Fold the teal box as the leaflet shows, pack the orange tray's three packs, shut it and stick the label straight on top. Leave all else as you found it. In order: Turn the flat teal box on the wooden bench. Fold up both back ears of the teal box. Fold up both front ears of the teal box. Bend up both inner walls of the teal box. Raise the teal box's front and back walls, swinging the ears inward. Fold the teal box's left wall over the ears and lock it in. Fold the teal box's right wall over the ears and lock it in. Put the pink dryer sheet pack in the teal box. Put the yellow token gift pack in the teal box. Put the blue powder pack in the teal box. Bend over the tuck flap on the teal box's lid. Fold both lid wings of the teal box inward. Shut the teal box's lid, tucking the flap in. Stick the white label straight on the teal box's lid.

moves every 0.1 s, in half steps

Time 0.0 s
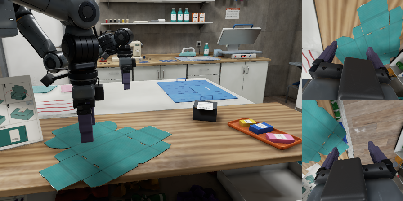C518 R459567391500600500519500402094e407469348 L470566511500600500519500402094e387540531

hold
R500496500 L500496500
R500486500e500486500 L500486500e500486500
R500470500e500468500 L500470500e500468500
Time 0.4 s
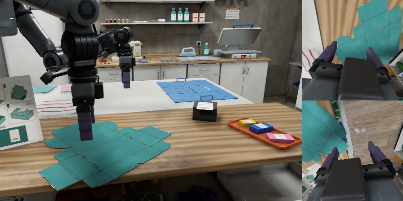C518 R459565391500600500519500402094e407468348 L470564511500600500519500402094e387539531

R502458499e500458500 L502458499e500458500
R500450500e497456499 L500450500e502456499
R500450500e497456499 L500450500e502456499
R500454500e500458500 L500454500e502456499
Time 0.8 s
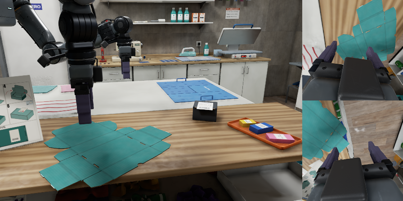C518 R459553390500600500519500402094e406458348 L470553511500600500519500402094e387529530

R500458500e500458500 L500460500e500458500
R500458500e500458500 L500458500e500458500
R500460500e500458500 L500460500e500458500
R500460500e500458500 L500460500e500458500
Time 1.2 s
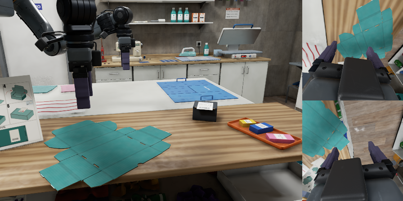C518 R459544390500600500519500402094e406449348 L470543511500600500519500402094e387519530

R500460500e500458500 L498460501e500460500
R500460500e500460500 L500458500e500460500
R500464500e503462501 L500464500e500460500
R500474500e503462503 L500474500e496462501
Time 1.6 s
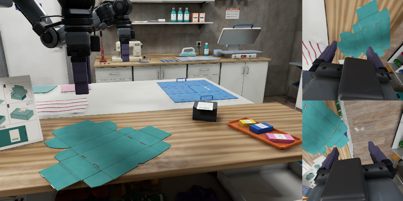C518 R459536390500600500519500402094e406440348 L470535511500600500519500402094e387511530

R500486500 L500488500
hold
hold
hold
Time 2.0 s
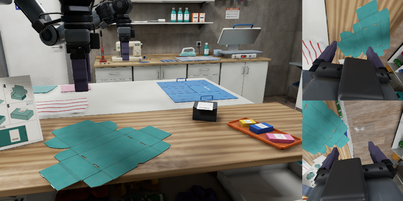C518 R459535390500600500519500402094e407437348 L470534511500600500519500402094e387508531

hold
hold
B500498502
B501494508
B501489515
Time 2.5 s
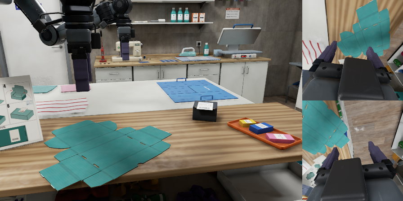C518 R460535391500600500520500402094e408437348 L470534511500600500520500402094e387508530

B502484521
R500500500 B503479527
B504475533
B504470540
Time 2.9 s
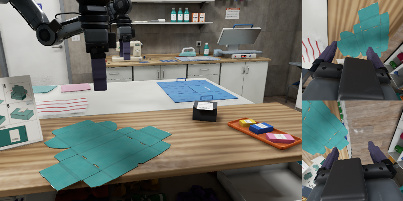C518 R470535392500600500528500404094e422437345 L470534513500600500528500404094e385508525

B505466545
B506462550
B506458556
B507455561
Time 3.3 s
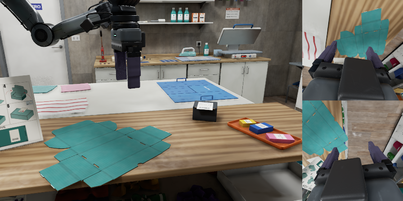C518 R488535398500600500542500409094e447437344 L469534517500600500542500409094e384508516

B508452565
B509449568
B509446572
B510443575
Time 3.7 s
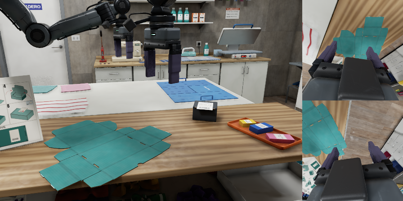C518 R510535409500600500560500420094e482437348 L467534522500600500560500420094e384508503

B511441578
B511440580
B511439582
B511438583
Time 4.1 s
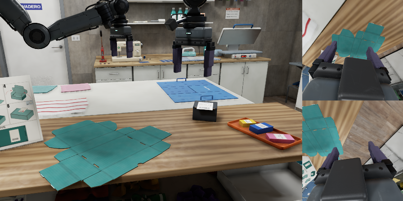C518 R533535428500600500578500437094e520437362 L464534527500600500578500437094e388508488

B512437584
B512437584
B512438583
B511439583
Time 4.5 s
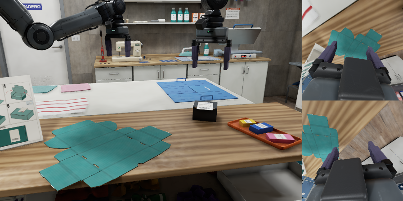C518 R550535450500600500590500456094e556437386 L460534531500600500590500456094e395508475

B511440581
B511441579
B510443576
B509445574
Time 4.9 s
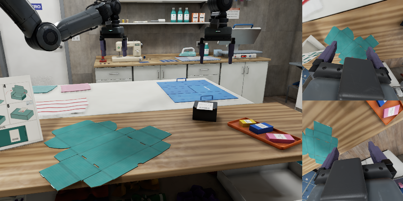C518 R561535477500600500598500480094e583437417 L455534534500600500598500480094e406508464

B509447571
B509450567
B508453562
B507456558
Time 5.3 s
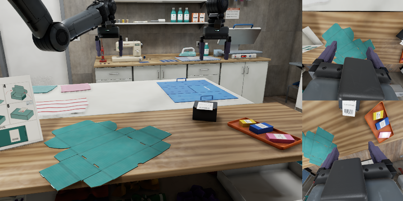C518 R566535506500600500600500503094e599437448 L449534536500600500600500503094e416508457

B506460553
B505464548
B505468543
B504473537
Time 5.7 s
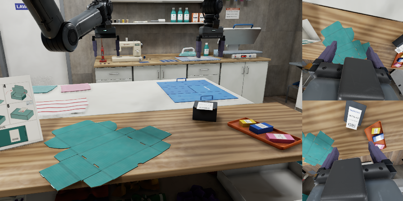C518 R565535524500600500598500518094e607437472 L445534536500600500598500518094e425508453

B503477531
B502481524
B502486518
B501491512
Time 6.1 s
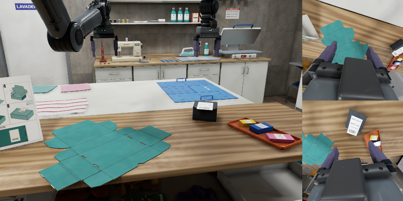C518 R564535534500600500597500526094e610437484 L443534536500600500597500526094e429508452

hold
hold
hold
hold
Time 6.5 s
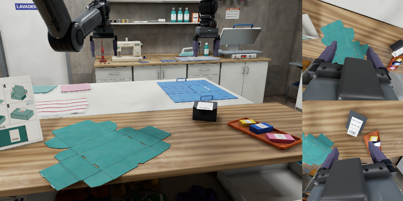C518 R564535534500600500596500527094e610437486 L443534536500600500596500527094e430508451

hold
R496508493500498500500 L496508489500498500500
R490518486500496500495 L490518474500496500495
R479536473500494500500 L483536451500494500500
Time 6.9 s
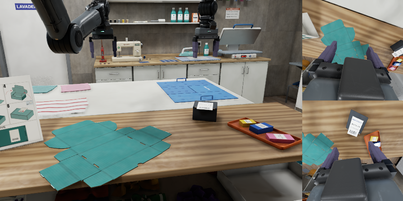C518 R563537533500600500596500528094e610438486 L442536533500600500596500528094e429510449

R472548465500490500491 L475548434500490500492
R470554457500488500500 L469556422498488501500
R468556458500488500497 L471556419498488501490
R468556458500488500500 L471558421500488500500
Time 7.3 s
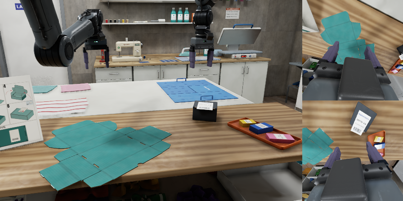C518 R557547526500600500594500535082e608441488 L437546520500600500594500535081e425518432

R467558456500488500496 L471558419500488500497
R467558456502488499500e478518524 L469558420498488501500
R466556458502488499496e474524525 L469558420498488501496
R466556458500488500500e475536520 L471556421501490502500
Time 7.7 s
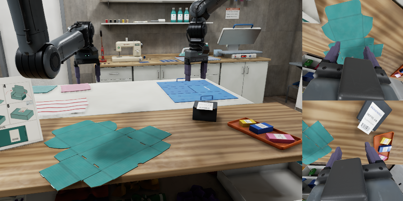C518 R549561515501600501590499544074e603446494 L429560500500600499590501544074e421523412

R467558456500488500496e478542515 L471558419501490502496
R468556458500488500500 L471558419500488500500
R468556458500488500496 L471558419498486501496
R468556458500488500500 L471558419498488501500
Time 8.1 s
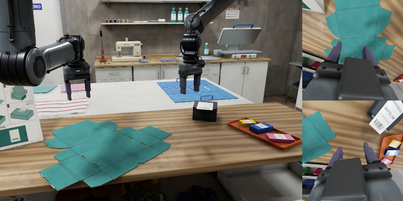C518 R541574506501600501585499553066e597455498 L423573482499600499585501552066e420523392

R467558456500488500497 L469556422500488500496
R467558456502488499500 L471558419500488500500
R468556458502488499496 L471558419500488500497
R466556458500488500500 L471558419501488502500
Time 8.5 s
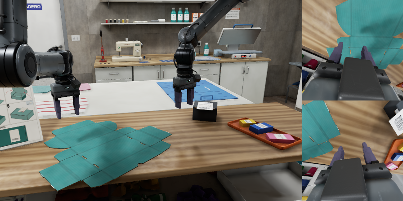C518 R534587496502600502580498560059e589465501 L416586464499600499580501560059e424519375

R466556458500488500496e466556498 L471556421501490502496
R468556458500488500500e465554496 L469556420498488501500
R470556457500490500496 L471558419498488501496
R469558459500488500500 L471558421501488502500
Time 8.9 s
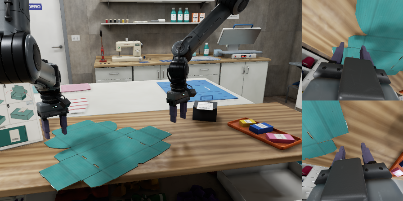C518 R527599487502600502574498567051e580477501 L410598446499600498574502567051e433514365

R469558459500488500500 L472558423501490502500
R478556469500492500500 L479558438500492500500
R486552483500496500500e466534492 L485556459500494500500
R494544494e473524494 L492548481
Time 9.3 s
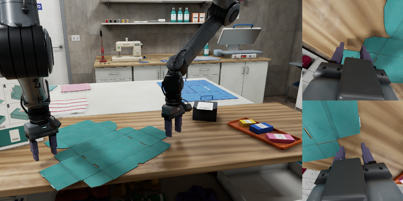C518 R522612480502600502570497572051e571487499 L405611433499600498570502571051e441512363

R497534499 L496538495
R502524499 L501528502
R502516499 L501518502
L500510500
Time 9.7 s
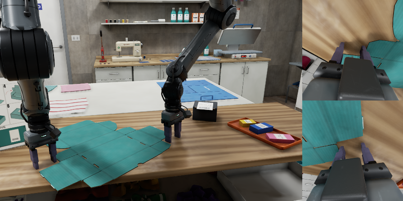C518 R522617479502600501570498572051e569490498 L404617432498600499570502571051e440513365

R500508500
hold
hold
R494506495 L506506505
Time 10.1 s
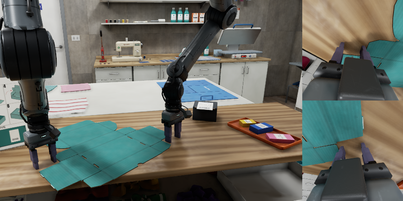C518 R522617479501600501570499572051e569490498 L404617432499600499570501571051e441513365

R492502488 L508504512
R494500475501506497500 L510502524499506503500
R504500465501512497500 L509502543500514500500
R516500464502516499500 L504502553500520500500
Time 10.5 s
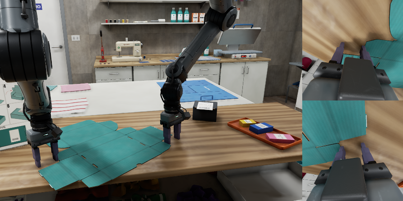C518 R521617475502600502573497568050e569491496 L405617435498600498573502568051e438514366

R520500462500518500500e517506486 L503502558500522500500
R519500459498520501500e515506487 L507502548500520500500
R517500459500522500500 L507502550502520499500
R517500455500524500500 L508502558502524499500
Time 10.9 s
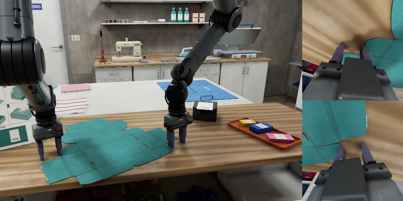C518 R525617467502600502582497556051e574493493 L405617446498600499582503557051e431517372

R516500451500526500500 L509502562500526500500
R512500457500522500500 L510502558500522500500
R508500464500518500500 L511502549500518500500
R508500458500522500500e507510483 L515502556500522500500
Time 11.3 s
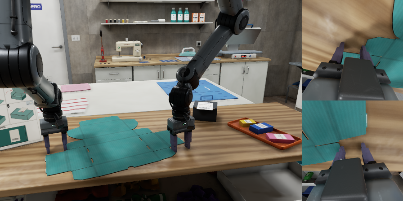C518 R528617457502600502591497542051e578495487 L406617457498600498591503542051e426520379

R505500450500526500500e507514481 L519502569502528499500
R505500461500522500500 L518502564502524499500
R501498475498514501500 L509502537500516500500
R503488491500508500500 L500502519
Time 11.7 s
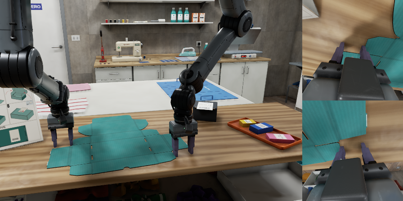C518 R529617448502600501596497527051e580498484 L408617468497600499596503526051e422523388

R507478508 L492504509
R502480533500500500500 L490504503
R490488555e500482519 L486504502
R482494577e491482526 L486504502501498502497
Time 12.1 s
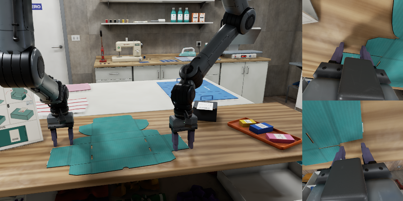C518 R529613454502600501597498526051e582494486 L408617469499600499597501525052e422523389

R478498591e487486525
R475498596e483488526
R475498596e479488527
R475498596e477488526
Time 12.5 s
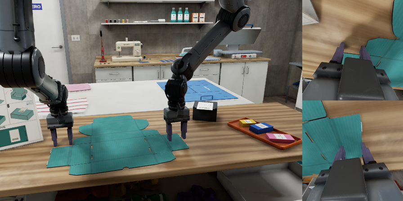C518 R524612474502600501597498526051e578491491 L407617469499600500597501525049e422523389

R476498593e474490525
R478498591e472492523
R479500586e469494520
R483508562
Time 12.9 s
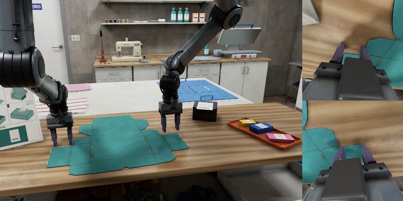C518 R520612494502600501597498526051e572489496 L407617469499600500597501525049e422523389

R489518533
R495524512
R497524505
R498516501
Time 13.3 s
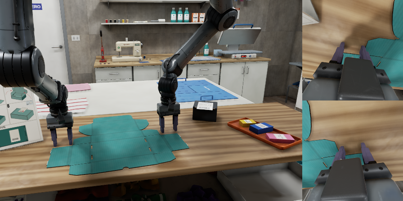C518 R518617499502600501597498526051e568491496 L407617469499600500597501525049e422522389

hold
hold
R490502501 L496504508
R480502504 L500502515
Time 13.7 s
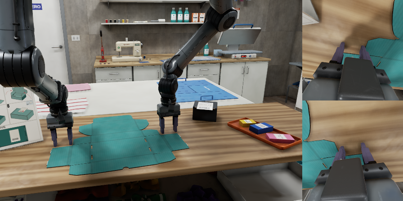C518 R518617499502600501597498526050e568491496 L407617469499600499597501525048e422522389

R473502502 L507502517
R467502502 L512502517
R481496500 L509498508501500502500
R487490498 L506490505
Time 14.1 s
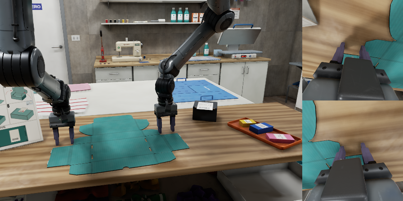C518 R515617499503600501597497526050e566492496 L408617471498600499597503525048e421523391

R487478498 L509478503500500500503
R484466497 L513468502500500500503
R478458496e504482513 L520462504
R472456492499500503500e500482515 L525456505501500497500
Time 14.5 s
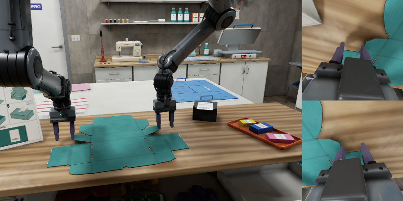C518 R514611499504600501597496525050e568490498 L409612471496600499597504525050e421522389

R470462492 L527462506
R477474493 L522474504
R504500501 L492502496
R534528508 L467528483
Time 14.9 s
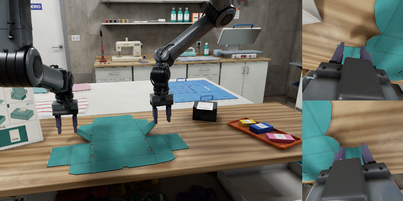C518 R512605499503600501597497525051e568488499 L411605472497600499597503525051e422522387

R533554506 L473546452
R513560502 L492552427
R492534494e478516496 L501542441
R479496494e485500507 L501528477
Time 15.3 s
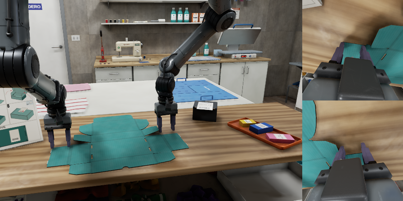C518 R515615498503600500597497525051e567492497 L408615460498600499597503525051e423521381

R470464499 L500514500
R462450493
R445452486
R430460482
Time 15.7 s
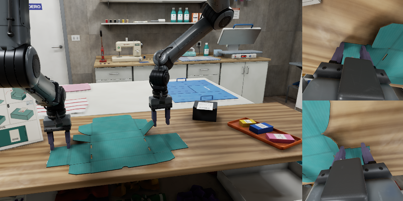C518 R508606497503600501597497526050e565490499 L408616460498600500597502525050e423521381

R416480478e440514508
R418500479e428520504
R430522482e431526492
R443540484e436530484
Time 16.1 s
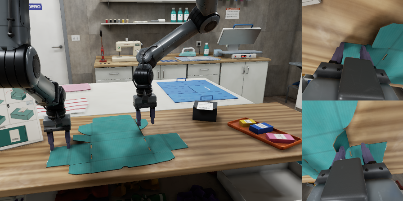C518 R492605493502600501597497526051e551494499 L408616460499600500597502525051e424521381

R465548490e450526480
R484546495e467522481 L500506500
R495530497 L501496502
L499488511
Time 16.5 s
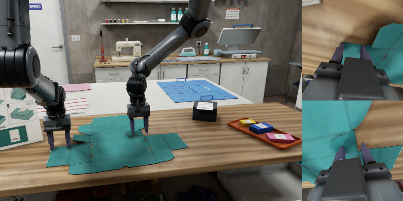C518 R485615492503600501597497525051e543499496 L408616460498600500597502525051e423521381

L490490543
L481500567
L491506553
L508506519
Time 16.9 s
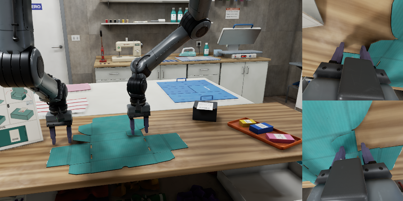C518 R485614492502600501597498526051e544499496 L406616471498600500597502525051e421523390

L520498502
L523484506
L530466508
L543452512
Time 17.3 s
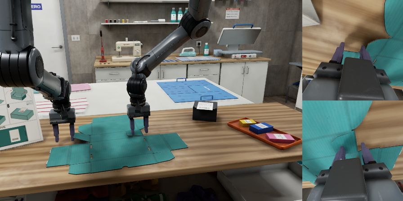C518 R485615492502600501597498525050e544498496 L409612472497600499597503525050e422523389

L561454515
L575464519
L584482520
L577498520
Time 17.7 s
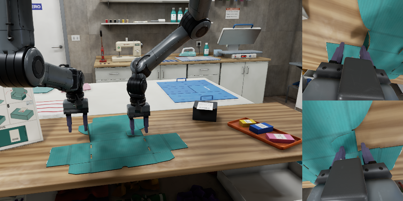C518 R485615492502600501597498525051e544499496 L424604476497600500597503525051e421523389

L570522516
L559540515
L538550509
L520548504
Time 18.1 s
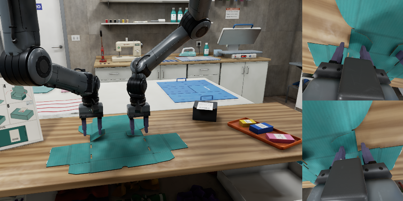C518 R485615492502600501597498525051e544499496 L436612479497600499597503525051e423523396

L508528500
hold
L501506497
hold
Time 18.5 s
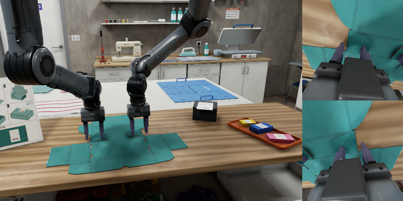C518 R485615492502600501597498525051e544498496 L437615479498600500597502525050e424523398

R504500499 L499500498
R513478507 L485480498
R525456513 L468458497
R533454519 L457454497
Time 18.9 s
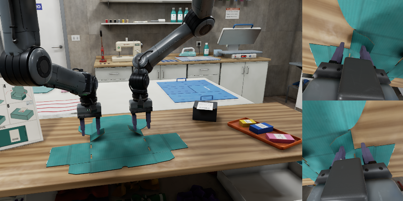C518 R489608493502600501597498525051e548496498 L433609479498600500597502525051e423523395

R539466517 L454466493
R546478513e541476512 L450480488
R548486512e541478510 L450488486
R543496512e537486503 L455496489
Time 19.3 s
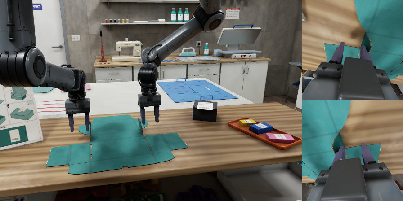C518 R498604497502600501597497525051e557491500 L422604477498600500597502525051e422523391

R540504507e531492499 L465504488
R539508496e530494495 L470508478
R540510481e532498490 L474510462
R543512449e539502484 L486510433
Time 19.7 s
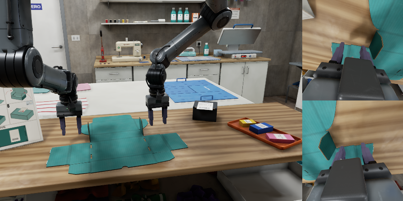C518 R507606494503600501597497525051e564490499 L416606470498600500597502525051e422522386

R547510423e543506478 L497510409
R549510409e544506474 L503512396
R549510407e544508472 L503512396
R547510408e539508471 L504510398
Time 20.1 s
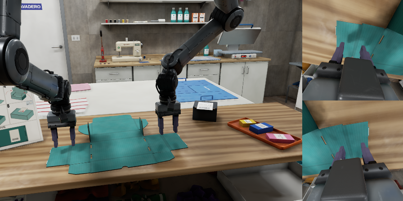C518 R517608477503600501597497525051e574491494 L416608451498600499597502525051e423516368

R547510408e537508470 L503510396
R547510408e533508471 L503510396e498456427
R546512412e529508472 L503512403e496456434
R535516431e516510476 L503516422
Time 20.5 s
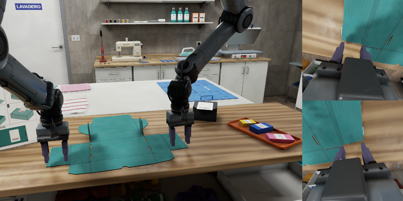C518 R528610455503600500597497525051e581493487 L417611426498600499597502525051e423507352

R524522455e503512482 L503524449
R511530480e493516490 L499530477
R504534492 L498532492
R500522500 L500522500
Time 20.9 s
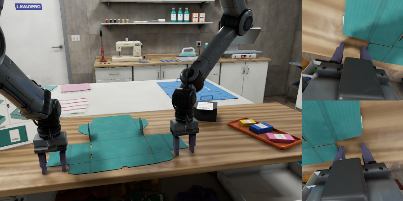C518 R530617450503600501597497525051e580496485 L417617421498600500597502525051e423506350

hold
hold
hold
R493502498 L509504501
R486502496 L516504503
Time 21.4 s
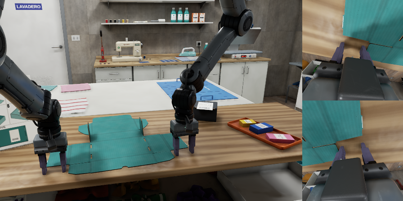C518 R530617450503600501597497525050e580497484 L417617421498600499597502525050e424506350

R479502494 L523504506
R482500495 L525502505
R489496497 L518498505
R491490499 L512492505
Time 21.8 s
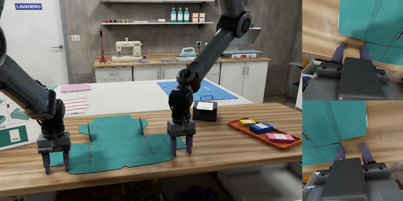C518 R528617450503600501597496525050e578498484 L420617421497600499597503526050e423506350

R489478497 L512478505
R484466497 L516468503
R478458496e503488510 L523460506
R474456496 L527458506
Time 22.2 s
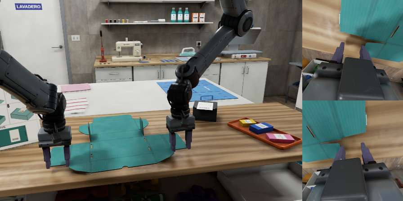C518 R526610449504600501597496525050e580496485 L421610422496600499597504526050e422504348

R471462494 L528462508
R480474496 L523474507
R507500502 L494500500
R535526510 L464528499
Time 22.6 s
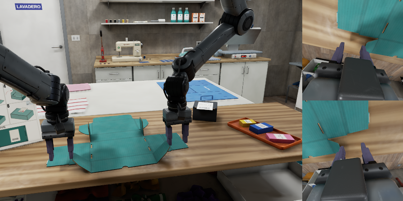C518 R524605449503600501597497525051e581495485 L423605422497600499597503525051e422502346

R532550509e498500501 L454546527
R514560504e479516498 L458550559
R490534501 L472540551
R480496496 L491528519
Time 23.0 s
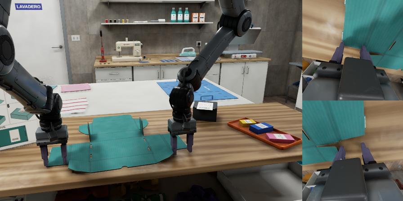C518 R527615450503600501597497525051e579497484 L415615431498600500597502525051e424510356

R474466489
R463452488 L502508499
R443452486
R427460481e463526497
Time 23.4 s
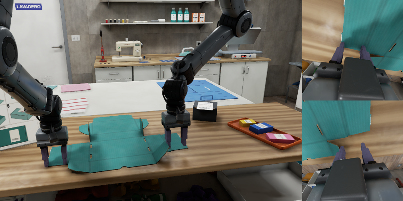C518 R521606448503600501597497525050e579498484 L415616431498600500597502525050e424510357

R416480478e443540491
R420498479e433546481
R431520481e435542478
R443540484e438534482
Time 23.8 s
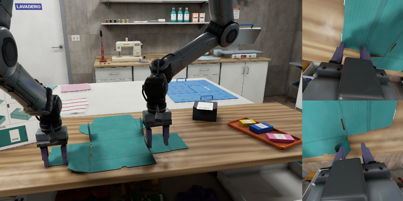C518 R505605444502600501597498525051e565506481 L415616431498600500597502525050e425510357

R464550490e452522488
R482548495e466512492 L501506497
R496528499 L501498497
L503490489
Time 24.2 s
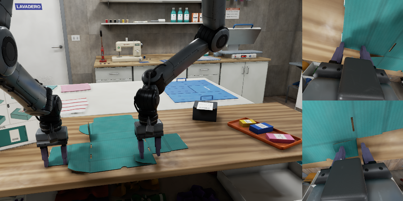C518 R498614442502600501597498525051e557510479 L415616431498600500597502525051e424510357

L512490459
R503504501 L519500433
L520506450
L517506486
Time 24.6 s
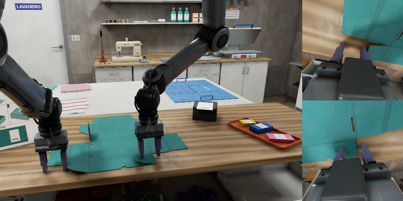C518 R498615442502600500597498525051e558510479 L418616421498600499597502525051e424505350

L516498505
L523484506
L531466507
L543452512
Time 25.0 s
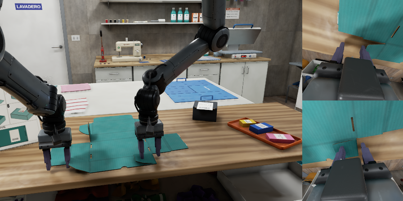C518 R498615442502600500597498525050e558510479 L421613422497600499597503525050e423504349

L562454517
L575464521
L585484524
L578498522
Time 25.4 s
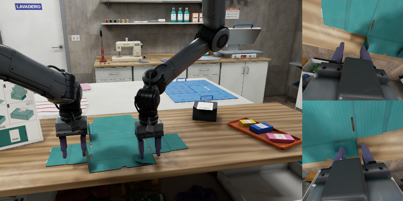C518 R498615442502600500597498525051e558510479 L437604426498600499597502525051e419506351

L570520518
L559540515
L539550511
L521546506
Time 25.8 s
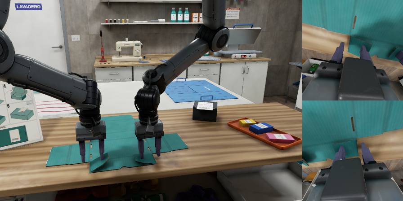C518 R498615442502600500597498525051e558510479 L449612429497600499597503525051e422512359

L509528501
hold
hold
R513480502 L486482496
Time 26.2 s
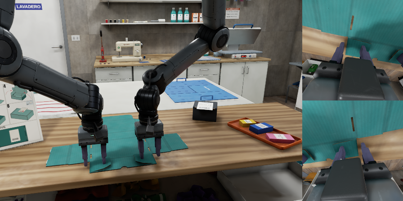C518 R497615442502600500597498525051e558510479 L450614429498600500597502525050e424512360

R526458504501502497500 L473462494500502500500
R535456506 L459456490
R542464508500502500500 L450462488
R552474511e548470519 L446476487
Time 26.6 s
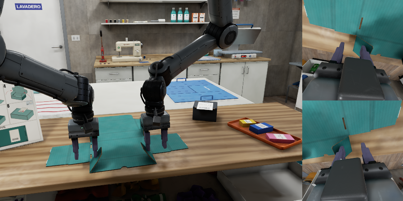C518 R505606443502600501597498524051e567506480 L442606427498600500597502524051e419508354

R555486514e542468521 L446488487
R548496514e536472514 L453496490
R540504513500500500460e528478510 L458504494501502502460
R545512530500500500460e529472514 L448512508501502502460
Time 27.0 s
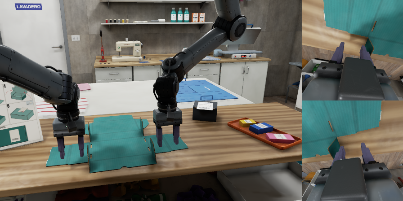C518 R515605446502600501597497524051e575500484 L431605425498600500597502524051e420505349

R551516555500500500460e534464517 L430518524500500500460
R553518576e535460518 L421518543
R552520587e533462517 L414518554
R552520593500500500465e528462516 L410518559500500500460
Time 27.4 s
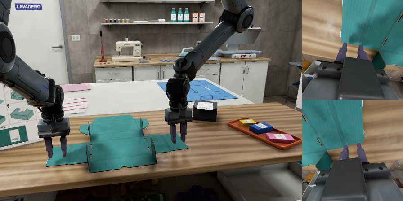C518 R525608458503600501597497524028e582492488 L417608432498600500597502524035e426509356

R549518592e523468514 L415520556500500500472
R539522572e511482509 L435522545
R525526547 L455524531
R508528520 L479528515
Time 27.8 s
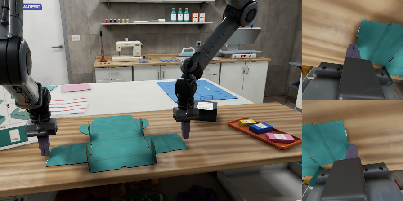C518 R535613477503600500597497524000e585487490 L400614444498600500597502524000e426516368

R499528504 L495528506
R497518499 L502518499
hold
hold
hold
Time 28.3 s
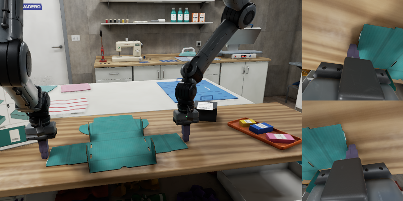C518 R535617477503600501597497524000e584489489 L399617444498600500597502524000e425517370

Re511510480
Re525518459
Re529522451
Re526522450
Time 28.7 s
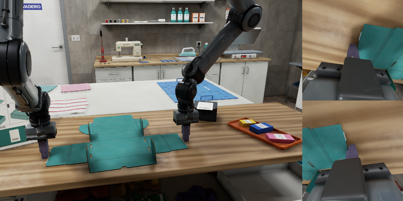C518 R535617477503600501597497524000e588492482 L399617444498600500597502524000e425517370

Re523522447
Re519522446
Re515522447
Re513522446
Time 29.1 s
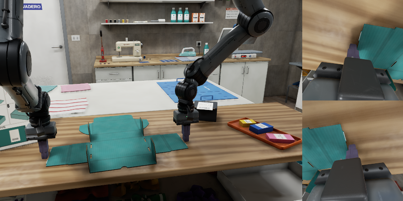C518 R535617477503600501597497524000e593496471 L399617444498600500597502524000e425517370

Re510522445
Re506522444
Re503522443
Re501522441
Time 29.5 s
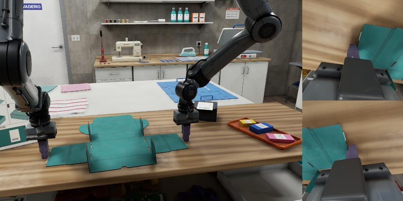C518 R535617477503600501597497524000e594501459 L399617444498600500597502524000e425517370

Re496522439
Re493522437
Re489522436
Re484522436
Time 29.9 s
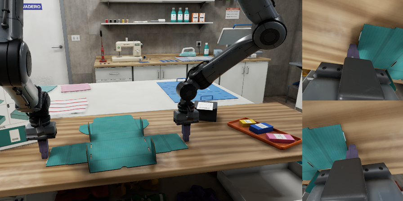C518 R535617477503600501597497524000e593505446 L399617444498600500597502524000e425517370

Re480522435
R496502501e475522434
Re469520434
Re465518435
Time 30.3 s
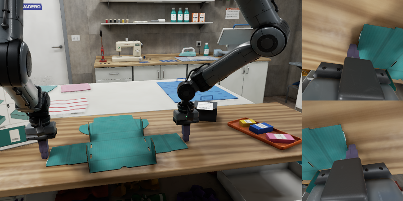C518 R535617478503600501597497524000e588510432 L399617444498600500597502524000e425517370

Re464516438
Re461514441
Re464510452
R499502498
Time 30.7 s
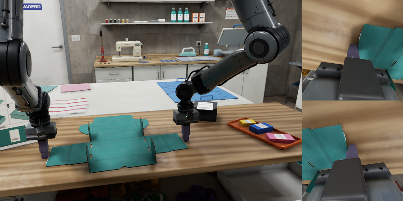C518 R535617478503600500597497524000e580513420 L399617444498600500597502524000e425517370

hold
hold
R491502497 L509504501
R484502495 L518502503
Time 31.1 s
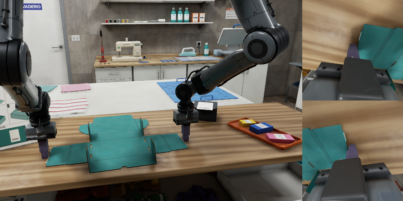C518 R535617477503600501597497524000e580513419 L399617444498600500597502524000e424517370

R484496495 L518498503500500500500
R491490497 L509492501
R491478499 L509480501
R487470498 L511470503
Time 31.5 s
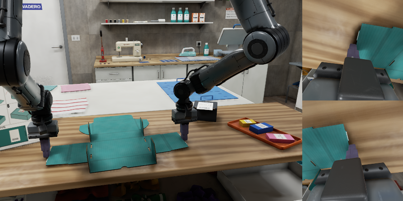C518 R534615477504600501597496524000e580513418 L401615445497600499597503524000e424517369

R482462495 L518462505
R475458493 L525458505
R473462494 L527464506
R479474494 L522476504
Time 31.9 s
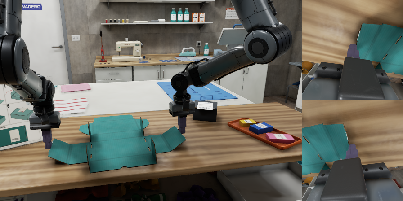C518 R530606476504600500597496524000e579512414 L404607445497600499597504524000e426515366

R507500502 L495500497
R531526507 L468526491
R530548508501500502500 L472548492
R512556505 L489556497
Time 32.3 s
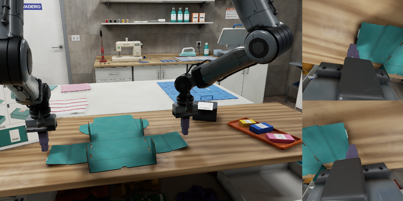C518 R534609477503600500597497524000e580512415 L400609444497600499597503524000e426516368

R494532500 L505532503
R482496495 L516496505
R475468493 L526468504
R465454490 L535454506
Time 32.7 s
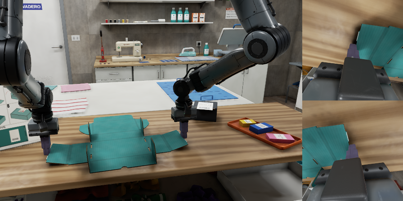C518 R533612477504600501597496524000e579512416 L402612445497600499597503524000e425516368

R452456488 L547456510
R441466485 L559468513
R423482480 L577484518
R411498477 L588500521
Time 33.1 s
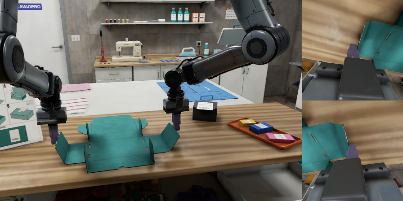C518 R522603474504600501597496524000e577513415 L412603448497600499597504523000e423515365

R448502487 L556506512
R486500496 L520510502
R531500505 L481508491
R565498513 L445508484
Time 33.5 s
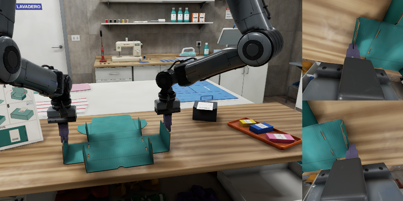C518 R518604473503600501597497524000e576514416 L416603449497600499597503523001e422515365

R578496516 L421504476
R576492516 L418498473503498501500
R554482513 L444486473508500504500
R528472508 L475472479512500505500
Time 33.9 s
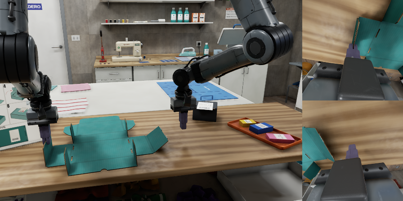C518 R533602477502600501597498524000e576512409 L402602444498600502597501524001e432514364

R507470502 L498466480514500504500
R490472503497500499510 L513468481518500503510
R472474511491500499508 L533474477525500505507
R452478519484500497516 L549482474531500507513e515436420
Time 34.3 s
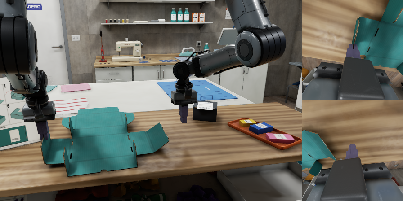C518 R531595478503600498597498524000e566514405 L405595439496599516597500524001e437506353

R429486528477500494500 L558490472536502508500
R416492539472500492523 L565496474538500509513
R407492544469500493500 L568498475538500509500
R412492540471500494500 L562498477536500510500
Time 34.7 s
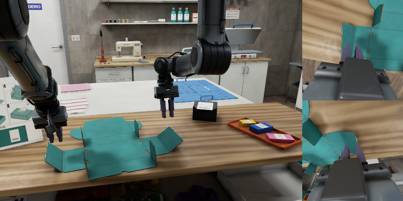C518 R514593485507597478597499524026e538522418 L419593433490590542597500524021e443491339

R444494523482500497500 L537498484523500506500
Re500502513
Re525502492 L503500501
Re525502494
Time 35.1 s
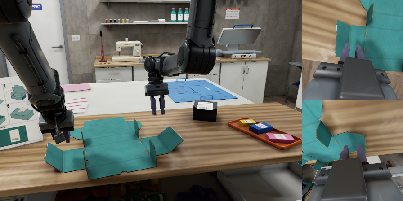C518 R507592488508595470597499524026e534523424 L424593431488585551597500524021e446487337

Re522502497
Re523502499
R498500501499500498510 L502502499503500501508
R469498514489500497500e485504538 L524500490514500504500
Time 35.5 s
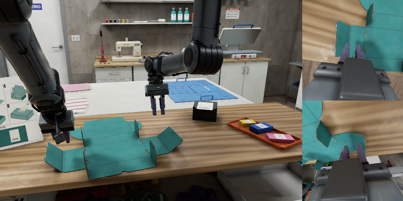C518 R507592488509595470597499524026e538523424 L424593431487585551597500524021e446487337

R432496531478502496517 L550498480527500506515
R419496537474502496500 L563496474536500508500
R428502533475500495510 L567494473538500509509
R451522524484500497500 L564498472536500510500
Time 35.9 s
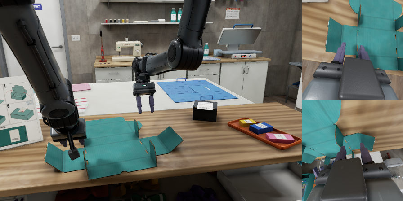C518 R492592495511588453597500524045e525522443 L436592426483569570597500524043e450481334

R474544517491500499500 L559504475534500508500
R488554508 L545522488525500507500
R496552508 L525544501516500503500
R499534504 L507554510
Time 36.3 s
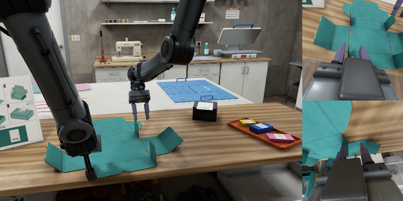C518 R488602498512585449597500524045e522519453 L446597423480554582597500524043e452486339

R501512502 L499554511503500501500
L498536507
R500500500
hold
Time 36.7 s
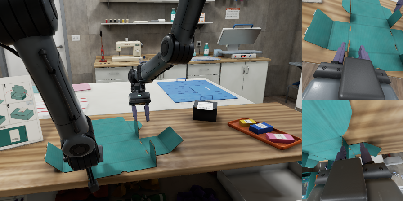C518 R488604498512586450597500524045e522519454 L446605425480552583597500524043e451493344

L499500498
R500498500
R501480504 L501500497
R502458506 L502500493499498498500
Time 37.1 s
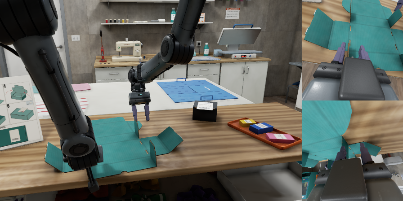C518 R488602498512586450597500524045e522520453 L446605424480553583597500524043e451493344

R499454503500498500500 L502500485499496498500
R494464494500496500500 L502500480498494501500
R480480481500492500500 L503500476498494501500
R468494470499486498500 L502500474500494500500
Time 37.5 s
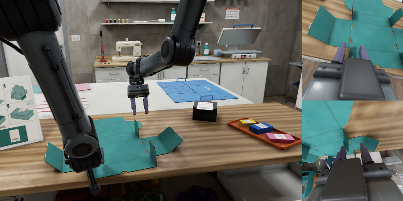C518 R486594497513586451596500527045e521520449 L447605420477554581596500527043e453491343

R472514469499488498500 L501500475500492500500
R485532479500494500500 L501500477499492498500
R497542490 L505500484
R498544494 L501500489500498500500
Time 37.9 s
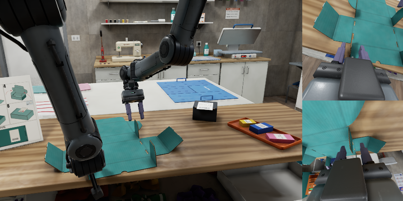C518 R482600492517586451595500532045e520520449 L447605415474554580595499532043e456490343

R499530496 L500500494
hold
hold
hold
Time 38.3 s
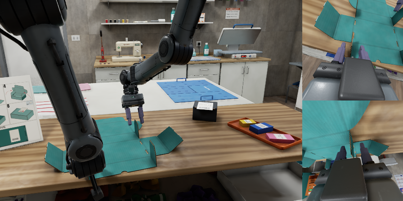C518 R482604492517586452595500532045e520520451 L447605415473554580595499532043e456489343

R500500500500500500496 L499500503498500501496
hold
hold
hold
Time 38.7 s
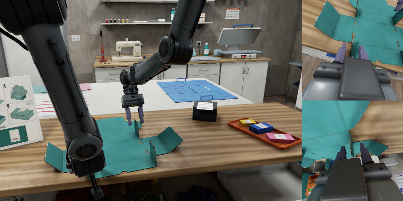C518 R482604492517586452595500532040e520520451 L447605415473555579595500532039e456489343

L500500500500500500496
R500500500500500500496
L500500500500500500496
R500500500500500500496
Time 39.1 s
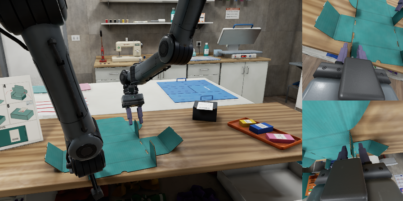C518 R482604492517586452595500532032e520520451 L447605415473555579595500532031e456489343

L500500500500500500496
R500500500500500500496
L500500500500500500496
R500500500500500500496
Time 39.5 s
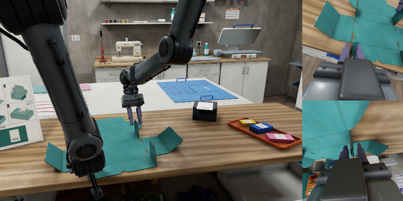C518 R482604492517586452595500532024e520520451 L447605415473555579595500532023e456489343

L500500500500500500496
R500500500500500500496
L500500500500500500496
R500500500500500500496
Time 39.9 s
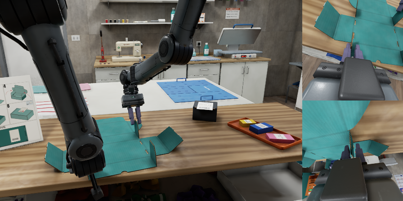C518 R482604492517586452595500532016e520520451 L447605415473555579595500532015e456489343

L500500500500500500496
R500500500500500500496
L500500500500500500497
R500500500500500500497
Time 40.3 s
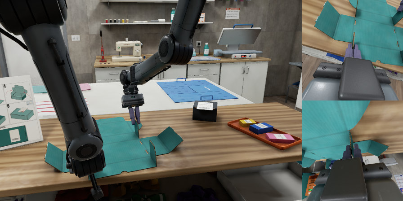C518 R482604492517586452595500532009e520520451 L447605415473555579595500532006e456489343

L500500500500500500497
R500500500500500500497
hold
R500500500500500500497 L498500501497500499500
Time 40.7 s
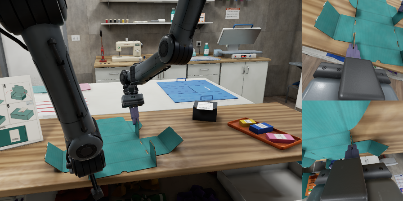C518 R482604492517586452595500532002e520520451 L447605415473555579595500532002e456489343

R501498497507500502500 L497496505488500495500
R505494494516500505500 L495490512474500491500
R507490487526498509500 L494488514467500489500e502470479
R507488483533498511500 L495490516465500488500e492480481
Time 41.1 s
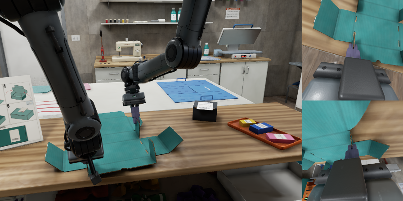C518 R483602490513593465595499532002e525522443 L446603418478571567595500532002e457484339

R507490481535498512506 L493492517463500488500e483492486
R507490481535498512500 L493492517462498487500e487500493
R507492481536498514500 L493494519464498486500e492510502
R508492479538498513500 L492496521465500488500e484524509
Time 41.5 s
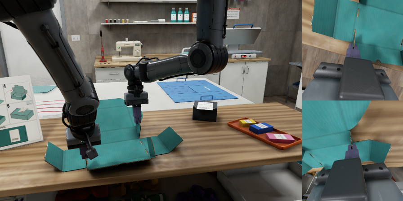C518 R484600486503600492595500532002e542524429 L445601421485589544595500532002e454484338

R508494479537498512500 L494496521465500488500e491532519
R506496479535498512500 L493498523465498488500e508536533
R506498477534498515500 L493500525465498488500e505546542
R505498475533496513500 L496502526465498488500e481560546
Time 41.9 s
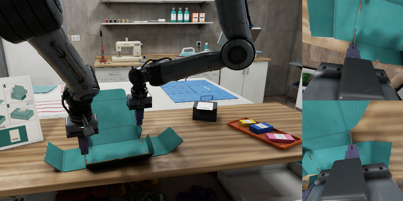C518 R486599481493598521595500531002e567520434 L443601425494598517595500532002e453492344

R505502475533496513500 L494506527465498488500e471566555
R505504475533496513500 L492508528465498488500e470568566
R507506475533498513500 L494510527467498487500e458570574
R507508475533498513500 L494512527469500489500e448566575
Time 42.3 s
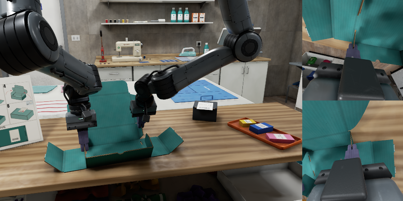C518 R487599476484587547595500531002e574516448 L442601430504599488595500532002e444507357

R507512475535496510500 L494514527481500493500e465546561
R506514477533496511500 L492516528493498498500
R506516477530498510500 L492520530500498500500
R505516482528498508500e470512472 L491526532504498501506
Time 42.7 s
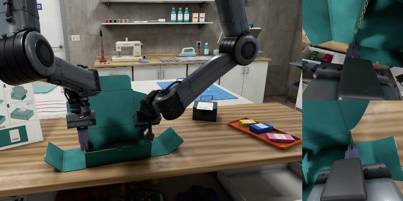C518 R489601472477569568595500532002e570519443 L440604434507598479595500532003e437515368

R503516484523498507500e471512475 L492528530
R503514489521498506500e477510467 L495526525
R501516491520498504500e478508455 L497520516
R501516491520498504500e474506449
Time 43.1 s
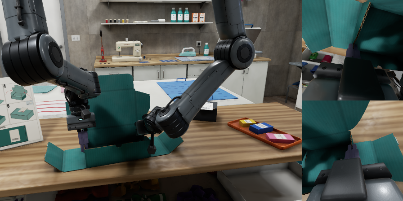C518 R490603469473554580595500532002e564521434 L439607438507598480594499533002e440516372

R501514491514498504500e477504461 L501508504504500501500
R500510494507498502500e486500475 L501508504503500501518
hold
R501508497
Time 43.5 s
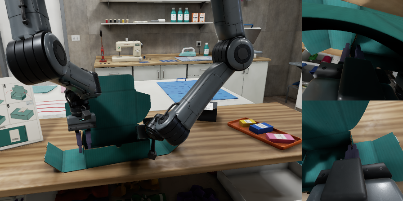C518 R490604468471548583594501533002e560521428 L439608439507598481594499533020e442516373

hold
R502508499499500498500 L499494498
L499470496
L497446490503500501500
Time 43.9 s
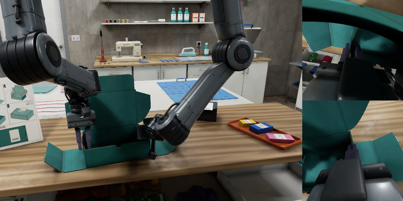C518 R490604468471548583594500533002e560521428 L439603438507598482594500533020e439516371

L484446488505500503497
L468460491509502503496
L439482494518500505500
L418496492523500507500
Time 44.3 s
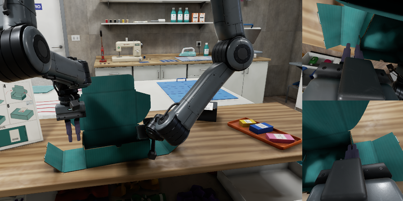C518 R490604468471548583594501533002e560521428 L429596437504600492594499533016e437512363

L442502489515500508497e563470472
L477502493e488490474
Le457498476
L499500498e456498478
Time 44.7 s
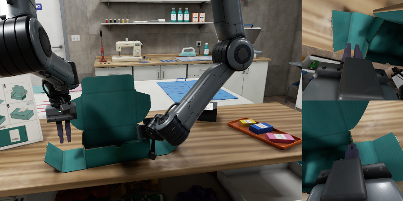C518 R490604468471548583594500533002e560521428 L424596436501600497595500533013e441509358

Le461498483
L499500498500500500496e464496486
L472502496509500501500e497488482
L425504496523500506497e553478483
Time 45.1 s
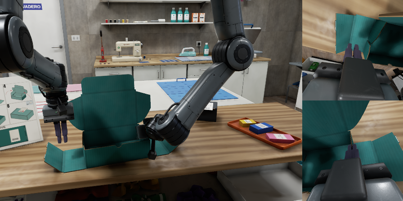C518 R490604468471548583594500533002e560521428 L419597436500600501595500532002e434507354

L399504492530500510500e587478498
L393504487530500510500e576488514
L411514490526500504500e529504520
L440526496522500495500e484516515
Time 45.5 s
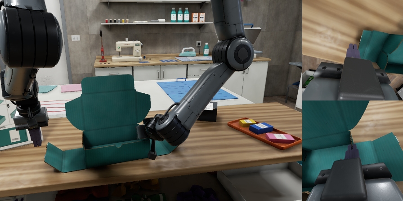C518 R490604468471548583594500533002e560521428 L398599435496597522595497533001e447505356

L468538499517500486500e464526519
L488546502512500477500e462532533
L499538503507500481500
L501516502
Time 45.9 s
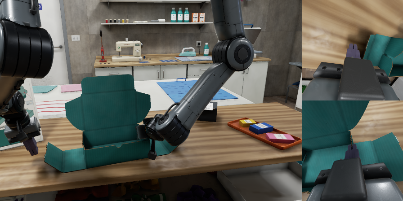C518 R490604468471548583594500533002e561521428 L395607435507595530593483532001e440511361

L502504499499500498500
hold
hold
L501508497503500495500
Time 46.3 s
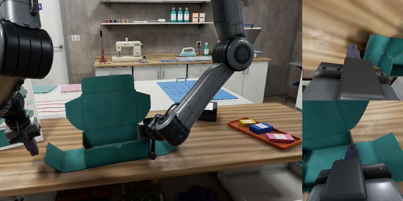C518 R490604468471548583594500533002e560521428 L396607435508595530593482532001e440511362

L501520497504500486500
L506528500507500481500
L514532504508502479500
L536524510505502484500
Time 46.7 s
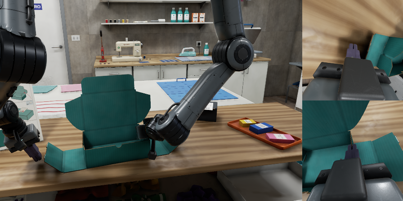C518 R490604468471548583594500533002e560521428 L398614436521591534590468530001e434515366

L558510520501500491508
L574502521
L562498518500500500525
L541490512
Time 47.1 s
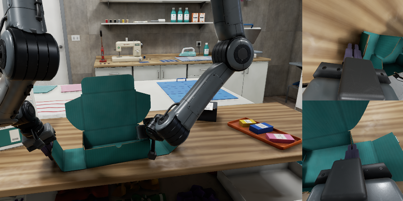C518 R490604468471548583595500533002e560521428 L412614441524591535589465530014e440514367

L520478504500500500536
L514466504
L517458507
L531452511e512484477
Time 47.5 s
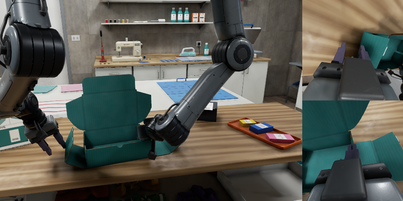C518 R490604468472548583595500532002e560521428 L414606441523591534589466530043e444512365

L545448516e511480469
L564454524e515476466
L585468530500500500497e510476465
L588484534504498505500e513474469
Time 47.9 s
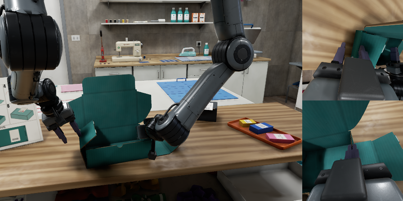C518 R491604468472548583595500532002e560521428 L429597447523591535589466530044e447507358

L576502529507496510493e517476474
L551514518512496517500e509478476
L527526506515494522493e509482481
L506532498518494526500
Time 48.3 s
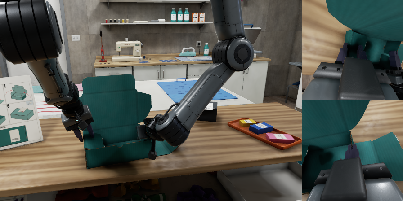C518 R491604468472548583595500532002e560521428 L439600450509589544592476531032e449502352

L498536494519494528500e506492492
L496536493520494525500e488500495
L493536492521496521490e483506499
L485530492519496515488e486508502
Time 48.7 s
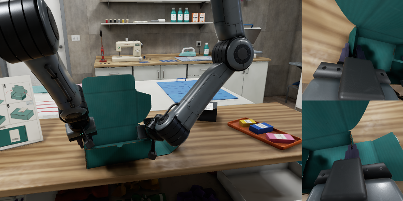C518 R490604468472548583595500532002e560521428 L437607449492581558594487532021e448501351

L483524493515498508476
L481520493509500503500
L484516495503500501500
L486516496500500508500
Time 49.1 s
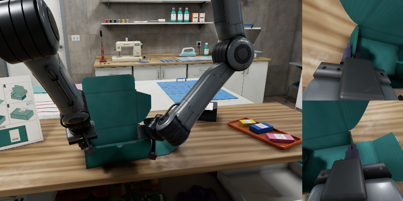C518 R491604468471548583595500532002e560521428 L437608449487578561594490532014e448501351

L488518495496500520500
L491516497495500518500e502512514
L491516497497500509500
L492516496499500504500
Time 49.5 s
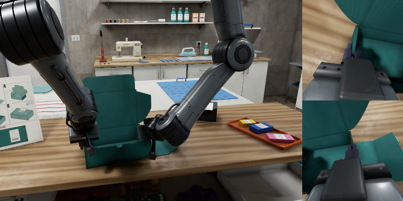C518 R490604468471548583595500532002e560521428 L436608449480578559595501532012e450502352

hold
hold
L493516498500500500509
L495514497501500497500
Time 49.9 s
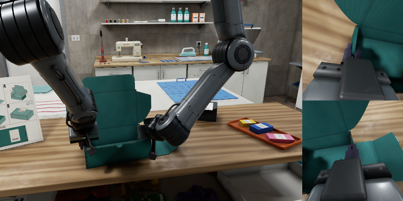C518 R490604468472548583595500532002e560521428 L436608449480578559595500532012e449502352

L495518497
L495522497
L495526497500500500509
L495532497
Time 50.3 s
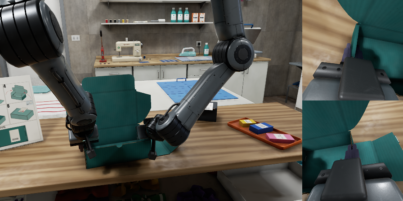C518 R490604468471548583595500532002e561521428 L436611449480578560595500532014e449503353

L495530497
L496530499
L496530499
L496528501
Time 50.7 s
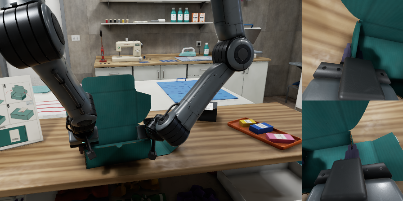C518 R490604468471548583595500532002e560521428 L436612449481580557595500532014e449504355

hold
hold
R498508501499498498518 L494526502
hold
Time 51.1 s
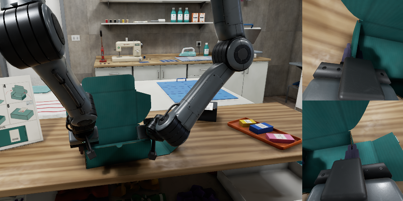C518 R490604468471548583595500532002e560521428 L436613448481581556595500532014e449504355

hold
hold
hold
hold
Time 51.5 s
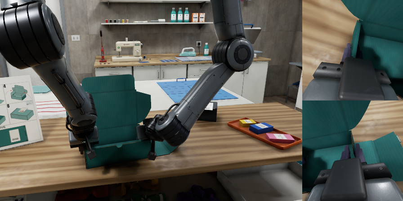C518 R490604467471548583594501533020e560521428 L436613448481581556595500532014e449504355

R503504503497500497500
R506492498492502494500e520492498
R508474493485502492500e542486495
R512454490476500491500
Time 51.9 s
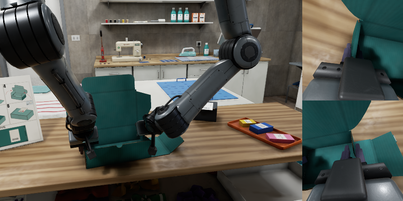C518 R491600466474557578595500532020e565520427 L436613448481581556595499532014e449504355

R517448493472500492497
R529460499469500495500
R543480512468498499500
R563496529468496506500
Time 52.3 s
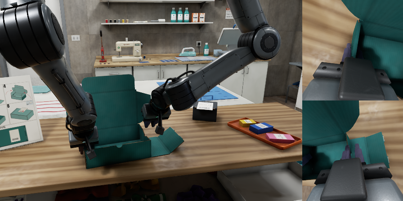C518 R498593467474574562594506533017e581514433 L436613448481581556595499532014e449504355

R578508535467494508496
R585512539465494509500
R587512538465496509497e589404579
R587512538465496509500
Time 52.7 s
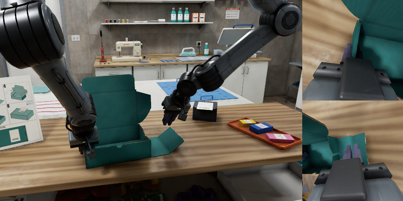C518 R516595475467585541592520533010e602496449 L436613448481581556595499532014e449504355

R582514535463494509497
R569520527467494508500
R552532519473496506497
R528548510478496505500
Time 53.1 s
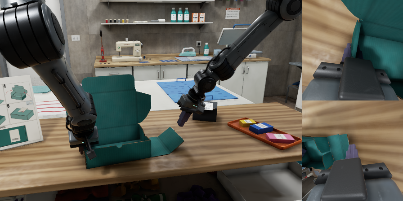C518 R530601480462590520590531531000e610483458 L436613448481581556595500532014e449504355

R510552505484496503500
R501534502490498501500
hold
hold
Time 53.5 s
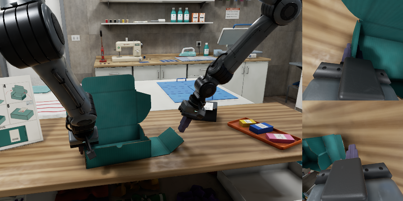C518 R530607480460591514589534530000e607487460 L436613448481581556595499532014e449504355

hold
R501518497
R499534498
R490532495
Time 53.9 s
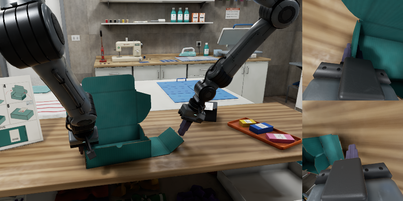C518 R530611480461591514589534530000e606489459 L436613448481581556595499532014e449504355

R481522491
R459512483
R441504478500500500510
R437498478500500500509e475528501
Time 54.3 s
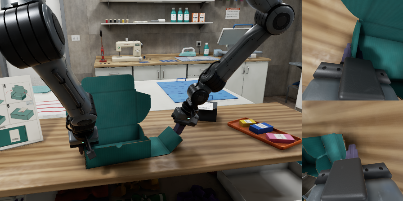C518 R522613478461591515589533530000e601494458 L436613448481581556595500532014e449504355

R433498475498500501526
R452490486500500500500
R489472499502500499540
R496460499500500500536
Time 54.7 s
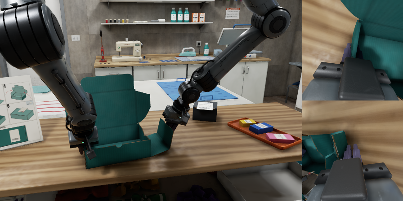C518 R513610474461591514589534530008e599497458 L436613448481581556595500532014e449504355

R488454495
R467448489
R446448481
R423460474
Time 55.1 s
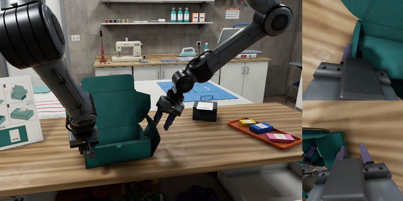C518 R505599471461591514589534530044e601495459 L436613448481581556595500532014e449504355

R411474471502500499497e458540498
R416492474508502498500e445550492
R431508481515504493493e443552484
R458522486523506493500
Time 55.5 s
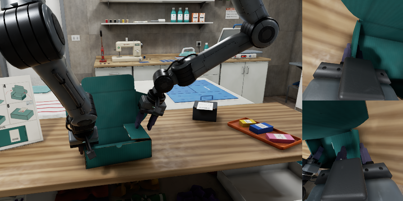C518 R488597467464591522591529531037e590505457 L436613448481581556595500532014e449504355

R483530493529506491490
R503536497531506491500
R503540495531506492500
R505540496532504494497
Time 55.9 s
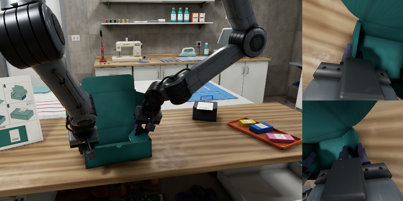C518 R488604466471585544594515531031e580513452 L436613448481581556595500532014e449504355

R508538500529504497487
R516530503521502502500
R514522504514500504490
R516516505507500502490
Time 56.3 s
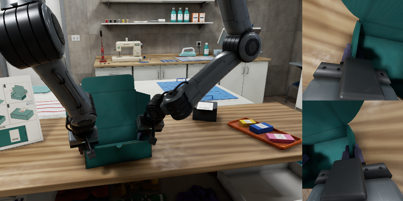C518 R490608467471578556594512532016e574517447 L436613448481581556595500532014e449504355

R512512505503500501492
R512512505503500501492e500498508
R512512505502498499493e498500507
R510514505505498490500e484506497
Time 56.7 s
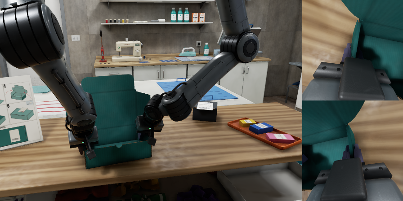C518 R490608467474578557595508532013e572517447 L436613448481581556595500532014e449504355

R509514503508498479500e467514489
R508514504507500483500
hold
R505512503
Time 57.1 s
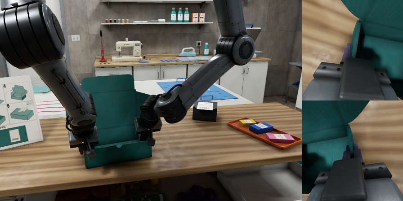C518 R490608467480578559595499532012e568519445 L436613448481581556595500532014e449504355

hold
hold
hold
R505512503502500499509
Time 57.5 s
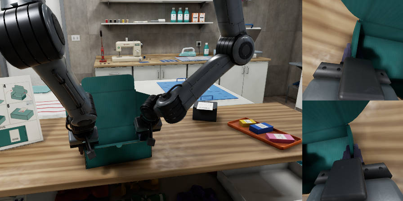C518 R490608467481578559595499532012e568519445 L436613448481581556595500532014e449504355

R503512501501500502500
R503514501
R503518501
R504528501
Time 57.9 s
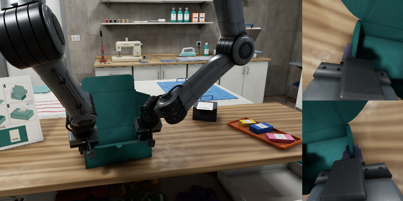C518 R490609467480578560595500532014e568519445 L436613448481581556595500532014e449504355

R504532501502498499509
R504532501
R504528501
R503528503
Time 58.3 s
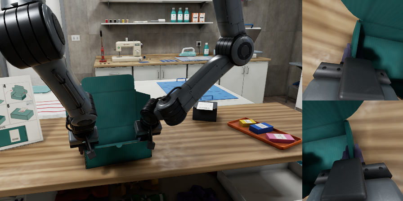C518 R490612466481579558595500531014e567519445 L436613448481581556595500532014e449504355

R503528503
R504526505
R504526505
R504526505509498501500
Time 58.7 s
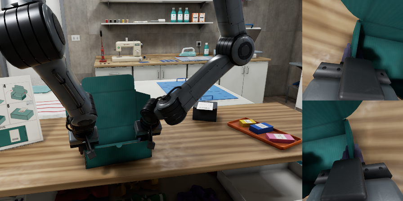C518 R490612466481580556595500531014e567519445 L436613448481581556595500532014e449504355

hold
R504524505511498501514 L497524503509502503514
hold
hold
hold
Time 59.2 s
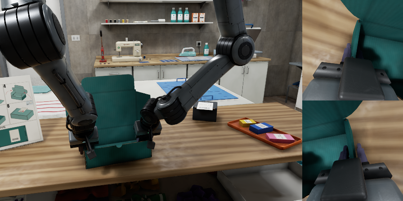C518 R490612466481581556595501532028e568519445 L436613448481581556595500532015e449504355

hold
hold
R504520507511500501500 L496522501509500503500
R506508506503500497500 L496508501501500502500
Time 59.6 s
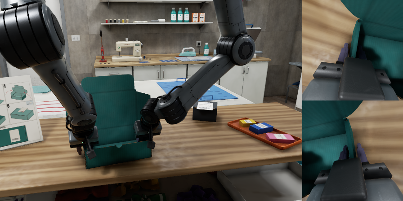C518 R490612466481581555595501532028e568519445 L436613448482582555595500532028e449504355

R506492505495502491500 L497492499490500501500
R503472503487502485500e507492517 L500470500482498502500e499496496
R504454501478502482500e515486522 L499452498473498500500e494494495
R504446499471502482500e519486519 L500446494466498498500e488502502
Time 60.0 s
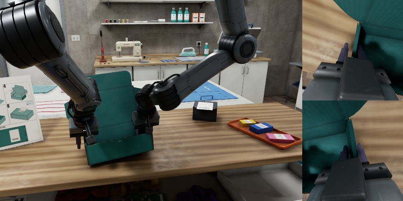C518 R491605466491590542595495532028e571518449 L436605447482591538594505532028e449504354

R504446492471502480500 L504446492465498496500e494510514
R502450493473502481500 L502450493467498496500e506514525
R501458496477502486500 L502458493472498496500e500522534
R503478497487500491500 L503478497483498499500e493518523
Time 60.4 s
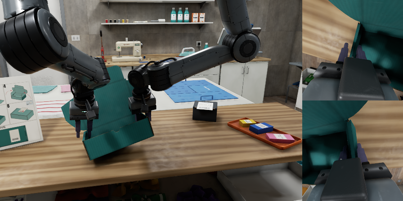C518 R491594464503597524594490532028e573516449 L437595446484597518594510532028e448506358

R501494497495500497500
hold
R500502500 L498502501
R501504502
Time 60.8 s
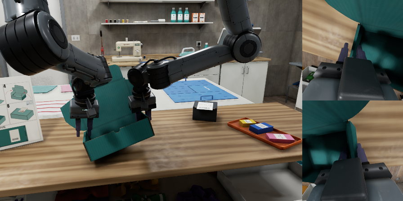C518 R492594464503597523594490532028e573516448 L437594446484597516594511532028e448507360

R499512503504500505500
R498520501505498511497
R500532500507498517490
R500542500508498520497
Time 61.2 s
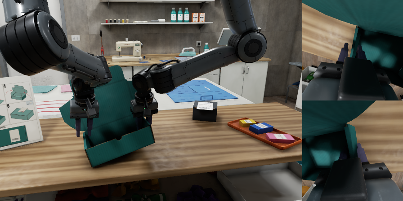C518 R491598465496596526594495533028e576516443 L437594446484597516594511532028e448508360

R500544500511498522500
R501542502512496524500
R500540500509496522509
R501536497508498520500
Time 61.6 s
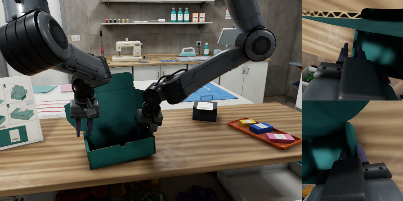C518 R491608465478591534593510535028e580514437 L437595446484597516594510532028e448508360

R500524500507498515500
R500516500505498509500
hold
hold
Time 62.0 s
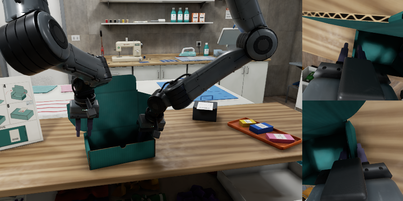C518 R491611465472589537592514536028e581514436 L437595446484597516594511532028e448507360

hold
L513504494499498498482
L524508490499494498472e499500498
L519506492e496502499
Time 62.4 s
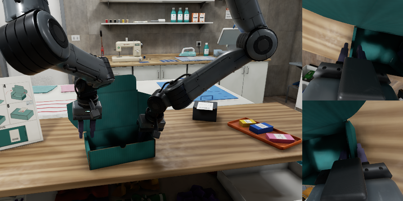C518 R491611465472589537592514536028e581514436 L440595445484598515593510534028e448507359

Le496502501
hold
hold
hold
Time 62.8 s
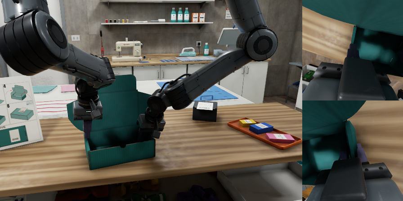C518 R491611465472589537592514536028e581514436 L440596444484598515593510535000e448508359

hold
L500508500
L500514500
L500520500
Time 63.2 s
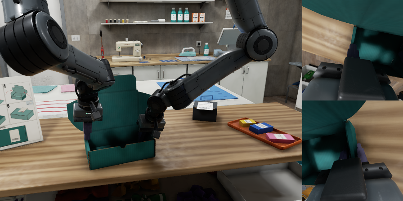C518 R491611465472589537592514536028e581514436 L440598444484597515593510535000e448508360

L500524500
R501498504509502503497 L500524500
R502494508518504505496 L500530500
R505490509522504504509
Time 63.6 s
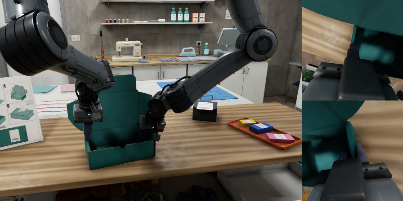C518 R491610465471585544593513536028e580514435 L440598445484598515593510535000e448508360

R507488510522504504490
R509492510518504505500
R513498509514504504496
hold
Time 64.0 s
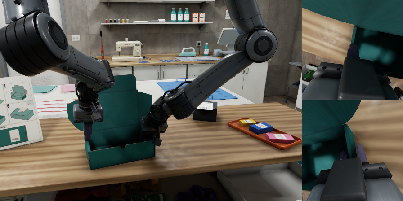C518 R492609467469578555593512535024e578515432 L440598445484598515593510535000e448508361

R505498503503500501500
hold
R508498504502500499479
hold
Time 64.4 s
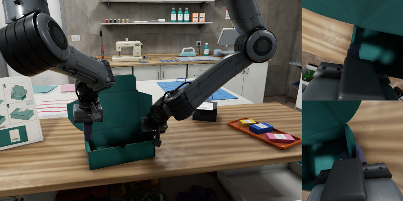C518 R492609467469577556593512535021e578515432 L440598445484598515593510535000e448508361

hold
hold
hold
hold
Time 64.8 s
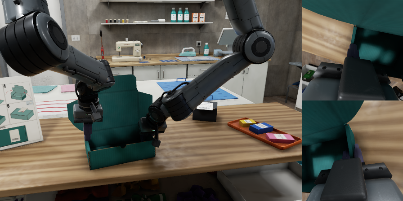C518 R492609467471577557593509535014e577516431 L440598445484598515593510535000e448508361

R507500502497500503500
R507500502502500493500e492504507
R505502503505498482500
R503500501504498486500
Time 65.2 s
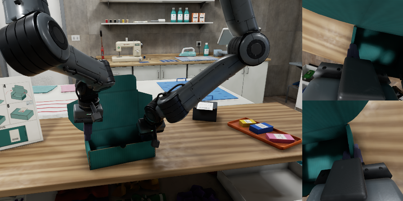C518 R493609467479577560594498535012e573517431 L440598445484598515593510535000e448508361

hold
hold
R502502499499500498509
R500502500498500501500 L497530499
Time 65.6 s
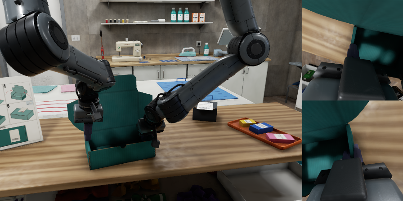C518 R493609467478577560594499535012e573518431 L440598445484598515593510535000e448508361

hold
R500504500
R500506500
R500510500
R500514500
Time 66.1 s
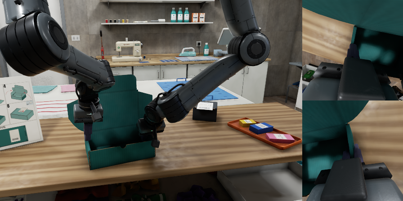C518 R493609467478578559594500535013e573517431 L440598445484598515593510535000e448508360

R500520500500500500509
R500524500
R500524500
R500526500
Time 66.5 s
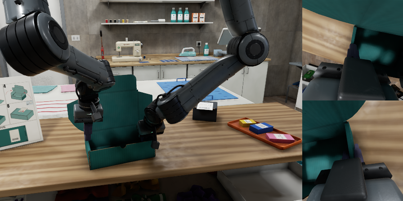C518 R493612467479579558594500535014e572518431 L440598445484598515593510535000e448508360

R501526502
R501526502
R501526502
hold
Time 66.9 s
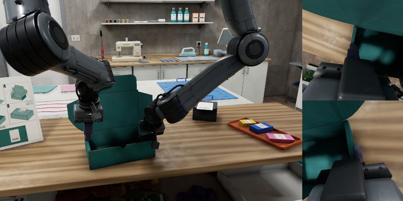C518 R493612467479580556594500535014e572518431 L440598445484598515593510535000e448508360

hold
hold
R501524504511500496500
R502524506512500492500
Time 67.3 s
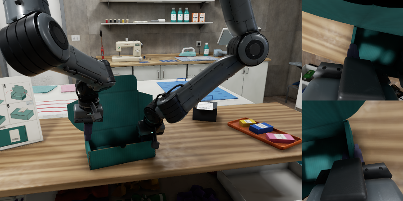C518 R493612467480581556594499535014e572518431 L440598445484598514593510535000e448508361

R502524506515500489500 L497530499
R504522505515500489500
R502522506514502491500
R501522504513502494509
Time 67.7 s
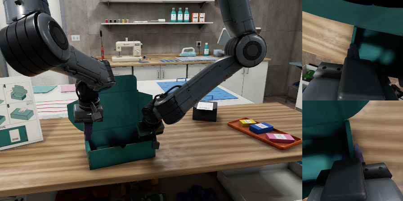C518 R493613467483580557593493537015e570519430 L440598445484598514593510535000e448508361

hold
hold
hold
hold
hold
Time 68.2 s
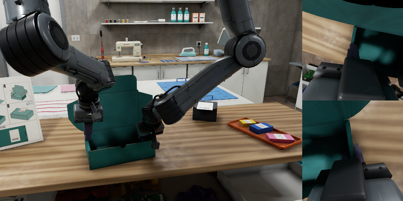C518 R493613467484580557593492537016e570519430 L440598445484598514593510535000e448508361

R499522504512504498512
hold
hold
R499522504
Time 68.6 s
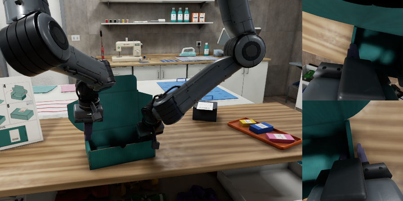C518 R493613467485580557593491537028e569519430 L440598445484598514593510535000e448508361

R499514504
R499496504
R497482505
R497472503509502503500
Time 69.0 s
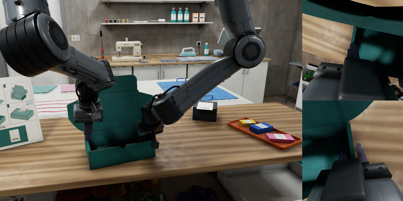C518 R493611467485579560593490536028e569519430 L440598445484598515593510535000e448508360

R500476500505502503500
R504490501
hold
hold
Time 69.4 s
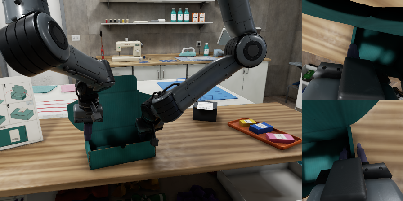C518 R493608467485578561593491535028e570519429 L440598445484598515593510535000e448508360

R500500500
R502496499496500499500e505500511
R501486497486502496500
R502478499478502490500
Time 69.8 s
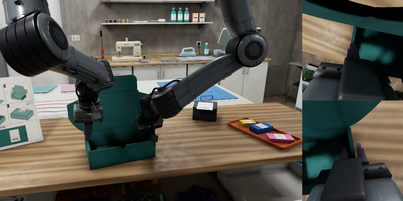C518 R493605467487582556593491535028e571518431 L440598445484598515593510535000e448508360

R501472496471502488500
R503468495469504487500
R502466493466504485500
R500466494469504487500
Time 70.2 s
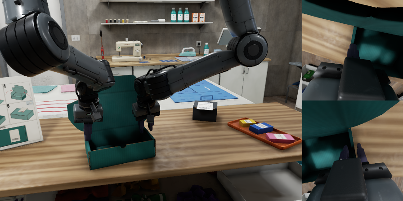C518 R493598465497594535593490535028e572518433 L440598445484598515593510535000e448508360

R502470493473504487500
R503478495481502491500
R502490499491500497500
R502500499497500499500
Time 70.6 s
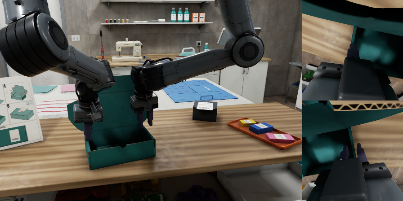C518 R493594464502597523593490535028e571518435 L440598445484598515593510535000e448508360

R502502499
R503500501500500500472
hold
R502502499
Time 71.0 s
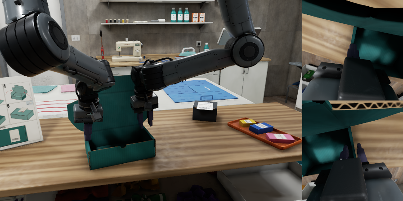C518 R493594464502597523593490535028e571518435 L440598445484598515593510535000e448508360

hold
hold
hold
R500506500
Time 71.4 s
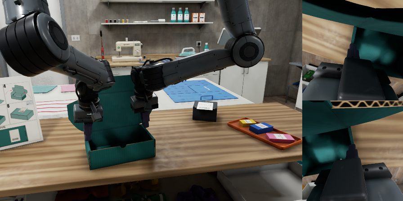C518 R493594464502597523593490535000e571519435 L440598445484598515593510535000e448508360

R498516501
R497524499
R499526498
R500522500
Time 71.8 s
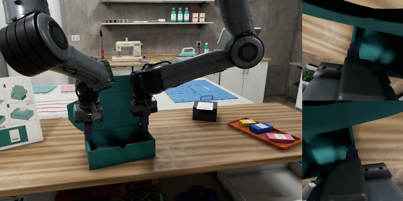C518 R492598464502597523593490535000e569519431 L440598445484598515593510535000e448508360

R503524501
R504528501
hold
hold
R504512501502500499500 L497520499
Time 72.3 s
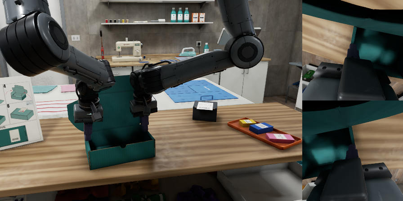C518 R492598464502597522593490535000e569519430 L440598445484598514593510535000e448508360

R507496502 L497510499
R512472505503502501500 L497492499503502501500
R523452506503506501510 L497474497503504501510
R539460505503516501507e532482536 L492462494502510499509
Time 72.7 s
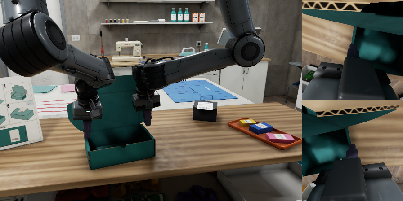C518 R496591465503597524594490532000e572519437 L440594444484597516594510533000e447508359

R558480505502524499510e542480506 L486464488502514499516
R573496505500530500500e547476471 L486472483502518499500
R581504504503534501511 L486480481502522499515
R586508507503536501500 L485484484502522499500
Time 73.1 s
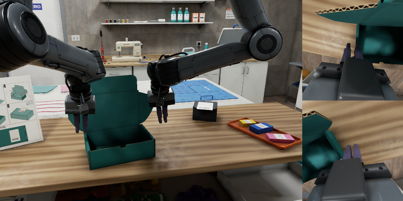C518 R513590466508597523599490508014e582513433 L436588441487597519598509518022e441505352

R586508507503536501510 L482486483501522497518
R584508507503536501500 L482486483503522497500
R583508506503536501505 L482486483502522499509
R583508506503534501500 L484488482502520499500
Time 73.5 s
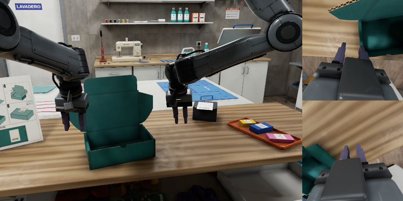C518 R531592467513597522598491481024e591505416 L433585437492597522600508502042e433500345

R585508509504534501505 L485488484502520499507
R584508507504536499500 L485488484502522499500
R584506507502536499504 L483488486504522499507
R586506507503536501500 L484488488504522499500
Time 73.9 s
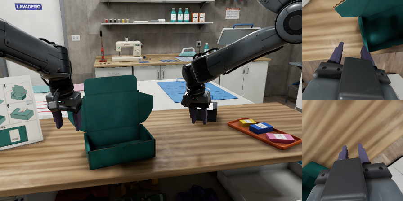C518 R550593469518596519589492455033e591499400 L429582433496597525599507486056e426494338

R585508505503536501505 L486488490502522499506
R586508507503536501500 L486490494503520501500
R585506509504534501505e453500458 L486490496504520501505
R586506507502534499500 L488490495504522501500
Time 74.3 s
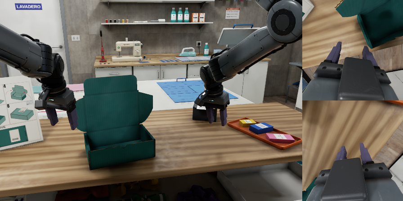C518 R568594470522596516574494433043e580497387 L426579432500596527595508470067e420490335

R586506507502536499505 L489492497505522503505
R584506507503536501500 L487492500505520503500
R583506506503534501505 L489492499505520503504
R583506506502536499500 L490492501505522503500
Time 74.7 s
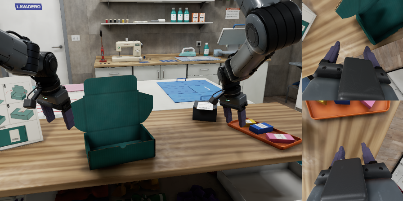C518 R587596471525596510553495415053e567502385 L424577432503595531589512456076e412487333

R583506506502536499505e466532525 L490492501505522503504
R583504506503534501500e472532532 L488492502503520503500
R585504505503536501505e477532541 L490494501503520503505
R583506506502536499500e483532547 L490492503505520503500
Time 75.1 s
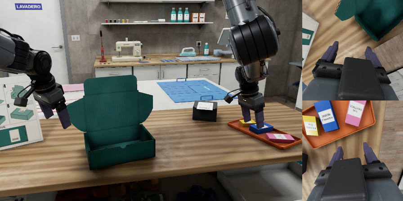C518 R603597472526596506531497405063e559509392 L422576432505594533581515444085e405485334

R582506508502536499505e493530550 L490492503505522503504
R581506506502536499500 L490492503505522503500
R581504506502534499504 L490492503505520503504
R579504505503532501500 L490494503505520503500
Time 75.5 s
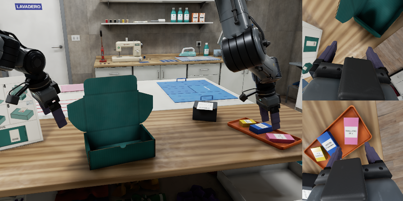C518 R621598474527596500505499400072e559516404 L419574432509593535571519432093e397482334

R573504505503532501500 L492494502505518503500
R556504504502524499500 L494494502503514503500
R534502502501514497500 L496496501503508501500
R515500500500508500500
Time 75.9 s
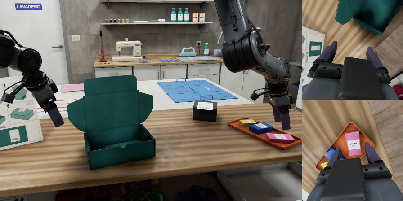C518 R634599474526597497486500401072e563518413 L418572433511592537563522425093e392480335

R504500501500502500503
L500502500500500500500
hold
L500500500
hold
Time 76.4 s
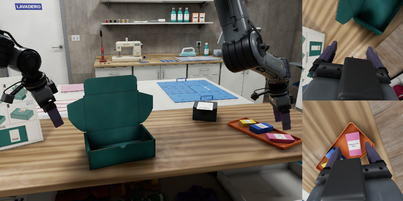C518 R634599475526597496486500401075e563518413 L418572433511592537563522425093e392480335

hold
R497518499500502500497
R496538499500502500496
R496556499
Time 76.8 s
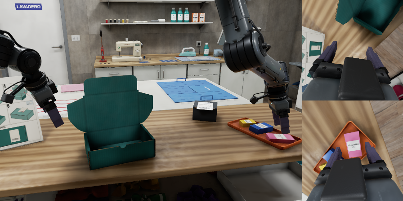C518 R633605474526597496485500401072e564518414 L418572433511592537563522425093e392480335

R498562501
R498550501500500500497
R498530501e515498508
R500514500500500500497
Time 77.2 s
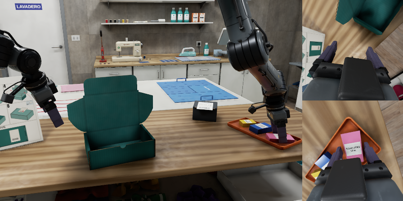C518 R633614474526597496485500401065e567518417 L418572433511592537563522425093e392480335

hold
hold
R501500502500500500497
R500500500
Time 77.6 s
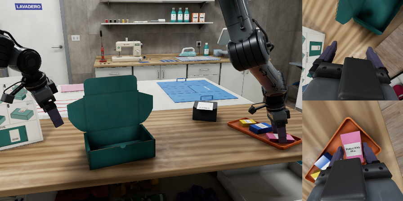C518 R633614474526597496484500401062e568517417 L418572433511592537563522425093e392480335

R500500500500500500497
hold
R500500500500500500497
hold
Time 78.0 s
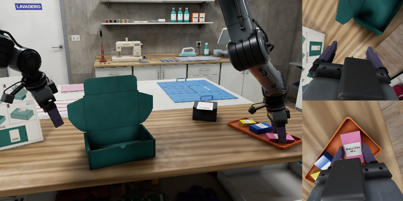C518 R633614474526597496484500401056e568517417 L418572433511592537563522425093e392480335

R500500500500500500497
hold
R500500500500500500497
hold
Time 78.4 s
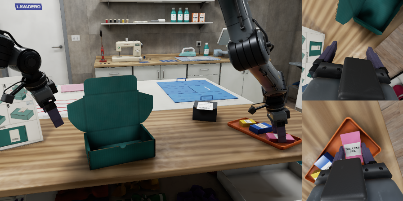C518 R633614474526597496484500401052e568517417 L418572433511592537563522425093e392480335

hold
hold
R500478500
R500454500500498500500
R500432500500492500500
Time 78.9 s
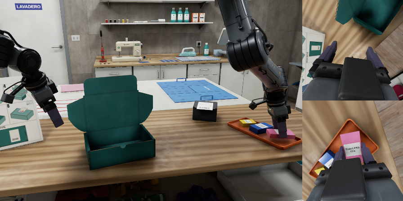C518 R633609475526597496485500401052e566517415 L418572433511592537563522425093e392480335

R500424500500486500500
R498436501500484500500
R494456500500486500500
R478464496500482500500
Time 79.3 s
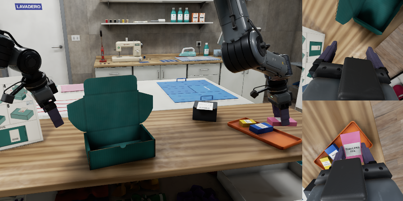C518 R632595475526597500498500400052e562517411 L418572433511592537563522425093e392480335

R460466493500476500500
R434478489500472500500
R412492487500470500500e468480439
R400500487500468500500e478470429
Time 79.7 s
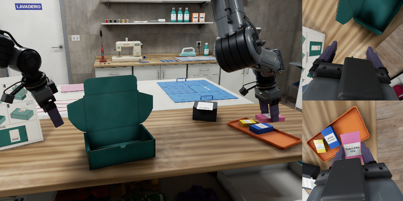C518 R616590472526596505519500402052e554515401 L418572433511592537563522425093e392480335

R399502485500468500500e486464429
R397502486500468500500e495460430
R395502486500468500500e507456435
R397502486501468502500e522452443
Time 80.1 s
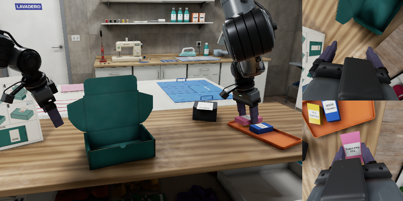C518 R593591469524596511543500410052e554506385 L418572433511592537563522425093e392481335

R398502488501468502500
R397502486500468500500
R395502486500468500500 L500500500
R395502484500468500500
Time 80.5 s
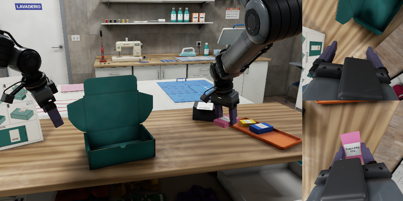C518 R570591466521596517563500423052e563496377 L418572433511592537563522425093e392480335

R395502486500468500500e552484507
R395502484501468502500e548496519
R395500484501468502500
R397500484500470500500
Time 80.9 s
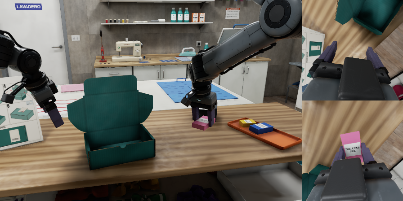C518 R547591462515596521580500441052e573495380 L418572433511592537563522425093e392481335

R397502484498470501500
R395502484498468501500
R395500484500468500500
R395502484500468500500
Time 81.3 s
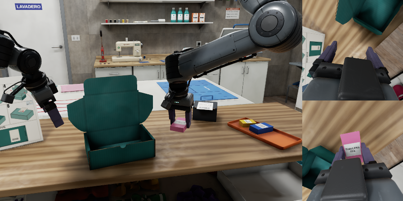C518 R524591459510597524592500462052e570502386 L418572433511592537563522425093e392480335

R395502484500468500500
R395502484500468500500
R395500484500470500500e446528521
R395500484500470500500e444526522
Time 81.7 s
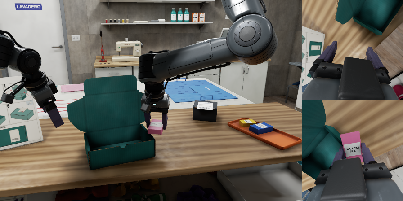C518 R501591455504596526599500485052e559509391 L418572433511592537563522425093e392480335

R395500484500468500500e441522520
R396502482498468501500
R396502482498468501500
R396500482500468500500
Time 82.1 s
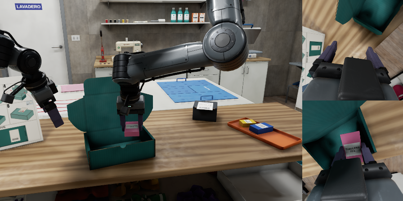C518 R478592452498597526600500509052e545513395 L418572433511592537563522425093e392480335

R396500482500468500500
R399500483498470501500e441512527
R405500485498472501500e455518545
R430500490501478502500e474520552
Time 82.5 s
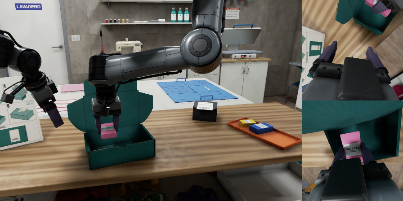C518 R459592448493597525596500529052e532516402 L418572433511592537563522425093e392480335

R458500494500488500500e488514541
R484502495498494501500e496508522
R493500498
hold
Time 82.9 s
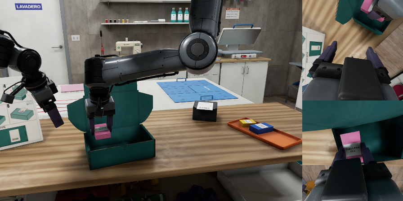C518 R453592447491597524594500535052e531518407 L418572433511592537563522425093e392480335

hold
R500518500
R502540499
R502562499502502499500
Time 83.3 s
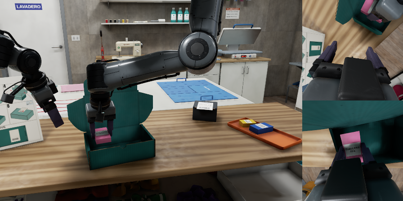C518 R453598448491597524594500535052e531518407 L418572433511592537563522425093e392480335

R500576500e498504513
R500572500e501508525
R503560501e498506520
R500542500
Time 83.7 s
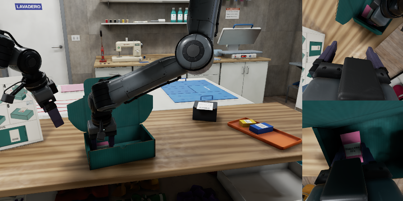C518 R453613448492596525594499534052e530519411 L418572433511592537563522425093e392480335

R499524498498500501507
R500510500
hold
hold
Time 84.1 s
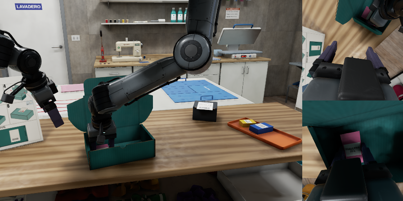C518 R453615447491597524594500534059e529519411 L418572433511592537563522425093e392480335

hold
hold
hold
hold
R500478500
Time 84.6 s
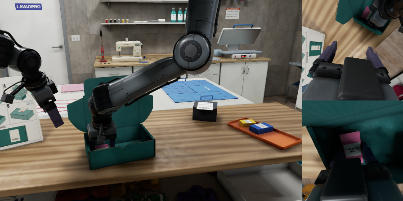C518 R453614448492597524594500534059e529519411 L418572433511592537563522425093e392480335

R501452502
R501424502
R502408499
R506414500502502499500
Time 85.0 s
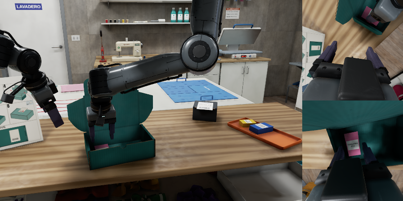C518 R453597448491597524594500534059e532519410 L418572433511592537563522425093e392480335

R518432505502506499500
R541456512500512500500
R564478518500520500500
R585494524499526498500e544492472
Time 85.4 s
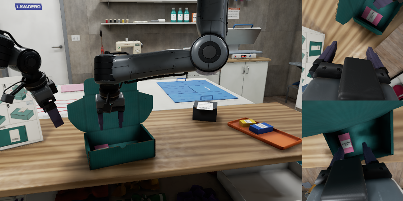C518 R464589451493597525597501523059e538520409 L418572433511592537563522425093e392480335

R597500529499530498503e543480449
R603504529502532499500e549480456
R606504530502532499500
R604502531502532499500
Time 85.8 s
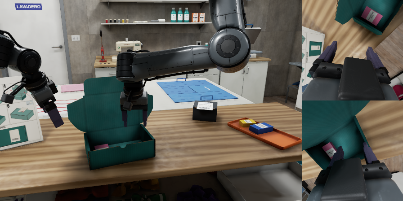C518 R487589457500597526600500499062e550516401 L418572433511592537563522425093e392480335

R603502529500532500500
R601504527500532500500
R601502529500532500500
R601502529500532500500e556480493
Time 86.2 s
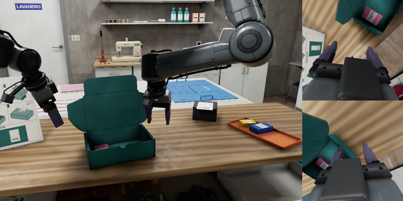C518 R509590463506597525597501475062e562512398 L418572433511592537563522425093e392480335

R603502529499532498503
R604504531502532499500
R600504532502530499500
R597506537500530500500
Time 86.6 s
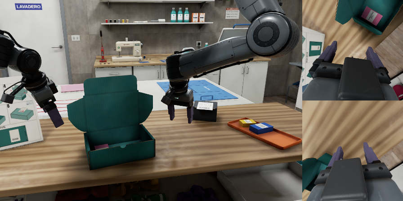C518 R531591470512596523588500453065e572507395 L418572433511592537563522425093e392480335

R593508544500532500500
R592508547500534500500
R592508547500532500500
R593508549500532500500
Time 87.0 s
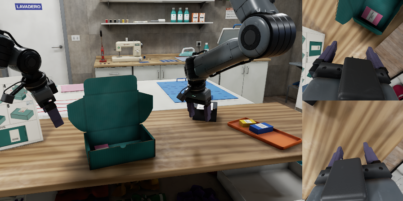C518 R552593481518597519574500432065e566506390 L418572433511592537563522425093e392480335

R593508549500532500500
R593510549502532499500
R594508548502532499500
R594508548500532500500
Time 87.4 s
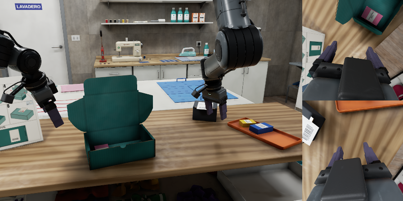C518 R572595491521597515555500416065e553513396 L418572433511592537563522425093e392480335

R593508549500532500500
R591508549500532500500
R591508549499532498500
R593508551501532497500
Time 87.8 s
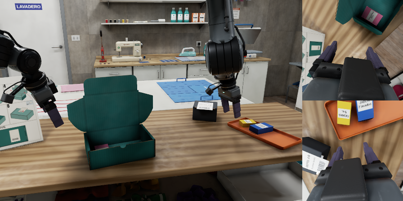C518 R592597502524597509533500405065e550520413 L418572433511592537563522425093e392480335

R593508549502532499500
R588508546500532500500
R581506544499528498500
R560504532499520498500
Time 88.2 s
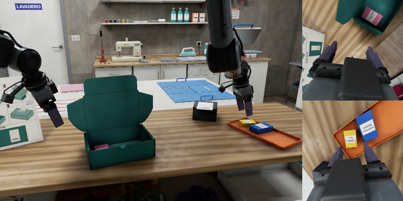C518 R611598512526597503511500401065e555523431 L418572433511592537563522425093e392480335

R539502519500514500500
R517502507
R505500503500502500500
hold
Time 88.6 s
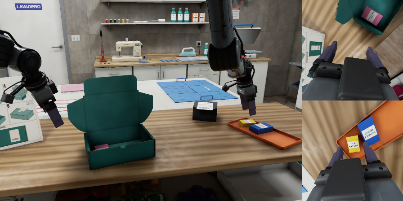C518 R615599514526597502506500400065e557522437 L418572433511592537563522425093e392480335

hold
R497518499500500500497
R496538499500500500496e504498505
R496556499
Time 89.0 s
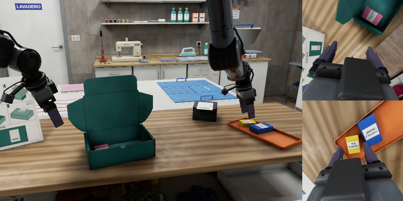C518 R614604514526597501506500400062e558522438 L418572433511592537563522425093e392480335

R499562498
R498550501502500499497
R498530501
R499514498
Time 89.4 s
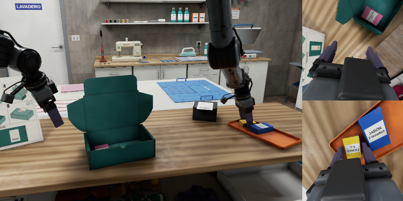C518 R614614514526597502506501400058e558522442 L418572433511592537563522425093e392480335

hold
hold
R498500501500500500497
R500500500500500500496
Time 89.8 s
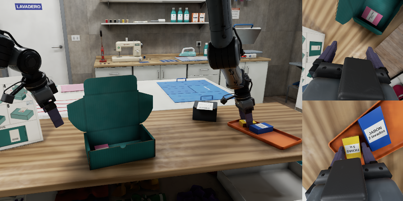C518 R614614514526597502506501400054e558522442 L418572433511592537563522425093e392480335

R500500500
R500500500500500500497
hold
R500500500500500500497
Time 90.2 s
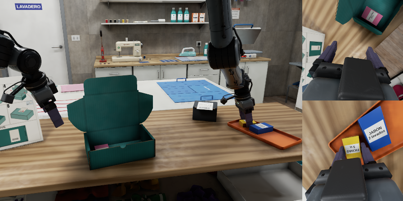C518 R614614514526597502506501400048e558522442 L418572433511592537563522425093e392480335

hold
R500500500500500500497
hold
R500500500500500500497
hold
hold
R500500500500500500496
R500500500500500500508
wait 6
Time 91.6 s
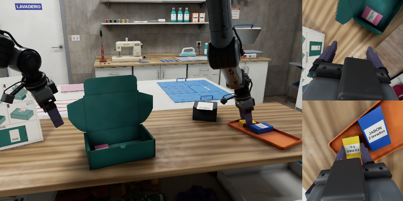C518 R614614514526597502506501400045e558522442 L418572433511592537563522425093e392480335

R500478500
R500454500
R500432500500494500500
R500422500498486501500
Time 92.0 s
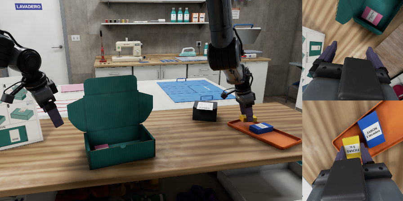C518 R614605514526597503508501400045e557522438 L418572433511592537563522425093e392480335

R499436498498486501500
R497456497500488500500
R482464491500484500500
R465464482500476500500
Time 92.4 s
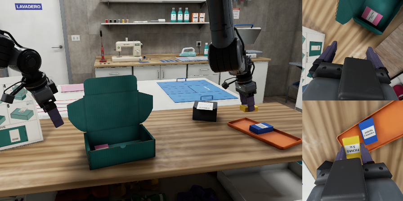C518 R612593513525597505519501402045e556522431 L418572433511592537563522425093e392480335

R440478468500472500500
R422492457500468500500
R412498452500468500500
R410500453500468500500
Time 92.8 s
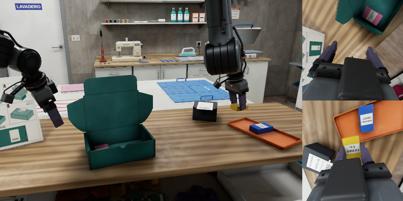C518 R596590504524596511541501409045e550521415 L418572433511592537563522425093e392480335

R408502453500466500500e495474418
R407502451500466500500e507470420
R409500451500468500500
R408500453500468500500
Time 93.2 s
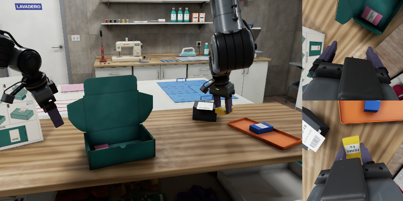C518 R576590493521596517563500422045e551514397 L418572433511592537563522425093e392481335

R408500453500466500500
R407502451498466501500
R407502451499468503500
R407500451501468502500
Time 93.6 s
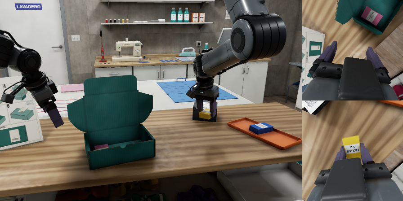C518 R555590483516597521580500441045e561506388 L418572433511592537563522425093e392480335

R407500451500466500500
R406502452500466500500
R404502454500468500500
R403502457500468500500e520512531
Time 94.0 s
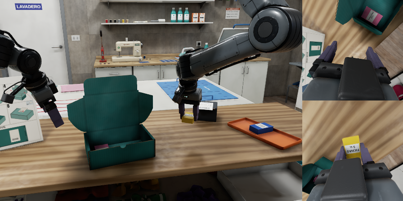C518 R535590472510596525593500463045e572504389 L418572433511592537563522425093e392480335

R401502464500466500500
R398502469498468501500
R397502471498468501500
R397502471500468500500
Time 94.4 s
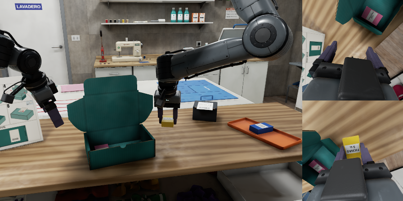C518 R512591465503596526599500487045e569509396 L418572433511592537563522425093e392480335

R397502471500468500500
R397502471500468500500
R397502471498468501500
R399502471498468501500
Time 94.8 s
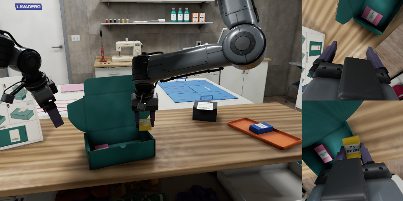C518 R490591458497597526599500512045e556514400 L418572433511592537563522425093e392480335

R402502474500470500500e446516521
R411502475500472500500
R431500481500478500500
R456500486500486500500
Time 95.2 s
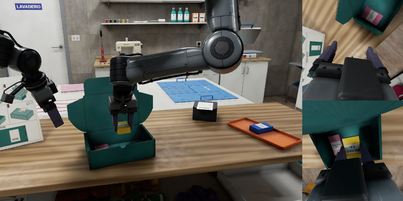C518 R471592453492596525595499532045e545517404 L418572433511592537563522425093e392480335

R481500493
hold
hold
R499518498498498501500
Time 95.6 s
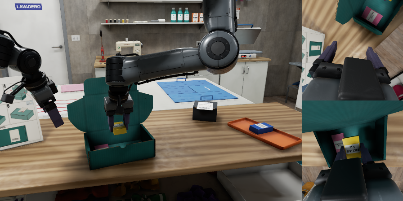C518 R468592452491596525594500534045e544517404 L418572433511592537563522425093e392480335

R499540496
R499562498
R500576500501498502500
R500572500
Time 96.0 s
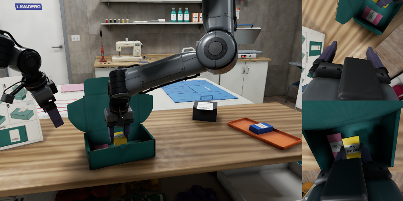C518 R468604452491597524593500536045e543517404 L418572433511592537563522425093e392480335

R501560497
R499542498498500501500
R500524500498500501510
R501510502500500500507
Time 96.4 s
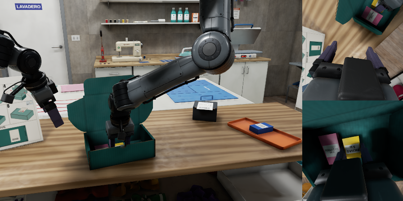C518 R468614452490597524593501536045e540518405 L418572433511592537563522425093e392480335

R502506499
hold
hold
hold
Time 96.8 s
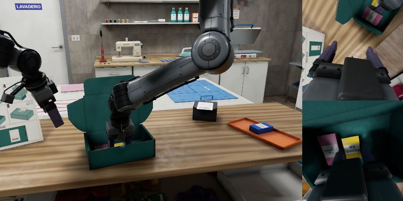C518 R468615452491597524593500536052e540518405 L418572433511592537563522425093e392480335

hold
hold
R500476500
R500452500
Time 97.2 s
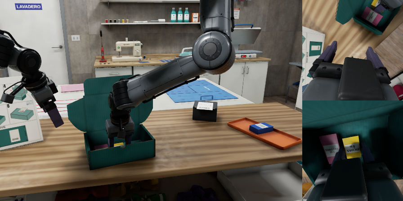C518 R468613452491597524593500536052e541518405 L418572433511592537563522425093e392480335

R500426500
R503410501
R509414503500502500500
R518432505500506500504e514502506
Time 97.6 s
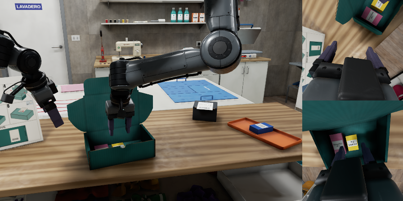C518 R469593452490597524594501535052e545517403 L418572433511592537563522425093e392480335

R539456511499512498500
R562478518501518497509
R584494522502524499500
R598502526500526500505
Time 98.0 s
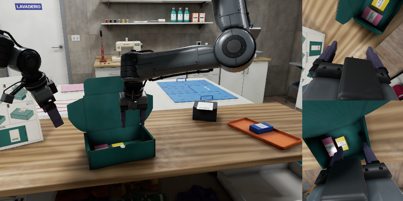C518 R481589455494597525597500523061e553516402 L418572433511592537563522425093e392480335

R603506527500528500500
R601506527500528500504
R601504527500528500500e561476487
R603504529500528500503e558472486
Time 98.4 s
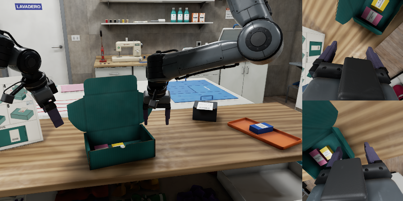C518 R507590462500597525600501499073e567511399 L418572433511592537563522425093e392480335

R601506529500528500500e550468480
R601506527500528500500
R599508530500530500500
R600508532500530500500
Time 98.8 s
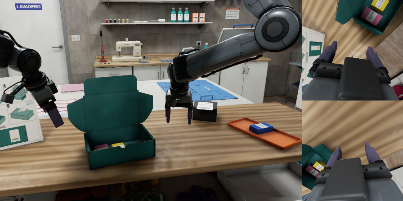C518 R529592469505597525597500477073e576504393 L418572433511592537563522425093e392480335

R598508532502528499500
R600508532502528499500
R600508532500528500500
R600508532500528500500
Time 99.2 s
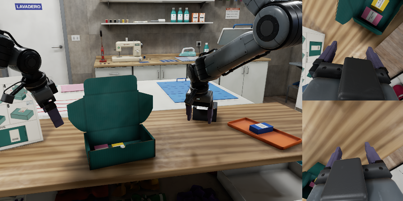C518 R551594476511597523590500457073e573501386 L418572433511592537563522425093e392480335

R599508530500528500500
R599508530500530500500
R600508532500530500500
R600508532499528498500
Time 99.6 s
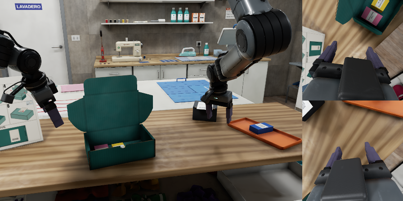C518 R573596483516597520578500438073e563506388 L418572433511592537563522425093e392480335

R598508532499528498500
R600508532500528500500
R597508531500528500500
R599506530500530500500
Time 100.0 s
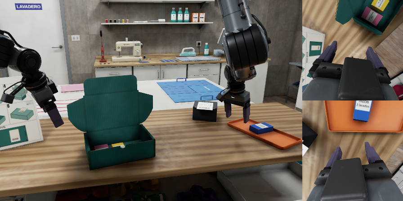C518 R595598489519597516563500422073e558514399 L418572433511592537563522425093e392480335

R600506532499530498500e516524566
R598506532499528498500e527518567
R595506531500528500500e530514568
R588506527500526500500
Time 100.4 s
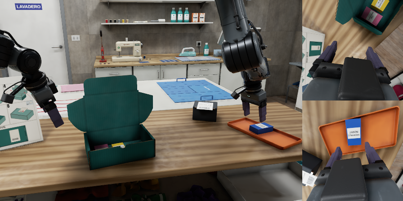C518 R616599496522597511544500410073e562518414 L418572433511592537563522425093e392480335

R565504522499518498500
R541502512499512498500
R518502505
hold
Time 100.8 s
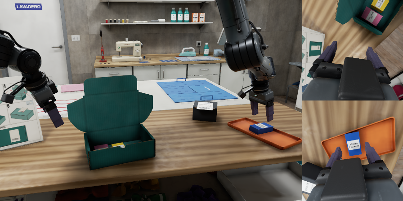C518 R624600499524597509537500407073e566519421 L418572433511592537563522425093e392480335

hold
hold
R500518500500500500497
R500538500500500500496
R499556498
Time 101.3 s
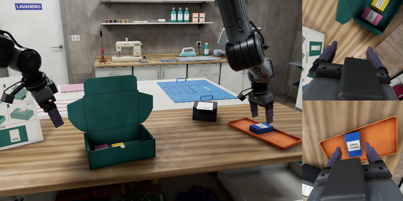C518 R624604499524597509537499407073e568519422 L418572433511592537563522425093e392480335

R499562498
R500550500502500499497
R501530502
R499514498
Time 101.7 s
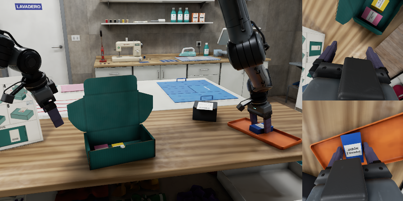C518 R624615499524597510537500407066e569518426 L418572433511592537563522425093e392480335

hold
hold
R500500500500500500497
R500500500500500500496
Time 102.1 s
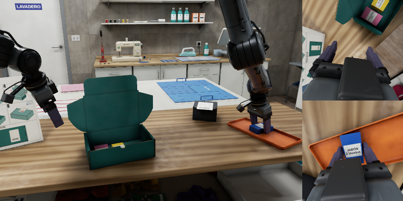C518 R624615498524597510537500407063e569518426 L418572433511592537563522425093e392480335

hold
R500500500500500500497
R500500500
R500500500500500500497
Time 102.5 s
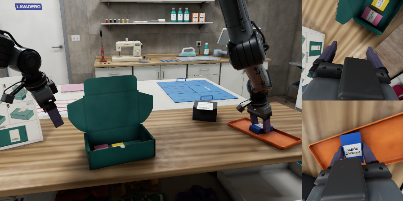C518 R624615498524597510537500407059e569518426 L418572433511592537563522425093e392480335

hold
R500500500500500500497
hold
R500500500500500500497
hold
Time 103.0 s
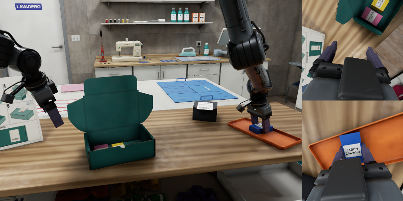C518 R624615498524597510537500407051e569518426 L418572433511592537563522425093e392480335

hold
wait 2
R500478500
R501452502500498500500
R501432502500494500500
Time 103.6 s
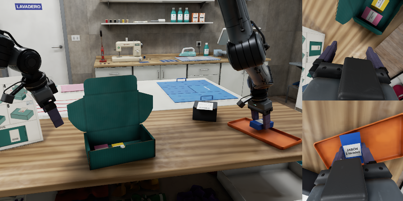C518 R624608499524597510539500408051e569518424 L418572433511592537563522425093e392480335

R500422500500490500500
R499436498500488500500
R495456497500488500500
R480464496500486500500
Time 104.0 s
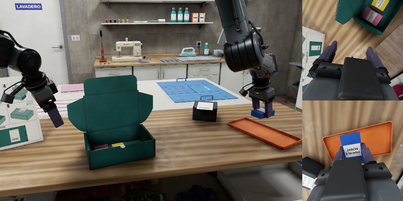C518 R623595498523597512547500412051e565519419 L418572433511592537563522425093e392480335

R462466491498482501500
R437476480498476501500e474496456
R415490474500472500500e473490439
R403498469501470502500e474484430
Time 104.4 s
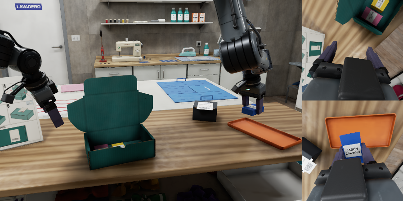C518 R610591494521597515560499420051e560518410 L418572433511592537563522425093e392480335

R400500468501470502500e481478431
R403500469500470500500e488472433
R400500468500470500500e497468436
R399500471500470500500e506464439
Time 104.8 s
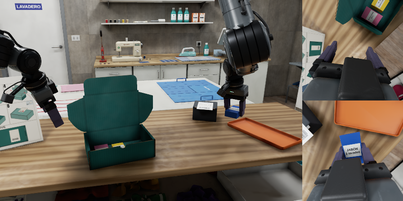C518 R585591487516597520579500439051e557512395 L418572433511592537563522425093e392480335

R400500468500472500500e517462447
R401500470501472502500e526462454
R401500470501470502500
R399500471500470500500
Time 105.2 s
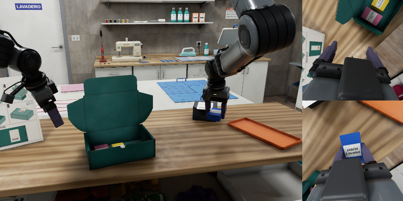C518 R563591480511597523590500457051e563503385 L418572433511592537563522425093e392480335

R398500469500470500500
R400500468500470500500
R400500468501470502500
R398500469501470502500
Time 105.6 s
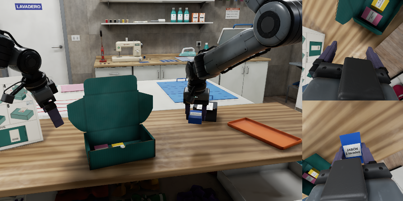C518 R541591473505597525598500479051e572499384 L418572433511592537563522425093e392480335

R398500467500472500500
R400500468500472500500
R399500471500470500500
R397500471500470500500
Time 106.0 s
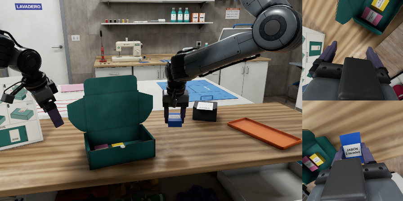C518 R519591466499597526600500502051e574503391 L418572433511592537563522425093e392480335

R397502473500472500500
R397502478500472500500
R396502482500472500500
R399502483500472500500
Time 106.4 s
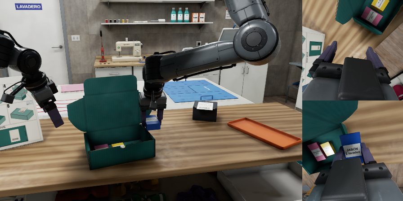C518 R496591461494597525597500523051e565511397 L418572433511592537563522425093e392480335

R407502483498474501500
R431502486498480501500
R457502490501488502500
R482500495
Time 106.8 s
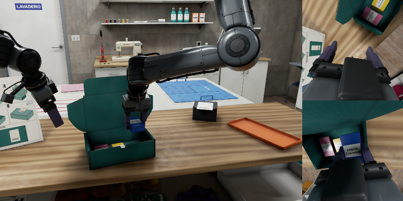C518 R483592458490597524593500536051e556515401 L418572433511592537563522425093e392480335

R494498500500498500500
hold
hold
R503520497500502500500
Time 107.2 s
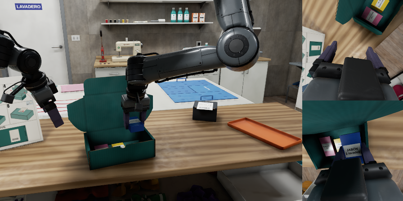C518 R482592458490597524593500536051e555515402 L418572433511592537563522425093e392480335

R503540497500504500500
R501562497
R500576500
R500572500
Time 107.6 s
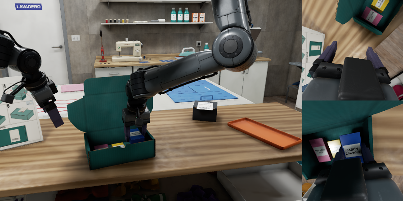C518 R483607458491597524594500535051e553516401 L418572433511592537563522425093e392480335

R500560500
R500542500
R500524500500500500506
R500510500
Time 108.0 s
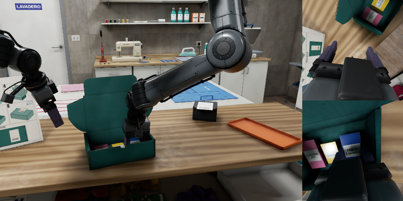C518 R482615458491597524594500535051e550517402 L418572433511592537563522425093e392480335

hold
hold
hold
hold
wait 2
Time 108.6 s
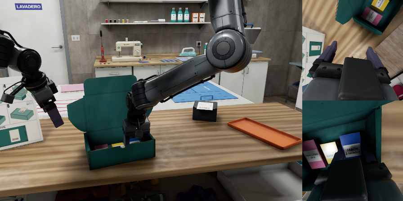C518 R482615458491597524594500535057e550517402 L418572433511592537563522425093e392480335

R500490500 L503492510501504502500
R500478500 L507482521503510503500
R501464502 L510470539506518506500
R500458500e518498498 L514460552507524510500
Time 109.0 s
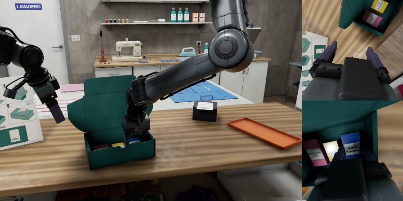C518 R483612458491597524594500535057e551516402 L419570436511592538558525423093e390482337

R499462498 L517452562509526514500
R499474496500500500505 L520450563509528514500
R495484489 L521450562510528512500
R491488486503500501514 L523454562510526512500
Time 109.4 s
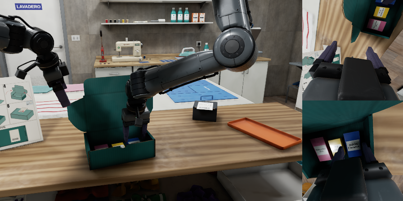C518 R482604457491597524594500535057e553516401 L423559449510590541538535414093e386491346

R487492477504500501500 L540466555509522510500
R484494469504500501521 L555480548508520506495
R482496464504500501500 L564490539509516503500e539540524
R482498464504500501500 L568496536509512503500e541534519
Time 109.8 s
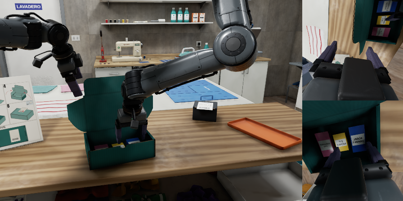C518 R479602451490596527594500535083e552515398 L434553462512588547520544412093e390501355

R485498465503500501509 L569502527507510502500e531538532
R487498471503500501500 L567504525509508501500e525542547
R487498473503500501500 L565504526509506503477e547546544
R494498475503500501500 L569506527509502503500e571546545
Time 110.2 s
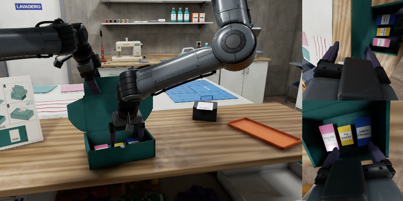C518 R475602444489595530594500535092e551513395 L449553468514585551514550414074e399510363

R499500477 L575508527509500501486e577542547
R503500482 L562506523507498502500e564530537
R503500484 L538504515505498503500e544516522
R503500489 L519502507
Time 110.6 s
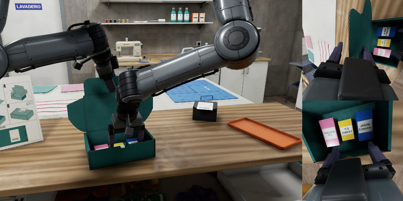C518 R476602440489595530594500535092e551512394 L463554473513582556514554417060e412517371

hold
hold
hold
hold
L499500504500500500470
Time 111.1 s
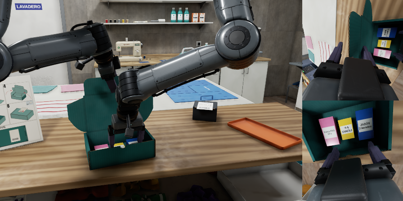C518 R476602439489595530594500535092e552512393 L463554473512582556514555417060e413517371

L498500507500500500460
L498502507500500500460
L497504505500500500460
L495508510
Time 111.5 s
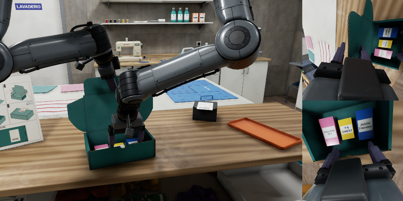C518 R476602439489595530594500535092e552512393 L463555475512582556514555417039e413517372

L495512516500500500466
L494514514
L495510510e485500505
Le459502523
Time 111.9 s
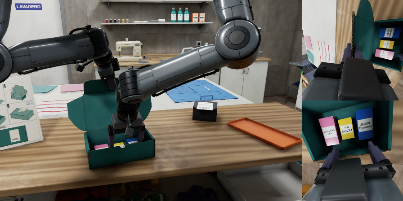C518 R476602439489595530594500535092e552512393 L462557477513582555514554417013e411518373

L499502503e433504546
Le423502557
R500500500 Le427496560
Le412492582
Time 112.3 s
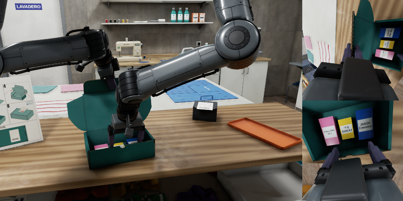C518 R476602439489595530594500535092e552512393 L462557477513582555514554417013e403518380

Le410492582
Le409490585
Le409490585
Le408492589
Le337466684
Le352442699
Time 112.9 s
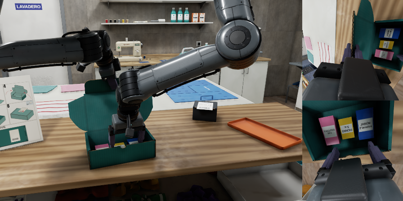C518 R476602439489595530594500534092e552512393 L463557477513582556514554417013e388516397

Le408444644
Le450458589
Le470466564
Le477466560
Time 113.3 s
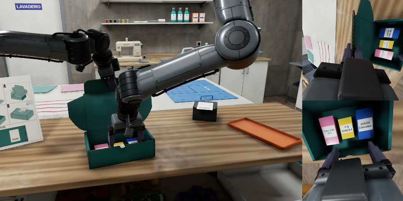C518 R476602439489595530594500534091e552512393 L462557477513582555514554417013e374506420

Le480466557
Le482466558
Le484464555
Le487464554
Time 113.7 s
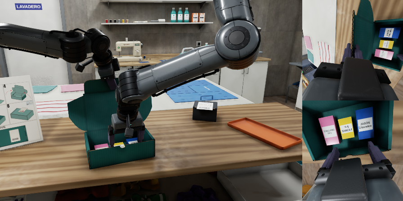C518 R476602439489595530594500534091e552512393 L462557477513582555514554417013e370499431

L499502503503500501540e492468549
L498500501503500501540e497478537
L499496498503502501540e500482527
L502486493502510508540e500478534
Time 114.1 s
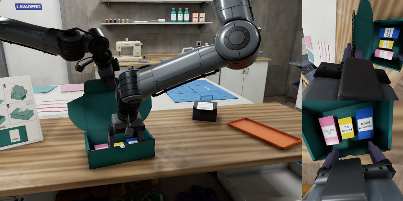C518 R476602439489595530594500534092e552512393 L462557476513582556514554417013e369495437

L504472492504518511540e499472538
L506464492503524516540e497474532
L507458489503528518540e495482518
L510450491503528516540
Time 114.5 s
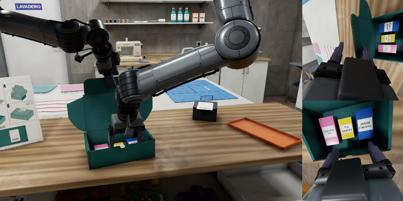C518 R476602439489595530594500535092e552512393 L464549474514582555494556418062e369490443

L512444492502528514531
L512446498502526514500
L507454510502522512500
L503468522500518508500
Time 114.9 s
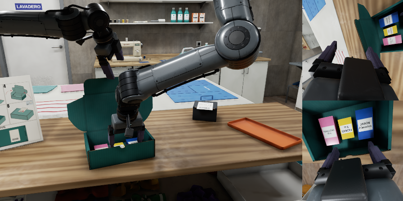C518 R476602439489595530594500535092e552512393 L466538474516583554472556422093e369497433

L497484524500514506500
L497494518501508504500
hold
hold
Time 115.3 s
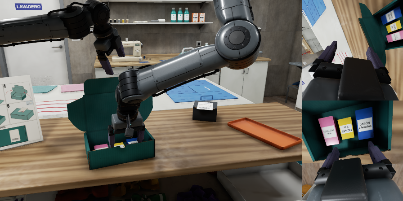C518 R476602439489595530594500535092e552512393 L465536478517584552465555424093e373505422

hold
L499512498
L501522496
L509522482501500502500
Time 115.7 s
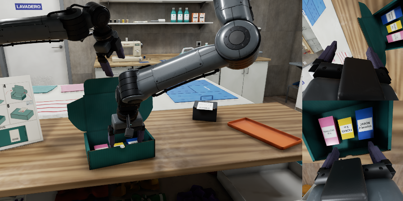C518 R476602439489595530594500535091e552512393 L465538477517583552465555424093e372504423

L515516468503500503500
L513524467503496501500e490434610
L509534468499494498500e504456572
L504542472493490492500e505484530
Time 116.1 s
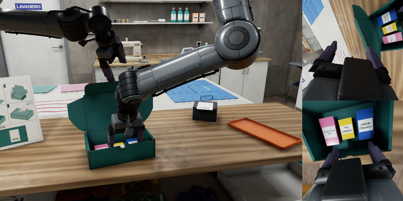C518 R476602439489595530594500535092e552512393 L468541472514583554466555424093e370492444

L497546484490486488500e494510481
L497546490490486486500
L496542499489486485500
L493540504489484485500
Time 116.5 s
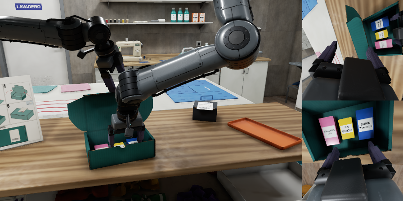C518 R476602439489595530594500535091e552512393 L467551468518586548480551416093e369499429

L495540506490482486500e514546391
L499536511492480488500e519530433
L495532512494476487500e514516458
L494528508496478487500
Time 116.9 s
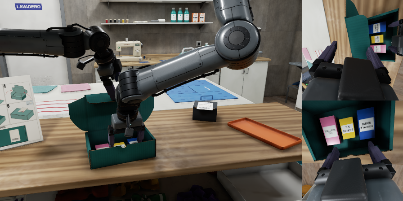C518 R476602439489595530594500534091e552512393 L466559469519588544498545411093e373507410

L494518508500486492500
hold
hold
hold
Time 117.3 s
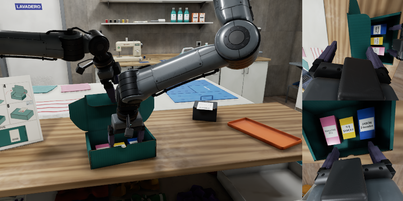C518 R476602439489595530594500534091e552512393 L466561469519587545505545411093e373507408

L496492501498488494500
R502496499 L492482500496476487500
R503478495 L489470497497472482500
R505458494500498500500 L489460497498472482500
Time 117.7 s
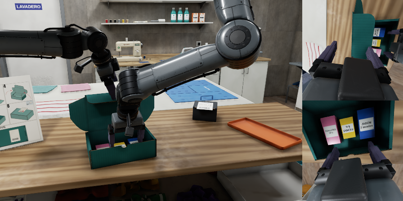C518 R476600439489595530594500535092e552511393 L464557469520587545521541411093e373508403

R517456501503492501500 L484454503501470483500
R533462511503484501497 L482454510501472483500
R546474519503478501500 L477458513501482489500
R550484520503474501500 L473462508e530516409
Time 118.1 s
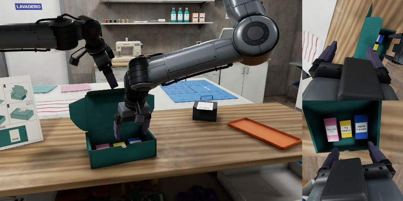C518 R482592440485594530589501545092e563509393 L460547470520585549541538417093e371506399

R556486525503472501500 L456474501502498499494e533506389
R563484529503468503497 L438494482503496501500e501476395
R564484530503466503500 L420504472504496501486e460442418
R564484530503466503497 L415510468506494500500
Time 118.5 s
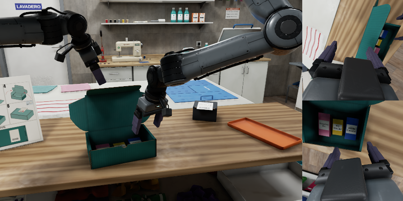C518 R496588446476593527576500565086e584504402 L448544467519584551543539419093e372501376

R553484523501470504500 L423512469504494501479
R540490515501480502497 L449510478e436430503
R527494513501486502500 L469508487502500499500e431436542
R518494511501488502497 L474506489502500499500e429434568
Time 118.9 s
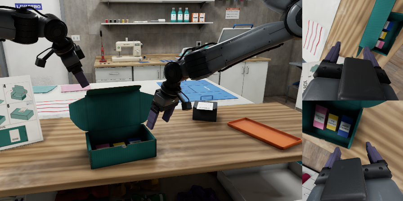C518 R505586450471593524565501576080e598497411 L436546462518583553545541421072e357485376

R520494511503488501500 L469508487502498499500e439432567
R522494510503488501497 L466508485500496500500e461446531
R531494513501484502500 L467514483497500497490e473448506
R549488523501474502497 L469528480491506490500
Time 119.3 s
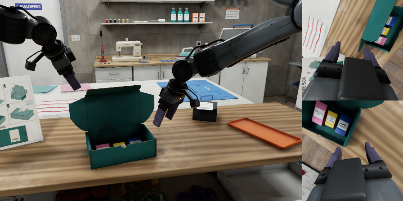C518 R511584453467592521556501583074e605492417 L429548459519582554547541421072e347472384

R548484533501466502500 L469538487483510484482
R531484539501466504497 L478542490478514482500
R511488543499466504500 L484544490475514480487
R498488547497464503497 L491548490473514481500
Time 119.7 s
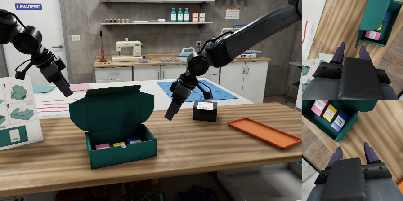C518 R518581461460591513533501594068e614484433 L423557456534586539544523413047e343464388

R491488551497464503500 L493554498472514484495
R489488552497466503497 L498564501469512487500
R490488549497466503500 L501562502472510492500
R490488549497464503497 L503548503482508495500
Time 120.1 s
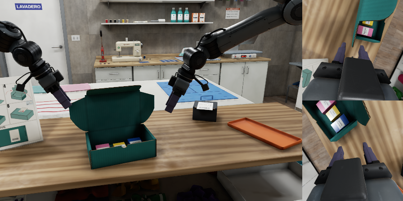C518 R516578472457590500507503600062e611486445 L423570456545588517537499407042e346474395

R488488550497464503500 L501530502489504499500
R488488548497464503497 L501514502
R484490545497466503500 L500504500498500501497
R479490542497468503497 L500500500500500500497
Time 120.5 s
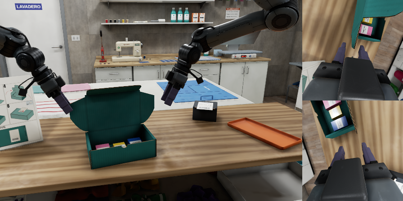C518 R513576483456589487480505598056e605491457 L423575456546588512535494407042e348478398

R467492527497476503500
R449494505498484501497
R442498489
R450500486500498500497
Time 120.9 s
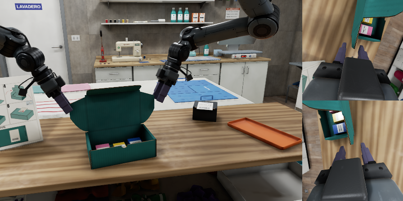C518 R503574485458588479467506594050e595498464 L423575456546588512535494407039e348478398

R469500489
R488500495500500500497
hold
R500500500500500500497
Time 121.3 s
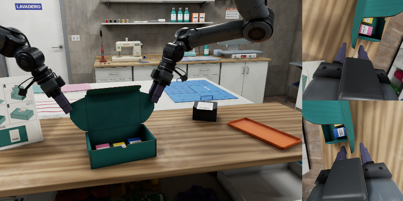C518 R499574484457588479467506594044e592500464 L423574456546588512535494407039e348478398

hold
R504500499503500501479 L504500499503500501481
R511500501509498503500 L511500496508498504500
R513500500509498503474 L513500494509498503461
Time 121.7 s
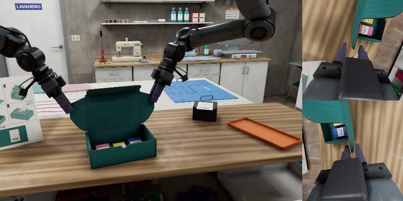C518 R500574484457588482466503594020e594499463 L424574456544588515536497407038e348478397

hold
hold
hold
hold
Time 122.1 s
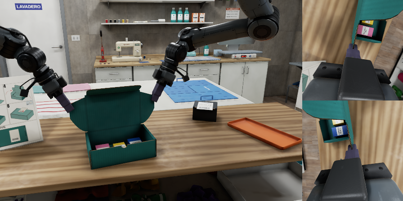C518 R501574484456588483466500594002e596498462 L425574455544588517536500407001e348478396

hold
R501500496500508500500 L503500495500492500500
R504500486503524501500 L507500487503476501500
R506500479504536501500 L511500480504464501500
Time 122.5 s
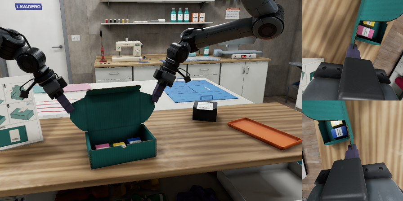C518 R501574482454588490477499597002e598498459 L425574454541588523547501412001e347477394

R505500475503538503500 L512502477504462501500
R502500479503538503500 L513502481504462501500
R500502479503538503500 L514502483506462500500
R499502477503538503500 L516502483506462500500
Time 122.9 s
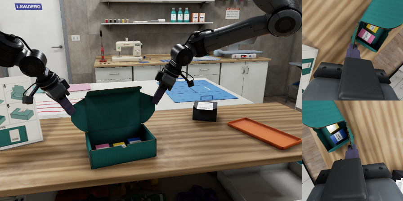C518 R502575478452587506506496600002e604495447 L428575450532587537570504429001e349477386

R499502477503538503500 L518502484506462500500
R497502478504538505500 L519502486506462498500
R493502479504538505500 L517504488506462498500
R492502480504538505500 L518504490506462498500
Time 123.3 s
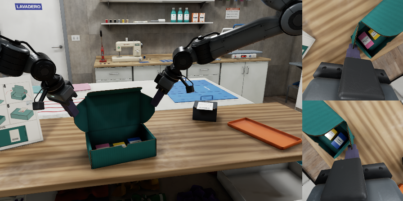C518 R502575474453586521531494595002e606494434 L431575447522586546586506449001e354482379

R492504480504538505500 L520504490506462498500
R492504480504538505500 L520504492506462498500e552552471
R490504480502538506500 L522504491506462498500
R488504483502538508500 L521504493508462498500
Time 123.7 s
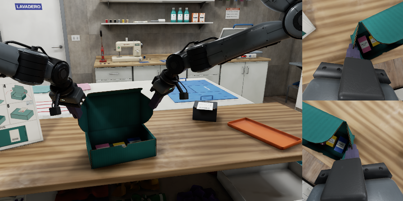C518 R500576469459583537561494579002e601497418 L435576444506583555598506480001e365493372

R488504483504536507500 L521506493508464498500
R488504483504536507500 L520504496508464498500
R487502485502538508500 L520504498507462496500
R488502487502538508500 L520504498507462496500
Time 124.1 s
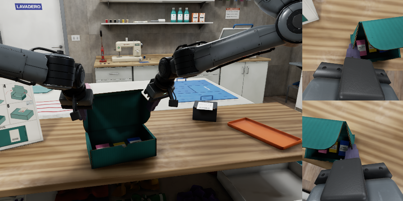C518 R497577465468580550581496559002e590501403 L440577443491580559600504509001e381503366

R486502488502538508500 L519504500507462496500
R486504488503536510500 L521506500509464495500e589522470
R487506485507536510500 L520506498511464496500e600512457
R490510482512532513500 L519512492518468498500e597500453
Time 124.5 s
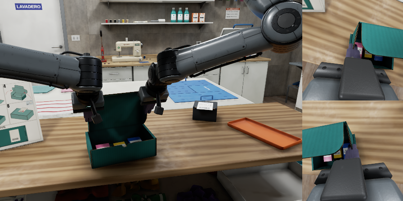C518 R494578462477576561594500535002e577502392 L444578443477576561593500536001e401508359

R496516480521524514500 L515518489526476502500e585490457
R502522479528516515500 L512524484531484507500e571488465
R506526477532508515500 L510528478533492511500e555494481
R509528481533500513500 L506528479533500513500e546498492
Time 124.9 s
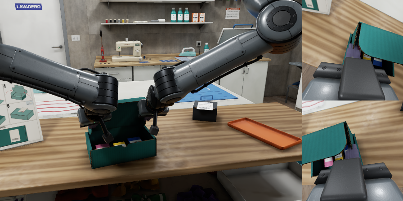C518 R494583457476558578596505527002e572502388 L447583439467558574590496544001e417507352

R512528484535496510500 L503530482534504515500e548500500
R513530488535492506500 L499532484531510518500e543508510
R514528491534486500500 L495530485525514521500e529516520
R511520496525486499500 L493522490518512517500
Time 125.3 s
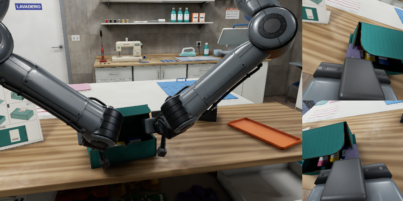C518 R497589455467536587593499536002e569505391 L447589435468536588594500535001e425508354

L497510497507506508500
L497504499
L498502501500500500500
hold
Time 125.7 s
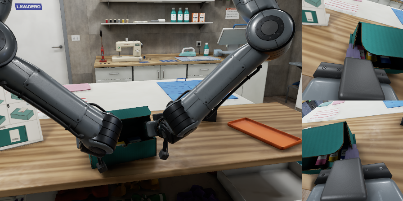C518 R497590455465534587593498537002e569506391 L446590435468534589594502533001e426509355

L500500500502500499518
hold
hold
R502500499500500500500
hold
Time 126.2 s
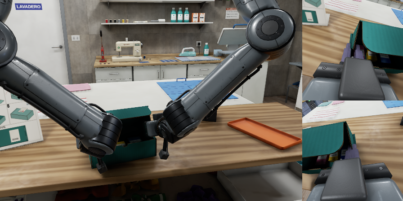C518 R498590455466534588593498537002e569506391 L446590435468534589594502533019e426509355

L501500502
L502500493
L507498477e519486481
L512494457494502502504e513476469
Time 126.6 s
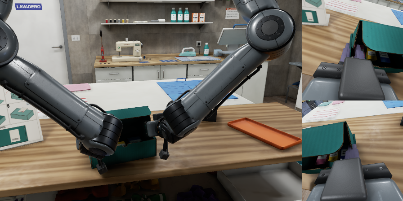C518 R498590455466534587593498537002e569506391 L447590433468533589594502533019e428508353

L513490441483506507500
L506488446476510512509
L502488458472512511500
L498486467470512511505
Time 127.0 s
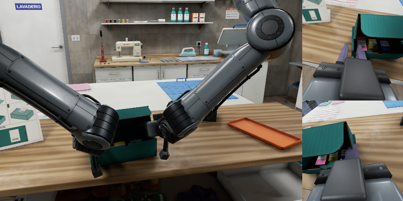C518 R498590454466534587593498537002e569506391 L449587422471545584596513526028e422501345

L497486470469512514500
L500486473471514513504
L500484479470516511500
L501480483472518511503
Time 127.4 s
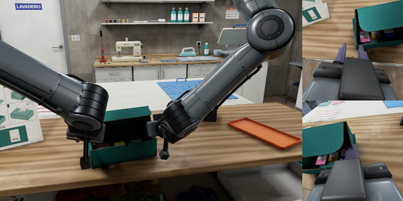C518 R498590454466534587593498537002e569506391 L448584416475562575596527511038e413496341

L505474488473520508500
L507470496475522508500
L510466505477526507500
L514464510478528505504
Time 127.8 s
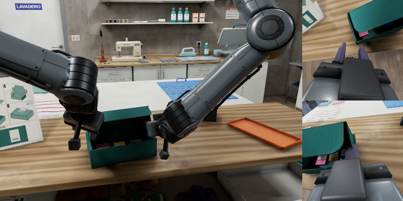C518 R498590454466534587593498537002e569506391 L450577415482574565594533488041e405492339

L514462512478528503500
L514460512478528503500
L514460512480528502500
L514462512480528502504
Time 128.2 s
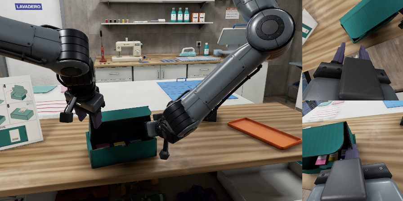C518 R498590454466534587593498537002e569506391 L453570417492583556589531466045e399490340

L514462512478528505500
L515462516480528504500
L519466519482530502500
L524476530484532501500
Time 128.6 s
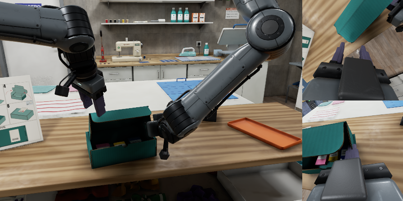C518 R498590454466534587593498537002e569506391 L457561421503591541577525441049e403492340

L534486542486532502500
L540494555490534501503
L542500560491534499500e603538529
L542504560491534499500e630526527
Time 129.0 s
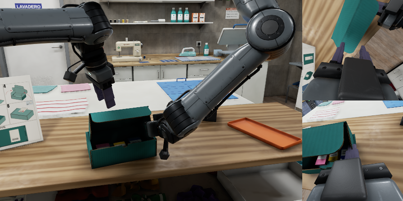C518 R498590454466534587593498537002e569506391 L465559432512594531559519421049e421501345

L543506558491534499500e644518539
L535512552494530500500e625512545
L524522537496522499500e571508534
L514532519498514501500e518508517
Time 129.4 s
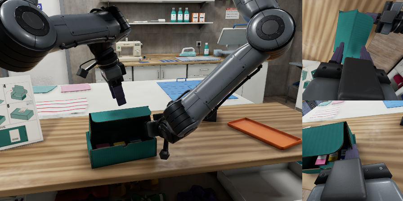C518 R498590455466534587593497537002e569506391 L473562443519596523541514410052e445504354

L505536509e487502498
L501530502
L499514498
R498500501501500502500
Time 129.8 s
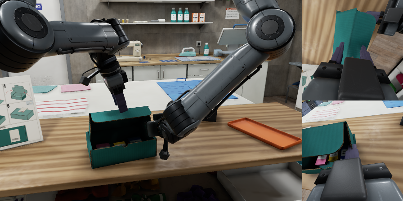C518 R498590454466534588593498537002e569506391 L473568444519596522538514409052e443504353

hold
hold
hold
R500498500503500501518 L501510497500502500489
R501498497 L503520495
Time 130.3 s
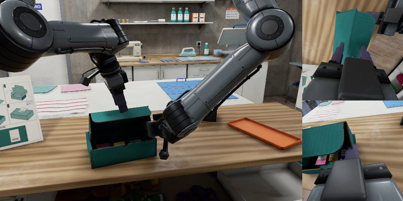C518 R498590454466534588593498537002e568506391 L474569444519596522538514408052e443504352

R507498483 L500516494
R513496469500498500517 L501506497
R521494460499488496500
R527494466498480492500
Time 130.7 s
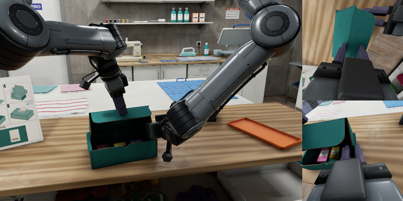C518 R500589449463535586591497540020e572504390 L474571443519596522538514408041e442503351

R528496481497472490496
R521496493497468490495
R519496500498466488500
R519498500498466486497 L500502500499500498503
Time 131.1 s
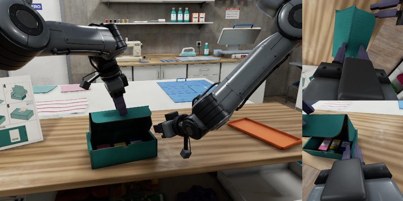C518 R505588446448540575579491560014e588499398 L474571443519596522538514408041e442503351

R520498502496466487500 L501510497
R520498502496466489500 L502518493500500500506
R520498502498466488500e555478571 L503522491
R519498500496466489497 L504524492500500500509
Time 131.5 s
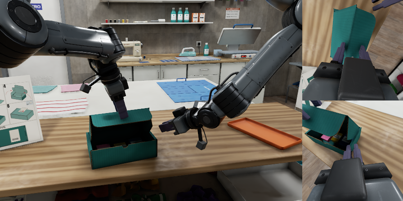C518 R510588446435548559560485578011e601494412 L474574442519596522538514408047e442502349

R520498502496466487500 L504522492
R521498502496466487500 L504520492
R521498502496466489500 L500514494
R520498502496466489495 L499506498
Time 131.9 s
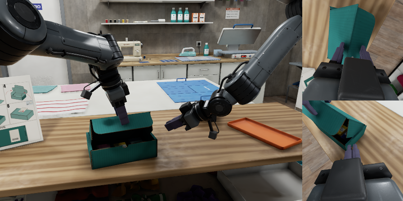C518 R514587447427556539537483592005e610488426 L475578440520596522538514408050e443500348

R517500507496466487500
R514500512496466487500
R508500525494466487500
R498500542491468486500
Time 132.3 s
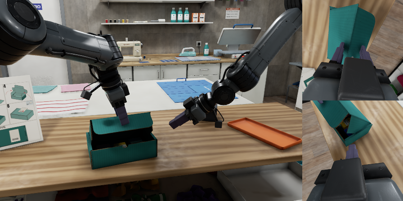C518 R517587450426564518510484598000e615482439 L475578440520596522538514408050e443500348

R483500568490470486500
R472502584487472485500
R466502592487474485500
R466502592486474483500
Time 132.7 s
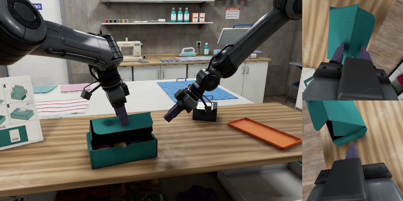C518 R513588464431572500490491599000e612484453 L475578440520596522538513408050e443500348

R468502594486472483500
R468502594486472483500
R468502592487474485500
R467502583487476485500
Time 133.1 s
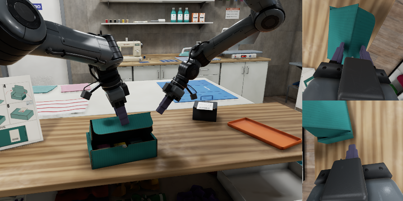C518 R506588487443579477468504595000e598492470 L475578440520596522538513408050e443500348

R465506557490480488500
R460510525493486492500
R445524490
R426534471
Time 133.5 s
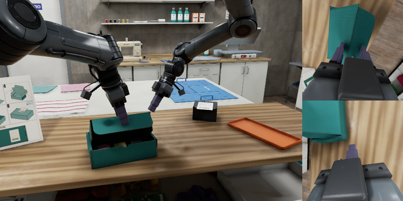C518 R496591495451581468459511590000e583498480 L475578440519596522538513408050e443500348

R417538455
R415538455500500500500
R417538455
R422534459
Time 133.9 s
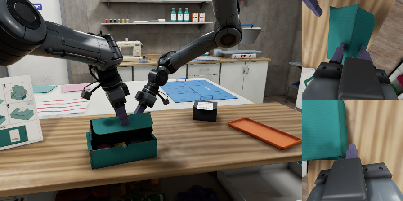C518 R477599485451581467458512590000e569507478 L475578440519596522538514408050e443500348

R442524470
R465516482
R487508491
R496502495
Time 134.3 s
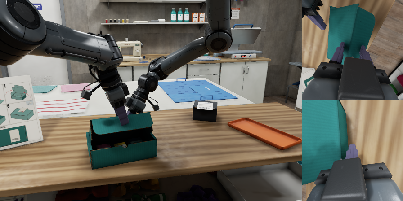C518 R468603480451581467458512590000e562510477 L475578440519596522538514408050e443500348

hold
hold
R505500490 L502500499500500500505
R511500476 L502502499500500500508
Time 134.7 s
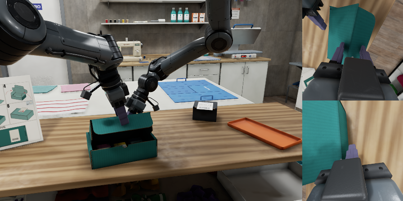C518 R469603480451581467458511590000e562510476 L475578440519596522538514408050e443500348

R513500473 L501510504
R509500481 L500520506
R503498491 L495524512
R503500495 L494526514
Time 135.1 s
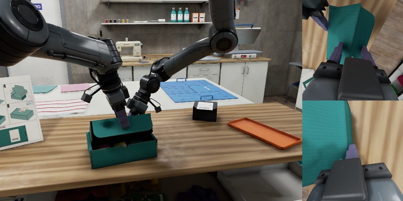C518 R471603475451581468459511590000e565511474 L474581441519596522538513408058e443501349

L494524514
L495522516500500500503
L494520514
L494516514501500502506
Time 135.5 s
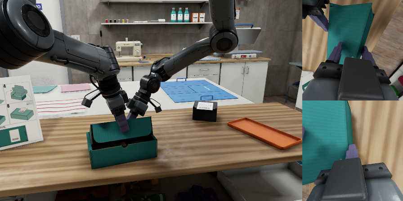C518 R471603475451581468459511590000e566511474 L473586444520596521538513408061e444503351

L496520508505500503500
L499524503509498501500e509494495
L499526498509498503500e508492493
L500524500509498503500
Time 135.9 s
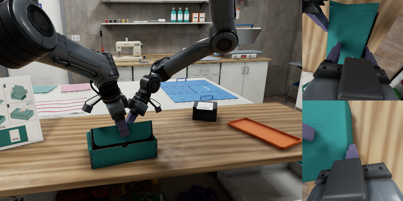C518 R471603475451581468459511590000e566511474 L473590445518595526538518409068e445502351

L498518501
hold
hold
hold
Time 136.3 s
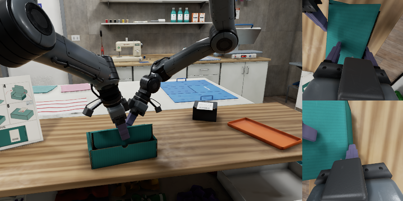C518 R471603475451581468459511590000e566511474 L473592445517594528538520410068e445502351

L503510497496500499526
L510514491491502499500
L511516488488502495500
R502500499 L509518489486504494500
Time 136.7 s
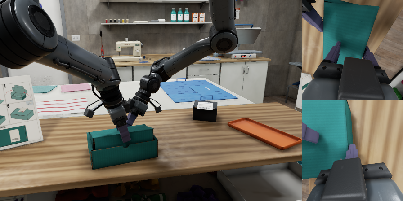C518 R471603475451581467458511590000e566511474 L474594443518595524537516409071e446503352

R502500512 L503520491486504494500
R504498526 L501520496487502493500
R513486536 L501522497490502495500
R529474539500502500500 L499520498
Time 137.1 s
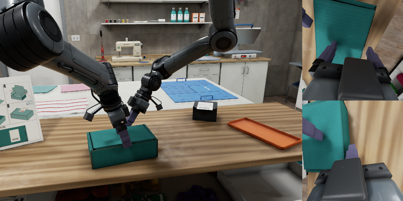C518 R473601480451581467459512590000e566509476 L475598442522596515536507407094e447505355

R550460541501504497500 L500516500
R567450540505506496510e569462512
R576460535514512491507 L502494499
R577478531519518488509 L500478500
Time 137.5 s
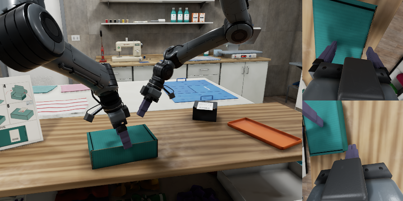C518 R486593488453584475464508593000e580502477 L475599442522596516536507407094e447505355

R570492522521520485500 L493464498
R568498523524522484509 L482462497499500503494e488494487
R566500524524522484500 L462472499499500504500
R568500523522522485513 L444484501500500506487
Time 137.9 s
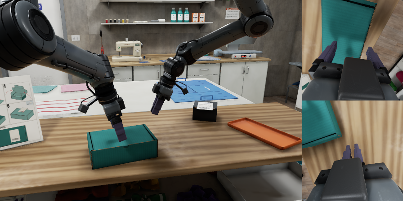C518 R503592494462593500482493598017e593496471 L469591442520597515535507407088e445504353

R566500524525524486500 L425490500499500509500
R568498523525524486504 L416490501497500509493
R569498520524522484500 L414492499497500509500e484500495
R568498523524522484504 L419494502499498509500e492498494
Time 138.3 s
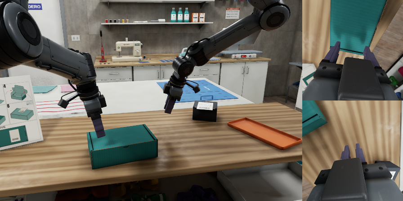C518 R518591499475594523497476597025e602490465 L451589442513598513535508407074e439504351

R567498521524522484500 L441496499498500507500e492500496
R568496523524522484504 L464496499499500504500e493500498
R570494524524522484500 L481498500e496500499
R570494522523524487504 L496500499501500502497e498500501
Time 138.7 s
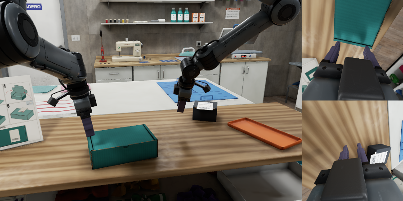C518 R532590503490591540508461592029e607486461 L444588442511599513535508407074e439504350

R569494520525524486500 Le498500501
R570494522524522484504
R572498524524522484500
R577502531524522484500
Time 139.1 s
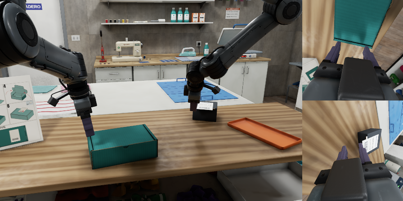C518 R549589509510581557519442579037e608486458 L444588442510599513535509407071e438504350

R575512540517516488500 L500500500
R569524546510510493500
R550524541
R529518527
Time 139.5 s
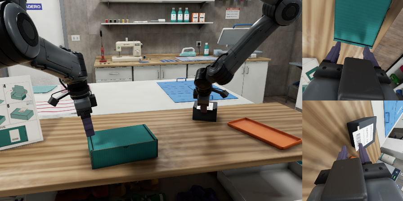C518 R562594517518577561521436574037e608487458 L444588442510599513535509407071e438504350

R512508513
R504502505
hold
hold
R500504506
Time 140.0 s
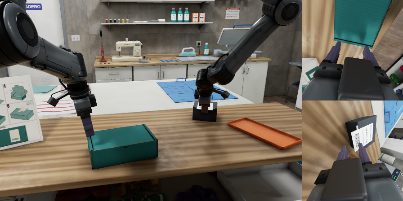C518 R563594518518577561521436574037e608487458 L444588442510599513535509407071e438504350

R502510512e495504510
R502514520503500501500
R504514526
R505512530
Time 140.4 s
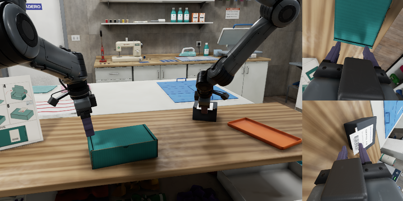C518 R564597521517576562521435573037e606488460 L444588442510599513535509407071e438504350

R506504534
R508496527
R507488517
R502484508
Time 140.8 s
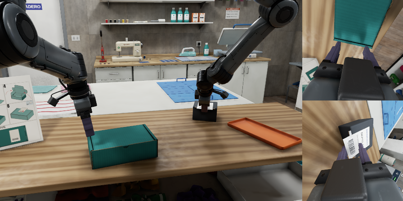C518 R565597528517576562521436574037e606488461 L444588442510599513535509407071e438504350

R501484504
R501490502
hold
hold
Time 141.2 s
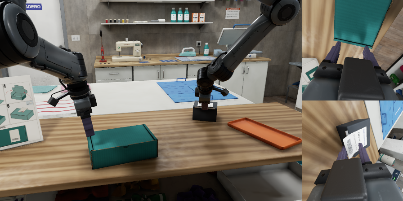C518 R565594528517576562521435573037e607486461 L444588442510599513535509407071e438504350

R500500500500500500463
hold
hold
hold
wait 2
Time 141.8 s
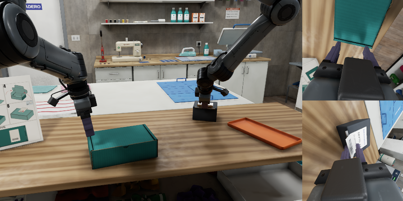C518 R565594528517576562521435573014e607486461 L444588442510599513535509407071e438504350

hold
hold
hold
hold
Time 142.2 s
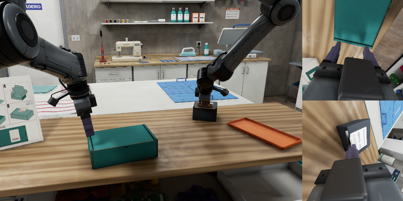C518 R565594528517576562521435573000e607486461 L444588442510599513535509407071e438504350

R501484504
R502462508
R505434517
R507418523
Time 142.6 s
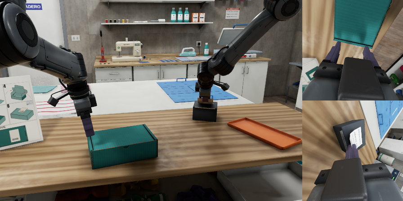C518 R566586530517576562521436574000e610481462 L444588442510599513535509407071e438504350

R503420522500498500500
R493432513
R479454492500496500500
R462474472500492500500
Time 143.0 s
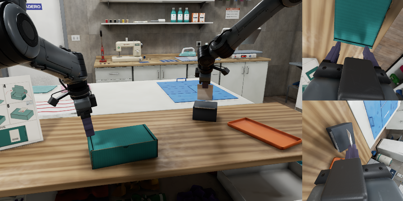C518 R564571532516576562519436574000e615471463 L444588442510599513535509407071e438504350

R443492453500488500500
R429500438500486500500
R422502432500486500500
R422502432502486499500e472554496
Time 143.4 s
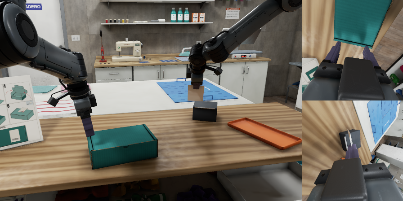C518 R552570522511577563513436576000e613477461 L444588442510599513535509407071e438504350

R424502431502486499500
R422502432502486499500
R422502432502486499500
R424502431500484500500
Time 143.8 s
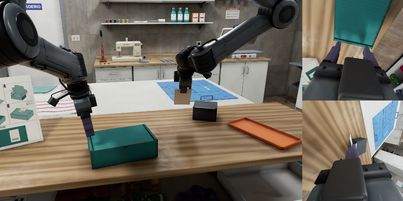C518 R533571504503576564504435576000e603492459 L444588442510599513535509407071e438504350

R424502431500484500500e447572450
R425502433502486499500e445574418
R424502429502486499500e445564402
R424502431501486497500e445550396
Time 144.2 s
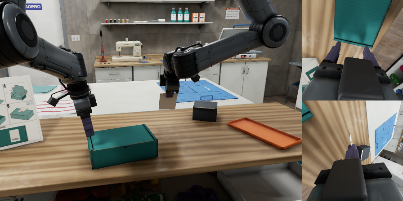C518 R516571489495576564495436576000e592507444 L444588442510599513535509407071e438504350

R425502433499486498500e443538392
R424502431500486500500e445526389
R424502429502484499500e444516387
R424502429500484500500e443506390
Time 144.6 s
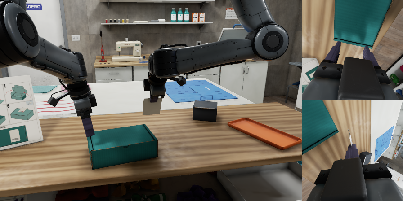C518 R499572474489576563486435575000e579513419 L444588442510599513535509407071e438504350

R424502429500486500500e442496392
R424500431501486502500e441488403
R427500435501486502500e450488432
R436500442500488500500
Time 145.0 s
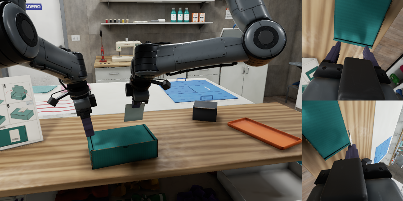C518 R483572459482576562478436573000e567511399 L444588442510599513535509407071e438504350

R453500458500490500500
R473502475
R488502489
R495500497500498500500
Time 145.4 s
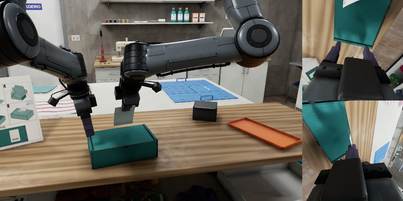C518 R476572452479576561475435572000e562511396 L444588442510599513535509407071e438504350

hold
hold
R500506500
R500512500
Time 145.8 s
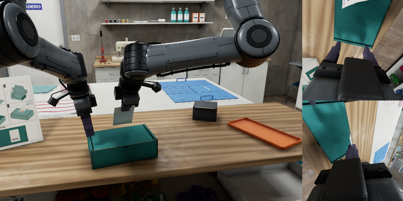C518 R475572452479576561474435572000e562511396 L444588442510599513535509407071e438504350

R503522501
R502532499
R502536493
R504536486
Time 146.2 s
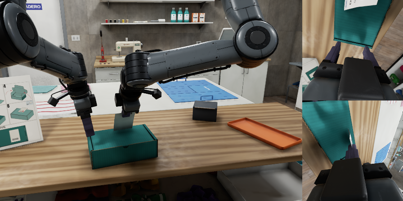C518 R475578452479576561474435572000e562512398 L444588442510599513535509407071e438504350

R507534483
R507534481
R507534481
R505534484
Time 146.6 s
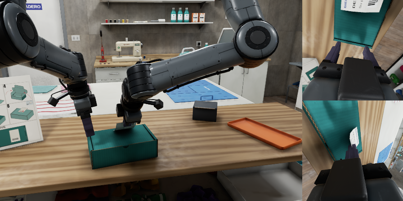C518 R477586448479576561474435572000e562512398 L444588442510599513535509407071e438504350

R504534486
R503532489
R502524493
R501516496498502501522
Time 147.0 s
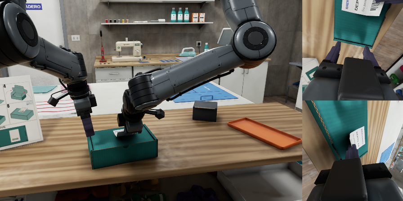C518 R478593445479576561474435572000e561512398 L444588442510599513535509407071e438504350

hold
R500502500500500500500
hold
hold
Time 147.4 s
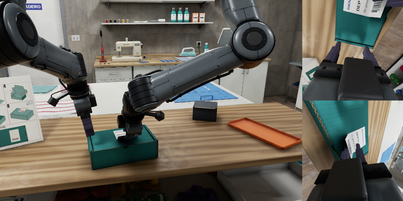C518 R478594445479576561475435572022e560512398 L444588442510599513535509407071e438504350

hold
hold
hold
R505502488
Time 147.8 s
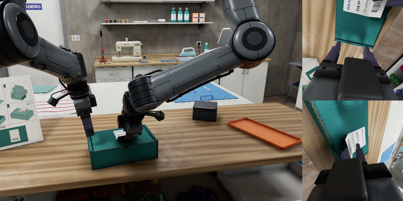C518 R478594445479576561475435572022e560512398 L444588442510599513535509407071e438504350

R511502474
R521502458
R531498451500500500511
R546488459
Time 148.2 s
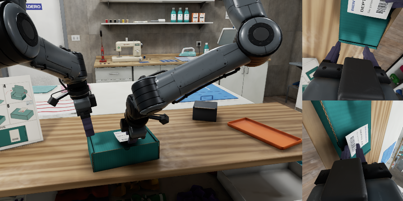C518 R482594437479576561475435572022e563510395 L444588442510599513535509407071e438504350

R563478472500500500523 L503500501
R575470485e573472507 L514502506498500501500
R581468492500500500528 L529504512
R583468506 L553506521496500501500
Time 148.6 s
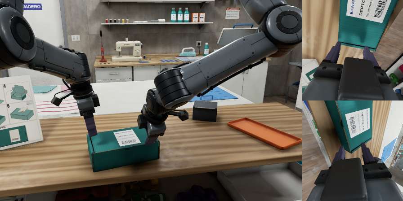C518 R497588433479577561475436572059e579504395 L447589443510599512535508407071e435506352

R585468518500500500516 L575510527495502504500
R585468526 L585512532493502504500
R584470526502500499515 L587512532493502504500
R582470523 L582514527495502504500e511536584
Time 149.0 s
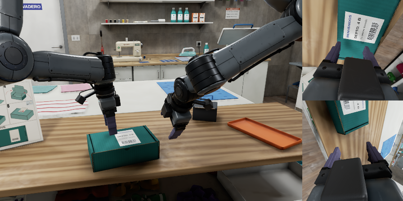C518 R516581437479577561475436572089e596494401 L465591450507599508534505406071e425517370

R575472521500500500505 L568518523494502502500
R557480514 L546526515
R535488510 L519532507
R513494502 L504530499
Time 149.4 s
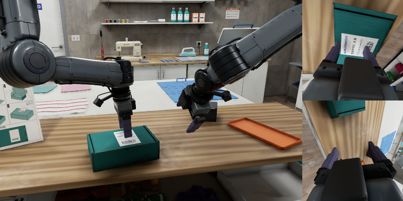C518 R529577441479577561475436572094e607486408 L475596453506600505533503406071e433520378

L502524499500500500500
hold
L500506500500500500469
L500494500
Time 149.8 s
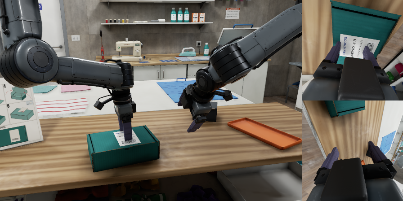C518 R529576441479577561475436572094e607486408 L475599453505600505533503406071e434519378

L500484500499500498460
R500500500 L500484500499500498460
L500492500500500500460
L500498500500500500470
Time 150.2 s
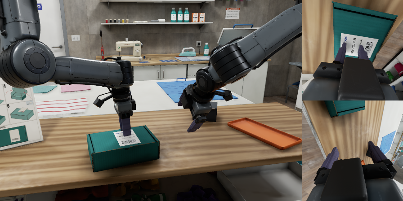C518 R529576441479577561475436572094e607486409 L475596453506600505533503406038e432520379

hold
hold
hold
hold
hold
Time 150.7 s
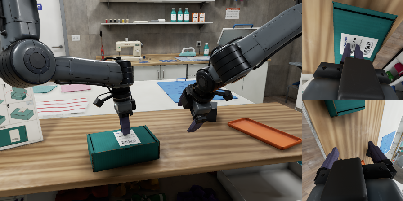C518 R530576441479577561475436572094e607486409 L475596453506600505534502406016e432520379

L500508500
L500516500
L502518499
L500514500
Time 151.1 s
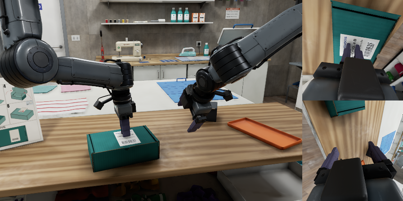C518 R530576441479577561475436572094e607486409 L475599453506600505534502406015e434519378

L500510500
hold
hold
L500496500502502499508
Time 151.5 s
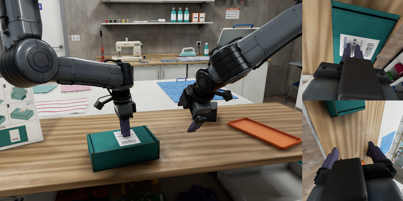C518 R529576441479577561475436572094e607486408 L475599453505600505534503406016e434519378

L500480500502502499528
L493458498
L484446495500500500540
L463446488498500501532
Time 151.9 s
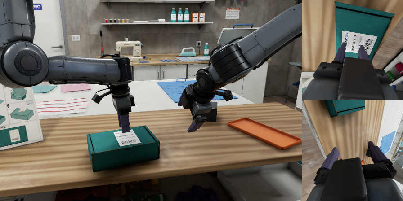C518 R530576441479577561475436572094e607486409 L473591453505600506533504406048e426521381

L443448480498500501538
L429450474
L422452472500500500517
L425454473
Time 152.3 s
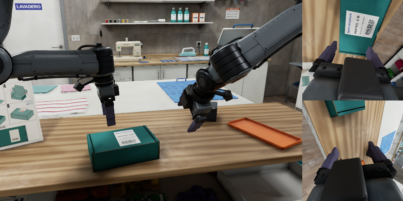C518 R530576441479577561475436572094e607486409 L461581448505600505533503406093e405519381

L432458475
L447470483e459480481
L467482487e477488488
L486492496e488494495
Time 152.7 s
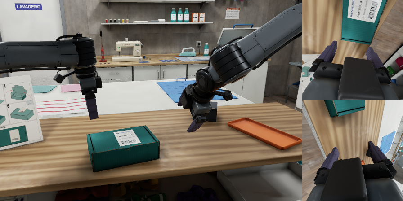C518 R530576441479577561475436572094e607486409 L447572443506600505533503406094e395515377

Le494500502
hold
hold
L513510502
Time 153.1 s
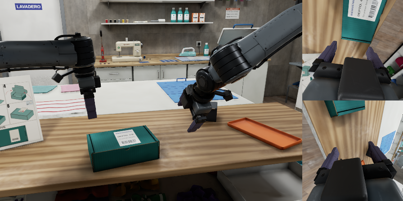C518 R530576441479577561475436572094e607486409 L446572443505600505533503406094e394514377

L531520505500498500493
L555534510
L571548514500498500487
L578554516
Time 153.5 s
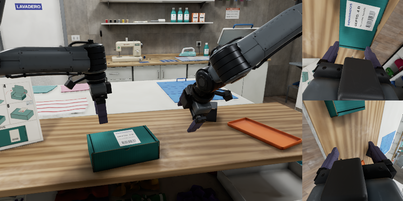C518 R529576441479577561475436572094e607486408 L457580445505600505534503406081e405518379

L579554513500500500496
L573552513e603506489
L562550512500498500500e596498487
L542548508e571494484
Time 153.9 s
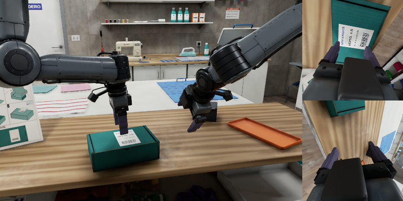C518 R530576441479577561475436572094e607486408 L473592448505600505535503406077e427520378

L518546503
L504536501
L502526499
L500514500
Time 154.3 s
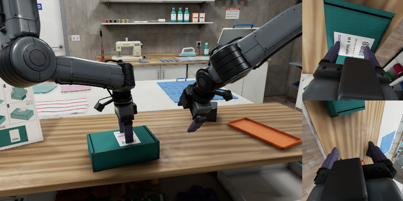C518 R529576441479577561475436572094e607486408 L476599449505600505535503407077e434518376

hold
hold
hold
L499498498
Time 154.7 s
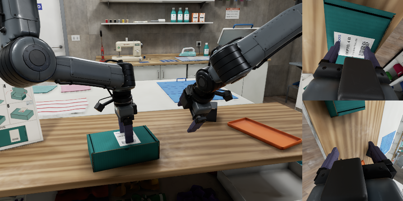C518 R529576441479577561475436572094e607486409 L476599449505600505535503407077e434519376

L499482498
L493458498501500497500
L484444495501500497505
L464442486
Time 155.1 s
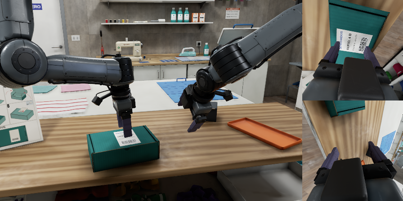C518 R530576441479577561475436572094e607486409 L474591448506600506535503407077e427520377

L445446479498500501510
L429450474
L422452472500500500507
L423454469e398470481
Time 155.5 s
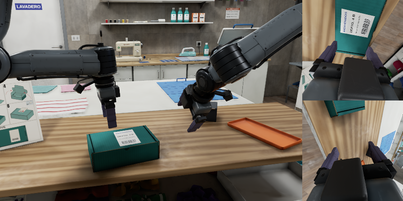C518 R530576441479577561475436572094e607486409 L460580443506600506535503406092e405519380

L428458472e413466475
L445468479e445474477
L469480489e472484484
L486492494e487492493
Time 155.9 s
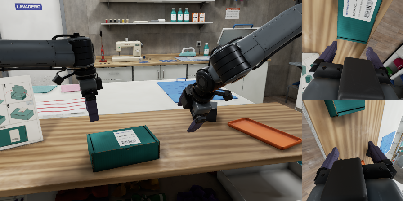C518 R530576441479577561475436572094e607486409 L448572438506600506535503407092e392513375

Le496498499
hold
hold
hold
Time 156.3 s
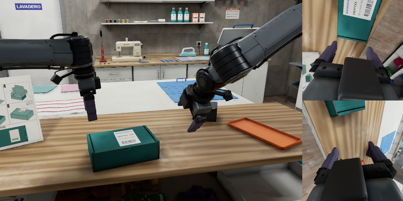C518 R530576441479577561475436572094e607486409 L448572438506600505535503407092e391513375

hold
hold
hold
hold
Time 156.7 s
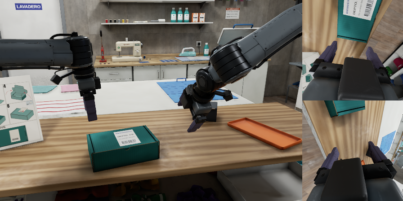C518 R530576441479577561475436572094e607486409 L448572438506600505535503406092e391513375

done
